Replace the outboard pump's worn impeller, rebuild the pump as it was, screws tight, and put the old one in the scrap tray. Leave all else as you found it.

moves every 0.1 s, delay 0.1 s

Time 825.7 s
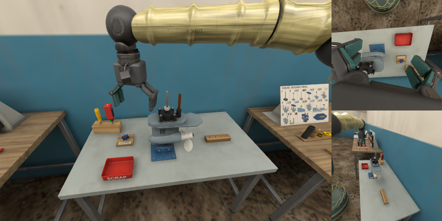C533 R475559348500600500402500522112e592504321 E514533

hold
R500497500
R500492500e500492500
R500487500e500486500
R499487499e500485501
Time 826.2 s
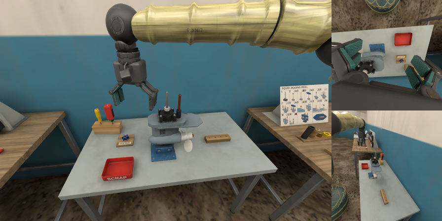C533 R475558348500600500402500522112e592505321 E514533

R499494499
hold
hold
hold
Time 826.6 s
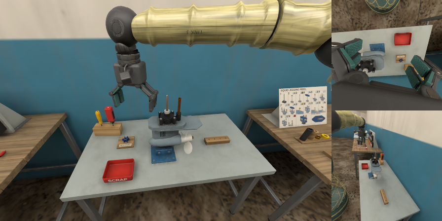C533 R475559348500600500402500522112e592504321 E514533

R500499500
hold
B503500507
B508500520
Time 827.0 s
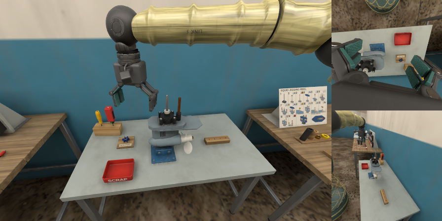C533 R475559348500600500402500522112e592504321 E514533

B514500535
R498501502 B519501548
R498500500 B523501560
B526502566
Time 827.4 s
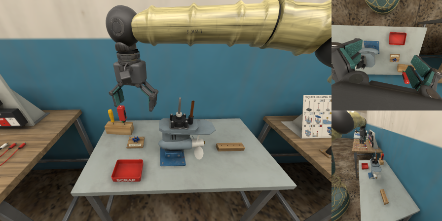C533 R474559348500600500402500522112e594504318 E514533

R499500500 B528502571
B528502571
R499500500 B528502569
B525502562
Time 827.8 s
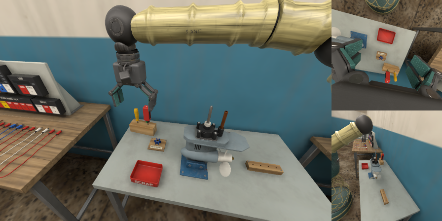C533 R474559348500600500402500522112e594504317 E514533

B521501553
B517501541
R501499498 B511501528
B505500513
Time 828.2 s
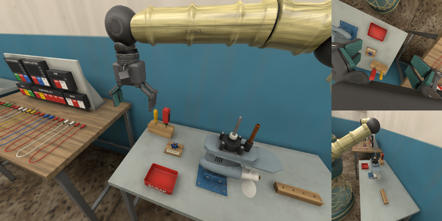C533 R474559348500600500402500521112e593504320 E514533

R502499499
hold
hold
hold
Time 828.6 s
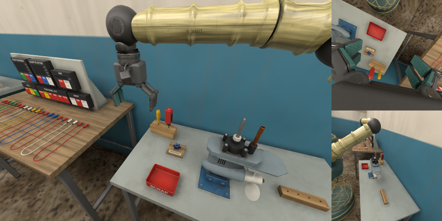C533 R475559348500600500402500522112e592504322 E514533

hold
hold
hold
hold
E493500
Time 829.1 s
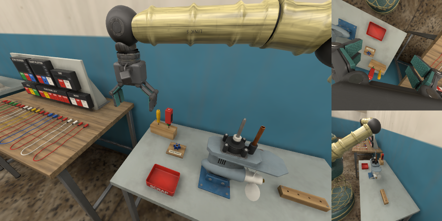C533 R475559348500600500402500522112e592504321 E514533

E472500
E446500
E430500
E436500
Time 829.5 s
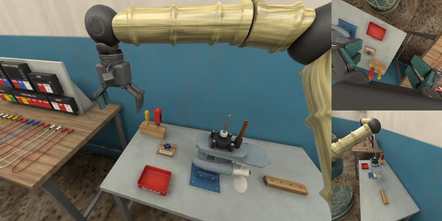C533 R459559343500600500400500508112e579504332 E506533

E459500
hold
hold
hold
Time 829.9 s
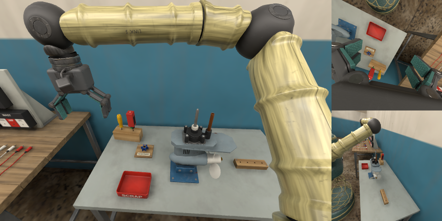C533 R439559333500600500400500490112e559504344 E496533

hold
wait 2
R500504508500505500500
R501510519500511500500
R502518535500520500500
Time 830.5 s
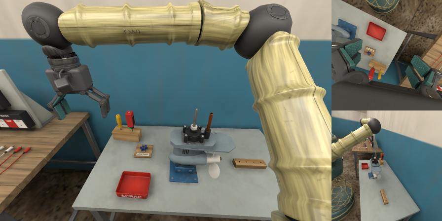C533 R439559334500600500400500493112e559504345 E495533

R503524547500527500500
R503527554500531500500
R503528555501532500500
R503529556501532500500
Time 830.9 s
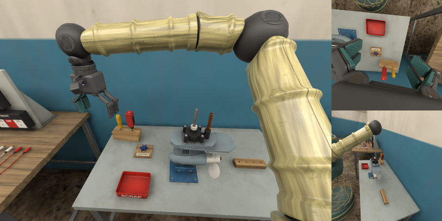C533 R439569352500600499404501529112e560507347 E495533

R502529555501532501500
R503529556501532500500
R503528556501532500500
R502528556501532500500
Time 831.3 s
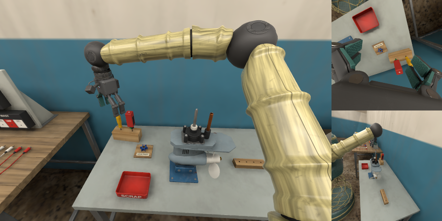C533 R440581376500600499429501570112e557512350 E495533

R503529556501532500500e485513507
R503529555501532500500
R503528555501532500500
R502526551502529500500
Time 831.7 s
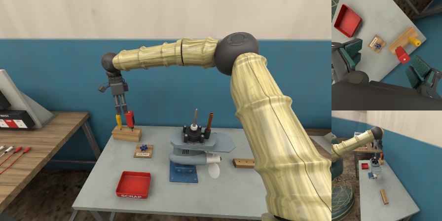C533 R441594400501600499469502595112e550519353 E495533

R502523544502526500500
R501516532501519500500
R501510520501511500500
R500504509501505501500
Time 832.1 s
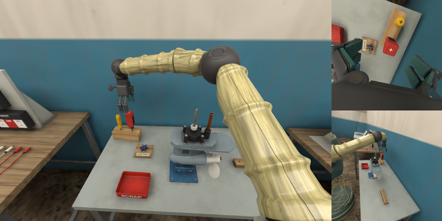C533 R442603418501600499504501600112e542527357 E495533

hold
R500499500501500500500
hold
R499503499500500500460
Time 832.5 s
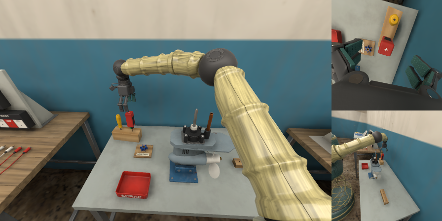C533 R442604422500600500511500599112e542528357 E495533

R499516498500501499460
R499531498500502499460
R498536498500502499471
R499532499e497511504
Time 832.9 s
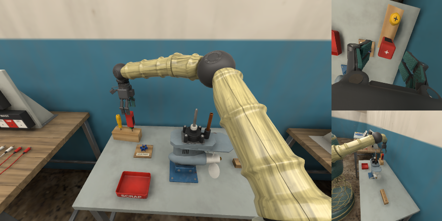C533 R441611421501600500513500599070e541531358 E495533

R500523499500500500500e498508503
R501514500e500506502
R501506500e501503501
R500501500e501501500
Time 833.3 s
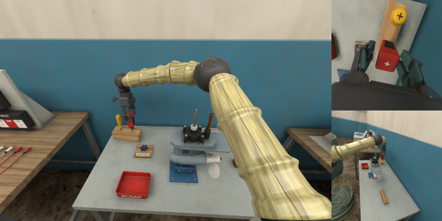C533 R441622421502600500513500599066e540535359 E495533

hold
R499500500500500500460
R500500500500500500460
R500500500500500500460
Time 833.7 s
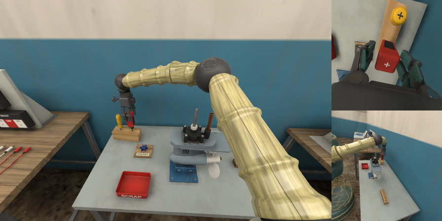C533 R441622421501600500513500599059e540535360 E495533

R500500500500500500460
hold
hold
R500488499
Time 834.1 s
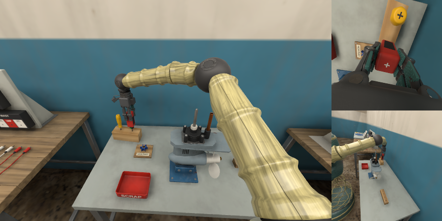C533 R441622421502600499513500599042e540535360 E495533

R500475500
R500455500
R501442498500501500500
R508444489500507500500
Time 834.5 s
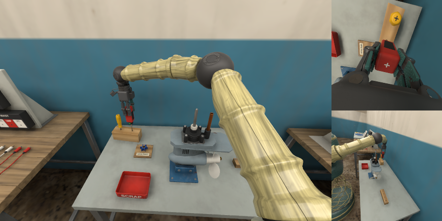C533 R441609421501600500513500599042e541531358 E495533

R516456478500514500500e522463484
R528473465500523500500e535459481
R536485455500531500500e545458478
R540491449500534501500e547459474
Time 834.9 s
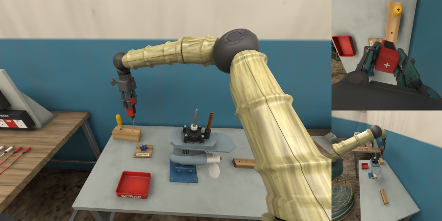C533 R450594410501600500539499592042e550516352 E495533

R542492447499535500500e545459469
R542492447499535500500e541460466
R541492447499535500500e537461463
R542492447499536500500e535462459
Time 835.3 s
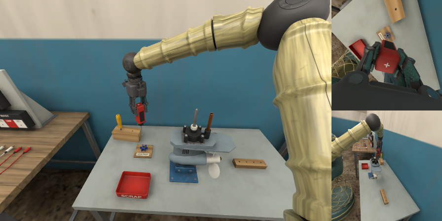C533 R468590388500600500579500561042e569498339 E495533

R542492448499535500500e531464456
R539493451499533500500
R534494456499529499500
R525495468499521499500
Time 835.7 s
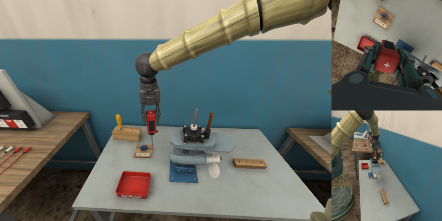C533 R486587368499600500599501516042e584483321 E495533

R515497480499513499500
R507499491499507499500
hold
R500499500
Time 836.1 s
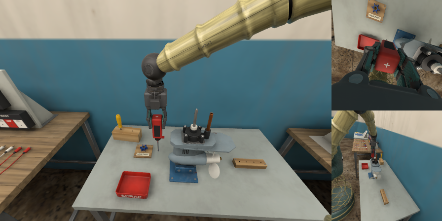C533 R492586360500600499600500499042e589477312 E495533

hold
hold
R503499500
R507499499
R512498499
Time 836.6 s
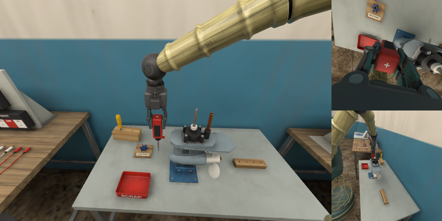C533 R492587360501600499600499499042e589477312 E495533

R516498499
R515498499
R511499499
R507499499
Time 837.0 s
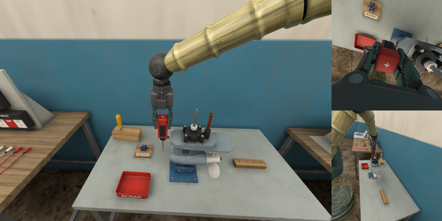C533 R498586360500600499600500499042e594477310 E495533

R505499500
hold
R499496500
R493482500
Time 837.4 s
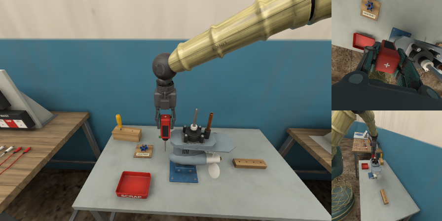C533 R500586360500600499600500499042e596477309 E495533

R488465500e503499497
R490449499e512502496
R497442500e520506496
R503440499e521506496
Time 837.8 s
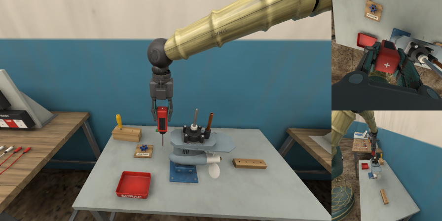C533 R497573360501600499600499499042e598477308 E495533

R507442498e522508498
R515452495e527511497
R526463491500500500500e531509489
R541475486
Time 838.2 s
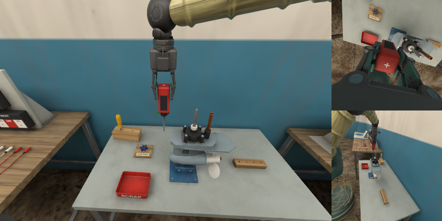C533 R500549359501600500600499499042e608481306 E495533

R548486482
R543498484e545524489
R532507489e537527500
R517513496
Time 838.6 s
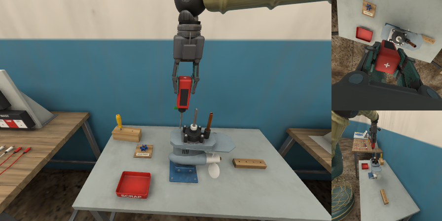C533 R518543353500600500600500499042e626487299 E495533

R504513498
R498507498
hold
hold
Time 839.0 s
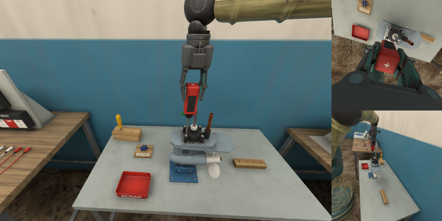C533 R523548352500600500600500499042e631491300 E495533

R500500500
R499502500
R499504500
R500506500
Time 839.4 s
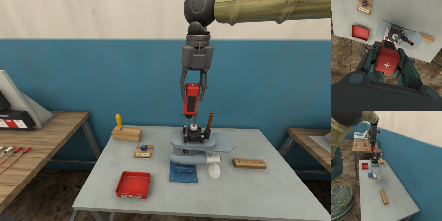C533 R523548352500600500600500499042e631492300 E495533

R500506500
R500506500
hold
R500507501
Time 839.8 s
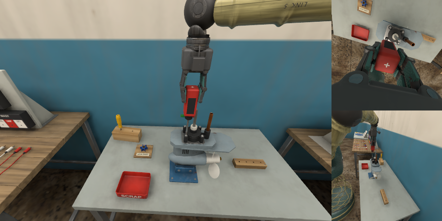C533 R523550352500600500600500499042e632492301 E495533

hold
R500508501
hold
hold
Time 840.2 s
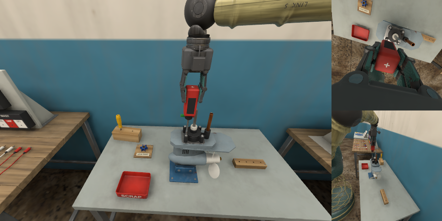C533 R523550352500600500600500499042e632492301 E495533

R500508501
R500507501
hold
R500508501
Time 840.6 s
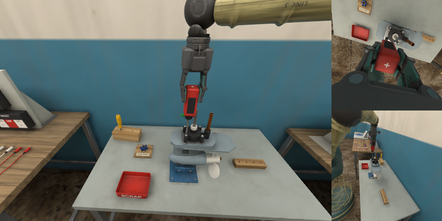C533 R523549352500600500600500499042e632492300 E495533

hold
hold
R500508501
R500508501
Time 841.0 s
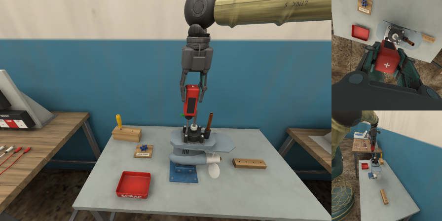C533 R523549352500600500600500499042e632492301 E495533

hold
hold
R500508501
R500508501
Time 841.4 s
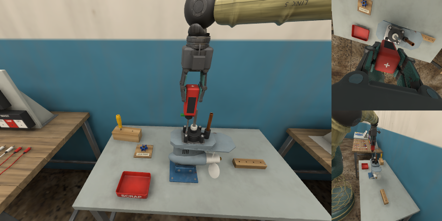C533 R523549352500600500600500499042e632492300 E495533

hold
hold
R500508501
R500508501
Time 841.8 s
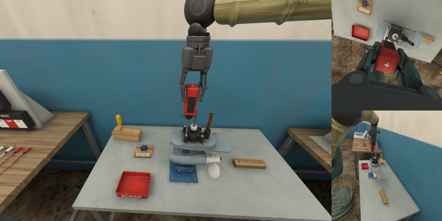C533 R523549352500600500600500499042e632492300 E495533

hold
hold
hold
R500508501
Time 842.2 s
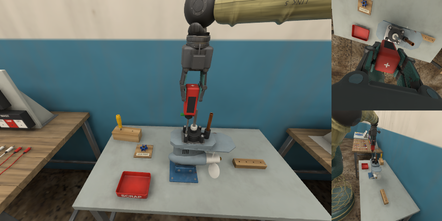C533 R523548352500600500600500499042e632492300 E495533

hold
hold
hold
hold
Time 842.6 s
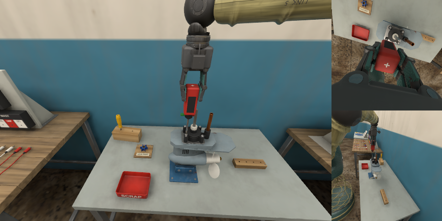C533 R523548352500600500600500499042e631492300 E495533

hold
R500507501
hold
hold
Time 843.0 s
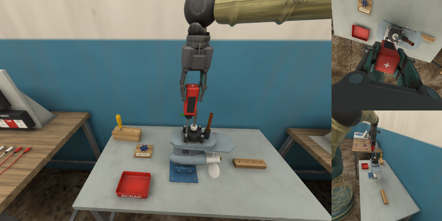C533 R523548352500600500600500499042e631492300 E495533

hold
R500500501
R502493500
R513487499
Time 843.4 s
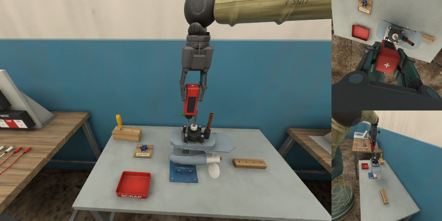C533 R523548352500600499600500499042e631492300 E495533

R527484498
R537491498
R539501498
R526509499
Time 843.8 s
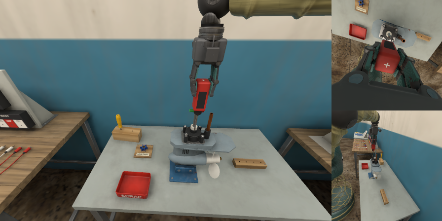C533 R533544352500600500600500499042e639495295 E495533

R510511499
R500507500
hold
hold
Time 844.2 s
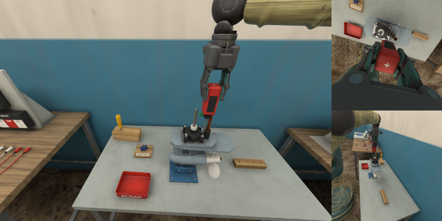C533 R540548352500600499600500499042e645499293 E495533

hold
R499500500
R498502499
R498505499
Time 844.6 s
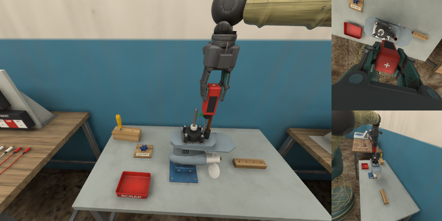C533 R540548352500600500600500499042e644499293 E495533

R499506499
R500506499
R500507500
hold
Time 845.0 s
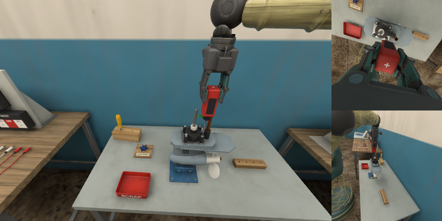C533 R540550351501600500600499499042e645499293 E495533

R499507501
hold
hold
R500508501
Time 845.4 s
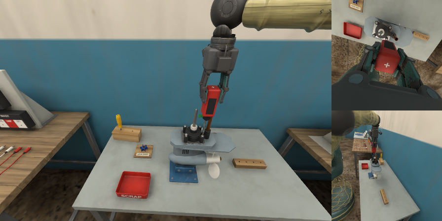C533 R539549351501600500600499499042e644499293 E495533

R500508501
hold
hold
R500508501
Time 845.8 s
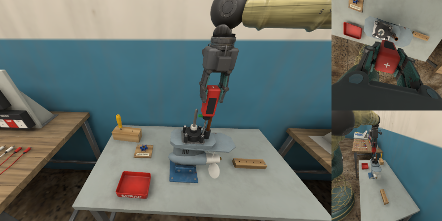C533 R539549351500600500600500499042e645499293 E495533

R500508501
hold
R500508501
R500508501
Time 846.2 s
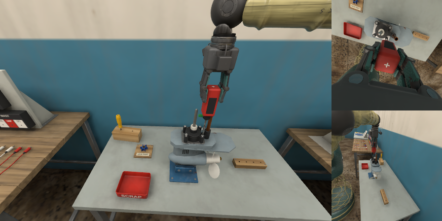C533 R540549351500600500600500499042e645499293 E495533

R499508501
hold
R500508500
R500508501
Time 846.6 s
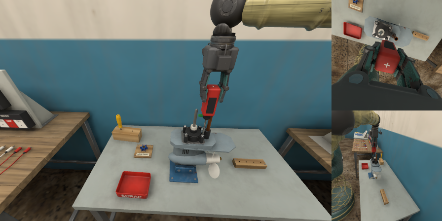C533 R539549351501600500600499499042e644499293 E495533

R500508501
hold
hold
R500508501
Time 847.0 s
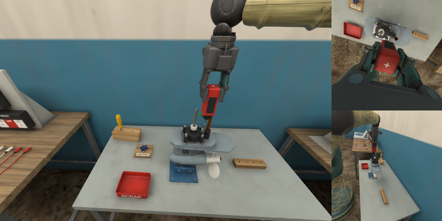C533 R539548351501600500600499499042e644499293 E495533

R500508501
R500508501
hold
hold
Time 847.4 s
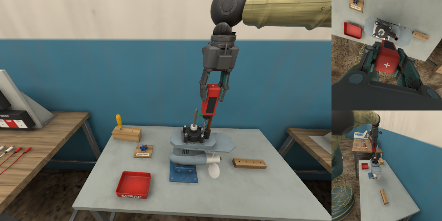C533 R539548351501600500600499499042e644499293 E495533

R500507501
hold
hold
R500508500
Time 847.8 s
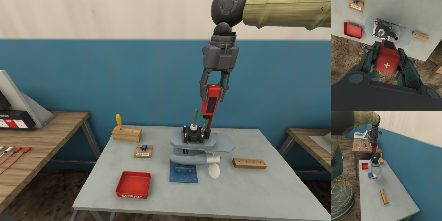C533 R539548352500600500600500499042e644499293 E495533

hold
R500507501
R500507501
hold
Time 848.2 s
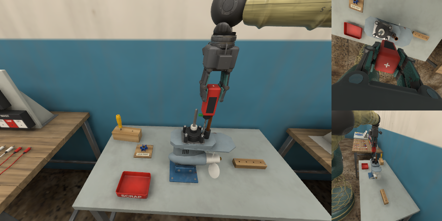C533 R540548351500600500600500499042e644499293 E495533

hold
hold
R500500500
R500494502
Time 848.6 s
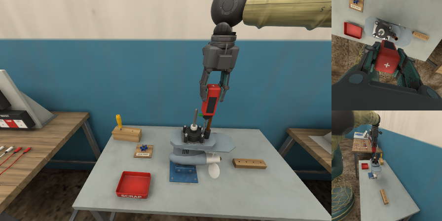C533 R540548351500600500600500499042e644499293 E495533

R500487512
R500484523
R500492533
R501502536
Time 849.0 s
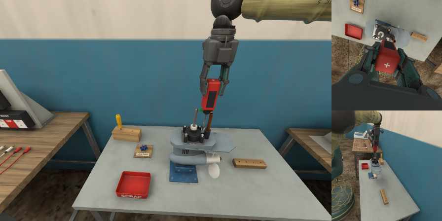C533 R540544356500600499600500499042e642498294 E495533

R501508524
R500510508
R499507499
hold
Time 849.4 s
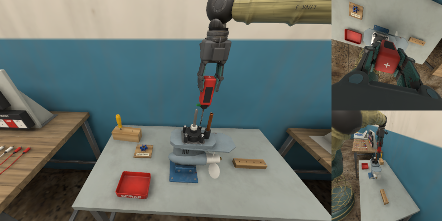C533 R540547366500600499600500499042e639498299 E495533

hold
hold
R500499499
R500502500
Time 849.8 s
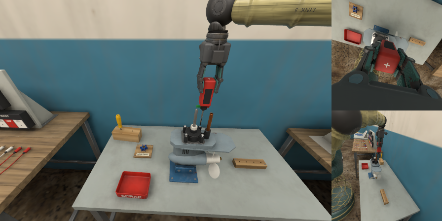C533 R540548366500600499600500499042e639498299 E495533

R500504500
R500506500
R500506499
R500507499
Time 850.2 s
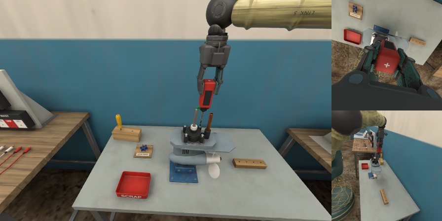C533 R540549366500600500600500499042e640499299 E495533

hold
R500508501
hold
hold
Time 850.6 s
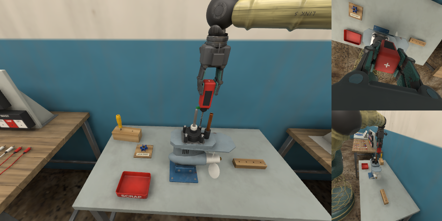C533 R540550366500600500600500499042e640499299 E495533

R500508501
hold
hold
hold
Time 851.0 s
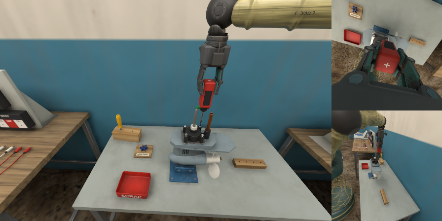C533 R540549366500600500600500499042e640499299 E495533

R500508501
R500508501
hold
hold
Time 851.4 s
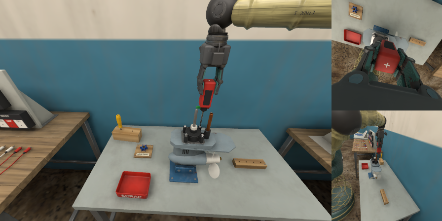C533 R540549366500600500600500499042e640499299 E495533

hold
R500508501
R500508501
hold
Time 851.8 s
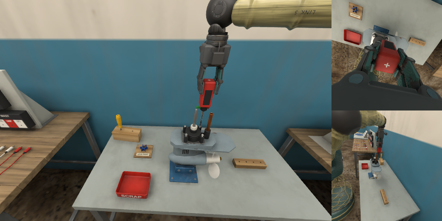C533 R540549366500600500600500499042e640499299 E495533

hold
hold
R500508501
hold
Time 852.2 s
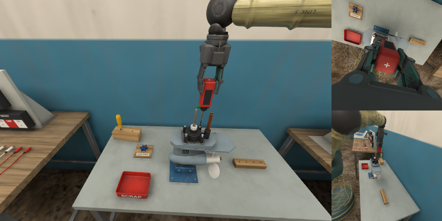C533 R540549366500600500600500499042e640499299 E495533

hold
hold
hold
R500508501
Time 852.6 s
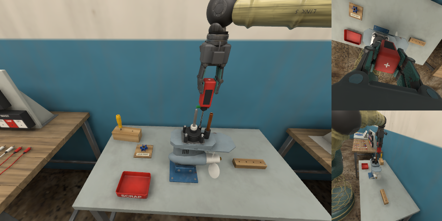C533 R540548366500600500600500499042e640498299 E495533

hold
hold
hold
hold
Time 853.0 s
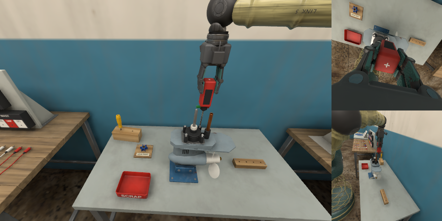C533 R540548366500600500600500499042e640499299 E495533

hold
hold
hold
hold
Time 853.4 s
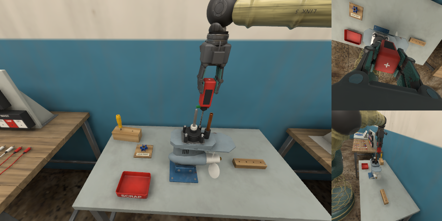C533 R540548366500600500600500499042e640499299 E495533

R500507501
hold
hold
hold
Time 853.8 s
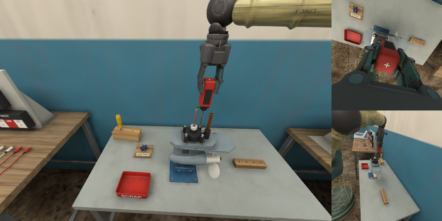C533 R540548366500600500600500499042e640498299 E495533

hold
R500500500
R498493500
R486487501
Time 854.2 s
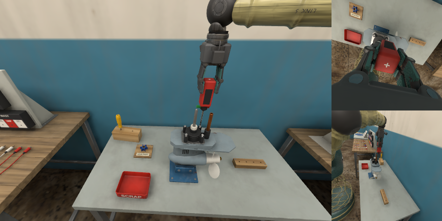C533 R540548366500600499600500499042e640498299 E495533

R471485501
R460493501
R459501501
R474508501
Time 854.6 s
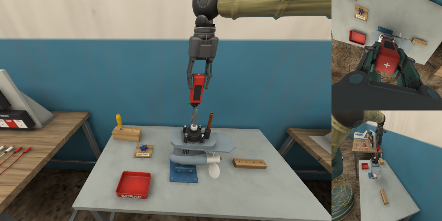C533 R528544367501600499600499499042e631493302 E495533

R491511500
R500508500
hold
R499499499
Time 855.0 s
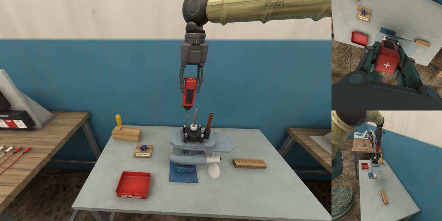C533 R523548367500600499600500499042e626491305 E495533

hold
hold
hold
R500501500
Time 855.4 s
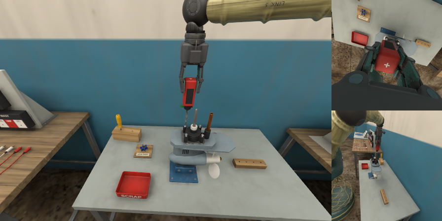C533 R523548367500600499600500499042e626491305 E495533

R499503500
R499505501
R500506501
R500506500
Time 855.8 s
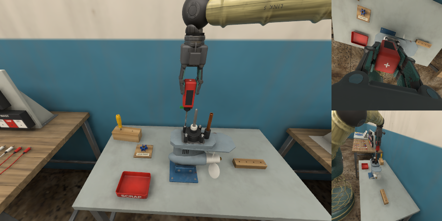C533 R523550367500600499600500499042e626491305 E495533

R500507500
R500508500
hold
hold
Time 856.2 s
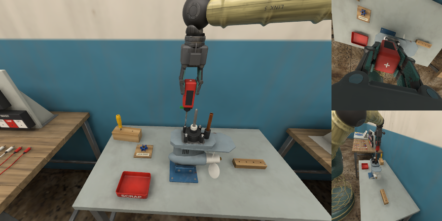C533 R523550367500600500600500499042e627492305 E495533

R500508501
hold
hold
hold
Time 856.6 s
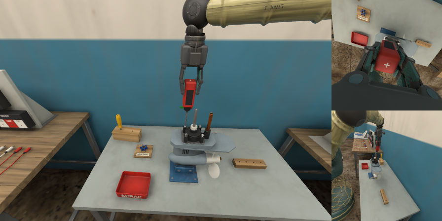C533 R523549367500600500600500499042e627492305 E495533

hold
R500508501
hold
hold
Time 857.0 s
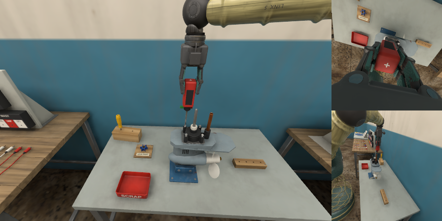C533 R523549367500600500600500499042e627492305 E495533

hold
hold
hold
R500508501
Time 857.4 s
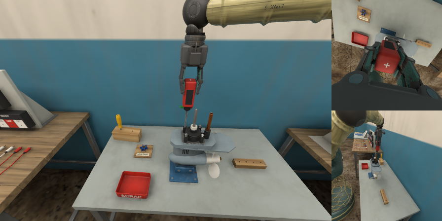C533 R523549367500600500600500499042e627492305 E495533

hold
R500508501
hold
hold
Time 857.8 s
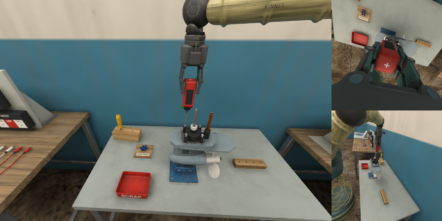C533 R523549367500600500600500499042e627491305 E495533

hold
hold
R500508501
hold
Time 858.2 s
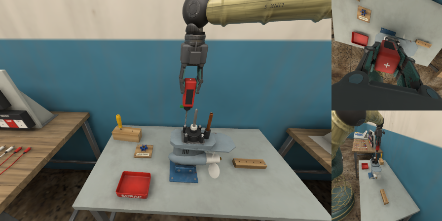C533 R523549367500600500600500499042e626491305 E495533

hold
hold
hold
hold
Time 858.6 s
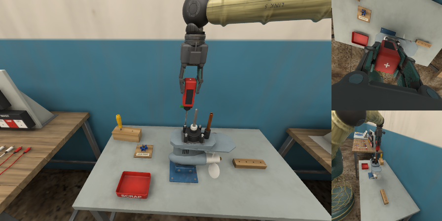C533 R523549367500600500600500499042e626491305 E495533

hold
hold
R500508501
hold
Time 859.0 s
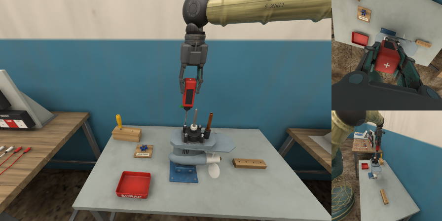C533 R523549367500600500600500499042e626491305 E495533

R500507501
hold
hold
hold
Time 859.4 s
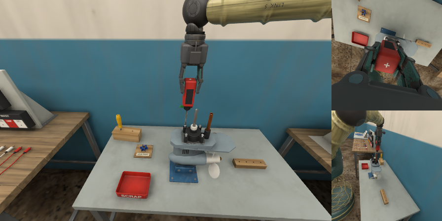C533 R523549367500600500600500499042e626491305 E495533

R500497500
R500485500
R499465501
R495454501500498500500
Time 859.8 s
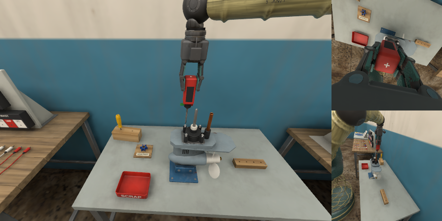C533 R523544367500600499600500499042e626490304 E495533

R484471509500492500500
R474497518500487500500
R465521526500482500500
R459533528501479500500
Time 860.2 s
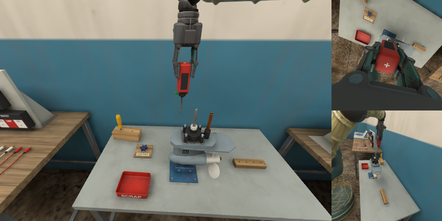C533 R515536372500600499599500513042e619487307 E495533

R457537528501478500500
R457538529500478500500
R457538529500479500500
R457539529501478501500
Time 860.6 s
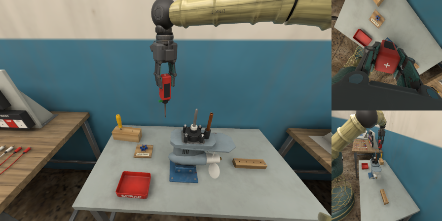C533 R497552384501600499590499544042e604492323 E495533

R457538529501478501500
R458537529501478500500
R457538529501478500500
R457538529500478501500
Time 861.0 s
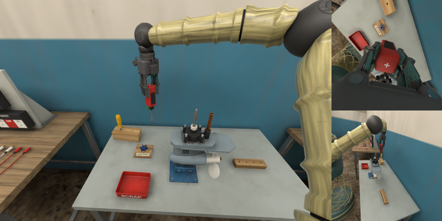C533 R479568396501600500571499570042e587502339 E495533

R457538529500478501500
R458538529501478500500
R457538529501478500500
R457537529501478500500
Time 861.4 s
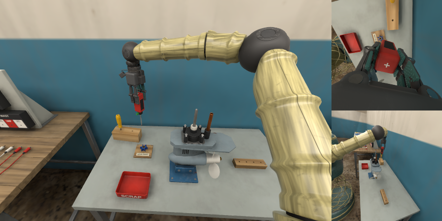C533 R460585408501600499545500589042e568515351 E495533

R461534527501480501500
R466530523501482501500
R476521517501487501500
R485513510501492500500
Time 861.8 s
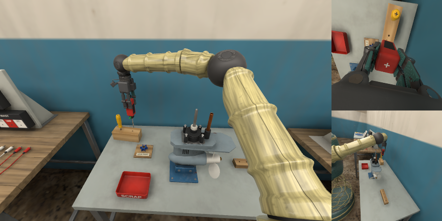C533 R444599419501600499518501598042e549529358 E495533

R493504505
R498500501
hold
hold
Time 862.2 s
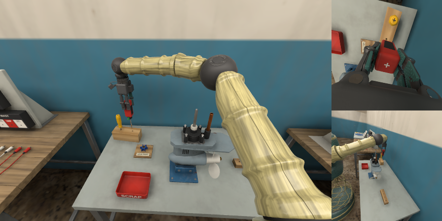C533 R441602421501600500514500599042e544533359 E495533

hold
hold
R500504499
R500510499
R500515499
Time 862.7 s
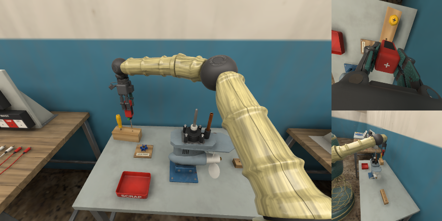C533 R441603421501600500514500599042e544533359 E495533

R500518499
R500523499
R500527499
R500527499
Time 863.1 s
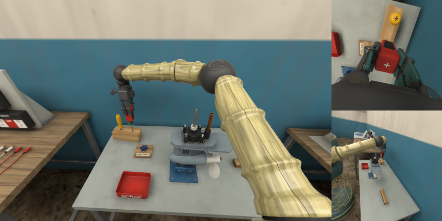C533 R441612420501600500514500599042e545537361 E495533

R500524500
R500517500
R500509499
R500503499
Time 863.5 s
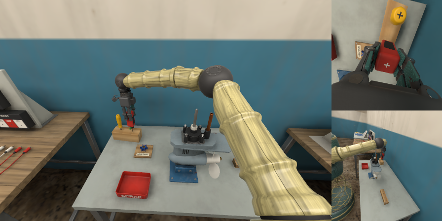C533 R442622420501600500514500599042e545542362 E495533

hold
hold
R500499500500500500524
hold
hold
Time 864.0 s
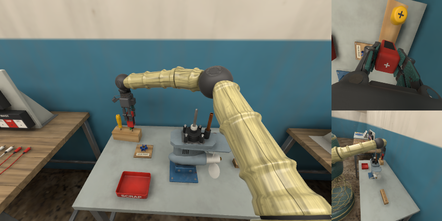C533 R442623420501600500514500599042e545542363 E495533

hold
hold
hold
R500488499
R500473499
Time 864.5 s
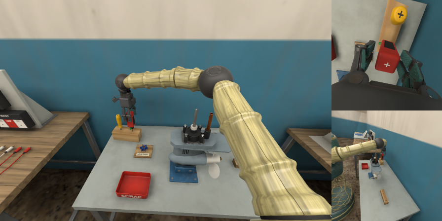C533 R442622421500600500514500599066e545542363 E495533

R504454496500502500500
R510444492500505500500
R518441486500509501500
R525443480500512502500
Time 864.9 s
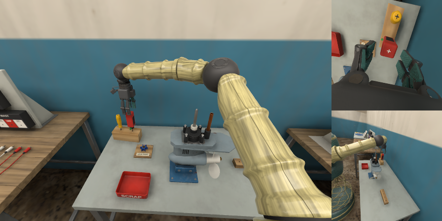C533 R444605419500600500517500598066e548534360 E495533

R528444478500514501500
R528444477500515501500
R527444477500514501500
R529445477500514501500
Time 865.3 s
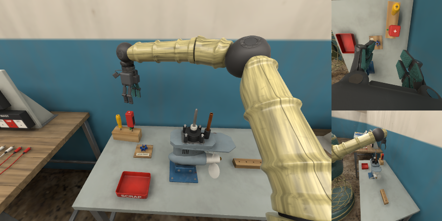C533 R455581410498600502536499593066e562518353 E495533

R531448476500515501500
R532454475500515501500
R536463472500514501500
R540472469500514501500
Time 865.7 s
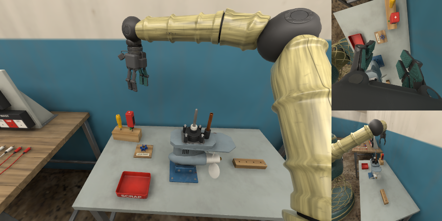C533 R468559400496600503555499583066e577505343 E495533

R545481465500515501500
R547489463500515501500
R550495461500515501500
R552499459500514500500
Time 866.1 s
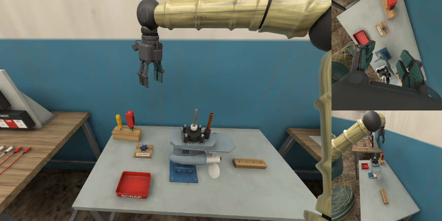C533 R486550386495600506572500570066e598497331 E495533

R552500459500514500500
R551500459500515501500
R552501459500515501500
R552502459500514500500
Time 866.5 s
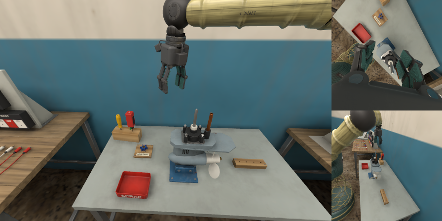C533 R509549369495600508585500552066e622496315 E495533

R549504461500514500500
R544509465500515500460
R537520471500515500460
R528531478500515499460
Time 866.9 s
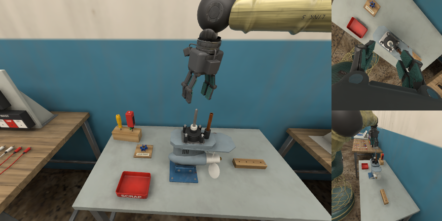C533 R530551353496599511594501533066e643501298 E495533

R517544487501514499470
R508553493501514500500
R504556497501513500500e505512507
R501552499501512500500e500510512
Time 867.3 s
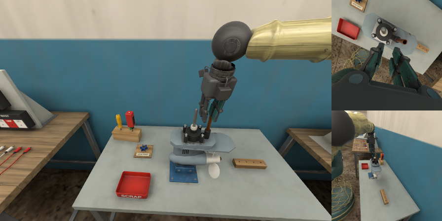C533 R539569347498599513599500512024e651507293 E495533

R499540500500509500500
R499524500500505500500
R500510499
R500502499500501500500
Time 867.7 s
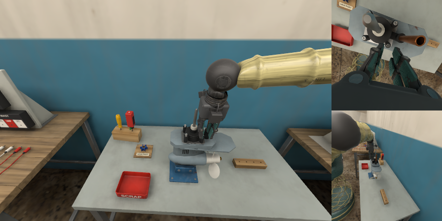C533 R539586346500599514600500499024e651510297 E495533

hold
hold
hold
hold
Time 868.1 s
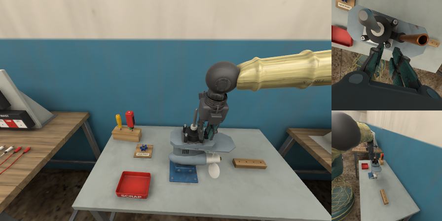C533 R540587346500599514600500498024e651510297 E495533

R499507501
R498514501
R499517500
R500513500
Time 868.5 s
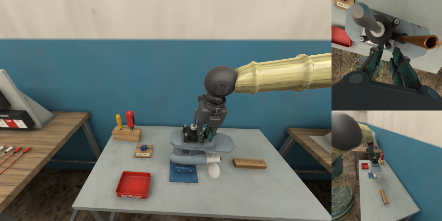C533 R539591346500599514600500498024e650510298 E495533

R500507499
R499502500
hold
hold
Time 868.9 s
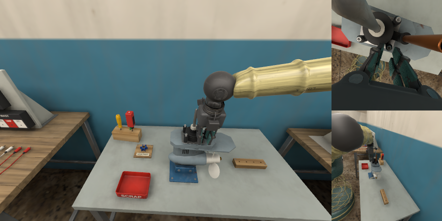C533 R539594346500599514600500498024e650511299 E495533

R500500500501500500484
hold
R500500500500500500500
hold
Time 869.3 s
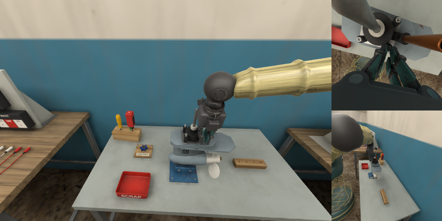C533 R539594346500599515600500498010e650511299 E495533

R499499500
R499498499
R500496500
R500496500
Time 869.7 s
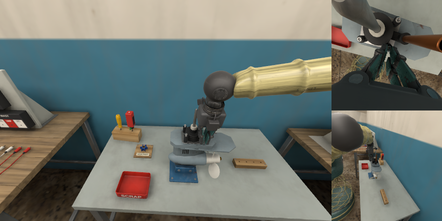C533 R539593346500599514600500498010e650511299 E495533

R499496500
R499498500
hold
hold
R500489500
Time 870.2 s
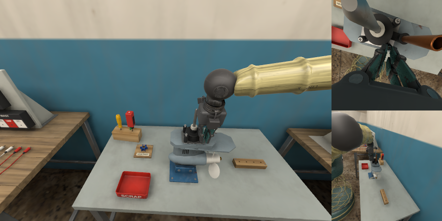C533 R539592347500599514600500498010e650511299 E495533

R500476499
R502460499
R507453499e506495483
R522469500e518510481
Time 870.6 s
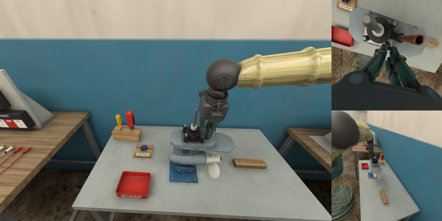C533 R540582346500599514600500498010e651508295 E495533

R539494500e530528478
R553514500e540544474
R559523500e543556471
R559528500
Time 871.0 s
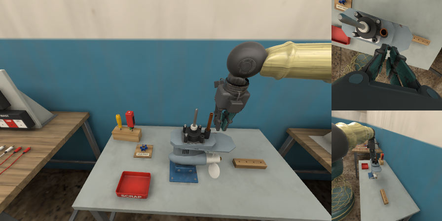C533 R555577347500599514600501498010e663519285 E495533

R557532501
R552536504
R546540507
R538546510
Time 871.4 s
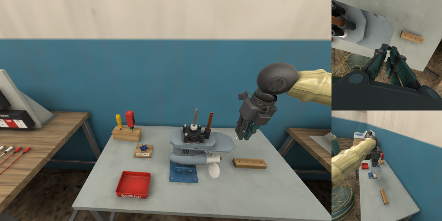C533 R579590348499599514600501498010e679546273 E495533

R532551513
R527556516
R524560519
R522560519
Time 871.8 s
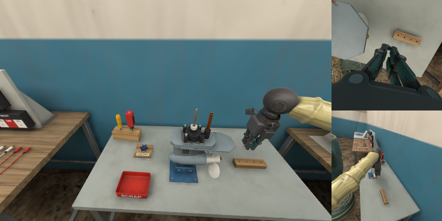C533 R593611354499599514600501498010e684565267 E495533

R521559519
R520557517
R518552516
R513537512
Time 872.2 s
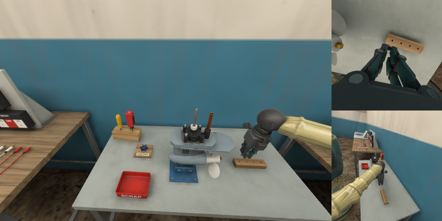C533 R603636362500599513600500498010e685572267 E495533

R507522507
R503510503
hold
hold
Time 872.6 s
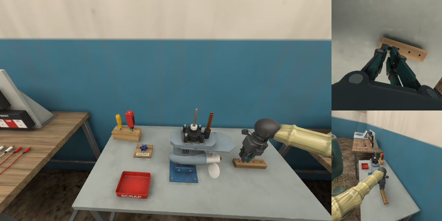C533 R607648366500599514600500498010e685572268 E495533

hold
hold
hold
R499499500
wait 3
R498501497
R497503495
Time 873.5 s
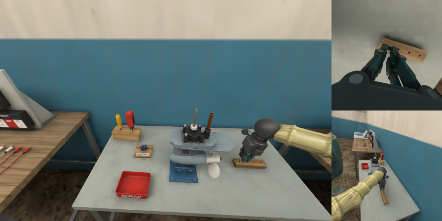C533 R606648366500599514600500498010e685572268 E495533

R498504496
R500504499
R500506500
R500508500
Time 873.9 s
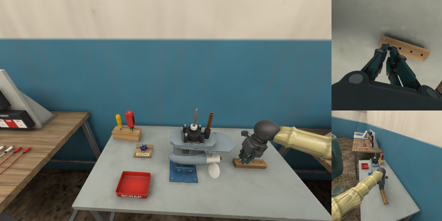C533 R606649365500599514600500498010e685573267 E495533

hold
hold
hold
R499508500
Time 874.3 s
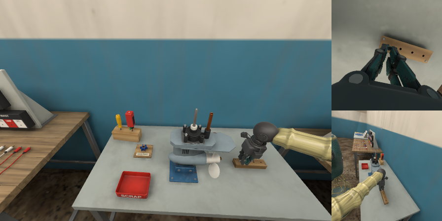C533 R606651365500599514600500498010e685573268 E495533

R499515500
R499515500
R499509500500500500514
R500504499
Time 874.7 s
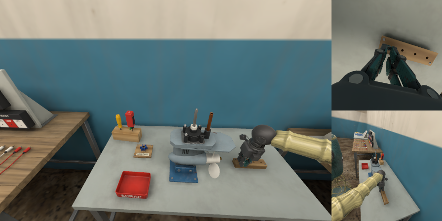C533 R606656365500599514600500498010e684572269 E495533

hold
hold
hold
hold
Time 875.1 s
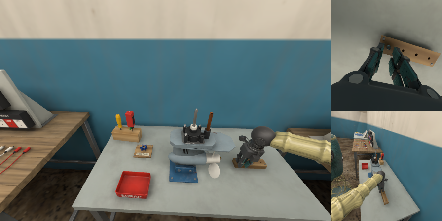C533 R606658365500599514600500498024e684572269 E495533

R498482499
R496464496
R490452487
R483449478
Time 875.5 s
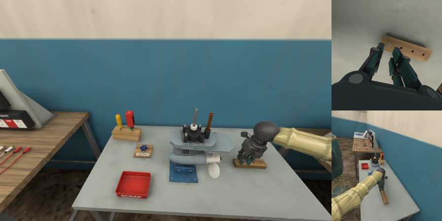C533 R605648363500599514600500498024e685573267 E495533

R480447474
R479448473
R479448472
R479448472
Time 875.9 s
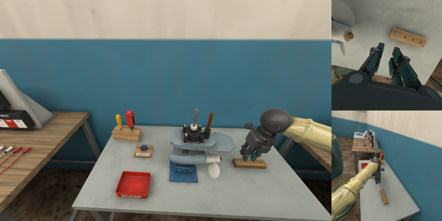C533 R597625352500599515600500498024e686576263 E495533

R478448472
R477448472
R475452476e496474511
R471457480
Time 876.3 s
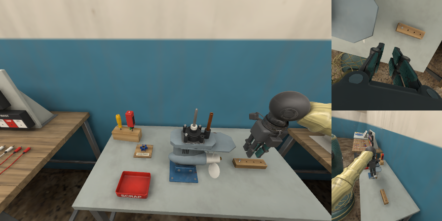C533 R588603340500599515600500498024e685570263 E495533

R465466487
R459472494
R452481501
R447488507
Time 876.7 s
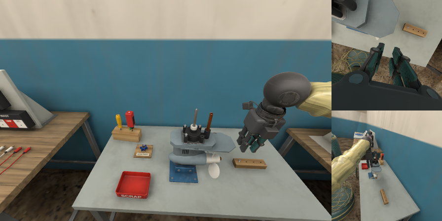C533 R573589335501599515600500498024e681551272 E495533

R444494512
R442498514
R440499516e452449546
R439500517e448455547
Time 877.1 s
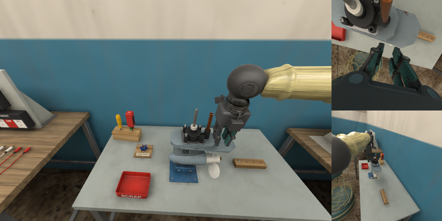C533 R549587340501599514600499498024e664524288 E495533

R443500516e449463542
R448500514
R462500510
R476501506
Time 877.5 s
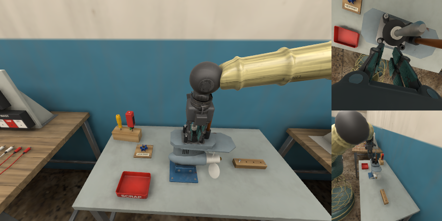C533 R527587346501599514600499498024e642507306 E495533

R489501503
R496500501
hold
hold
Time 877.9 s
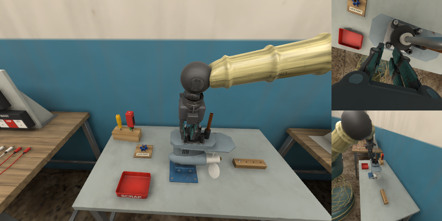C533 R522587347500599514600500498024e636504310 E495533

R500507500
R500514500
R500516500
R499513500
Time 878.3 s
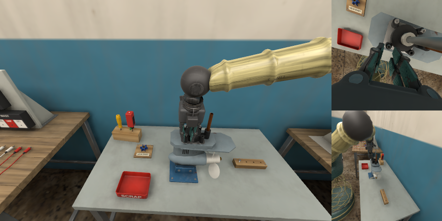C533 R522591347500599514600500498024e636504311 E495533

R499507500
hold
hold
R500499499500500500484
hold
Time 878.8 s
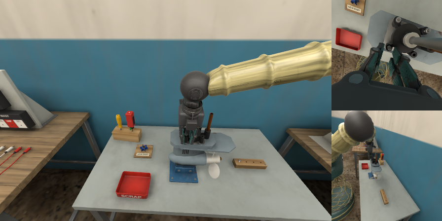C533 R522594347500599514600500498024e635505312 E495533

hold
hold
R500499500
R500497500
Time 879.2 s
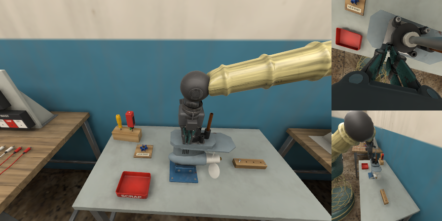C533 R522594347500599514600500498010e635505312 E495533

R499496500
R499496500
hold
R500499500
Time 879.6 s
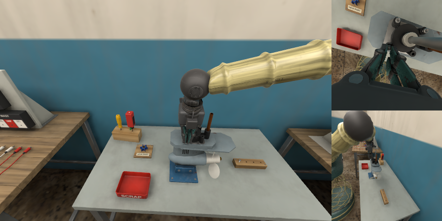C533 R522592347500599514600500498010e635505311 E495533

hold
hold
hold
R500489500
R500476500
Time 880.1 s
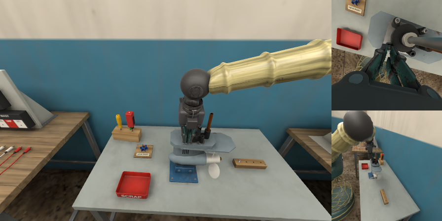C533 R522592347500599514600500498010e636505311 E495533

R502460499e506494486
R507452499e510495482
R523466499e522506478
R540488499
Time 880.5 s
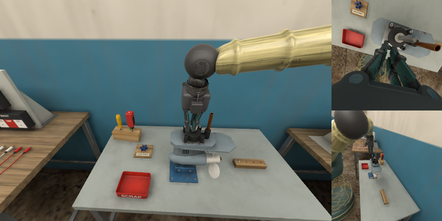C533 R525575347500599514600500498010e639502305 E495533

R554507498
R561515498
R563519497
R563520498e547557466
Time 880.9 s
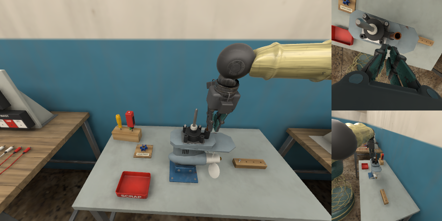C533 R548578346499599514600501498010e657515293 E495533

R564521498e543562465
R563521498e537564464
R560524499
R556528502
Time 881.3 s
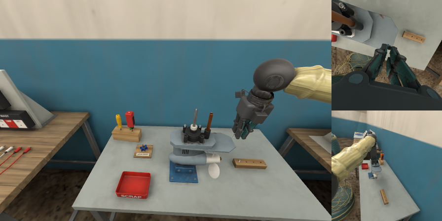C533 R575586346499599514600501498010e676542278 E495533

R551534506
R546539508
R542545511
R538550514
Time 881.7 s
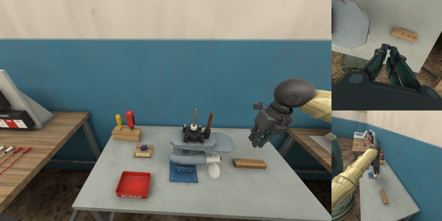C533 R597601349499599514600501498010e685568265 E495533

R534553516
R533555517
R533556517
R533555517
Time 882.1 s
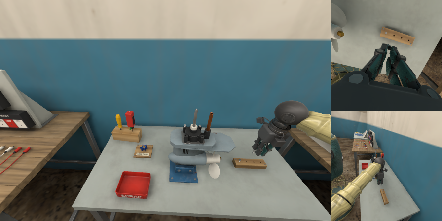C533 R612624356499599513600501498010e687584257 E495533

R531551516
R527545514
R520534510
R512521506
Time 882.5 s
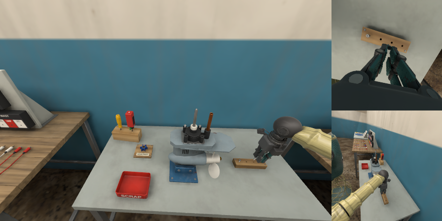C533 R624645363499599513600501498010e687590253 E495533

R505509503
hold
hold
R499502500
R500504500
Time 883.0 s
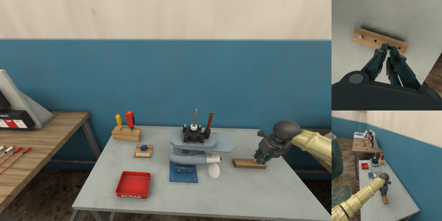C533 R626649364500599514600500498010e687590252 E495533

R500506500
R499507500
hold
hold
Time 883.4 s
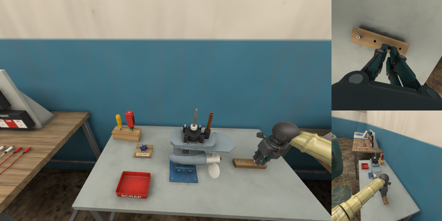C533 R626651364500599514600500498010e687590252 E495533

hold
hold
R500508500
R500515500
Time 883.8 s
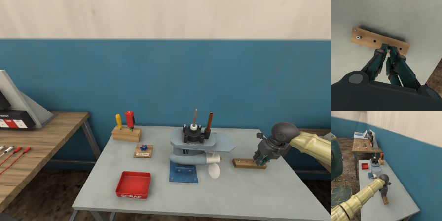C533 R626652364500599514600500498010e687590252 E495533

R500515500
R499510500500500500514
R499504500
hold
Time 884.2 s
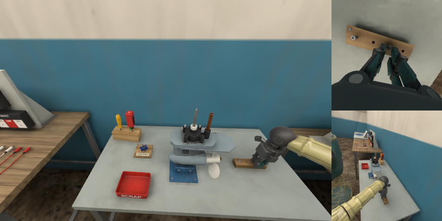C533 R626658364500599514600500498024e687590253 E495533

hold
hold
hold
hold
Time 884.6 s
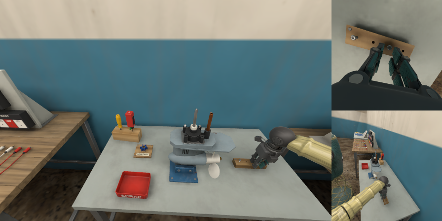C533 R626658364500599514600500498024e687590253 E495533

R500497499
R499484499
R497470500500498500500
R490462502500488500500
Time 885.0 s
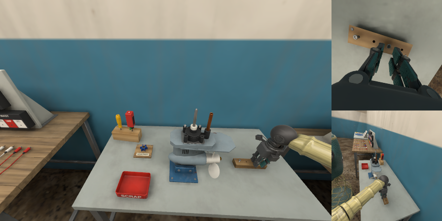C533 R626653364500599514600501498024e687590252 E495533

R481461502500478500500
R475463502500470500500
R473467503499466500500
R472468503499465500500
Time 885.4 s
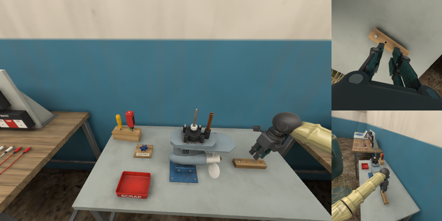C533 R618637365495599513594500533024e687586256 E495533

R472468503500465500500
R472468503500465500500
R471468503500464500500
R471468503500464500500
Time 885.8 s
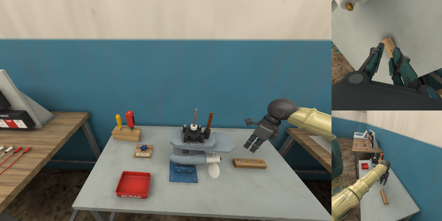C533 R606624366490599509565500576024e685574264 E495533

R472467503500465500500
R473467503500465501500
R472468503500465501500
R470470503500465500500
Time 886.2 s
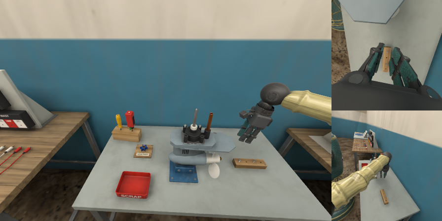C533 R594610367486599502518500598024e682560274 E495533

R469472503500465500500
R467475503500464500500
R465479503500465500500
R462482504500465500500e479474531
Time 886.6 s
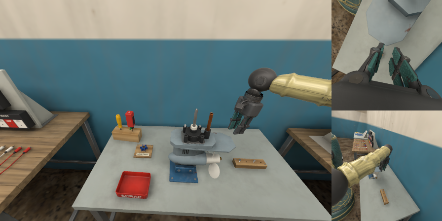C533 R580598368487599495465500594024e675545284 E495533

R460485504500465500500
R458488504500465500500
R457489504500465501500
R457490505500465501500
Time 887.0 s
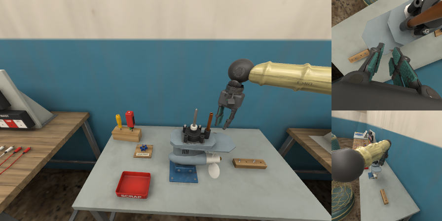C533 R563592369492599489423501564024e664533298 E495533

R458490505500465500500
R460491504500467500500
R464492503500472501500
R475494502500480501500
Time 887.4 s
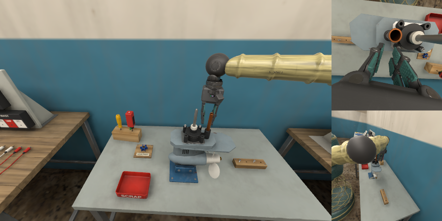C533 R546588371498599486402501519024e650525313 E495533

R485497502500488500500
R493498501500494500500
hold
hold
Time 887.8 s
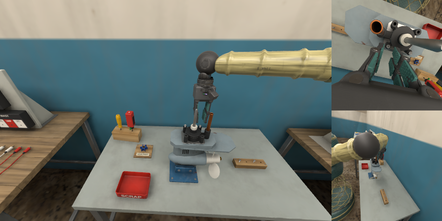C533 R540587371500599486400500502024e643522318 E495533

hold
hold
hold
R500507501
R500514502
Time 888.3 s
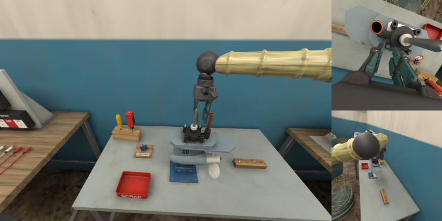C533 R540587371500599486400500502024e643522318 E495533

R500516501
R499513500
R499507500
hold
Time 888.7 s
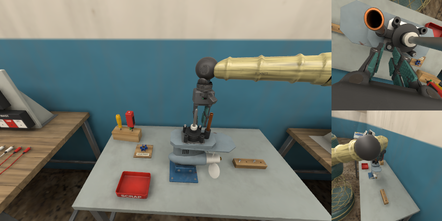C533 R540593372500599486400500502024e643524319 E495533

hold
R500500499500500500484
hold
hold
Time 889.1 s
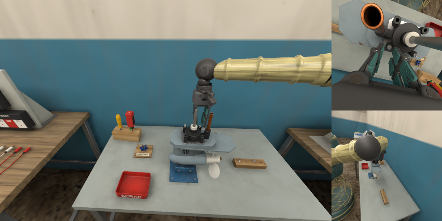C533 R540594372500599486400500502018e643525320 E495533

hold
R500499500
R500497500
R499496500
R499496500
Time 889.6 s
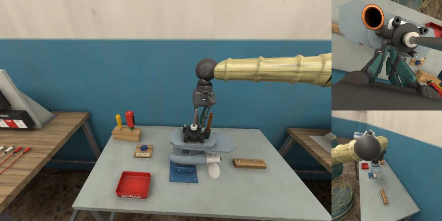C533 R540593372500599486400500502010e644524319 E495533

R500497500
R500498500
hold
hold
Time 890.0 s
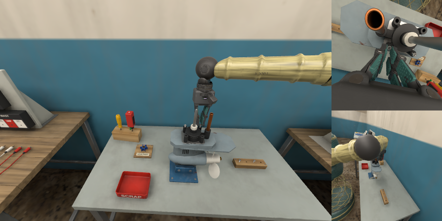C533 R540592372500599486400500502010e643524319 E495533

R499488499
R500475499
R501460500
R506455502
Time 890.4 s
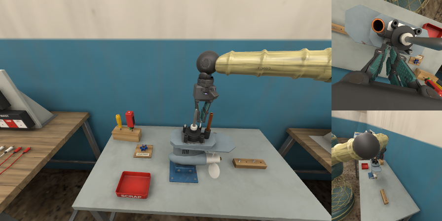C533 R540585372500599486400500503010e643522318 E495533

R519473505
R534501509500500500500
R547523513
R553534514
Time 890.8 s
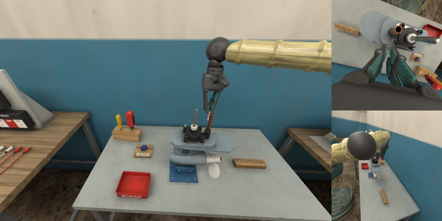C533 R550578375499599486400500502010e647522313 E495533

R553537514
R553538513
R552539511
R550541509
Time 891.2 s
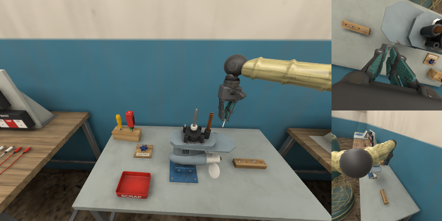C533 R573594382499599486400499503010e659534307 E495533

R547544505
R544546500501500499500
R540549494
R537551490
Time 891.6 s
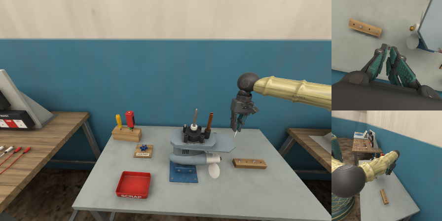C533 R593613383499599486400499503010e668547299 E495533

R535554487
R533554485
R531551486
R528546487
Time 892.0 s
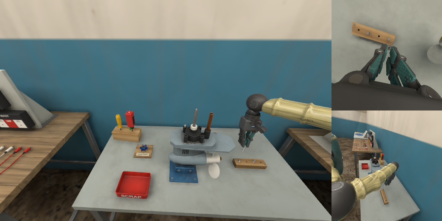C533 R608636378499599486400500503010e676559289 E495533

R520533490
R512520494
R505508497
hold
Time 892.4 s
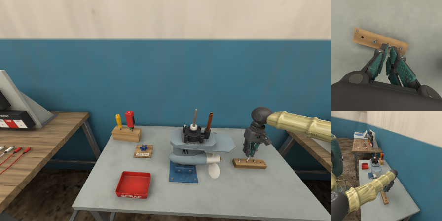C533 R616649375499599486400500503010e679566283 E495533

hold
hold
R498500501
R497502501
R498505501
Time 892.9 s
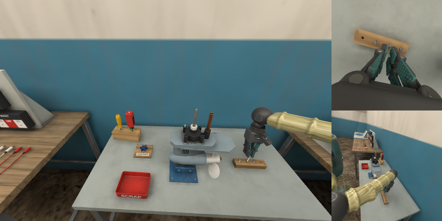C533 R616649375500599486400500503010e679566283 E495533

R499507500
R500505500
hold
hold
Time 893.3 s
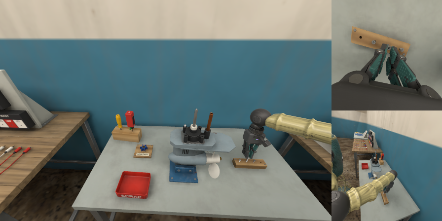C533 R616652375500599486400500503010e679566284 E495533

R499499499
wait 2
R499507500
R499515500
R500515500
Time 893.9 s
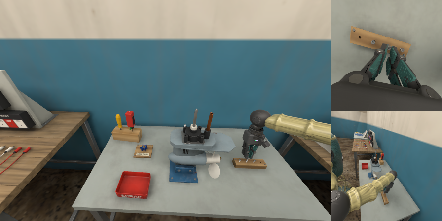C533 R616654375500599486400500503010e679566284 E495533

R500510500500500500514
hold
hold
hold
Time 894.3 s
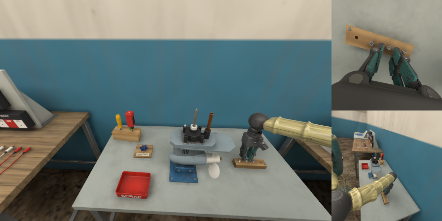C533 R616658375500599486400500503024e679567285 E495533

R500500500
hold
hold
hold
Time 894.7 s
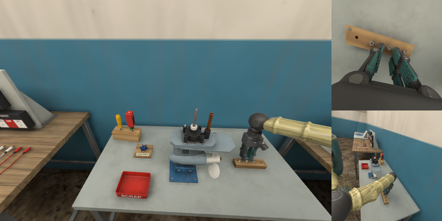C533 R616658375500599486400500503024e679567285 E495533

hold
hold
R498483500e501502497
R493465501
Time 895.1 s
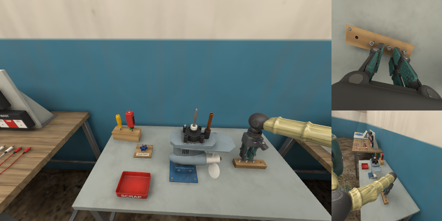C533 R616657375500599486400500503024e679567285 E495533

R481455504
R467453508
R460454510
R458454511
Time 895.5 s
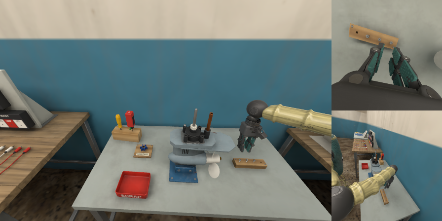C533 R606638377500599487400500503024e677562287 E495533

R459454511
R460455510
R459455510
R459455509
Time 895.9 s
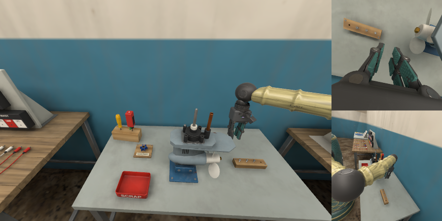C533 R589619381500599486400500503024e670550298 E495533

R457458508e478475524
R455462505
R452467501
R450472497
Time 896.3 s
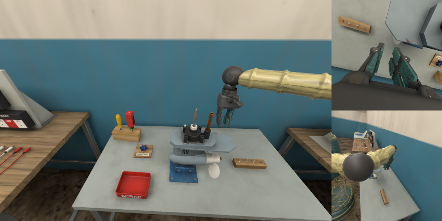C533 R570601384500599486400500503024e659538308 E495533

R447477492
R445481489
R443485486
R443487485
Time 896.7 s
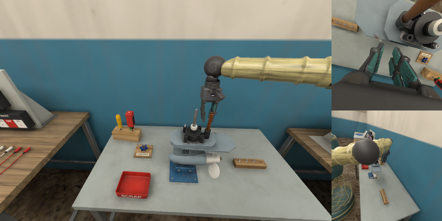C533 R547592380500599486400501503024e647528317 E495533

R447489485
R453491487
R466494491
R480496494
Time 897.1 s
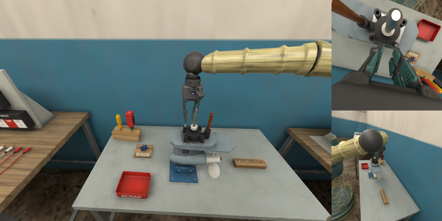C533 R526588374500599486400501503024e634519325 E495533

R492498497
hold
hold
hold
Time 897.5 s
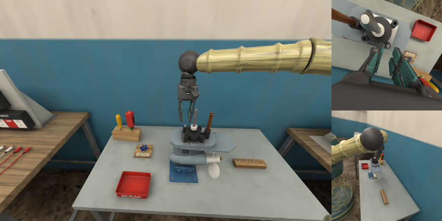C533 R523587372500599486400500503024e630517327 E495533

R499500500
R500500500
hold
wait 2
R499507500
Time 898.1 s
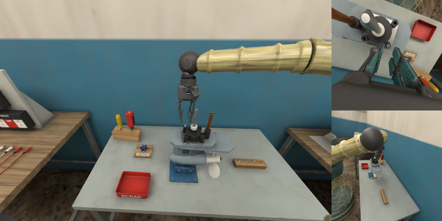C533 R523587372500599486400500503024e630517327 E495533

R500515500
R500517500
R500513500
R499506500
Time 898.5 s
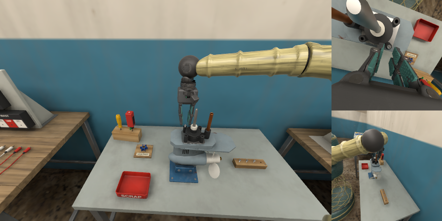C533 R523591373500599486400500503024e631519328 E495533

hold
R500500500
R500500500500500500484
hold
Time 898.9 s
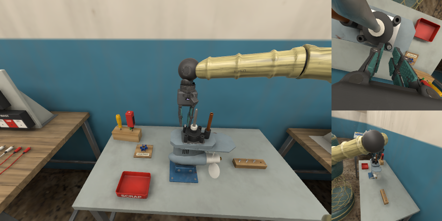C533 R523594373500599486400500503024e631520328 E495533

hold
hold
R500499499
R500497499
R500496500
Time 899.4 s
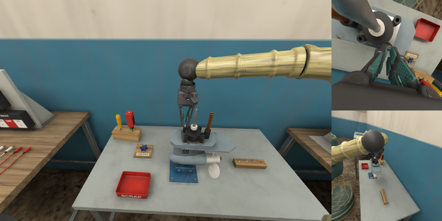C533 R523594373500599486400500503010e631520328 E495533

R500496500
R499497500
hold
hold
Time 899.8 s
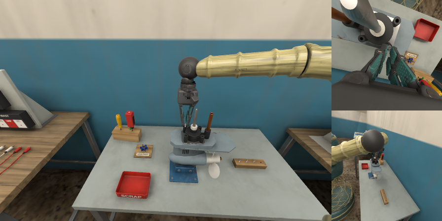C533 R523592373500599486400500503010e630519328 E495533

hold
R500489500
R500476500
R502460499
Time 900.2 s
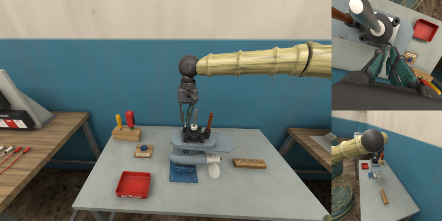C533 R523589373500599486400500503010e630519328 E495533

R506453499
R522467499
R539490500
R553510500
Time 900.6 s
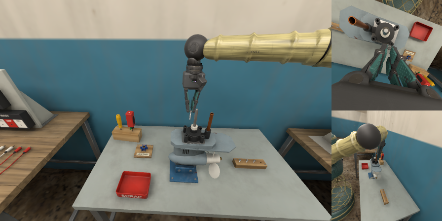C533 R530574373500599487400500503010e634514323 E495533

R559520500
R561523500
R561523499
R560525500
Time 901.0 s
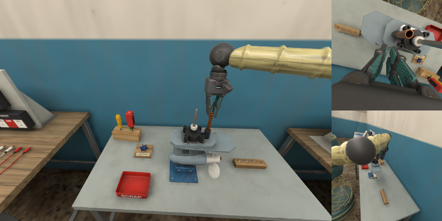C533 R555582373499599486400499503010e651525312 E495533

R559528500
R556532500
R554535499
R551539499
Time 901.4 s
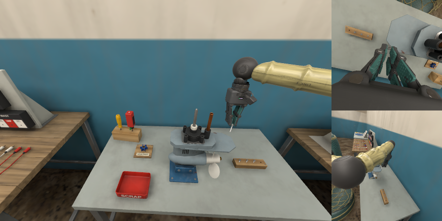C533 R579594374499599486400499503010e665539299 E495533

R549542500
R547545500
R546546500
R545547500
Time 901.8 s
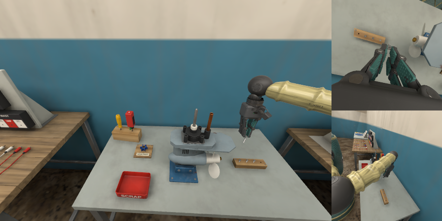C533 R601613374499599486400499503010e675553289 E495533

R546547500
R546547500
R545546500
R542544500
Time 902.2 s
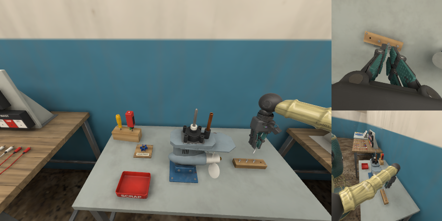C533 R621633374499599486400499503010e681565279 E495533

R537538500
R528528500
R517517500
R507507500
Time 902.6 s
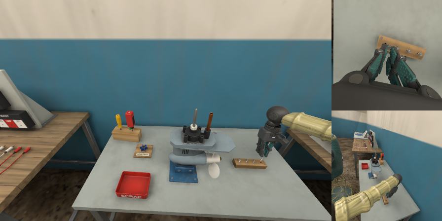C533 R635648375499599486400499503010e683572274 E495533

hold
hold
hold
hold
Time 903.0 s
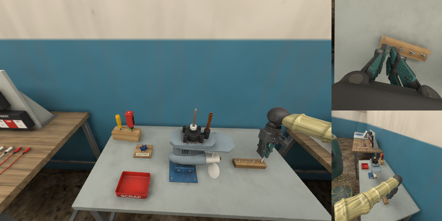C533 R636649375499599486400500503010e682572273 E495533

R498498500
hold
hold
hold
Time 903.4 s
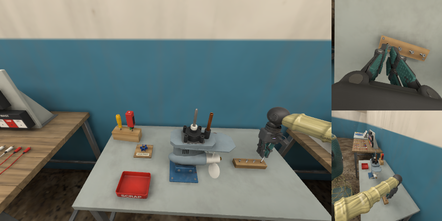C533 R636649375500599486400500503010e683572273 E495533

hold
hold
R499500500
R499503501
R499506500
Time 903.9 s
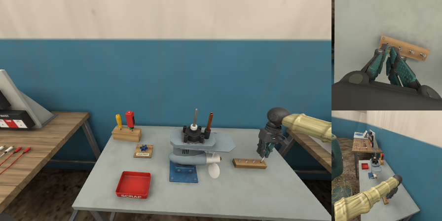C533 R636649375500599486400500503010e683572273 E495533

R499507500
hold
R500501500
hold
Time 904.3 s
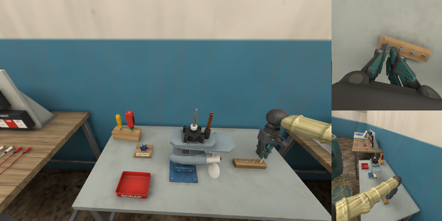C533 R636651375499599486400500503010e683572274 E495533

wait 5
R500499499
hold
hold
hold
R499508500
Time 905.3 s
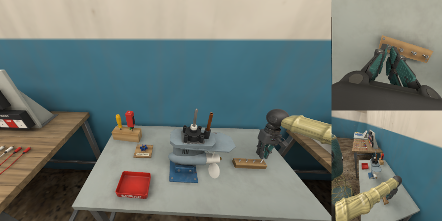C533 R636652375499599486400500503010e683572274 E495533

R499515500
R500515500
R500510500500500500514
hold
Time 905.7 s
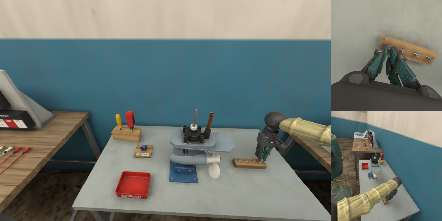C533 R636656375499599486400500503010e683572275 E495533

hold
hold
hold
hold
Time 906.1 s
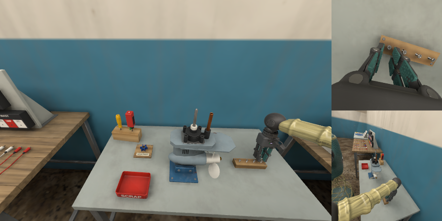C533 R636658375499599486400500503024e683572275 E495533

hold
hold
R498482499500502500500
R494463498499506500540
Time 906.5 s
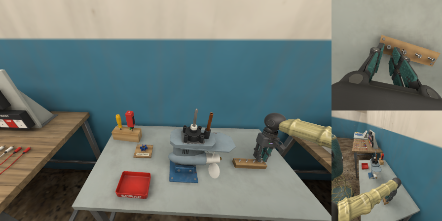C533 R636658375499599486400500503024e683572275 E495533

R485454496497518500540
R476456494495529501536
R471457493493535502500
R470457492493536503500
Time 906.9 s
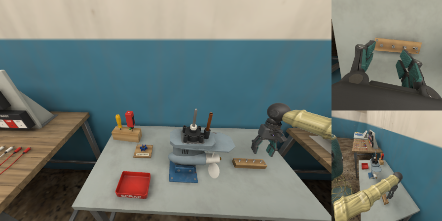C533 R630641373495598483404500527066e682571273 E495533

R470456492494537504500
R470457492495537505500
R471457492495537506500
R470456493496537506500
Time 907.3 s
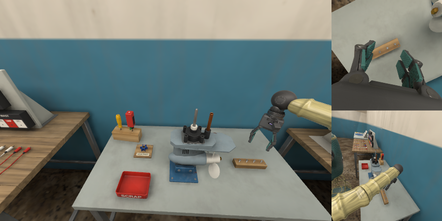C533 R619623370481596482431500573066e683569272 E495533

R470456493497537507500
R470457493498537507500
R471457493498537508500
R471457493499537508500
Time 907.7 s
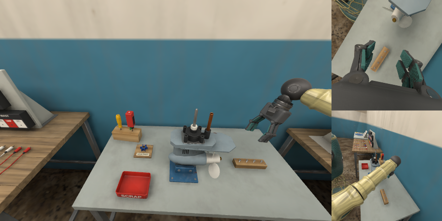C533 R606604367465594493480499598066e685571267 E495533

R471457493500536507500
R471456493502536507500
R471457494503537507500
R472458494503537507500
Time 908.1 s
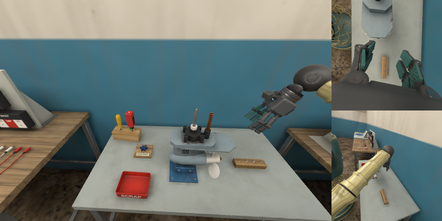C533 R594586364458590516534499594066e686573262 E495533

R471458494504536506500
R470459494504536505500
R469464494505536504500e495469514
R468470495505535504500e490461520
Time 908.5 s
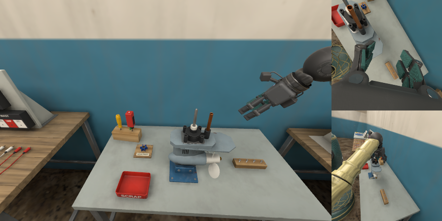C533 R582568361467585542578499563066e685566264 E495533

R465478495506534503500e485451525
R462483495506533502500
R462489495505531501500e472438535
R464494496505528501500e466440536
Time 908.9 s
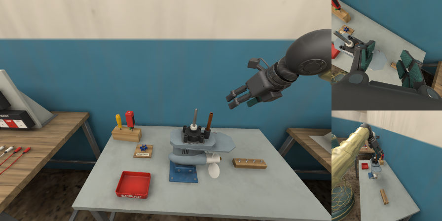C533 R568558358490579560599499517066e678545274 E495533

R466498497505525500500e460439535
R466499497504524500500e454438534
R466499496504524499500e448440533
R467500496504524499500
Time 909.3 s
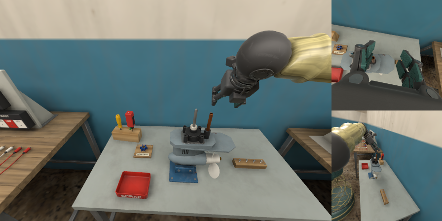C533 R553556356515575565597500477066e661519289 E495533

R468500496503524499500
R468500497503523498500
R468501497503523498500
R469505498503525497500
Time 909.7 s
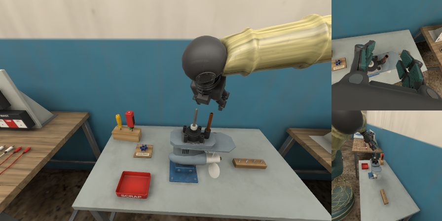C533 R539556354539571559583500445066e634495301 E495533

R470511501503527497500e427472529
R470516503503529496500e425481531
R473526507502533495500e424490534
R476533510502534495500e424497532
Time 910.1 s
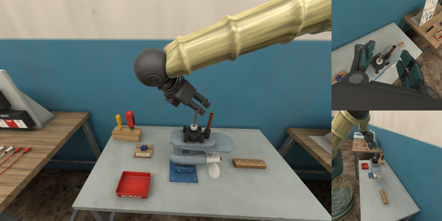C533 R527560354563566541555500417066e603483313 E495533

R479536512502532495500e423492518
R483534511501528495500e423487503
R488524507501521496500e437488495
R493515505501513498500e458492493
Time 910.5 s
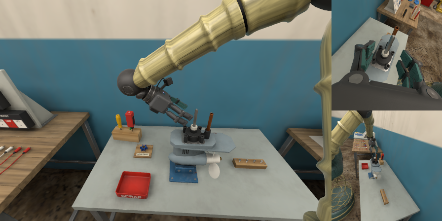C533 R517575359581559508510499401066e569479320 E495533

R498507503500506500500e480495495
hold
hold
hold
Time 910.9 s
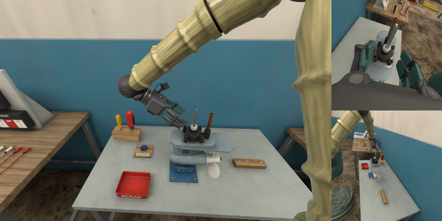C533 R515579360582557497497500400066e557477319 E495533

hold
hold
R500500499
hold
hold
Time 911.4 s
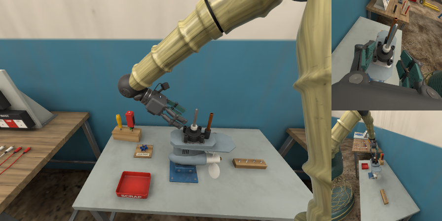C533 R516579360582557498498500400066e557477318 E495533

R500500500
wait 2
R510504499e498494492
R520509499500500500486e495488484
R528513498e491485479
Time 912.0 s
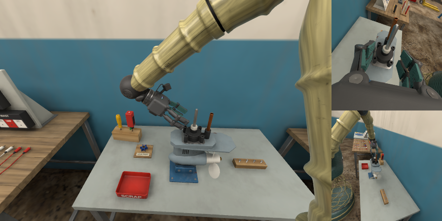C533 R519581360582557498498499400066e557476317 E495533

R530516498e496489484
R524516498
R516514499
R509510500
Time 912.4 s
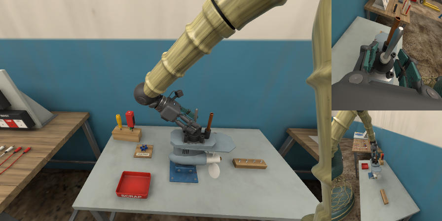C533 R530587359582557498498499400052e556472312 E495533

R505507500
hold
hold
R499499500500500500460
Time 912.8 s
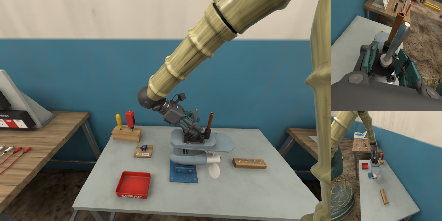C533 R532590360582557498498500400052e557473313 E495533

R499499499500500500460
R500500499500500500460
R500500500500500500462
hold
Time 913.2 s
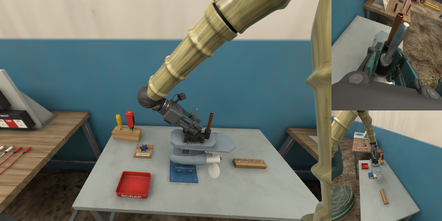C533 R532590359582557498498500400031e557473313 E495533

hold
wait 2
R500490500
R500476500
R500457499e513485477
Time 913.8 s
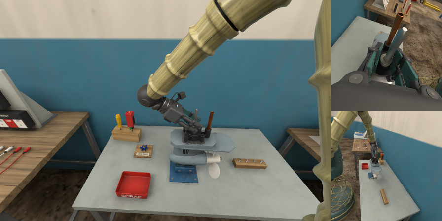C533 R532587359582557498498499400031e558472311 E495533

R500443499e516482470
R500437500e515482467
R499435500e513484468
R499436500e510486471
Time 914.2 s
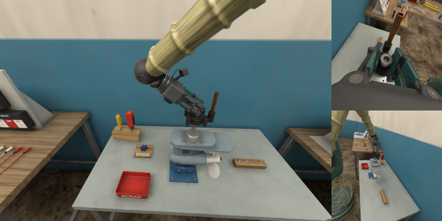C533 R532563360581558498498499400031e564465300 E495533

R499441503e507489476
R496465513500499499500e499497493
R493491526500497499500e491505512
R489518540500496499500e471507520
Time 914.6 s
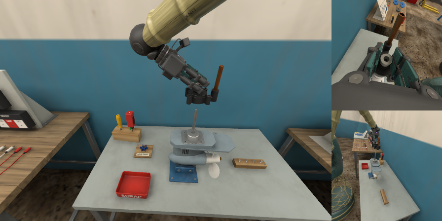C533 R530543363581558499499500400031e568461292 E495533

R487534547500495499500e461511526
R485542545501494499500
R485546542501493500500
R486550536501493500500
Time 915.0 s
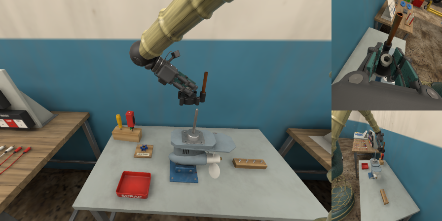C533 R525557382582557504506499400031e555467302 E495533

R484553530501494500500
R481556522501494500500e480527535
R480559518500493500500
R481561514500493501500
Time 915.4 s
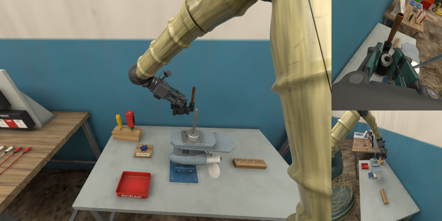C533 R517580393581557511514500401031e545477318 E495533

R480562512500493501500
R479562511500493500500
R479562511500494500500
R479561511501494501500
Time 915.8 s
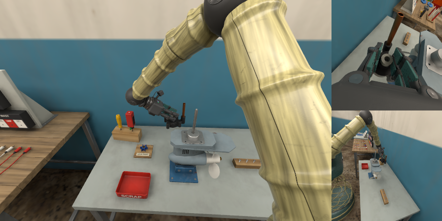C533 R509606399580557519524499403031e534491330 E495533

R480560510501493501500e483541529
R481560510500493500500e486545529
R481562511500494500500e481546525
R482558509500494501500
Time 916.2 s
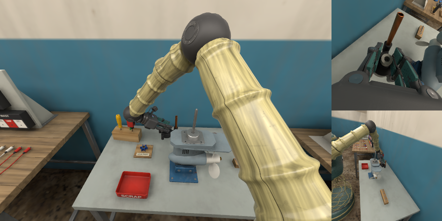C533 R500632404578557526532499405031e525508342 E495533

R484552507500495501500
R490540505501496501500
R495529502
R498517500500499500500
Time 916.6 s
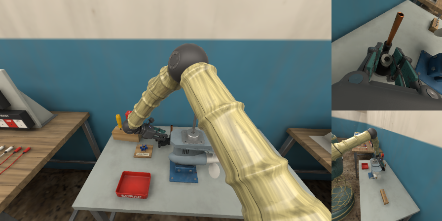C533 R495651406576557531538500407031e517524349 E495533

R499509499
R500504500
hold
hold
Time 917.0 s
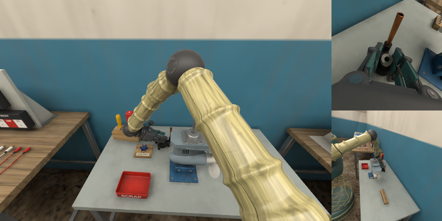C533 R494655407576557531538500407031e516528350 E495533

R500500499500500500521
hold
hold
hold
hold
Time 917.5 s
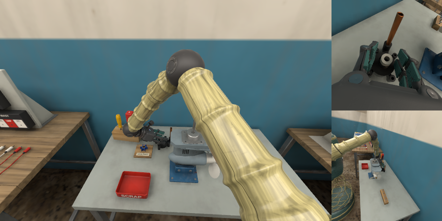C533 R494655407576557531538500407052e516528350 E495533

hold
R493486496
R487470492500501500524
R489456483501503500500
R497451475500506500500
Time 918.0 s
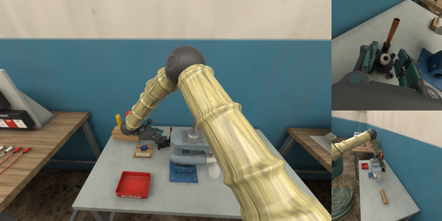C533 R492649405576557531538500407053e515524348 E495533

R503447472500508500500
R505446471500508500500
R504446469500508500500
R505447469499509500500
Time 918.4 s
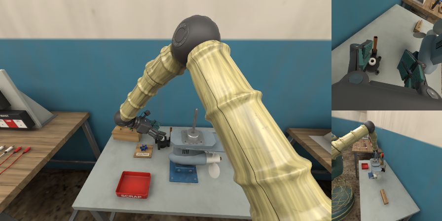C533 R492627393578558524529501404076e520507339 E495533

R506448470499509500500
R509449470499509499500
R515453469500509499500
R522460469500509500500e510464465
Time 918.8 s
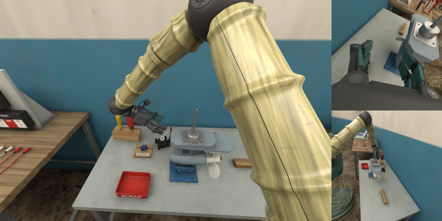C533 R495605381580558514517500402076e527491329 E495533

R532468469499509500500e513465464
R539473469499509499500e524471471
R542480472500509500500e532478478
R539485477500507500500e531483482
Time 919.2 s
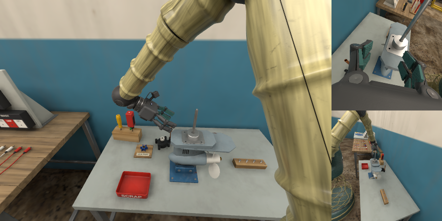C533 R508590368582558505505500400076e536477315 E495533

R528489482499505499500
R517493488499504499500
R508498495
R503500499
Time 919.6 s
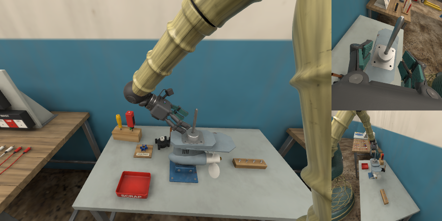C533 R520585360582558498498500400076e546471309 E495533

hold
hold
R511511500
R522523499
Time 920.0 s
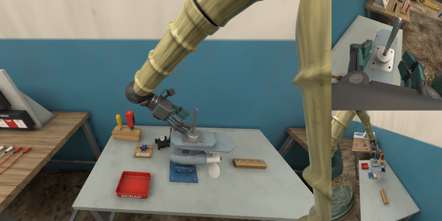C533 R521585360582557497497500400076e546471309 E495533

R525527499
R520524499
R512516499
R506510499
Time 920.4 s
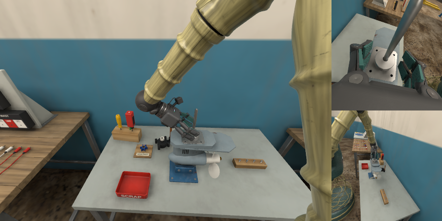C533 R530595360582557497497500400076e549473313 E495533

R503505500e504502504
hold
hold
hold
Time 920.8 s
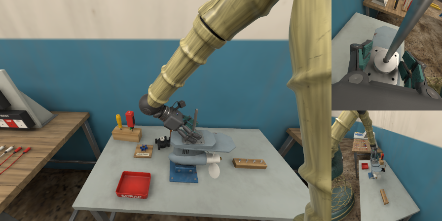C533 R532598360582557497497500400076e550475315 E495533

R499499499500500500460
R500500500500500500460
R500500500500500500460
R500500500500500500460
R500499500500500500490
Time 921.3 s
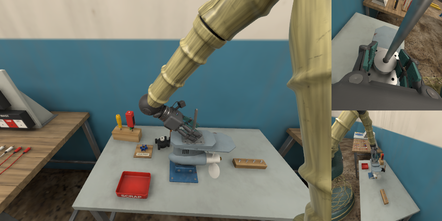C533 R532598359582557497497500400055e550474315 E495533

R500499500500500500490
R500500500500500500490
hold
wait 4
R499490499
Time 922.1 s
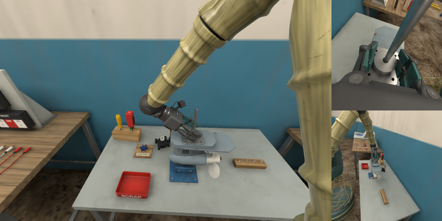C533 R532598360582558497497500400054e550474315 E495533

R499478499
R500461499
R500448500e517481471
R500440500e519481468
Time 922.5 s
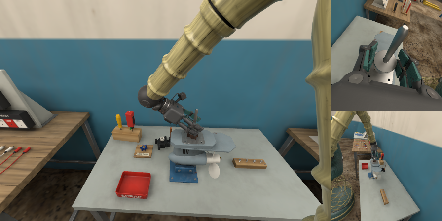C533 R532586359582558498497500400054e553470309 E495533

R500439500e517482467
R500438500e514484468
R498441499e510486471
R492456500e501491481
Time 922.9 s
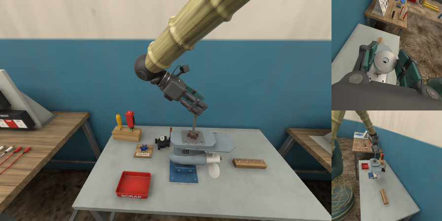C533 R532560360581558497497500400054e561463295 E495533

R484477501e490497494
R472507503500500499500e475504509
R464531503e465510521
R466545502e464514527
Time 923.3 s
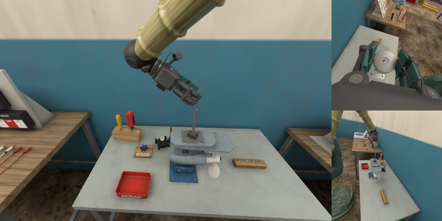C533 R523555360582558497497500400054e557461292 E495533

R474551501e469516529
R484556500e474519530
R491559500e478520530
R495554500e482520527
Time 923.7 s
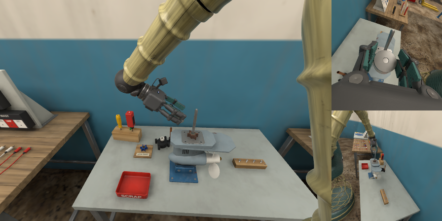C533 R513578360582557497497500400054e543468304 E495533

R496546500e485518523
R497533500e489514517
R499523500e493510511
R500513500e497506506
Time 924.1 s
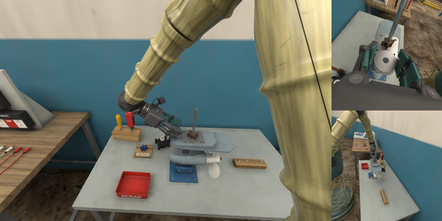C533 R512596360582557497497500400054e535476313 E495533

R500507499e499503504
hold
R500501500
R500500500
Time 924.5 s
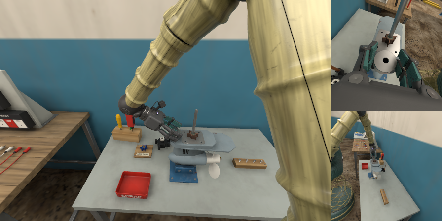C533 R512599360582558498497500400054e534478315 E495533

hold
hold
R500500500500500500522
hold
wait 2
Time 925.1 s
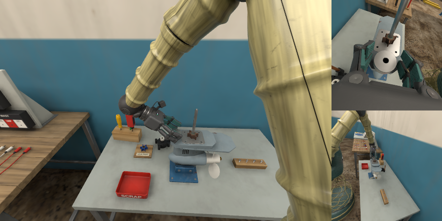C533 R512599360582558498497500400077e534478316 E495533

hold
hold
R494490500
R491480500
R500475499
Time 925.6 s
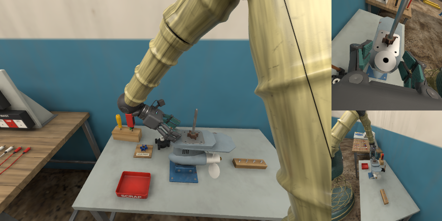C533 R511596360582558498497500400077e534477315 E495533

R514475499500500500489
R527479499
R530485498e527489489
R519492499e518495495
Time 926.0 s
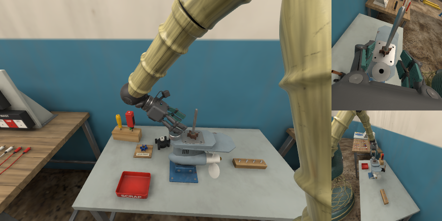C533 R518587360581558498497500400065e540472309 E495533

R507497500
R500500500
hold
hold
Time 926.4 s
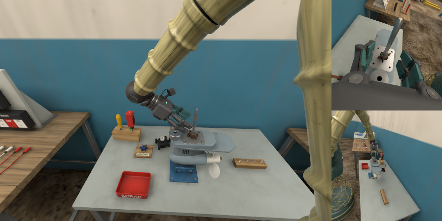C533 R521585360582558498497500400065e546470308 E495533

hold
hold
R511511499
R522523499
R524527499
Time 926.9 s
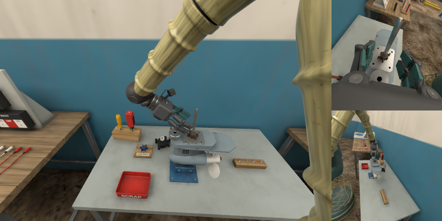C533 R523587360582558498497500400065e546471308 E495533

R519524499
R512517498
R507510499
R504504500e504502504
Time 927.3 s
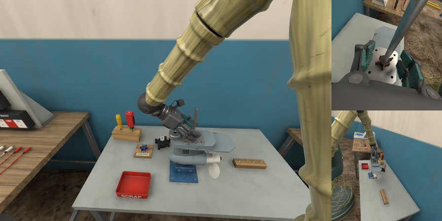C533 R531597359582558497497500400066e548473312 E495533

R501501500e503501503
Re501501501
hold
R499500500500500500460
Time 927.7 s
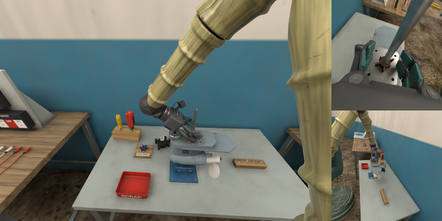C533 R532598359582558498497500400066e548474313 E495533

R500499500500500500460
R500500499500500500460
R500500499500500500460
R500500500500500500490
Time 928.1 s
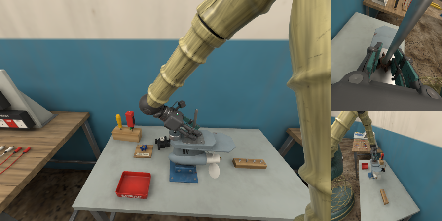C533 R532598359582558497497500400032e549474313 E495533

R500500500500500500490
R500500500500500500490
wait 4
R500489500
R500476500
R500458499
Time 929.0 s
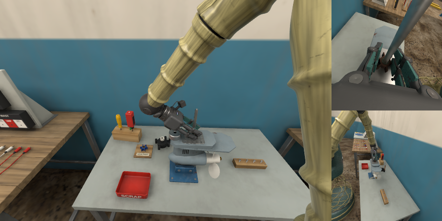C533 R532597359582558497497500400032e549473312 E495533

R500444499e517480469
R500435500500500499500e519480466
R500434500e517482466
R499436500500500499500e514485467
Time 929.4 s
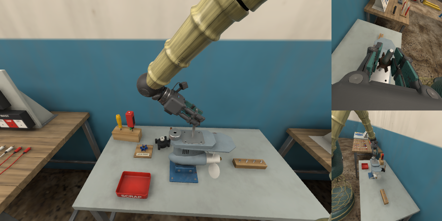C533 R532575359581558498497500400032e556465300 E495533

R497443499500499500500e511487471
R487465496500494500500e503491480
R476493493500489501500
R464520491500484502500
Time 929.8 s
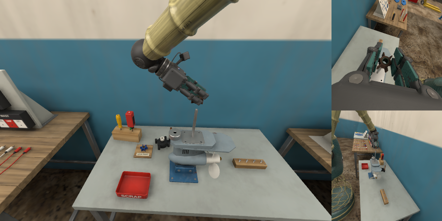C533 R530552359581559501501500400032e561460288 E495533

R457538489499481504500
R457547488499479505500e484506515
R459550488499478506500e486508518
R461552489498477506500e485510519
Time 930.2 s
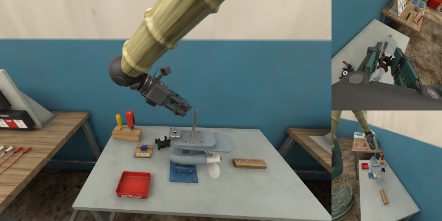C533 R514566354576562521527500404032e555460290 E495533

R462553490497477506500e484512521
R463555490496475506500e483513523
R465556490496475506500e481515525
R466557490496475505500e479517527
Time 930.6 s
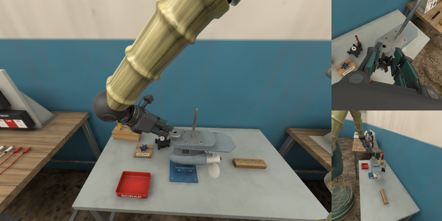C533 R497588349560568543558499419032e546465298 E495533

R466557490496474505500
R465557491495474505500
R465556490495474504500
R465557489494474503500
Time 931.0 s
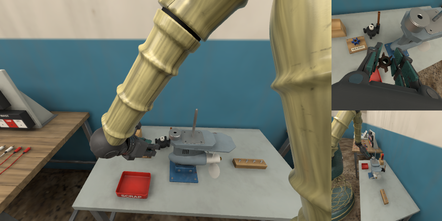C533 R483612345537574556584500446032e534473309 E495533

R466556490494475503500
R468553490494476503500
R472546491495479502500
R480534493496484501500e493531529
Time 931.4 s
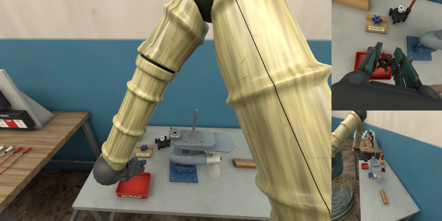C533 R469636340513579559598499479032e521486320 E495533

R487521495498490501500e508528532
R495510498e510518522
Re504507508
hold
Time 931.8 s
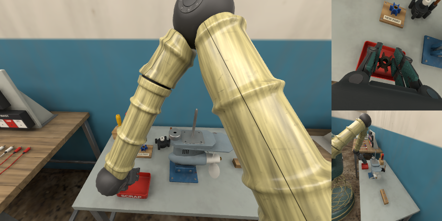C533 R462646338503582558600500495032e519497331 E495533

hold
hold
hold
R500516499499499500500e498516513
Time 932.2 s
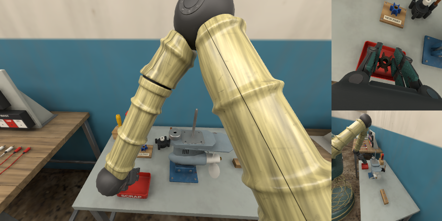C533 R462646338503582558600500495032e520497331 E495533

R500531498e502539532
R500534499e507548539
R500527500e509544533
R500518499e504528520
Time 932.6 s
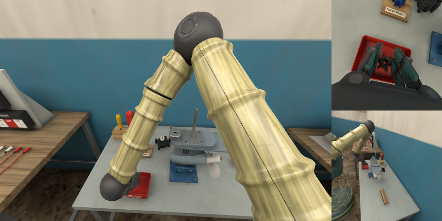C533 R463656337503582557600500496032e521510342 E495533

R500512499e499514509
Re498504502
R500501500
hold
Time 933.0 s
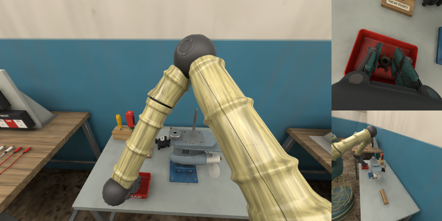C533 R463662337502582557600500496032e521519347 E495533

hold
R500500500500500500515
hold
hold
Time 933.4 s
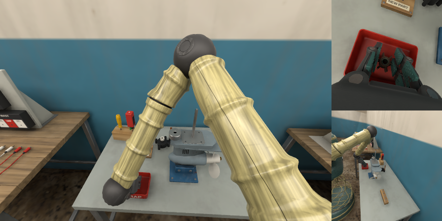C533 R463662337502582557600500496042e521519347 E495533

hold
hold
hold
R500489500
R500478501
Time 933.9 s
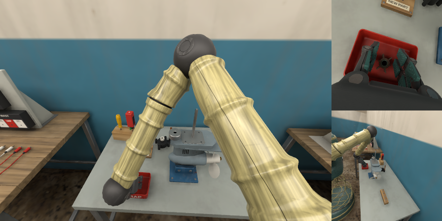C533 R463661337502582557600500496047e521519347 E495533

R500467506501502500500
R500464514502504500519
R500475531505509499500e506482490
R500489547509513499500e493495495
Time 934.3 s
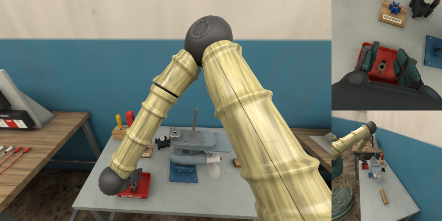C533 R463648342505581559600500492052e527509344 E495533

R500500555511515498500e485506500
R500502558511516497500e481511502
R501502559511516496500e479514503
R501502558511516496500e477517503
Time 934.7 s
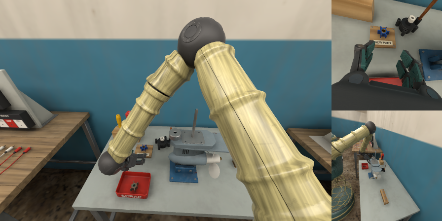C533 R462647365522571567595500470066e523510343 E495533

R500503553510514496500e488526511
R500502545509512496500e497532517
R502502532506509497500e498524513
R501501520504505498500
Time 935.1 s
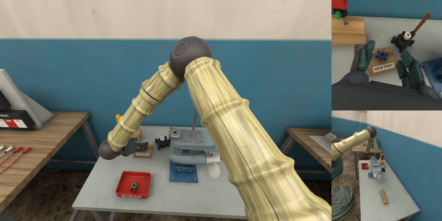C533 R462648386539560570587500451066e518520347 E495533

R499500508
hold
hold
hold
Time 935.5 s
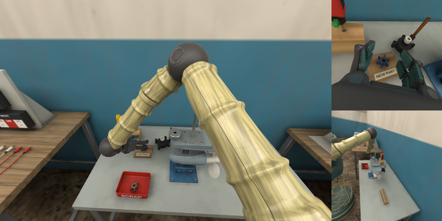C533 R462648390542558570586500449066e517523348 E495533

R504513505
R507525510500501500500
R507529510
R505523508
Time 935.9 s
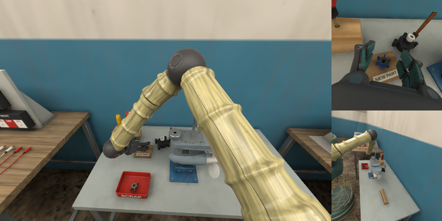C533 R464655393542558569585500448066e517527350 E495533

R504516504e502515507
R502510503e506513507
Re505508505
hold
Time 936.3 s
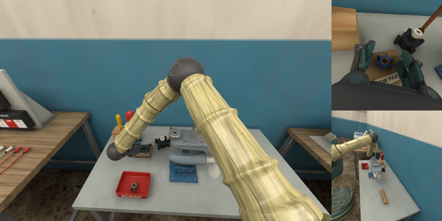C533 R465661395542558569586500448066e517534353 E495533

R500499500
R500500500500500500460
R500500500500500500460
R500500500500500500460
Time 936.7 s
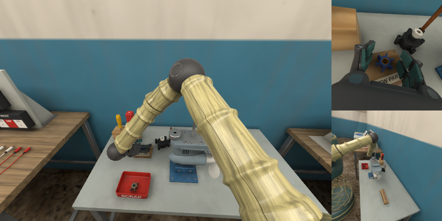C533 R465661395542558570586500448062e518535354 E495533

R500500500500500500460
R500500500500500500490
R500500500500500500490
R500500500500500500490
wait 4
R502482499
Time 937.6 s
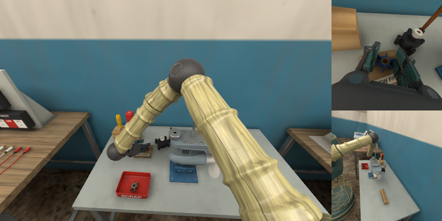C533 R465661395542558570586500448042e518535354 E495533

R505463497500502500500
R515450492500507500500
R524447486500512500500
R529445484500515499500
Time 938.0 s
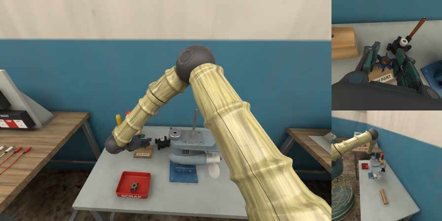C533 R470646393546558567582501443042e523525352 E495533

R530445483500515499500
R531445483500515499500
R531445483500516499500
R531445483500516499500
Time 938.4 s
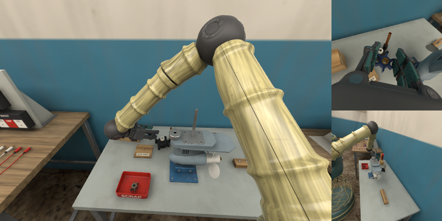C533 R483622386559558556568500427042e536509345 E495533

R531445483500516499500
R531445483500516499500
R530445483500516499500
R530445483500516499500
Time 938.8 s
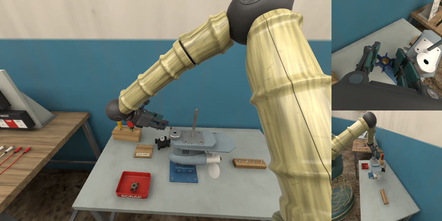C533 R496599379570558541550501414042e548495337 E495533

R531445483500516499500e531475475
R531446483500516500500e531478475
R531446483499516500500e530478473
R530445483499515499500e527479471
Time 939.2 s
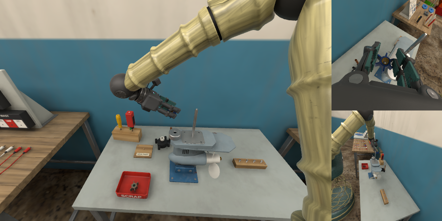C533 R509575372578558525530501405042e562483326 E495533

R530446482500515498500e524478469
R533459481500516499500e510471459
R535475480500515499500e495466449
R532493481500512499500e485470452
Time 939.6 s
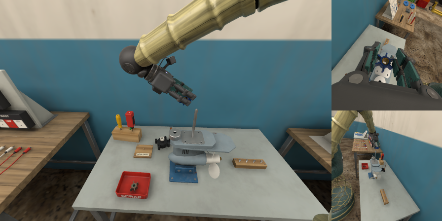C533 R523556364581558506508500400042e572473311 E495533

R525507485500509499500e482479464
R515509493500505500500e486489481
R505504498500502500500
hold
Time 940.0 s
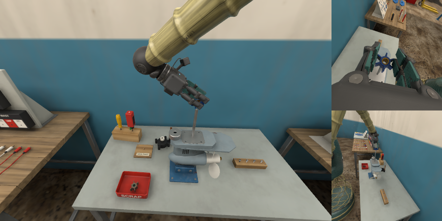C533 R532557359582557498497500400042e567463296 E495533

hold
R500508501
R500518502
R499529501
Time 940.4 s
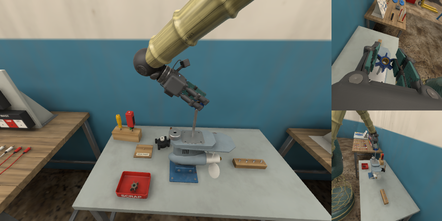C533 R532560359582557497497500400042e566463296 E495533

R499535500
R501542500e492512523
R500545500e492515526
R500547500e490516527
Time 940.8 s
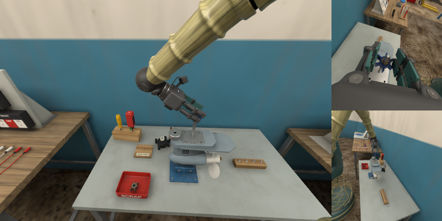C533 R532575360582557497497500400042e562467304 E495533

R500545500
R500539500
R500531500
R500520500
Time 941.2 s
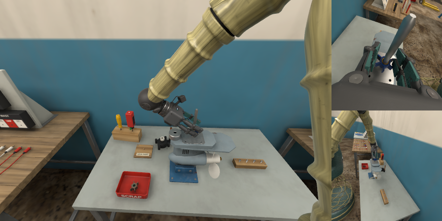C533 R532594359582557497497500400042e556474314 E495533

R500511500
R500504500
hold
R500500500
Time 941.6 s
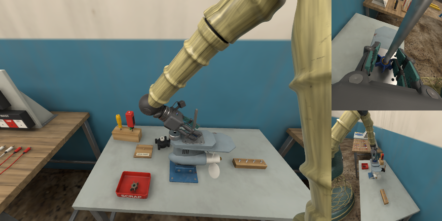C533 R532598360582557497497500400042e554476317 E495533

hold
hold
R500500500500500500523
hold
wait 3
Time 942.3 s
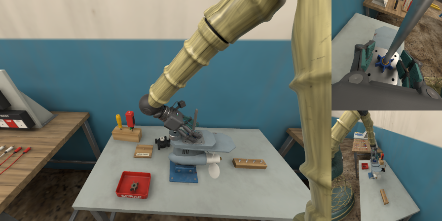C533 R532598360582557497497500400065e554476318 E495533

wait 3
R493489500e501498496
R484479501500500500511e498495492
R471477501e476490485
R461481501e458490482
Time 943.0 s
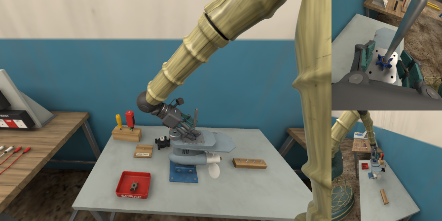C533 R529594360582557497497500400069e554475316 E495533

R456487501500500500500e459496489
R459493502e470503498
R471497502
R482498501
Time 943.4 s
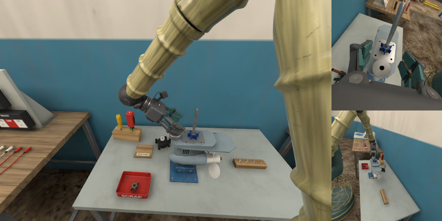C533 R512588360582557498497500400077e539473311 E495533

R491498500
hold
hold
hold
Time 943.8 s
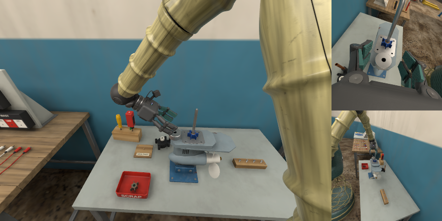C533 R507587360582557497497500400076e535474311 E495533

hold
R506512499
R512523499
R511525499
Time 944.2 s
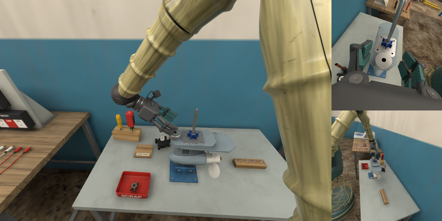C533 R508589360582557497497500400076e535475312 E495533

R507519499
R504513499
R503508500
R501504500
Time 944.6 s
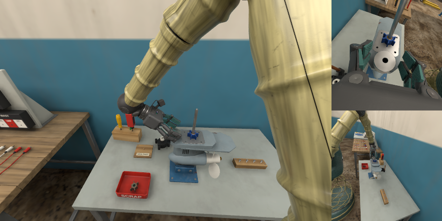C533 R512598360582557497497500400077e534477315 E495533

hold
R500500499500499500460
R500500500500499500460
R500500500500500500460
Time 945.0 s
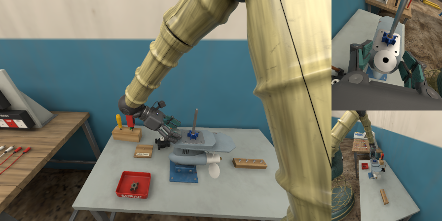C533 R512599360582557498497500400076e534478316 E495533

R500500500500500500460
R500500500500500500490
R500500500500500500490
R500500500500500500490
hold
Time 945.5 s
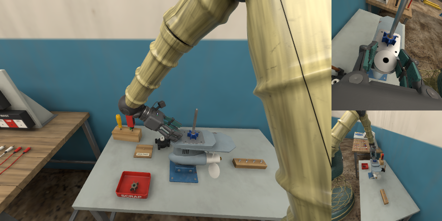C533 R512599360582557498498500400054e534478316 E495533

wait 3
R502477500e513490491
R504453500e522480478
R508437498e527474469
R511434498e526476467
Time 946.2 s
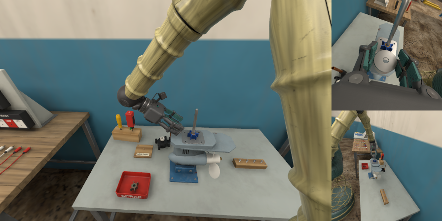C533 R513586360581558498498500400054e539474311 E495533

R511434500e526478467
R512437499e524481468
R521453498
R530473498
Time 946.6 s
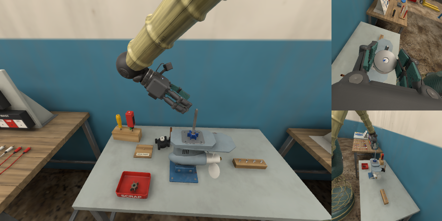C533 R519559360581558498498500400054e551464297 E495533

R533494499
R530507499
R517508499e514501501
hold
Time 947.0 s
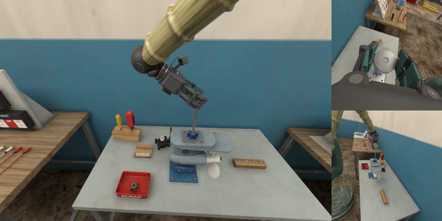C533 R532557359582557498498500400054e561461292 E495533

hold
R499500500
R500501500
R500506500
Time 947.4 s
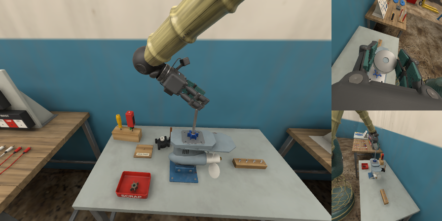C533 R532557359582557498498500400054e563462293 E495533

R500513500
R499522500
R499529500
R500534500
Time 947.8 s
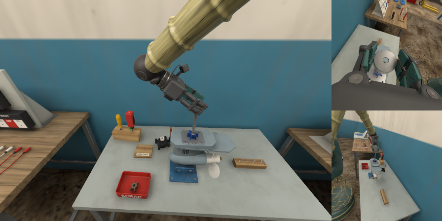C533 R532564359582557498498500400054e561463295 E495533

R500538500e494511522
R499544500e492514526
R499547501e489516527
R499542500
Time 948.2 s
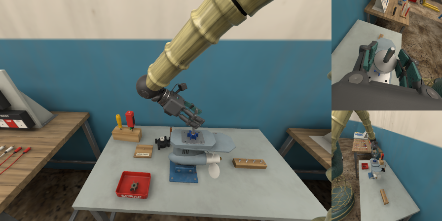C533 R532582360582557498498500400054e557468304 E495533

R500534499
R500525499
R500518500
R499511500
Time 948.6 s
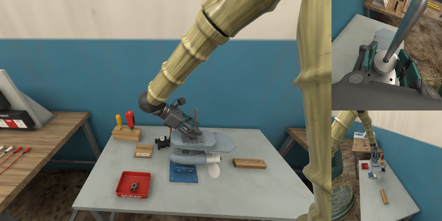C533 R532596359582557498498500400054e551473313 E495533

R500506499
R500502500
hold
hold
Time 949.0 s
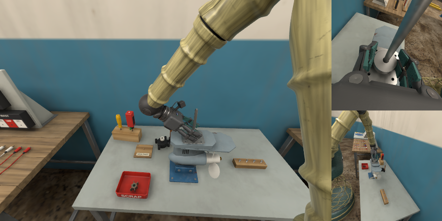C533 R532598359582557498498500400054e550475315 E495533

hold
R500500499500500500522
hold
hold
hold
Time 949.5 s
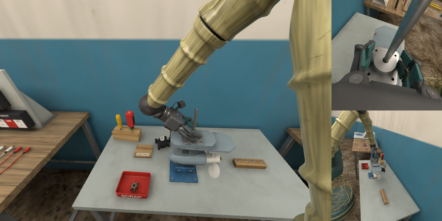C533 R532598359582557498498500400076e550475315 E495533

hold
hold
R490487501
R480477504500499500500e496495492
R466483513500497500500e485501501
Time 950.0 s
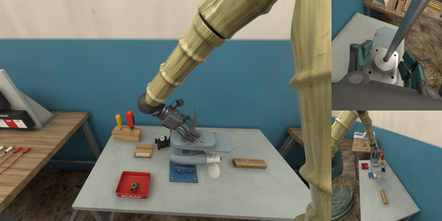C533 R529595360582558498498500400077e550474314 E495533

R457497523500494500500e472511512
R451508530500493500500
R451512531500492500500
R454517531500492500500
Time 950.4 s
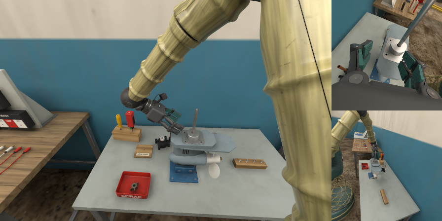C533 R511594369582558505506500400076e540477317 E495533

R460523532500492500484
R468530532500491500500
R476536531501491500500
R483543530501492500500e481533525
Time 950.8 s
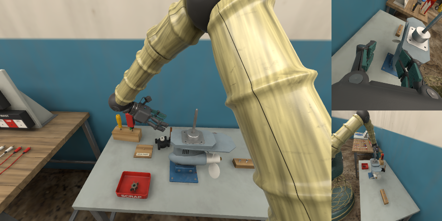C533 R495605382581557514518499402060e525488325 E495533

R489548530501492501500
R493553531500491501500
R495553529500491500500
R496550526501492500500
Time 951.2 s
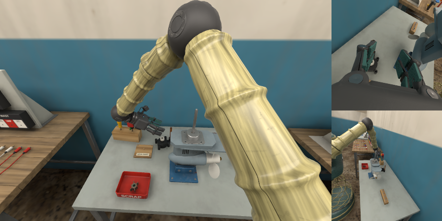C533 R490625395579558523529499404060e517504336 E495533

R497543523501493501500
R499531516500494501500
R500519510
R500509505501498500500
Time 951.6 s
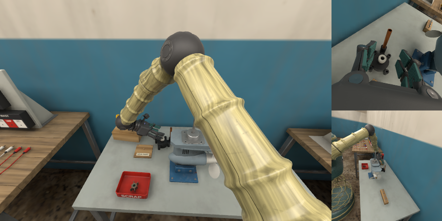C533 R489642403576558529537499407060e512517343 E495533

hold
hold
hold
R507512502500500500491
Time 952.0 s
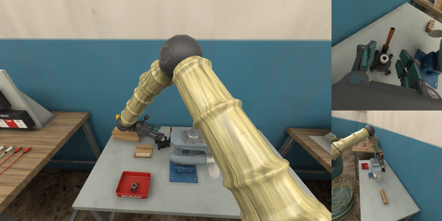C533 R488643404576557531538500407060e511519344 E495533

R513523504
R513527505
R510522504
R506515502
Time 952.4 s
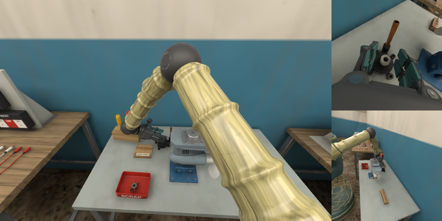C533 R493652406576557531538500407051e512523346 E495533

R504509501
hold
R500501500
R499500500500500500460
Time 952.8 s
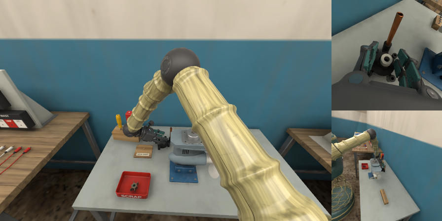C533 R494655406576557531538500407052e512527348 E495533

R500500500500500500460
R500500500500500500460
R500500500500500500469
hold
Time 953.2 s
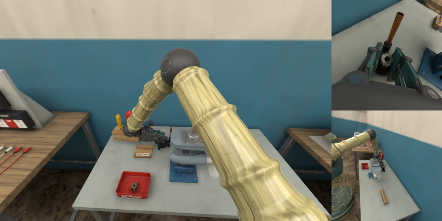C533 R494655407576557531537500407031e512527348 E495533

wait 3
R503478496500501500500
R506455492500502501500
R509440487500504501500
R512438483500506500500
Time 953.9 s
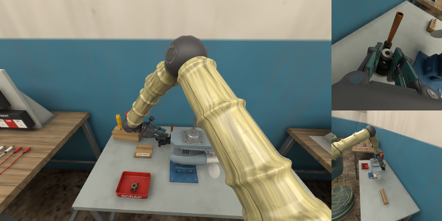C533 R496643404576558529536500407031e515519346 E495533

R513438483500507499500
R513437482500506499500
R514436481500506499500
R514436481500507499500
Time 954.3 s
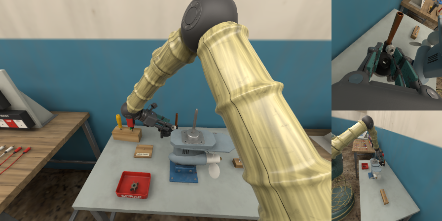C533 R502617397578558523528500404031e524500336 E495533

R513437482499507500500
R514437482499506500500
R514437482500506499500
R514437482500507499500e522471469
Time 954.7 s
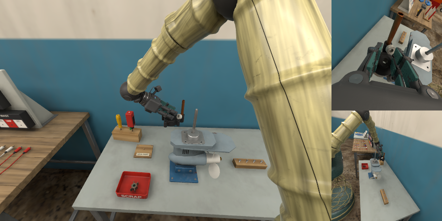C533 R508591389579559516520500402031e535484323 E495533

R513437482500507499500e522473469
R514437482500506499500e521475468
R513437481500506499500
R513439480500507500500
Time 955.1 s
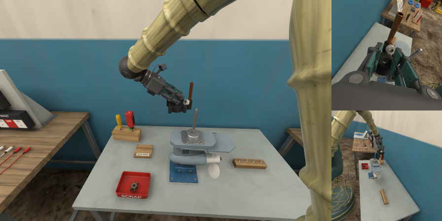C533 R514564382581558509511500401031e545472309 E495533

R517449477500506499500
R522464472500506499500
R527486465500506499500e524487474
R529502461500506500500
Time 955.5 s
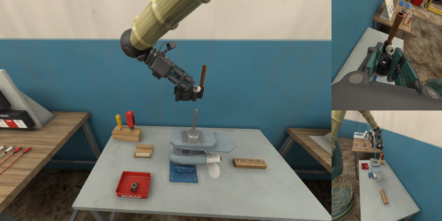C533 R522546371581558502503500400031e553463295 E495533

R525508468499504500500
R515506479499503500500
R506503490
hold
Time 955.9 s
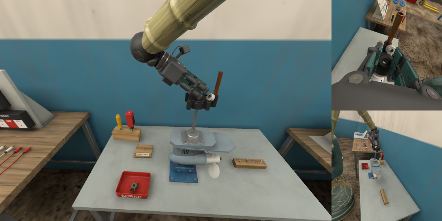C533 R531548360581558498498500400031e562459288 E495533

hold
hold
R499505500
R500511501
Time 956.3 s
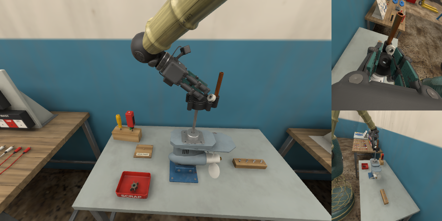C533 R532549359581558497497499400031e562459287 E495533

R500520501
R500526501e495506514
R500527500e495506515
R500526500e495506514
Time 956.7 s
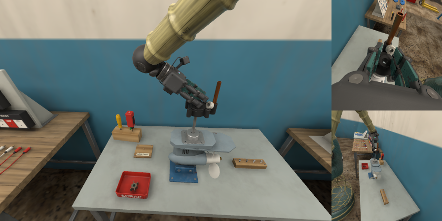C533 R532558360581558497497499400031e561461291 E495533

R499528500e493507514
R500533500e492509517
R500537500e490510520
R500541500e489512523
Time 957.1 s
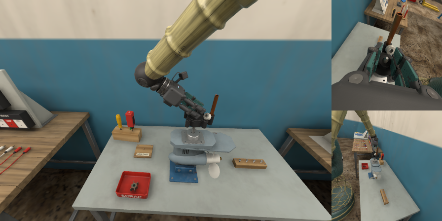C533 R532571360581558497497499400031e558464297 E495533

R500537500e490512521
R500529500
R500520500
R500515500
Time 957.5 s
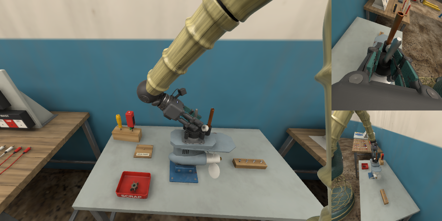C533 R532586360581558497497499400031e553469306 E495533

R500510500
R500506500
hold
hold
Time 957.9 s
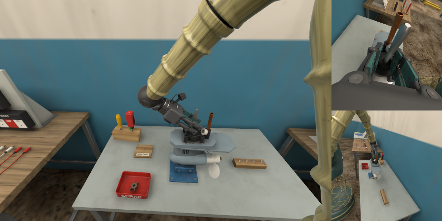C533 R532590360581558498497500400031e551470309 E495533

hold
R500500500500500500521
hold
hold
hold
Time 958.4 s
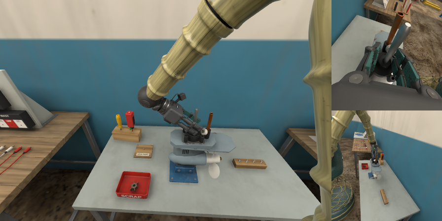C533 R532590360581558498497500400050e551470309 E495533

hold
hold
R492486500500500501500
R485470501500499503500
R485455500500496513500e538484473
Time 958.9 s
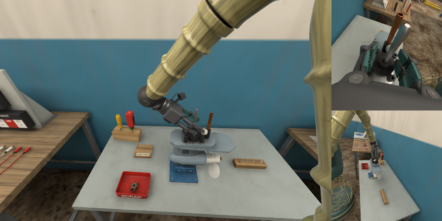C533 R531588360581558497497499400052e551470307 E495533

R492448500500493522500
R503449501500491527500e578487460
R507456501499491528500
R512466503497491526500
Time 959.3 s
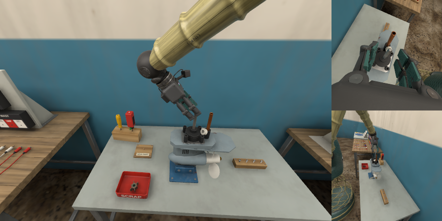C533 R527568360562578504507499400052e574463294 E495533

R521477505496492525500
R529486506496493524500
R533492507496493523500
R536497507495492522500
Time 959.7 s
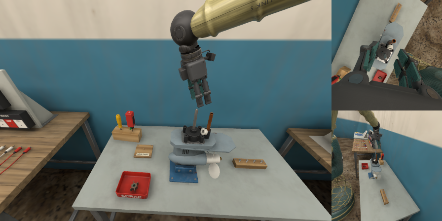C533 R535556362528596505519499402052e610471287 E495533

R538501508495492522500
R538505508493492522500
R536508507492492523500e562561500
R529518506491492525483
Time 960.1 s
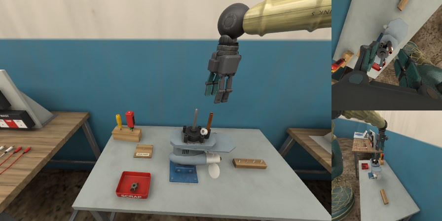C533 R551556366495600497531499405052e641492285 E495533

R520533504489491527500
R509545501488490527500
R499550498489491524500
R492545495491494517500
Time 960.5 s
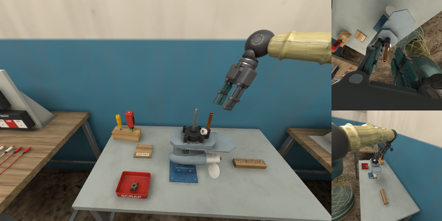C533 R560569367459589478544498410035e661519288 E495533

R487537492495497510500
R487527492498498504500
R490517494
R494509497
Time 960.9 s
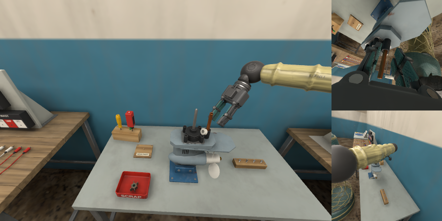C533 R556586365446578467551499414035e666530292 E495533

hold
hold
hold
hold
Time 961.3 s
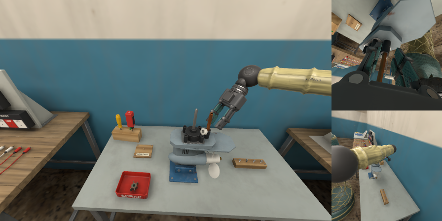C533 R555588364446578467551499414035e665531293 E495533

hold
R498499500
hold
R499500500
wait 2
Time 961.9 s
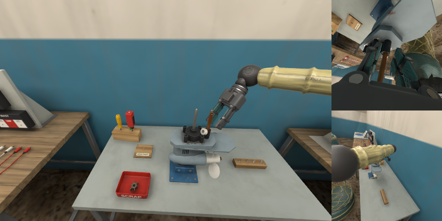C533 R555588364447578467551499414035e665530293 E495533

R496503499
R493506497
R490509495
R489511494500499501500
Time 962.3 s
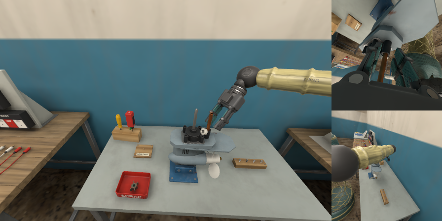C533 R553589363447578467551499414035e665530294 E495533

R490512494
R491511496
R493508496
R494507497
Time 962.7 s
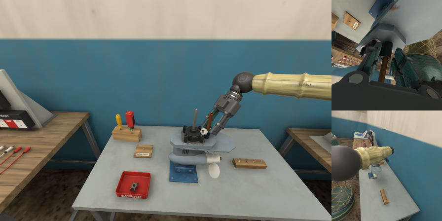C533 R549594361446577467552499414035e664531296 E495533

R496505498
R497503498
hold
hold
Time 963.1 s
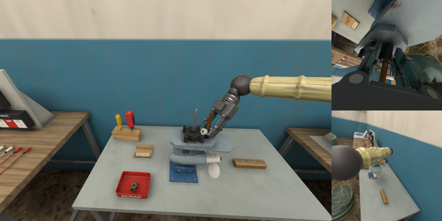C533 R548597360446577467552499414035e664531296 E495533

R500499500500500500486
hold
R499500500
hold
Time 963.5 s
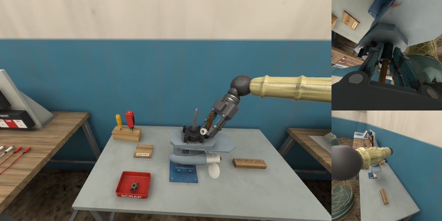C533 R548597360446577467552499414026e664531296 E495533

hold
hold
R499500500501500500509
hold
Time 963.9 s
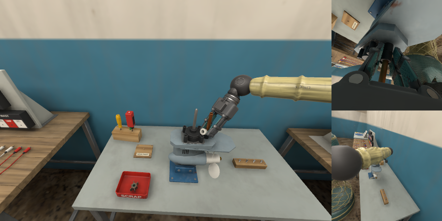C533 R547597360446577467552499414026e664531297 E495533

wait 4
R499498500
R499496500
R499492499
R498488499
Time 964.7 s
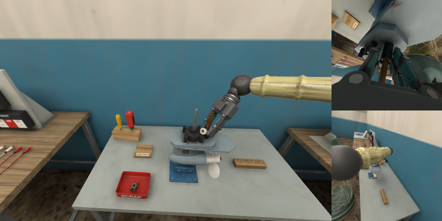C533 R547596360446578467552500414026e664531296 E495533

R498484499
R498481499
R498484499
R498489499
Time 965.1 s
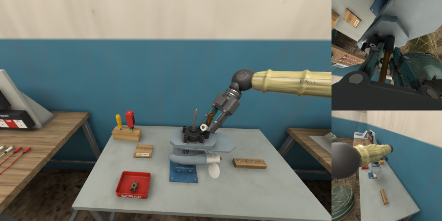C533 R547589360446578467552500414026e663528295 E495533

R499495499
hold
hold
hold
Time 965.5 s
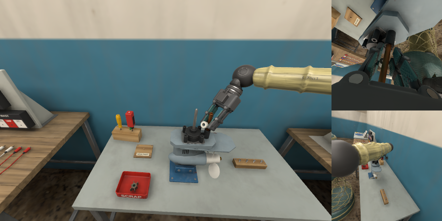C533 R547587360446578467552500414026e663527295 E495533

R499492500
R499483499
R498470499500500498500e498491496
R497462499502501496500e495487496
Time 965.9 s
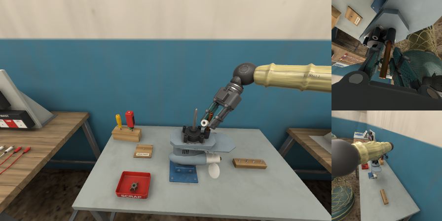C533 R547583359446578467552500414026e663526294 E495533

R497461500505502491500e493484497
R498464500508502485500e489479498
R497469501512503478500e483474502
R496473502514504474500e476463500
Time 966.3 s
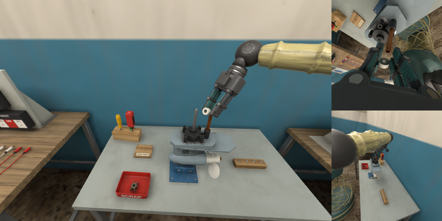C533 R546568359456586474549499413026e660520293 E495533

R495477501514505473500e467450496
R494481500514504474500e459441490
R494484500513504473500
R493486500513505471500
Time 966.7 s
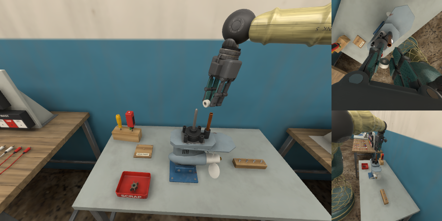C533 R545558360490599496544501410026e647501291 E495533

R491489500513505470500
R490491499513504470500
R489493498513504470500
R488495499512505470500e425461498
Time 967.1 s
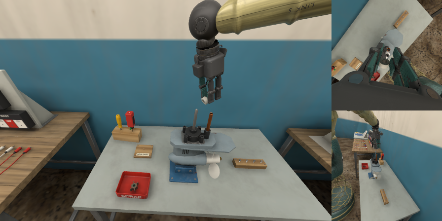C533 R542553360532594515538501408026e622478287 E495533

R486498499511505470500e420467501
R485501499511504470500e416472502
R485503498510504470500e413479504
R486505498510505471500e413487507
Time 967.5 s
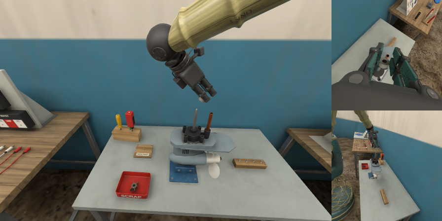C533 R536551359569567526533503406026e589463285 E495533

R487508499509504472500e416495510
R487510499508504474500
R489508499506503480500
R493505500504502487500e451504499
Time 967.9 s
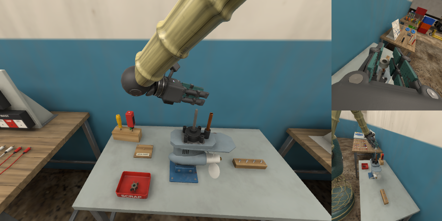C533 R530554358591529528528504404026e553460289 E495533

R498502500502501493500e470502495
R499500499
hold
hold
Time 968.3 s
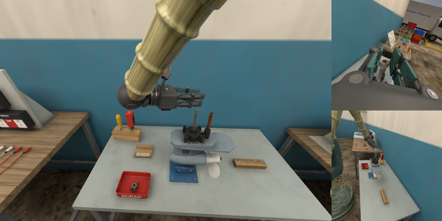C533 R529555359595515527527505404026e539461288 E495533

hold
R499505500500500499500
R500510500
R500513500499500499500
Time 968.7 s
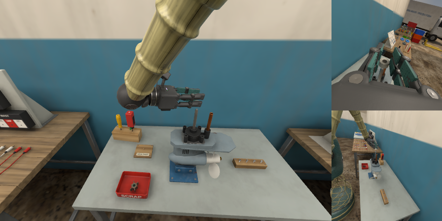C533 R528556359595516527527505404026e538461289 E495533

R500514500
R500515500
R500517500
R500523500
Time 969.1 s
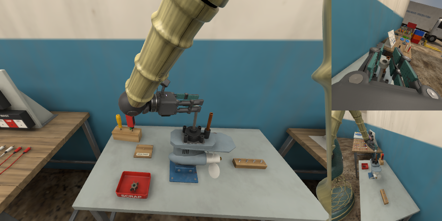C533 R528562359595515527527503404026e535463292 E495533

R500529499
R499534500e486515523
R499534500500500500500e486516524
R500529500e488515520
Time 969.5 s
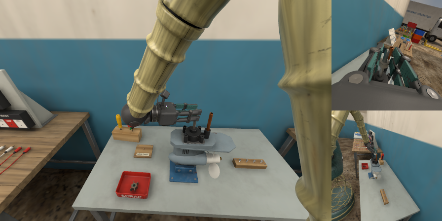C533 R529574358595514527527504404026e530468299 E495533

R500521499
R500513499
R500508500
hold
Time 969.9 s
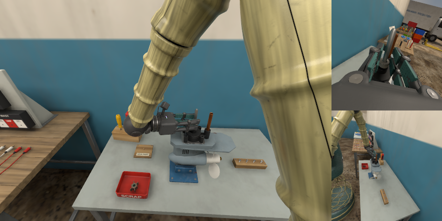C533 R528584358595514527527504404026e525473306 E495533

hold
hold
R500500500500500500520
hold
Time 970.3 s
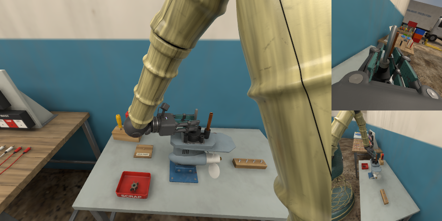C533 R528585358595514527527504404026e525474306 E495533

hold
hold
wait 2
R493485498500499500500
R489469496500496501500
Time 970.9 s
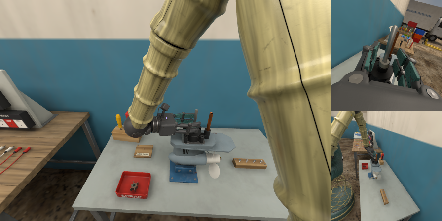C533 R529585358595514527527503404046e525474306 E495533

R501458498499486504500e539471464
R517456502497476506500
R526460505496473507500
R525466504496475506500
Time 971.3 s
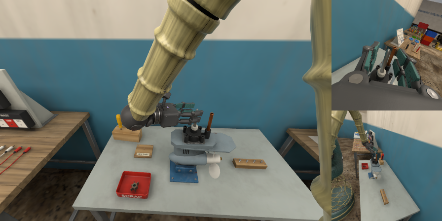C533 R529570358587520545545503411046e541463292 E496533

R520469504496477505500
R517474504497481504500
R515479502497485503500
R512483502497487502500e565510485
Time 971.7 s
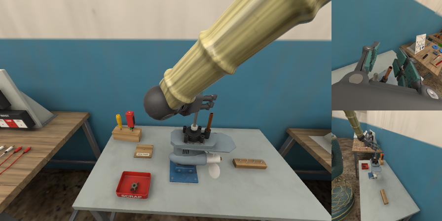C533 R538556361566530569572503430046e575456275 E496533

R510483503498487502500e576520496
R513484503497487502500e579528501
R514484503497487502500e577533500
R512482502497487502500e575539499
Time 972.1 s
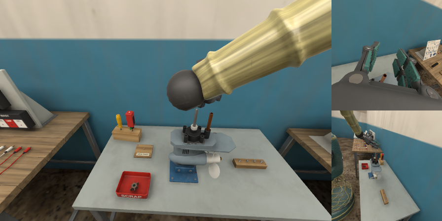C533 R543549362550535579584503446046e606464272 E495533

R512482502497487501500e571543497
R513483502497487501500e566546496
R513482502497486501500e561549495
R513482502496486501500e558552494
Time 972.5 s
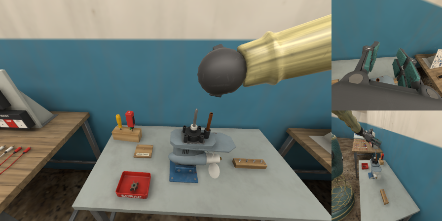C533 R549541363533540585593502463046e637482271 E495533

R515484503495484501500e555557493
R516486503495482501500e553561492
R517486503495481501478e546561491
R518492502494479500500e542564490
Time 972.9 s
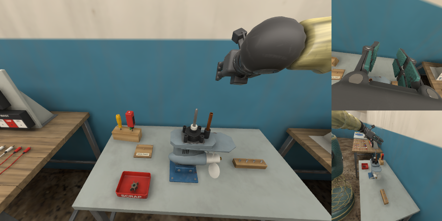C533 R555534364511547588599502486046e660505268 E495533

R520499503494476500500e539570490
R523505503493474499500
R524516504492472498500e529573494
R523527503492470497500e523574497
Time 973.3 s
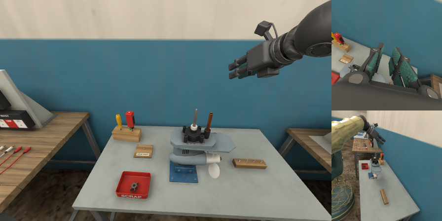C533 R564533365482556581598502520024e677534265 E495533

R524537503493469496500
R525542502493469495500
R525546502493468494500
R525547502493467492500
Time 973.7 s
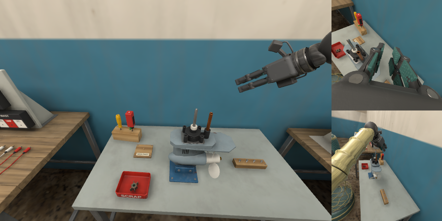C533 R575547366453565559579502561024e684562262 E495533

R526549503494466491500
R527549503495466491500
R528551502496466490500
R529551502498465489500
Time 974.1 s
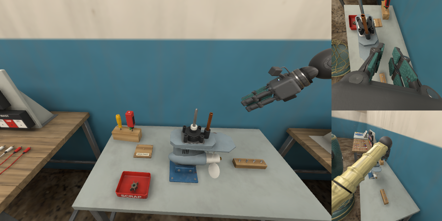C533 R586568368439575526541502591024e686571262 E495533

R529550502499465489500
R529550503500465488500
R529551503502465488500
R529550503503465489500
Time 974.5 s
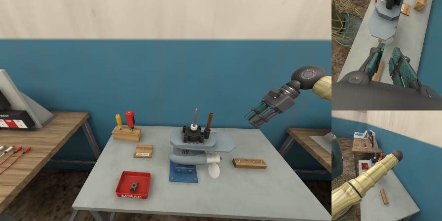C533 R599591369446584494490501600024e684566267 E495533

R530551503504465489500
R530551504506466489500
R530550504507466490500
R530550504508465491500
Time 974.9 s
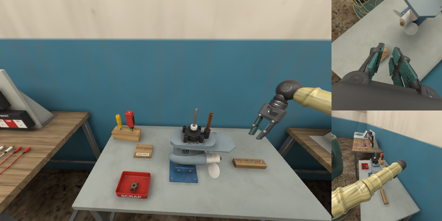C533 R612613370466591476443500582024e682562274 E495533

R530549505509465491500
R530549506510465492500
R529548505511466494500
R527544505510469496500
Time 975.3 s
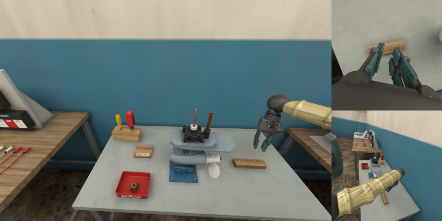C533 R626635372488596476410500543024e681563277 E495533

R522535504509474497500
R514524504507482498500
R507512502504490498500
R502504501502495499500
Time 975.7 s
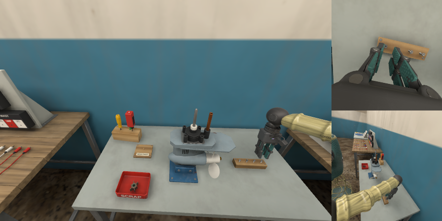C533 R635651374498599484400499507024e682568274 E495533

hold
hold
hold
hold
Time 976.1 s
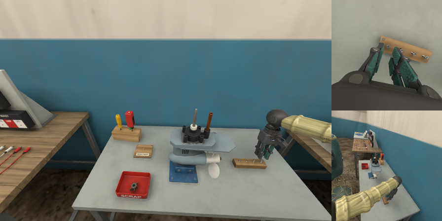C533 R636652374499599486400499502024e682569274 E495533

R500506501
R500513501
R500514501
R500511500
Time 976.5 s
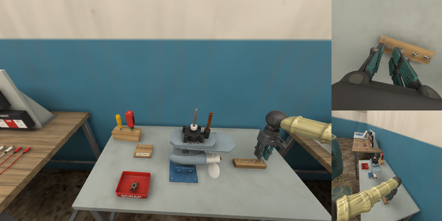C533 R636655375499599486400500502024e682568275 E495533

R499506500
hold
hold
R500499500500500500485
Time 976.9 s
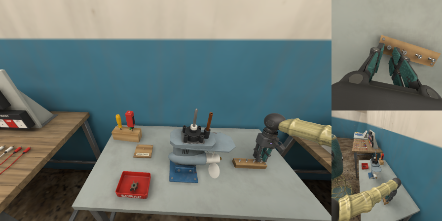C533 R636658375499599486400500502024e682568276 E495533

hold
hold
hold
hold
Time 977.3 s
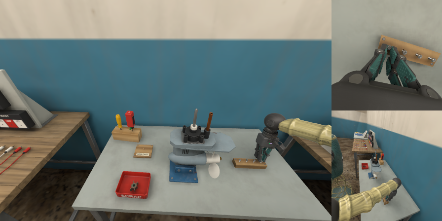C533 R636658375499599486400499502010e682568276 E495533

R499499499500500499497
hold
hold
hold
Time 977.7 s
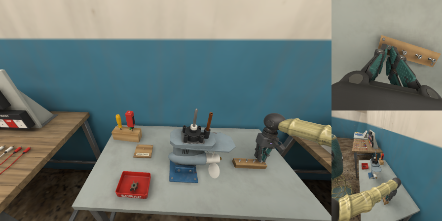C533 R636658375500599486400500502010e682568276 E495533

R500488500
R499474500
R497457500
R492445500
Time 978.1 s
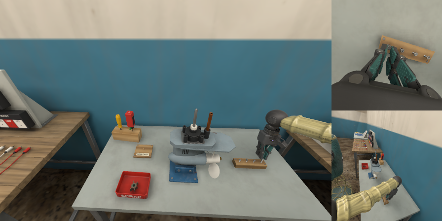C533 R636651375500599486400500502010e682568275 E495533

R478444500500500500500
R463450500
R451456500
R445458500
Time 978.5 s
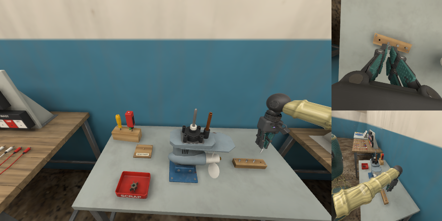C533 R625628375500599487400500502010e681563275 E495533

R444459499
R444459499
R445460500
R445461500
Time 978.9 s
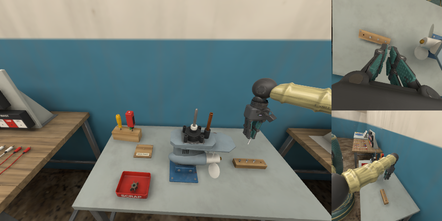C533 R602611374501599487400501502010e676549285 E495533

R445461500
R444460500500501501500
R443462500
R442466500500500501500
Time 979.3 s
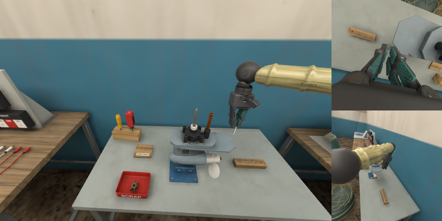C533 R579594374500599487400501503010e665533295 E495533

R440473500
R437479500
R435487500
R434493500
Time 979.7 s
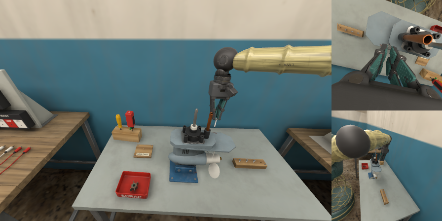C533 R553583373500599487400501503010e650517306 E495533

R437498500
R442500500
R457501500
R473501500
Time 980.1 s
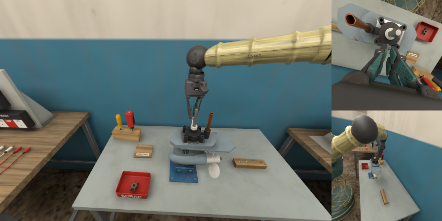C533 R528582372501599486400501503010e632508318 E495533

R488500500
R496500500
hold
R499500500500500501500
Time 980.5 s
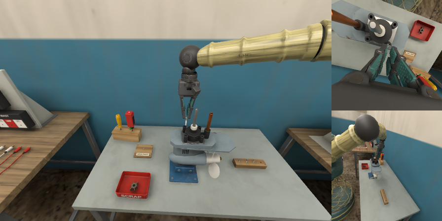C533 R523582372500599486400500503010e627506321 E495533

R499500500
R498502500
R497504501
R497507501
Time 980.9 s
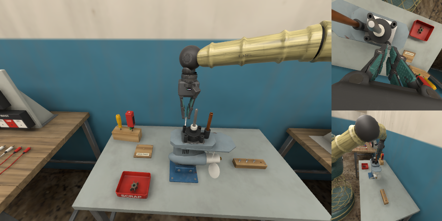C533 R523583372499599486400499503010e627506321 E495533

R499508501
R500505500
hold
hold
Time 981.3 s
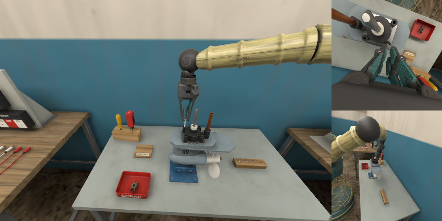C533 R522586373499599486400499503010e626507322 E495533

R500509499
R501517500
R501518501
R500513500
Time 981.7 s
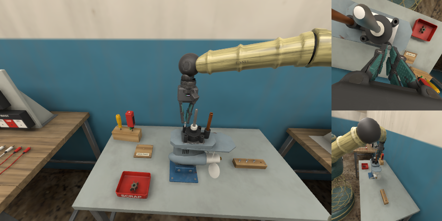C533 R523590373499599486400499503010e627509323 E495533

R499509499
R499506500e498498501
hold
R499501500500500500514
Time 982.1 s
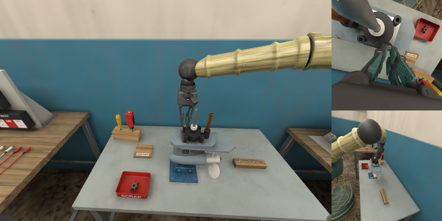C533 R523594373499599486400500503010e626510324 E495533

hold
hold
hold
hold
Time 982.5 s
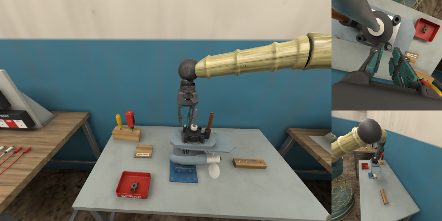C533 R523594373499599486400500503024e626509324 E495533

hold
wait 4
R503486500
R509475501
R526483506
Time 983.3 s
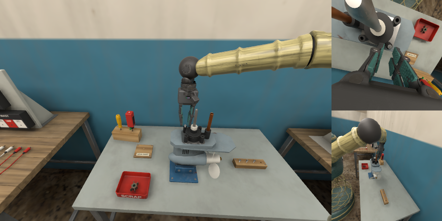C533 R524590373499599486400500503024e627509323 E495533

R545501513
R557513517
R559516516
R557517513
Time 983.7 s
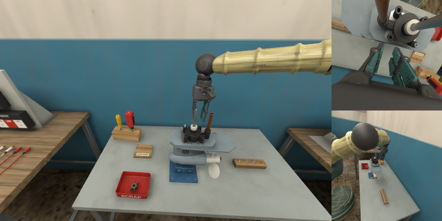C533 R543591379499599486400499503024e638514317 E495533

R555518512
R554524509
R551528505
R547533500
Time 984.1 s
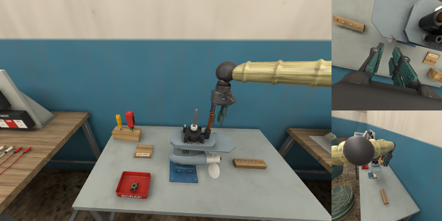C533 R566600384498599486400499503024e652525310 E495533

R545537497
R543542493
R541546491
R539546489
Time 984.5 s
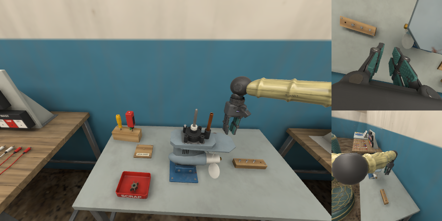C533 R586617382499599486400499503024e663537302 E495533

R539545489
R539546489
R539546489
R536541491
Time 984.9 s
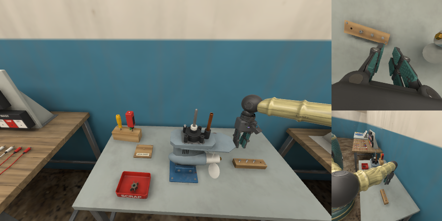C533 R603637378499599486400499503024e672550293 E495533

R531535491
R522525493
R513516496
R505506499
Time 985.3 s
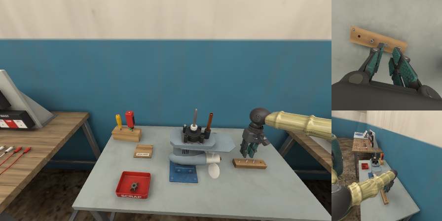C533 R615651375499599486400499503024e677560286 E495533

R501501500
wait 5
R499499500
hold
hold
R499506500
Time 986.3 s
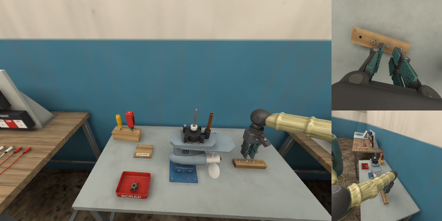C533 R616652375499599486400499503024e678560285 E495533

R499513500
R499515500
R500513499
R500507499
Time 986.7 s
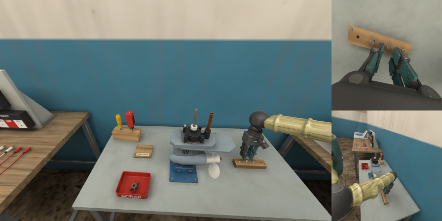C533 R616656375499599486400499503024e677561286 E495533

hold
hold
R499499500500500500484
hold
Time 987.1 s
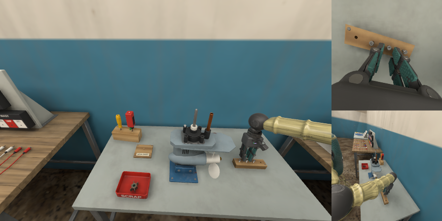C533 R616658375499599486400499503024e677561287 E495533

hold
hold
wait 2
R499490500
R499478500
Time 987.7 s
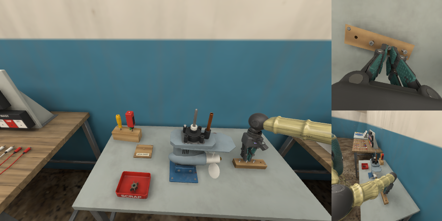C533 R616658375499599486400499503010e677561287 E495533

R497462500
R493450501
R483446504
R472448507
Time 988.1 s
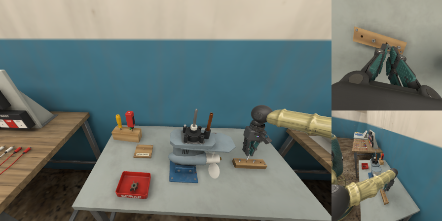C533 R615644375499599486400499503010e678559284 E495533

R464452508
R460453509
R459454509
R459453509
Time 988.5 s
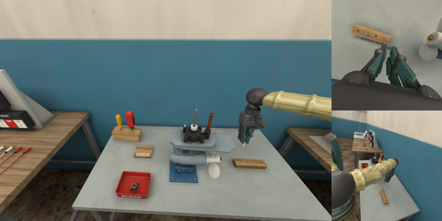C533 R601623378499599486400500503010e673547291 E495533

R459454509
R459454509
R459454509500499500500
R459456507
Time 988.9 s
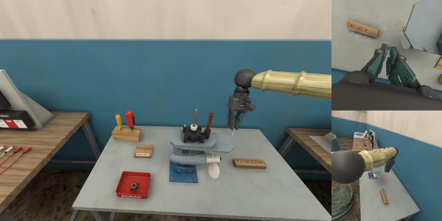C533 R583603382499599486400500503010e663533300 E495533

R457462503
R454468498
R452479490
R449487483
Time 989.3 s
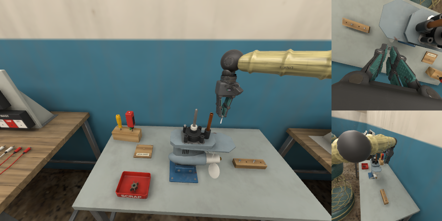C533 R567588383500599486400500502010e651520307 E495533

R451495479
R457498479
R469500484
R481500490
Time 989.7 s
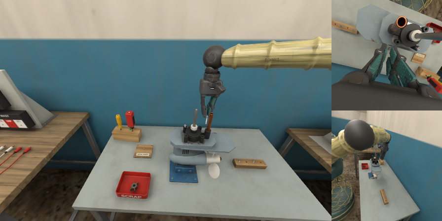C533 R545583375500599486400501502010e642512312 E495533

R491501496
hold
hold
hold
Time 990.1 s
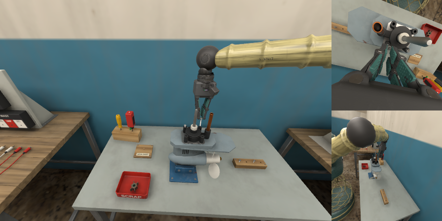C533 R539583372500599486400500502010e639511313 E495533

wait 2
R500500499
hold
R500500500
hold
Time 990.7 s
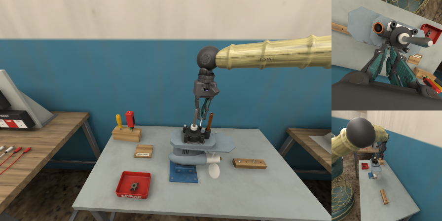C533 R540583372500599486400500502010e639511313 E495533

hold
R500501500
R499502500
R499505500
R499507500
R500505500
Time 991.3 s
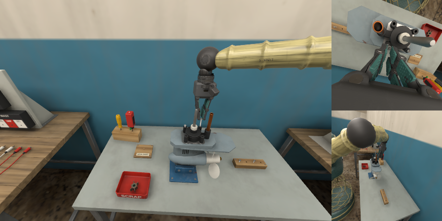C533 R540584372500599486400500502010e639511314 E495533

R500502500
hold
hold
R499509500
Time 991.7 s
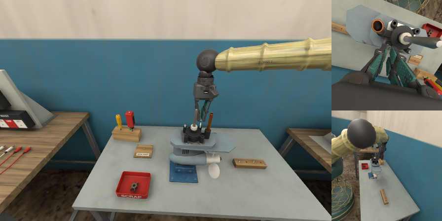C533 R540586372500599486400500502010e639512314 E495533

R499517499
R500517500
R500512500
R499508499
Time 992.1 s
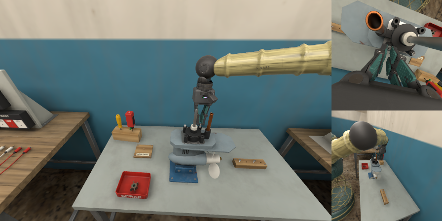C533 R540592372500599486400500502010e639513315 E495533

R499506500
hold
R500501500500500500514
hold
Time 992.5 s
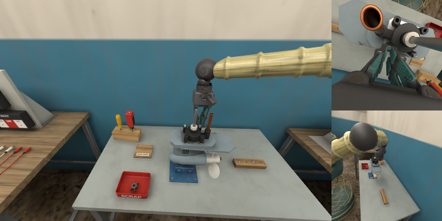C533 R540594372500599486400500502011e640514316 E495533

hold
hold
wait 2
R500484500
R502471500500502500500
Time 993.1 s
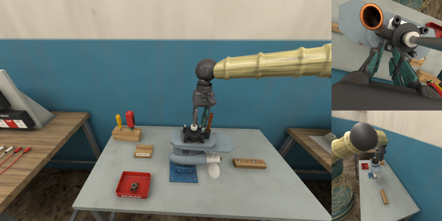C533 R540594372500599486400500502024e640515316 E495533

R513476502500512500500
R527491504500523500500
R538505507500530500500
R543511507500534500500e526510474
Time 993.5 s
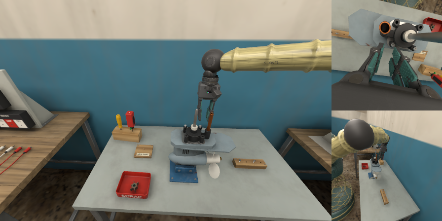C533 R546585373497599486402500519024e644513310 E495533

R543514507500535500500e526511473
R542514507500535500500
R543515507500535500500
R543516506500535499500
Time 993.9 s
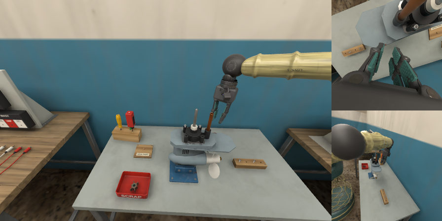C533 R564591377490599489424499565024e655519300 E495533

R540518503500535499500
R536520501500535499500
R534524498500535499500
R532527496500535500500
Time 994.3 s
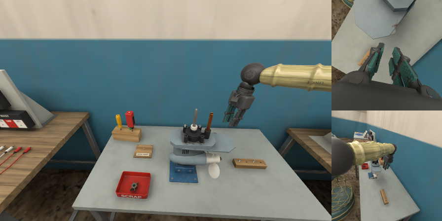C533 R582599379486599495467500595024e665527289 E495533

R530530493500535500500
R527533490500536499500
R526534489500535499500e522545478
R526534489500535500500e525563477
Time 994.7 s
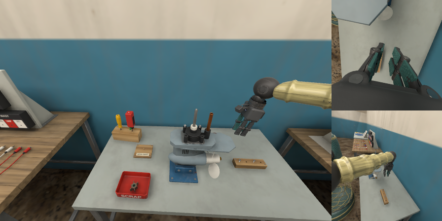C533 R595612376486599503520500598024e674537279 E495533

R527536489500536500500e521562477
R527535489500536500500e516558476
R525534489500535499500e512554477
R525534488500535499500
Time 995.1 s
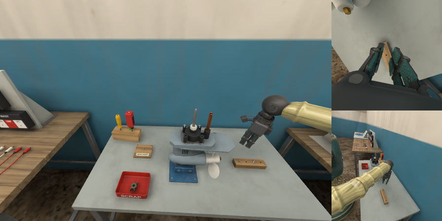C533 R606627372489599509567500575024e683563269 E495533

R525534488500535499500
R526534489500535500500
R525532490499533500500
R522528491499529500500
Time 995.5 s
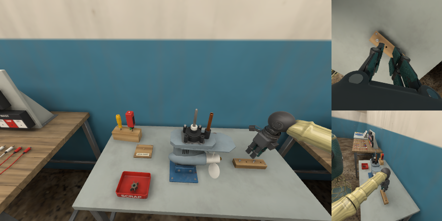C533 R619642367495599514595500531024e687584258 E495533

R515519494500520499500
R508511496500512499500e500514492
R502504498500506499500
R499501499
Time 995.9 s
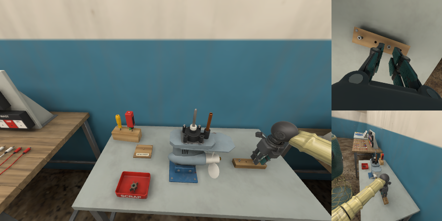C533 R625651365499599514600501499024e686593253 E495533

hold
hold
R501507500
R501514499
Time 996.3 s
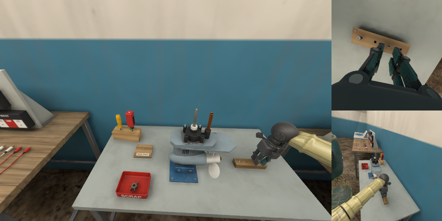C533 R626651365500599514600500498024e687594253 E495533

R500515499
R499512499
R499507500
hold
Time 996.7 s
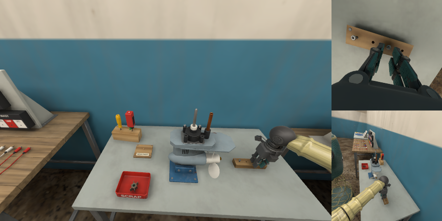C533 R626658364500599514600500498024e687594253 E495533

hold
R500499499500500500484
hold
hold
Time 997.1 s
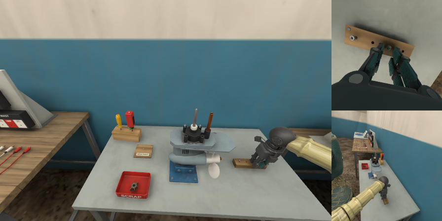C533 R626658364500599514600500498022e687594252 E495533

R499500500
hold
hold
hold
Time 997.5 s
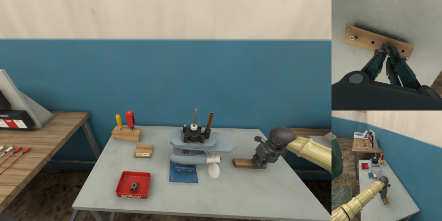C533 R626658364500599514600500498010e687594253 E495533

R500488500
R499475500
R497457499
R494444498
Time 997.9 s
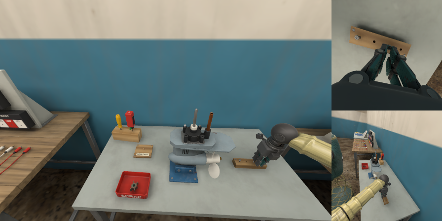C533 R626651364500599514600500498010e687594252 E495533

R482440494
R470444489
R461449485
R456451483
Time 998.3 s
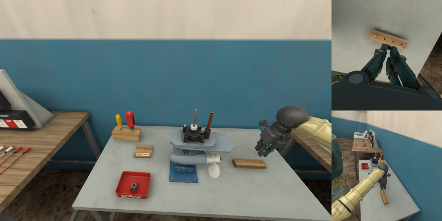C533 R617627361500599514600500498010e687589255 E495533

R454452482
R454451482e496457521
R454452482
R453454483
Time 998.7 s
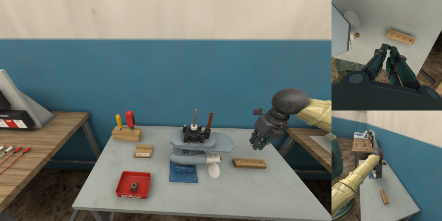C533 R599606353501599514600499498010e686573263 E495533

R452455485
R450460486
R446468490
R442475494
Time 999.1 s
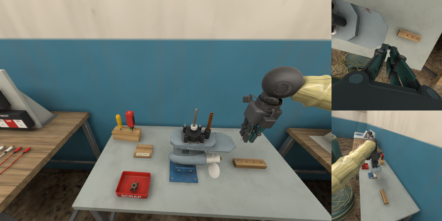C533 R578588346501599514600499498010e680550273 E495533

R439484498e466441536
R436491502
R433497505
R432499505
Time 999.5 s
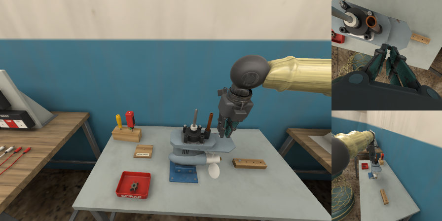C533 R553583345501599514600499498010e665524287 E495533

R435500505e448459539
R442500505e452469535
R457501504
R473500503
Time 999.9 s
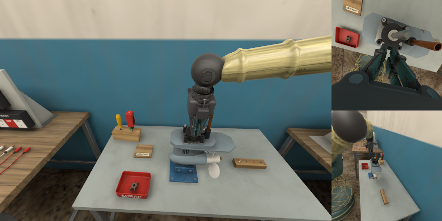C533 R527582347502599514600499498010e642505303 E495533

R488500501
R496500500
R499500500
hold
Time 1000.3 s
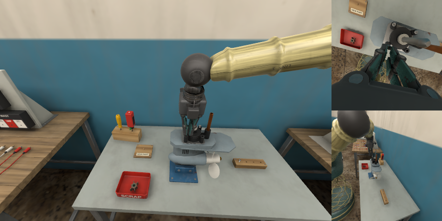C533 R522583347501599514600500498010e635501307 E495533

hold
R500502499
R500504499
R500506499
R500507499
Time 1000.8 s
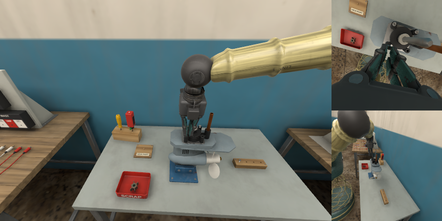C533 R522583347500599514600500498010e636502308 E495533

R500505500
R500502500
hold
hold
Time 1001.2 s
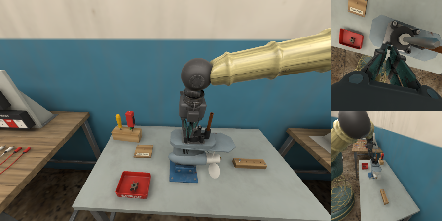C533 R522585347500599514600500498010e636502308 E495533

R499509500
R499517500
R499518500
R499513500
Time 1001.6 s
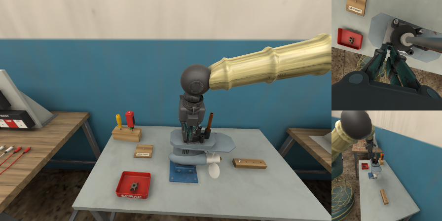C533 R522590347500599514600500498010e635503309 E495533

R500508499
R500506499
hold
R500501500500500500514
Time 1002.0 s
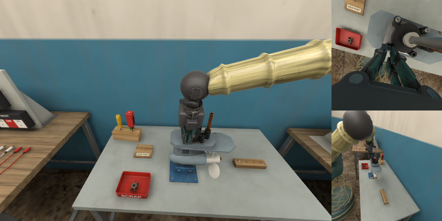C533 R522594347500599514600500498010e635504311 E495533

R500500500
hold
hold
hold
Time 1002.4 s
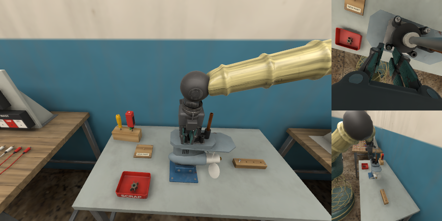C533 R522594347500599514600500498024e635504311 E495533

hold
R502485499
R509472497
R528477492e532512474
R548492487
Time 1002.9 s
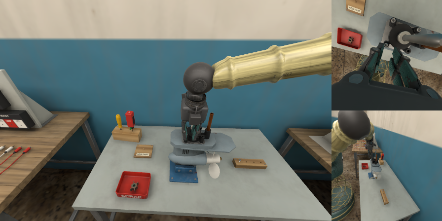C533 R526586346500599514600500498024e637503308 E495533

R560501484
R561503483500500500500
R558503483
R557503484
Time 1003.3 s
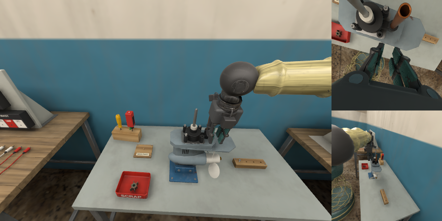C533 R550586340499599514600501498024e660518291 E495533

R557507487
R555511489e536570464
R548518496e528571473
R543526503e519564478
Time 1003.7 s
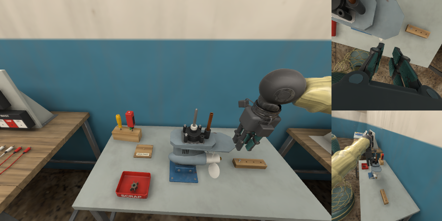C533 R574590335499599514600502498024e678545273 E495533

R536535510
R531541516
R525547522
R522551526
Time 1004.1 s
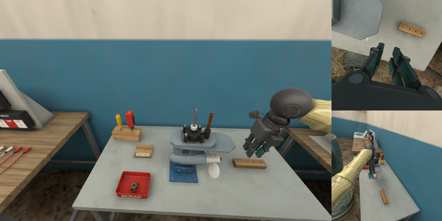C533 R589605341499599514600501498024e685569265 E495533

R520553527
R520554527
R520554527
R520554527
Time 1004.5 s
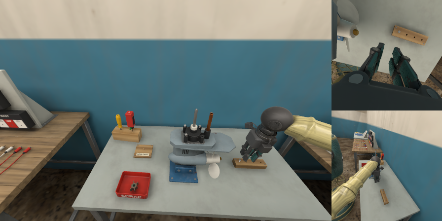C533 R597628352499599513600501498024e686576263 E495533

R519549525
R517544523
R512532517
R507520510
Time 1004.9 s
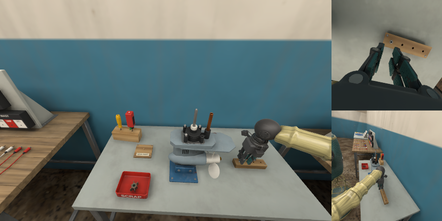C533 R605648363500599513600501498024e685575266 E495533

R503510504
R501503502
hold
hold
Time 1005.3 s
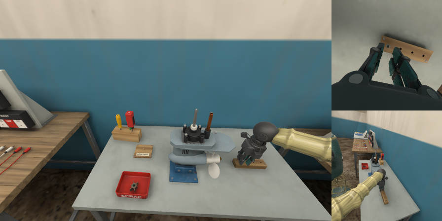C533 R606652365500599514600500498024e685574268 E495533

R499507499
R499514499
R499515499
R499512500
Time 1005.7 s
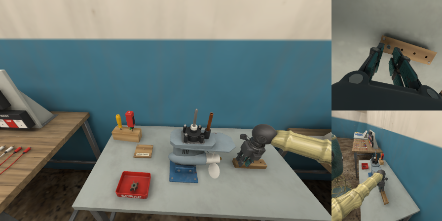C533 R606656365500599514600500498024e685574268 E495533

R499506500
R499502500
hold
R499500499500500500484
hold
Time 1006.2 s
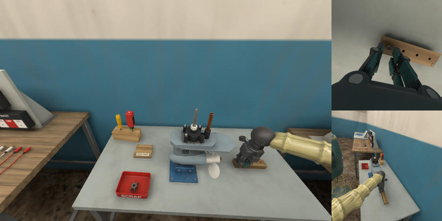C533 R606658365500599514600500498024e684574269 E495533

hold
R500499500
hold
hold
hold
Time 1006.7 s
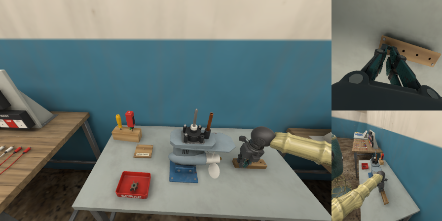C533 R606658364500599514600501498010e684574269 E495533

R499485500
R498469499
R493454495
R486444491
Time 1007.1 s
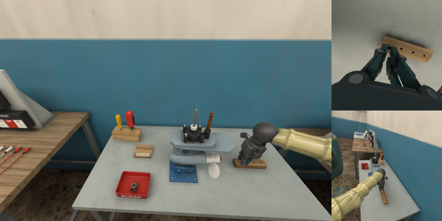C533 R605649364500599514600501498010e685575268 E495533

R479441487
R474442483
R471443481
R471443481
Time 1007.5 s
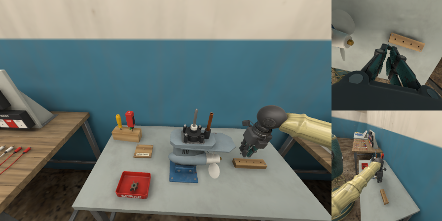C533 R596625358500599514600500498010e685571267 E495533

R471443481
R470443481
R469445483
R466449484
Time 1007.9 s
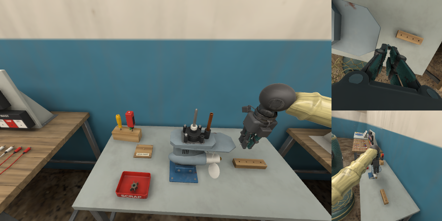C533 R584600350500599515600500498010e682560271 E495533

R460459488
R454468492
R446480498
R441488502
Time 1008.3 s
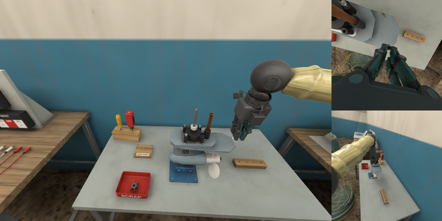C533 R567584345501599514600500498010e675539279 E495533

R440495505
R445499505
R459500504
R474501503e481486517
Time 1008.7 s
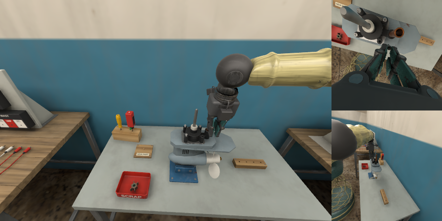C533 R544582346501599514600499498010e657516293 E495533

R488500502
hold
R499500500
hold
hold
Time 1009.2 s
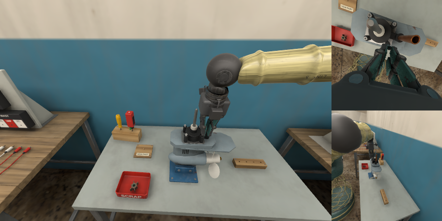C533 R539582346500599514600500498010e652512298 E495533

R499502500
R499504499
R499507500
R500508500
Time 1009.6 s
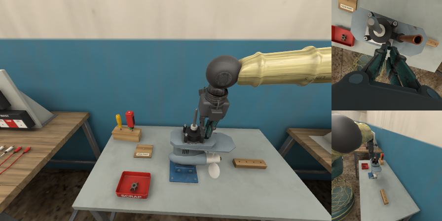C533 R539584346500599514600500498010e652512298 E495533

R500505500
hold
hold
R499508500
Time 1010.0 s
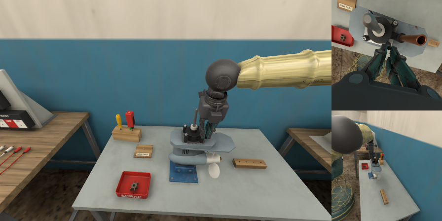C533 R539586346500599514600500498010e652512299 E495533

R499517500
R499518500
R500514499
R500509499
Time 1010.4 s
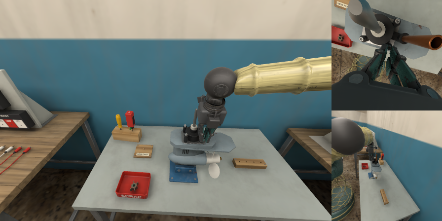C533 R539592346500599514600500498010e651513300 E495533

R500505500
R499502500
R499501500500500500514
hold
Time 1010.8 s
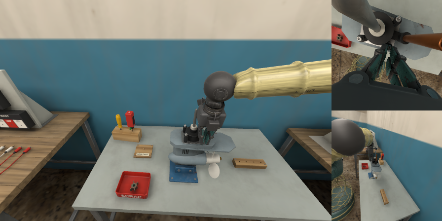C533 R539594346500599514600500498010e651514301 E495533

hold
hold
hold
hold
R499484500
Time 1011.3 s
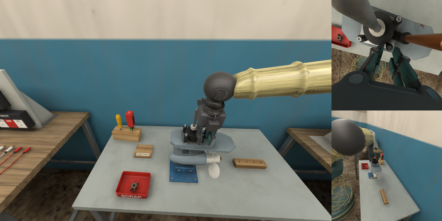C533 R539594346500599514600500498024e651514301 E495533

R494470498500499500540
R476474492500493500540e484484506
R457490487499487499540e470480522
R444502487498483499540
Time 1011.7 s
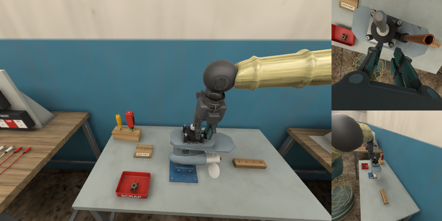C533 R535585345499599514600501502040e648510301 E495533

R440508489498481500519
R442510498498480500500
R447511512498480500500
R452513529497480500500
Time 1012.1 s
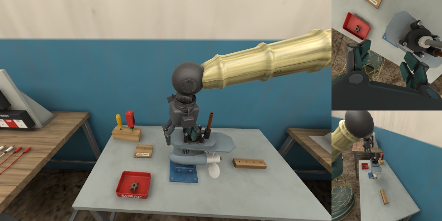C533 R511587341498599511596499528084e628501315 E495533

R456513541498480500500e460515544
R458513549498480500500
R459513552499480500500
R460513553499481500500
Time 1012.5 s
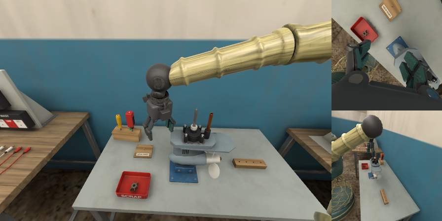C533 R492592356496600506584500555084e609505332 E495533

R461513553499481500500
R461513554500480499500
R460513554500480499500
R460513553500480499500
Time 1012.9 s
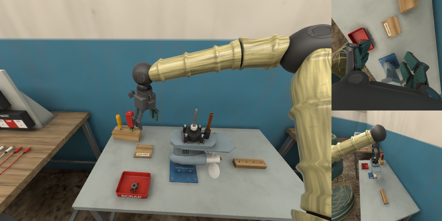C533 R475597378496600502565501576084e591515346 E495533

R460513553500480499500
R461513553500481499500
R461514553501481499500
R463513550501482499500
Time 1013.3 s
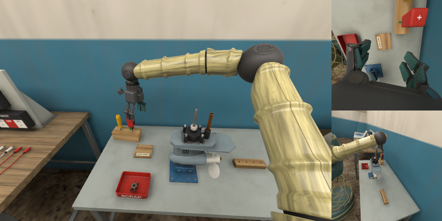C533 R457602400498600499540502592084e569526357 E495533

R467511544501483499500
R476508532501488499500
R485506520502492499500
R494503510
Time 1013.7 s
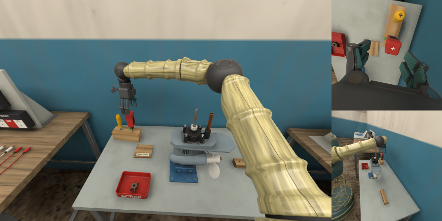C533 R443607418500600498517502598084e549537361 E495533

hold
hold
R500500500
R500502500500500500482
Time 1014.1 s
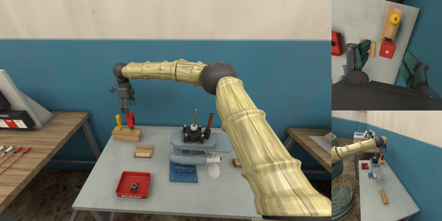C533 R441608420500600500514500599084e546538361 E495533

R500513501
R501526501
R500531501
R500527500
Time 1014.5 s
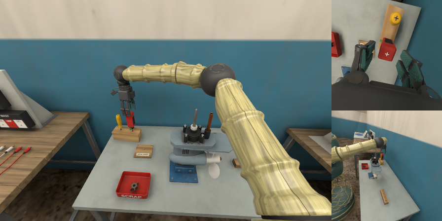C533 R442613421500600500514500599066e546541362 E495533

R500519499
R500511500
R500505500
hold
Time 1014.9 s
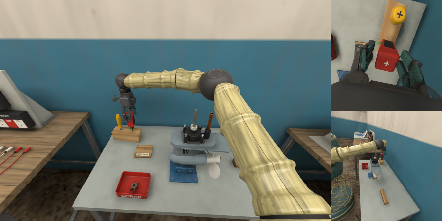C533 R442622421500600500514500599066e546545364 E495533

hold
R500499500500500500460
R500500500500500500460
R500500500500500500460
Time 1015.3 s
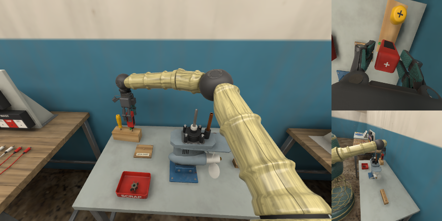C533 R442622421500600500514500599062e546545364 E495533

R500500500500500500460
R500500500500500500490
R500500499500500500490
R500500499500500500490
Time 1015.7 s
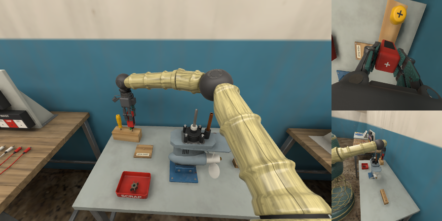C533 R442622421500600500514500599042e546545364 E495533

hold
hold
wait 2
R500490500
R500478500
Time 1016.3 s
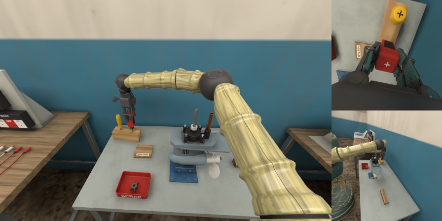C533 R442622421500600500514500599042e546545364 E495533

R500458500
R501444498500499500500
R505444493500494500500
R512454485500488500500
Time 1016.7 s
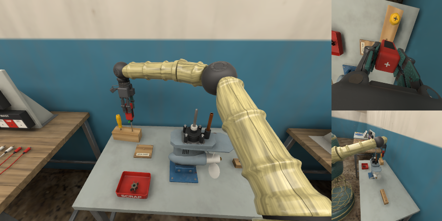C533 R442604420500600500512500599042e547538362 E495533

R523471472500479500500
R532484462500471500500
R537491457499466500500
R538493455499465500500
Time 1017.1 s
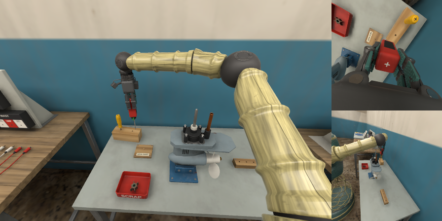C533 R453593408500600501478499598042e561530359 E495533

R537494455499465499500
R538493454499464499500
R538493454499464499500
R538493454499465500500
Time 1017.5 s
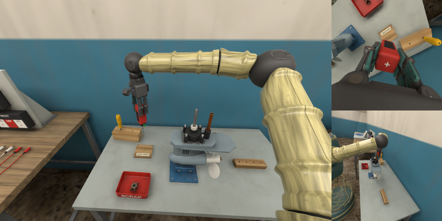C533 R470590389500600501432500573042e583529356 E495533

R537493455499465500500
R537494455499465499500
R534494458499467499500e539510488
R530495463499471499500
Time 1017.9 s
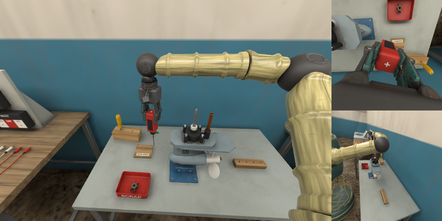C533 R486588370500600501405500530042e603530350 E495533

R522497474499479500500
R513498483499487500500
R505499492499494499500
hold
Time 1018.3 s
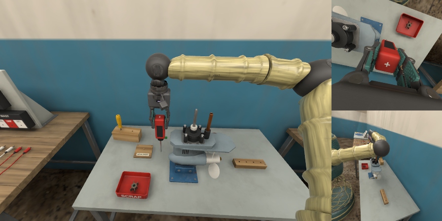C533 R495587360500600500400500503042e614533346 E495533

hold
hold
R505498501
R509498502
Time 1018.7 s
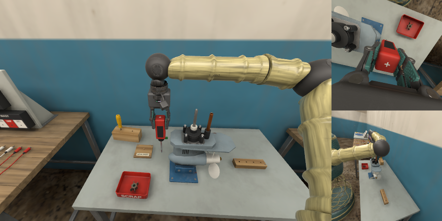C533 R495587360501600500400501503042e614533346 E495533

R511498501
R509499499
R505499499
R504499499
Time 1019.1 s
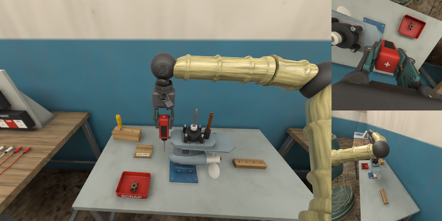C533 R499586361500600500400500503042e618534345 E495533

hold
R499496500
R493480500
R488461500
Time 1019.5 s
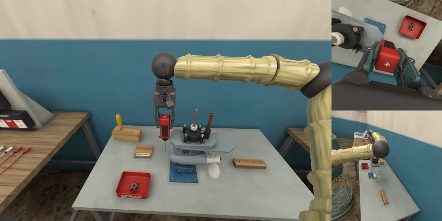C533 R499585361501600500400501503042e619534344 E495533

R490444500
R497436499e492476492
R505436500e497478489
R511442502
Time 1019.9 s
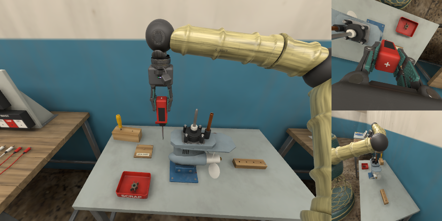C533 R497561361501600500400501503042e614524342 E495533

R522454506e512479480
R536467509e525482473
R550480513e535490469
R554491513e537496469
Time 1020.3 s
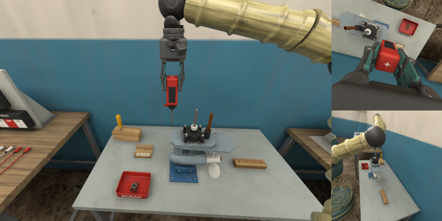C533 R509543364500600500400500503042e619516334 E495533

R537503509e527501479
R516510504
R502509501
hold
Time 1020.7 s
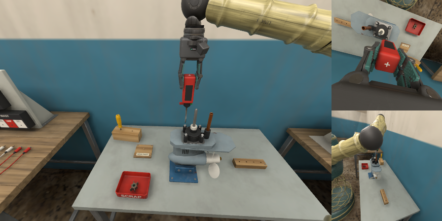C533 R522545368500600500400500503042e631516325 E495533

hold
hold
R499500500
R499502500
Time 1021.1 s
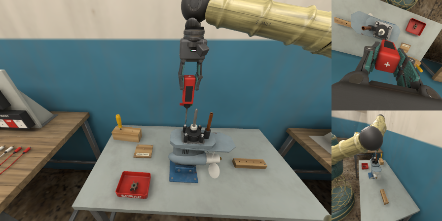C533 R522546368501600500400501503042e631516325 E495533

R499504500
R499505500
R499506500
R500506499
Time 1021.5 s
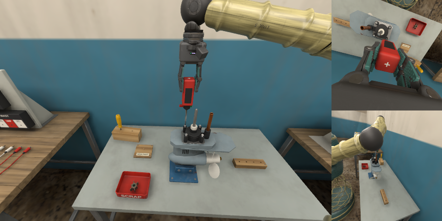C533 R522548368500600499400500503042e631517326 E495533

R500507500
hold
hold
hold
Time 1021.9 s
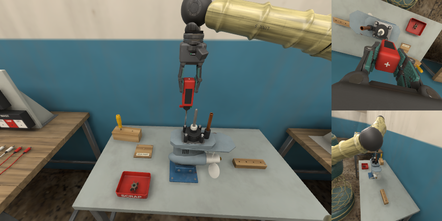C533 R522548368500600500400500503042e632517326 E495533

hold
hold
R500507500
hold
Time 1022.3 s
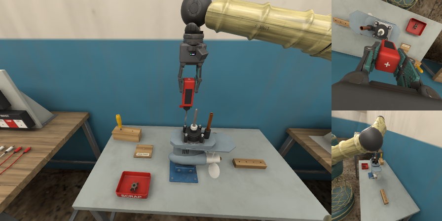C533 R522548368500600500400500503042e632517326 E495533

hold
hold
R499506501
hold
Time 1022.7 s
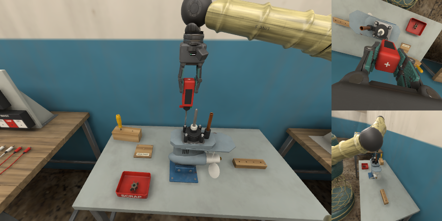C533 R522548368500600500400500503042e632517326 E495533

R500507501
R500507500
R500507500
hold
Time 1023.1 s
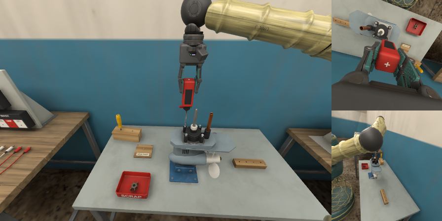C533 R522549368500600500400500503042e632517326 E495533

R499508501
hold
hold
hold
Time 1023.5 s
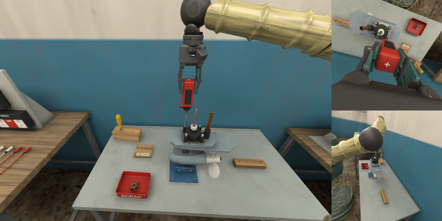C533 R522549368501600500400501503042e632517326 E495533

hold
R500507501
R500508501
hold
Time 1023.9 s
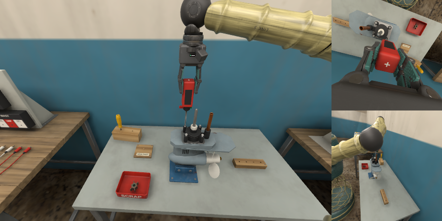C533 R522549368501600500400501503042e632517326 E495533

hold
hold
hold
R500508500
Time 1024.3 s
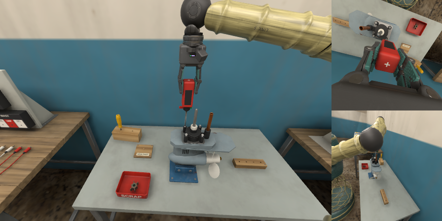C533 R522549368500600500400500503042e632518326 E495533

R500508500500500500500
hold
hold
hold
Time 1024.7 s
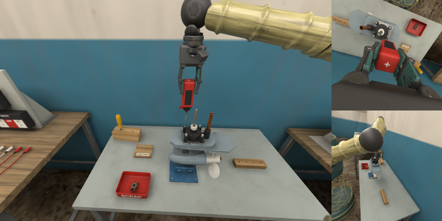C533 R522549368500600500400500501042e632518326 E495533

R500502501
R500496501
R504486500
R511477499
R528475497
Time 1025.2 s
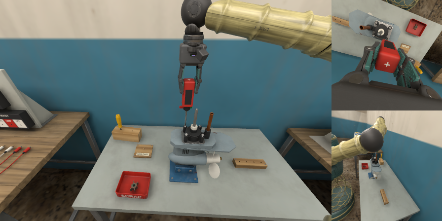C533 R522549368500600499400500501042e632518325 E495533

R540485495e526495472
R537503498e526501474
R524508500e518505485
R509506500
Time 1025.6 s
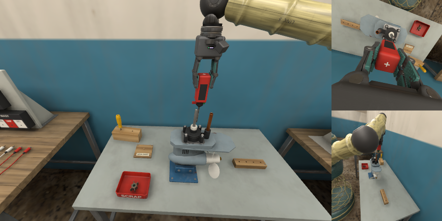C533 R536544367500600500400500502042e641517317 E495533

hold
hold
hold
hold
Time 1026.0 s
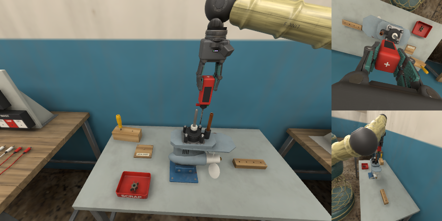C533 R539546367501600500400501502042e643518316 E495533

R500502499
R501504499
R501506499
R500506500
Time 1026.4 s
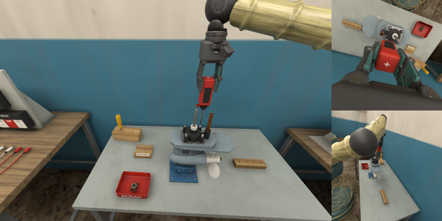C533 R539547367500600500400500502042e644519315 E495533

R499506500
R500507500
R500506500
hold
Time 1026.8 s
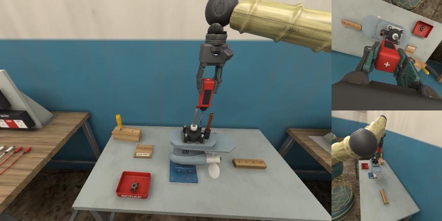C533 R539548367500600500400500502042e644520316 E495533

hold
R499507501
hold
hold
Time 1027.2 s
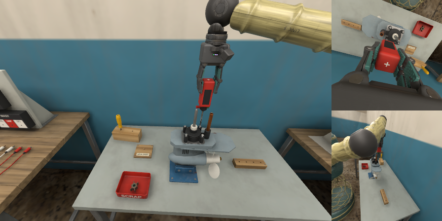C533 R539548367500600500400500502042e644520316 E495533

hold
R500506500
R500506500
R500507500
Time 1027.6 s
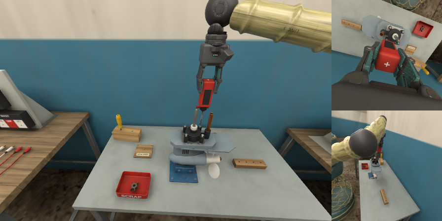C533 R539549367500600500400500502042e644520316 E495533

hold
R500507501
hold
R500507501
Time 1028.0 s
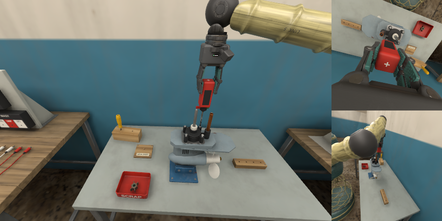C533 R539549367500600500400500502042e645520315 E495533

hold
R499507501
R499508501
hold
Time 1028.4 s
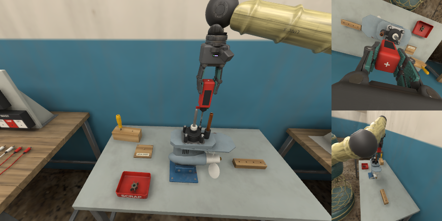C533 R539549367500600500400500502042e645520316 E495533

hold
hold
hold
hold
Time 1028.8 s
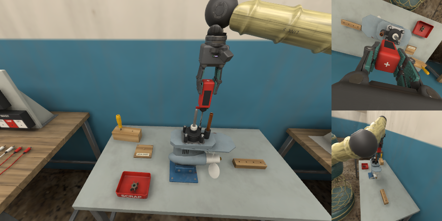C533 R539549367500600500400500502042e644520316 E495533

R500507500
hold
R500507501
hold
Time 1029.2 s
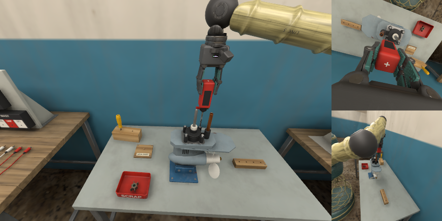C533 R539549367500600500400500502042e645520316 E495533

R500508501
hold
hold
R500503501
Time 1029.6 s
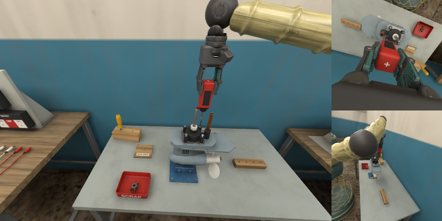C533 R539550367500600500400500501042e645520316 E495533

R500497500
R499487498
R499478492
R498475474
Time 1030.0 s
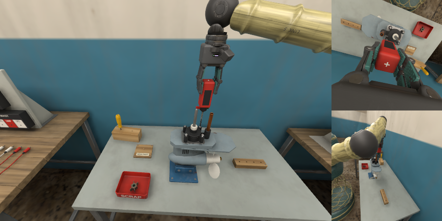C533 R539549366500600500400500501042e644520314 E495533

R497475457
R496496463
R498510481
R500509494
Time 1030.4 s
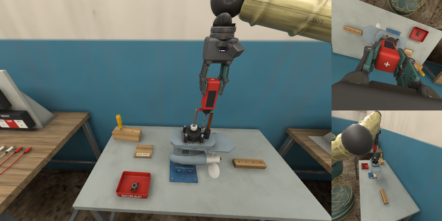C533 R539544354501600501400501502042e647517311 E495533

hold
hold
hold
R500500500
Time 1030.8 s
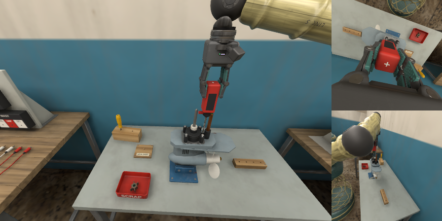C533 R539545352500600500400500502042e648518310 E495533

hold
hold
R499499499
hold
hold
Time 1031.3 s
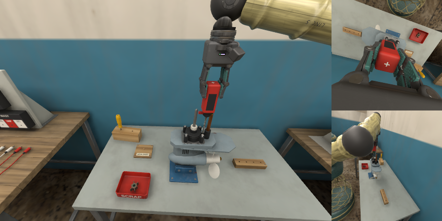C533 R539546352500600500400500502042e647518310 E495533

hold
R500501500
R500503500
R500505500
R499506500
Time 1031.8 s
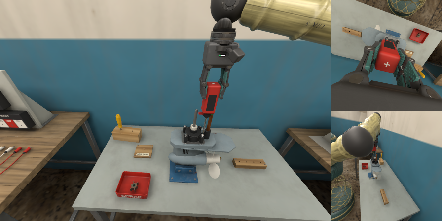C533 R539547352500600500400500502042e648518310 E495533

R499506499
R499506499
R499507500
hold
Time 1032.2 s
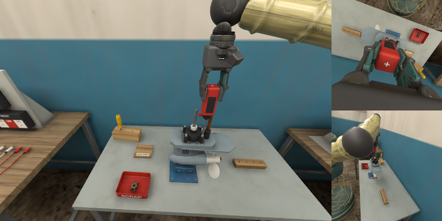C533 R539548352500600500400500503042e648519310 E495533

R500507501
hold
hold
hold
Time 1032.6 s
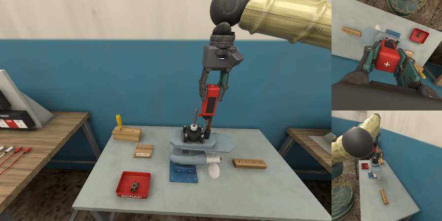C533 R539548352500600500400500502042e648519310 E495533

hold
R499506500500500500500
hold
hold
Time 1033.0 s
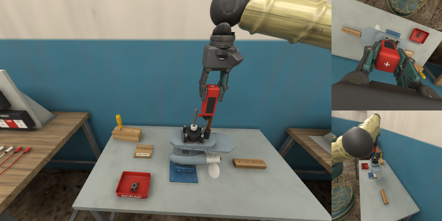C533 R539548352500600500400500503042e648519310 E495533

R500506501
hold
hold
R499506500
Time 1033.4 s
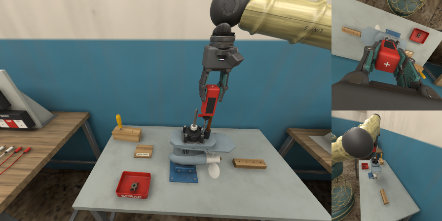C533 R539549352500600500400500502042e648519310 E495533

R499507500
hold
R500507501
R500508501
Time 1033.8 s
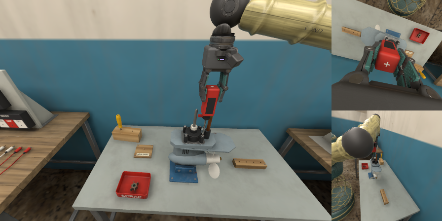C533 R539549352500600500400500502042e648519310 E495533

hold
hold
hold
hold
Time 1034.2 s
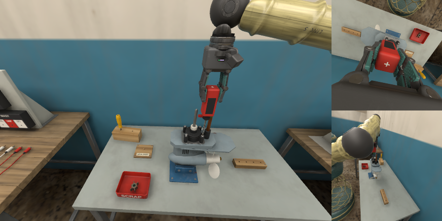C533 R539549352500600500400500502042e648519310 E495533

hold
R499508501
hold
hold
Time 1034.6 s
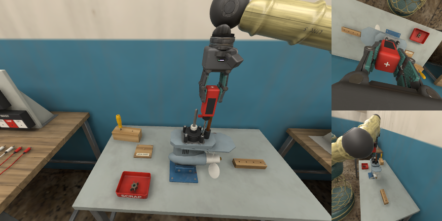C533 R539549352500600500400500502042e648519310 E495533

hold
R500507500
R500508500
hold
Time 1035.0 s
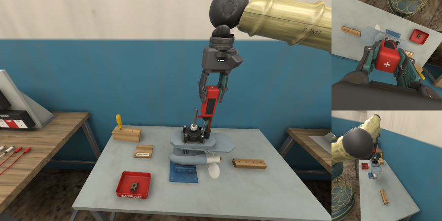C533 R539550352500600500400500501042e648519310 E495533

hold
R500503501
R499496501
R496487501
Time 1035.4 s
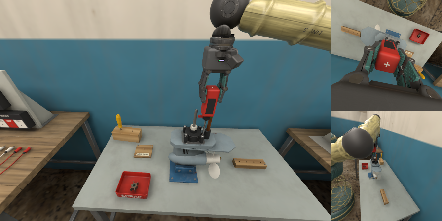C533 R539549352500600500400500501042e648519310 E495533

R489478501
R470475500
R454481499
R460502501
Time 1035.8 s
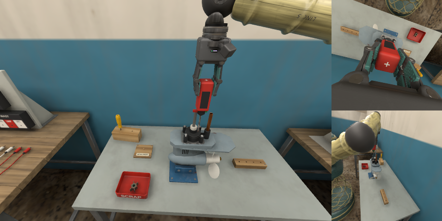C533 R531543352500600500400500502042e643514312 E495533

R477509503
R492507501
hold
hold
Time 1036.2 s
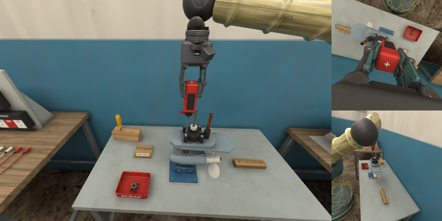C533 R522546353500600500400500503042e634510317 E495533

hold
hold
hold
R499500499
R499503499
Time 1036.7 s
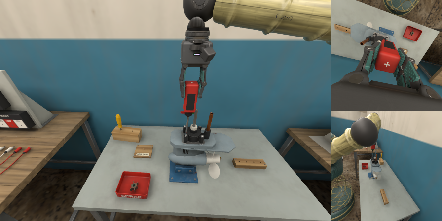C533 R522546353500600500400500502042e635510317 E495533

R500505499
R500506499
R499506499
R499506499
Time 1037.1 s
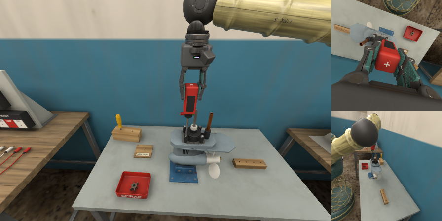C533 R522548352500600500400500503042e635511317 E495533

R499507500
hold
R500507501
hold
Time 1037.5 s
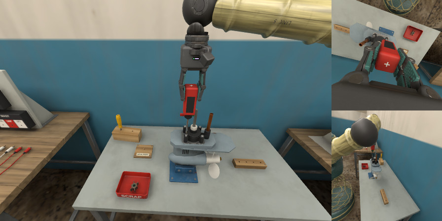C533 R522548353500600500400500503042e635511318 E495533

R500507500
hold
hold
hold
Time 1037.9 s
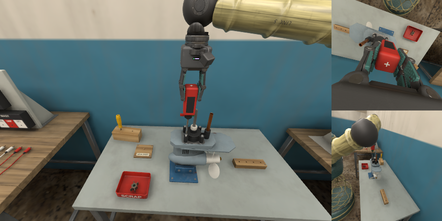C533 R522548352500600500400500503042e635511318 E495533

hold
hold
R500507500
R500507500
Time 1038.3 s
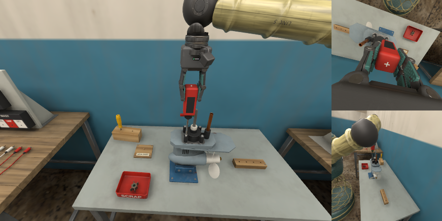C533 R522549352500600500400500502042e635511318 E495533

hold
R499508501
hold
hold
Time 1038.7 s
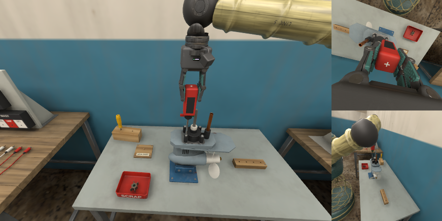C533 R522549353500600500400500503042e635511318 E495533

hold
R500507500
R500507500
R500508500
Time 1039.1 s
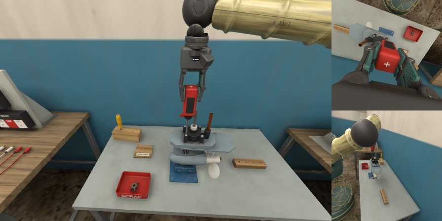C533 R522549353500600500400500502042e635511318 E495533

hold
hold
hold
hold
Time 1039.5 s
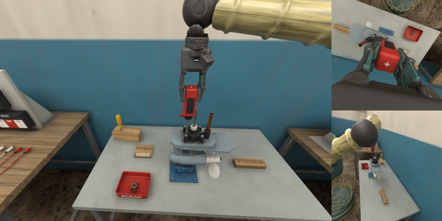C533 R522549352500600500400500502042e636511318 E495533

hold
R500507500
R500508500
hold
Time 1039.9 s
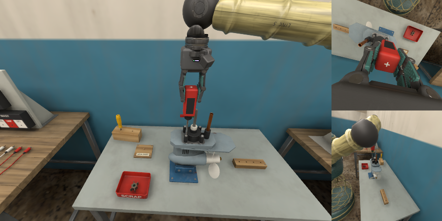C533 R522550352500600500400500502042e636511318 E495533

hold
hold
hold
hold
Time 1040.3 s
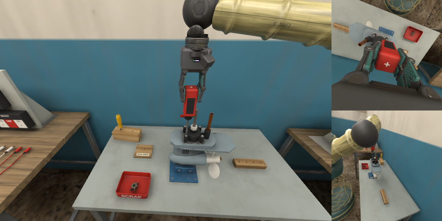C533 R522550352500600500400500501042e636512318 E495533

R500507501
hold
hold
R500508500
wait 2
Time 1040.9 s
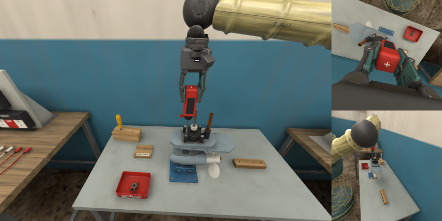C533 R522550352500600500400500501042e636512318 E495533

R500497501
R499484501
R498461501
R496441501501504500500
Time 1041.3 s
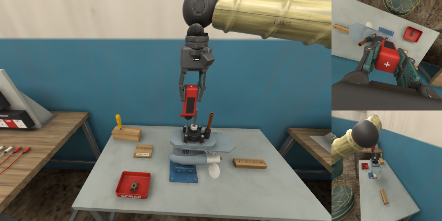C533 R522547352500600499400500502042e635511317 E495533

R485462508501509500500
R474495522500515500500
R465521533500521500500
R460532535500524500500
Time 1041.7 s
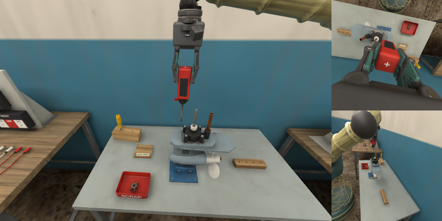C533 R514536359500600499402500519042e627503318 E495533

R458536534501525500500
R457538536501526500500
R458538537500526501500
R458538537500526501500
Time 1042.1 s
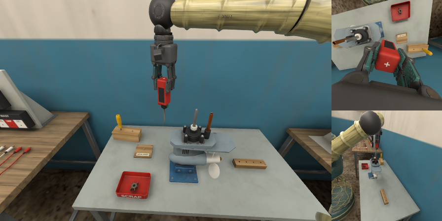C533 R496552374500600499415501553042e610500327 E495533

R458537536501526500500
R459537536501526500500
R458537536501526501500
R458538536501526501500
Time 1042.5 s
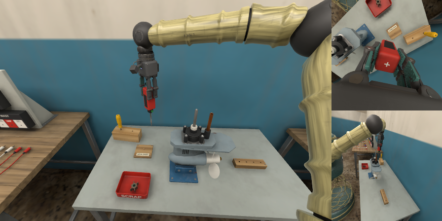C533 R478568389500600499442501582042e590501338 E495533

R458538536501526500500
R458538537501526500500
R458538537501525500500
R459537536501525501500
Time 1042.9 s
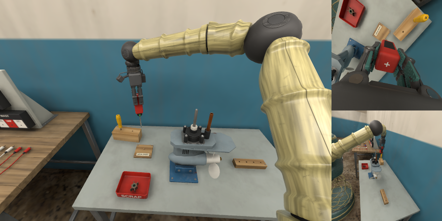C533 R460584405500600499477501597042e568507346 E495533

R461535533502524501500
R465530530502522500500
R475522522501516500500
R484514513501510500500
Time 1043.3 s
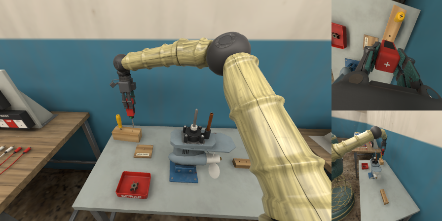C533 R444598418500600500510500599042e545518352 E495533

R494505505
R499500501
R500499500500500501500
hold
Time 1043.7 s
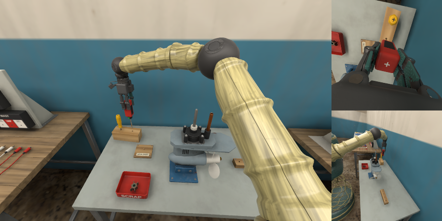C533 R442601421500600501516499599042e540521353 E495533

R500500499
R499504499
R499509499
R500515499
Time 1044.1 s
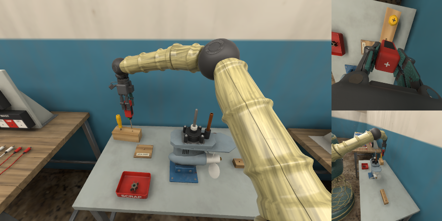C533 R441603420500600501516499599042e540522354 E495533

R500518499e498505502
R500522500e497507503
R500526500
R500528500
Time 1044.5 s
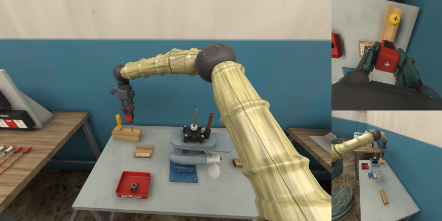C533 R441612420500600501516499599042e539524355 E495533

R500526500
R500517499
R500509499
R500503499
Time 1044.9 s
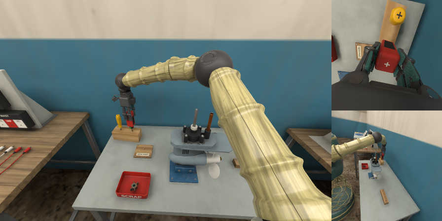C533 R442622420500600501516499599042e539529357 E495533

R500501500
hold
hold
R500500500500500500524
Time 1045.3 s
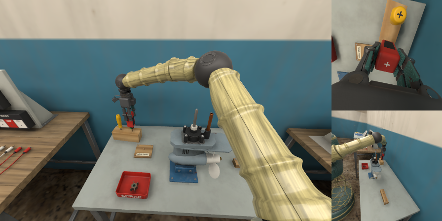C533 R441622420500600500516500599042e539530357 E495533

hold
hold
hold
hold
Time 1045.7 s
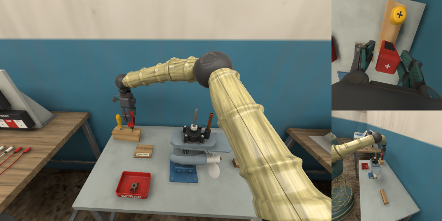C533 R441622420500600500516500599066e539530357 E495533

hold
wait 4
R500491500
R500481500
R500465500
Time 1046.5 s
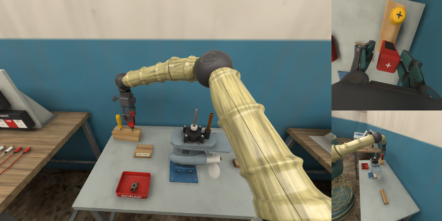C533 R442620420500600500516500599066e539530357 E495533

R500455499
R500452500e499478489
R500458500
R500469500
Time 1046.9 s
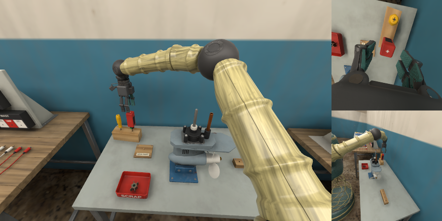C533 R442602421500600501516499599066e540522354 E495533

R500482499
R500492500
hold
hold
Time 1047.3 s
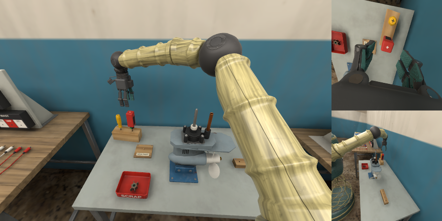C533 R442595420500600501516500599066e540518352 E495533

R500500500
hold
hold
hold
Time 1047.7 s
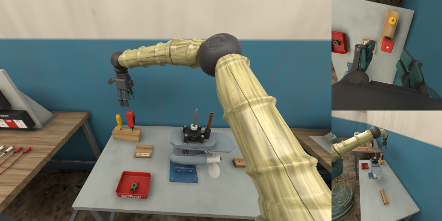C533 R442595420500600500516500599066e539518352 E495533

hold
hold
hold
hold
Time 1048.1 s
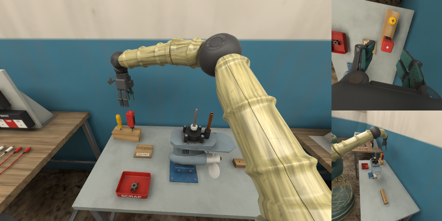C533 R442595420500600500516500599066e539518352 E495533

done
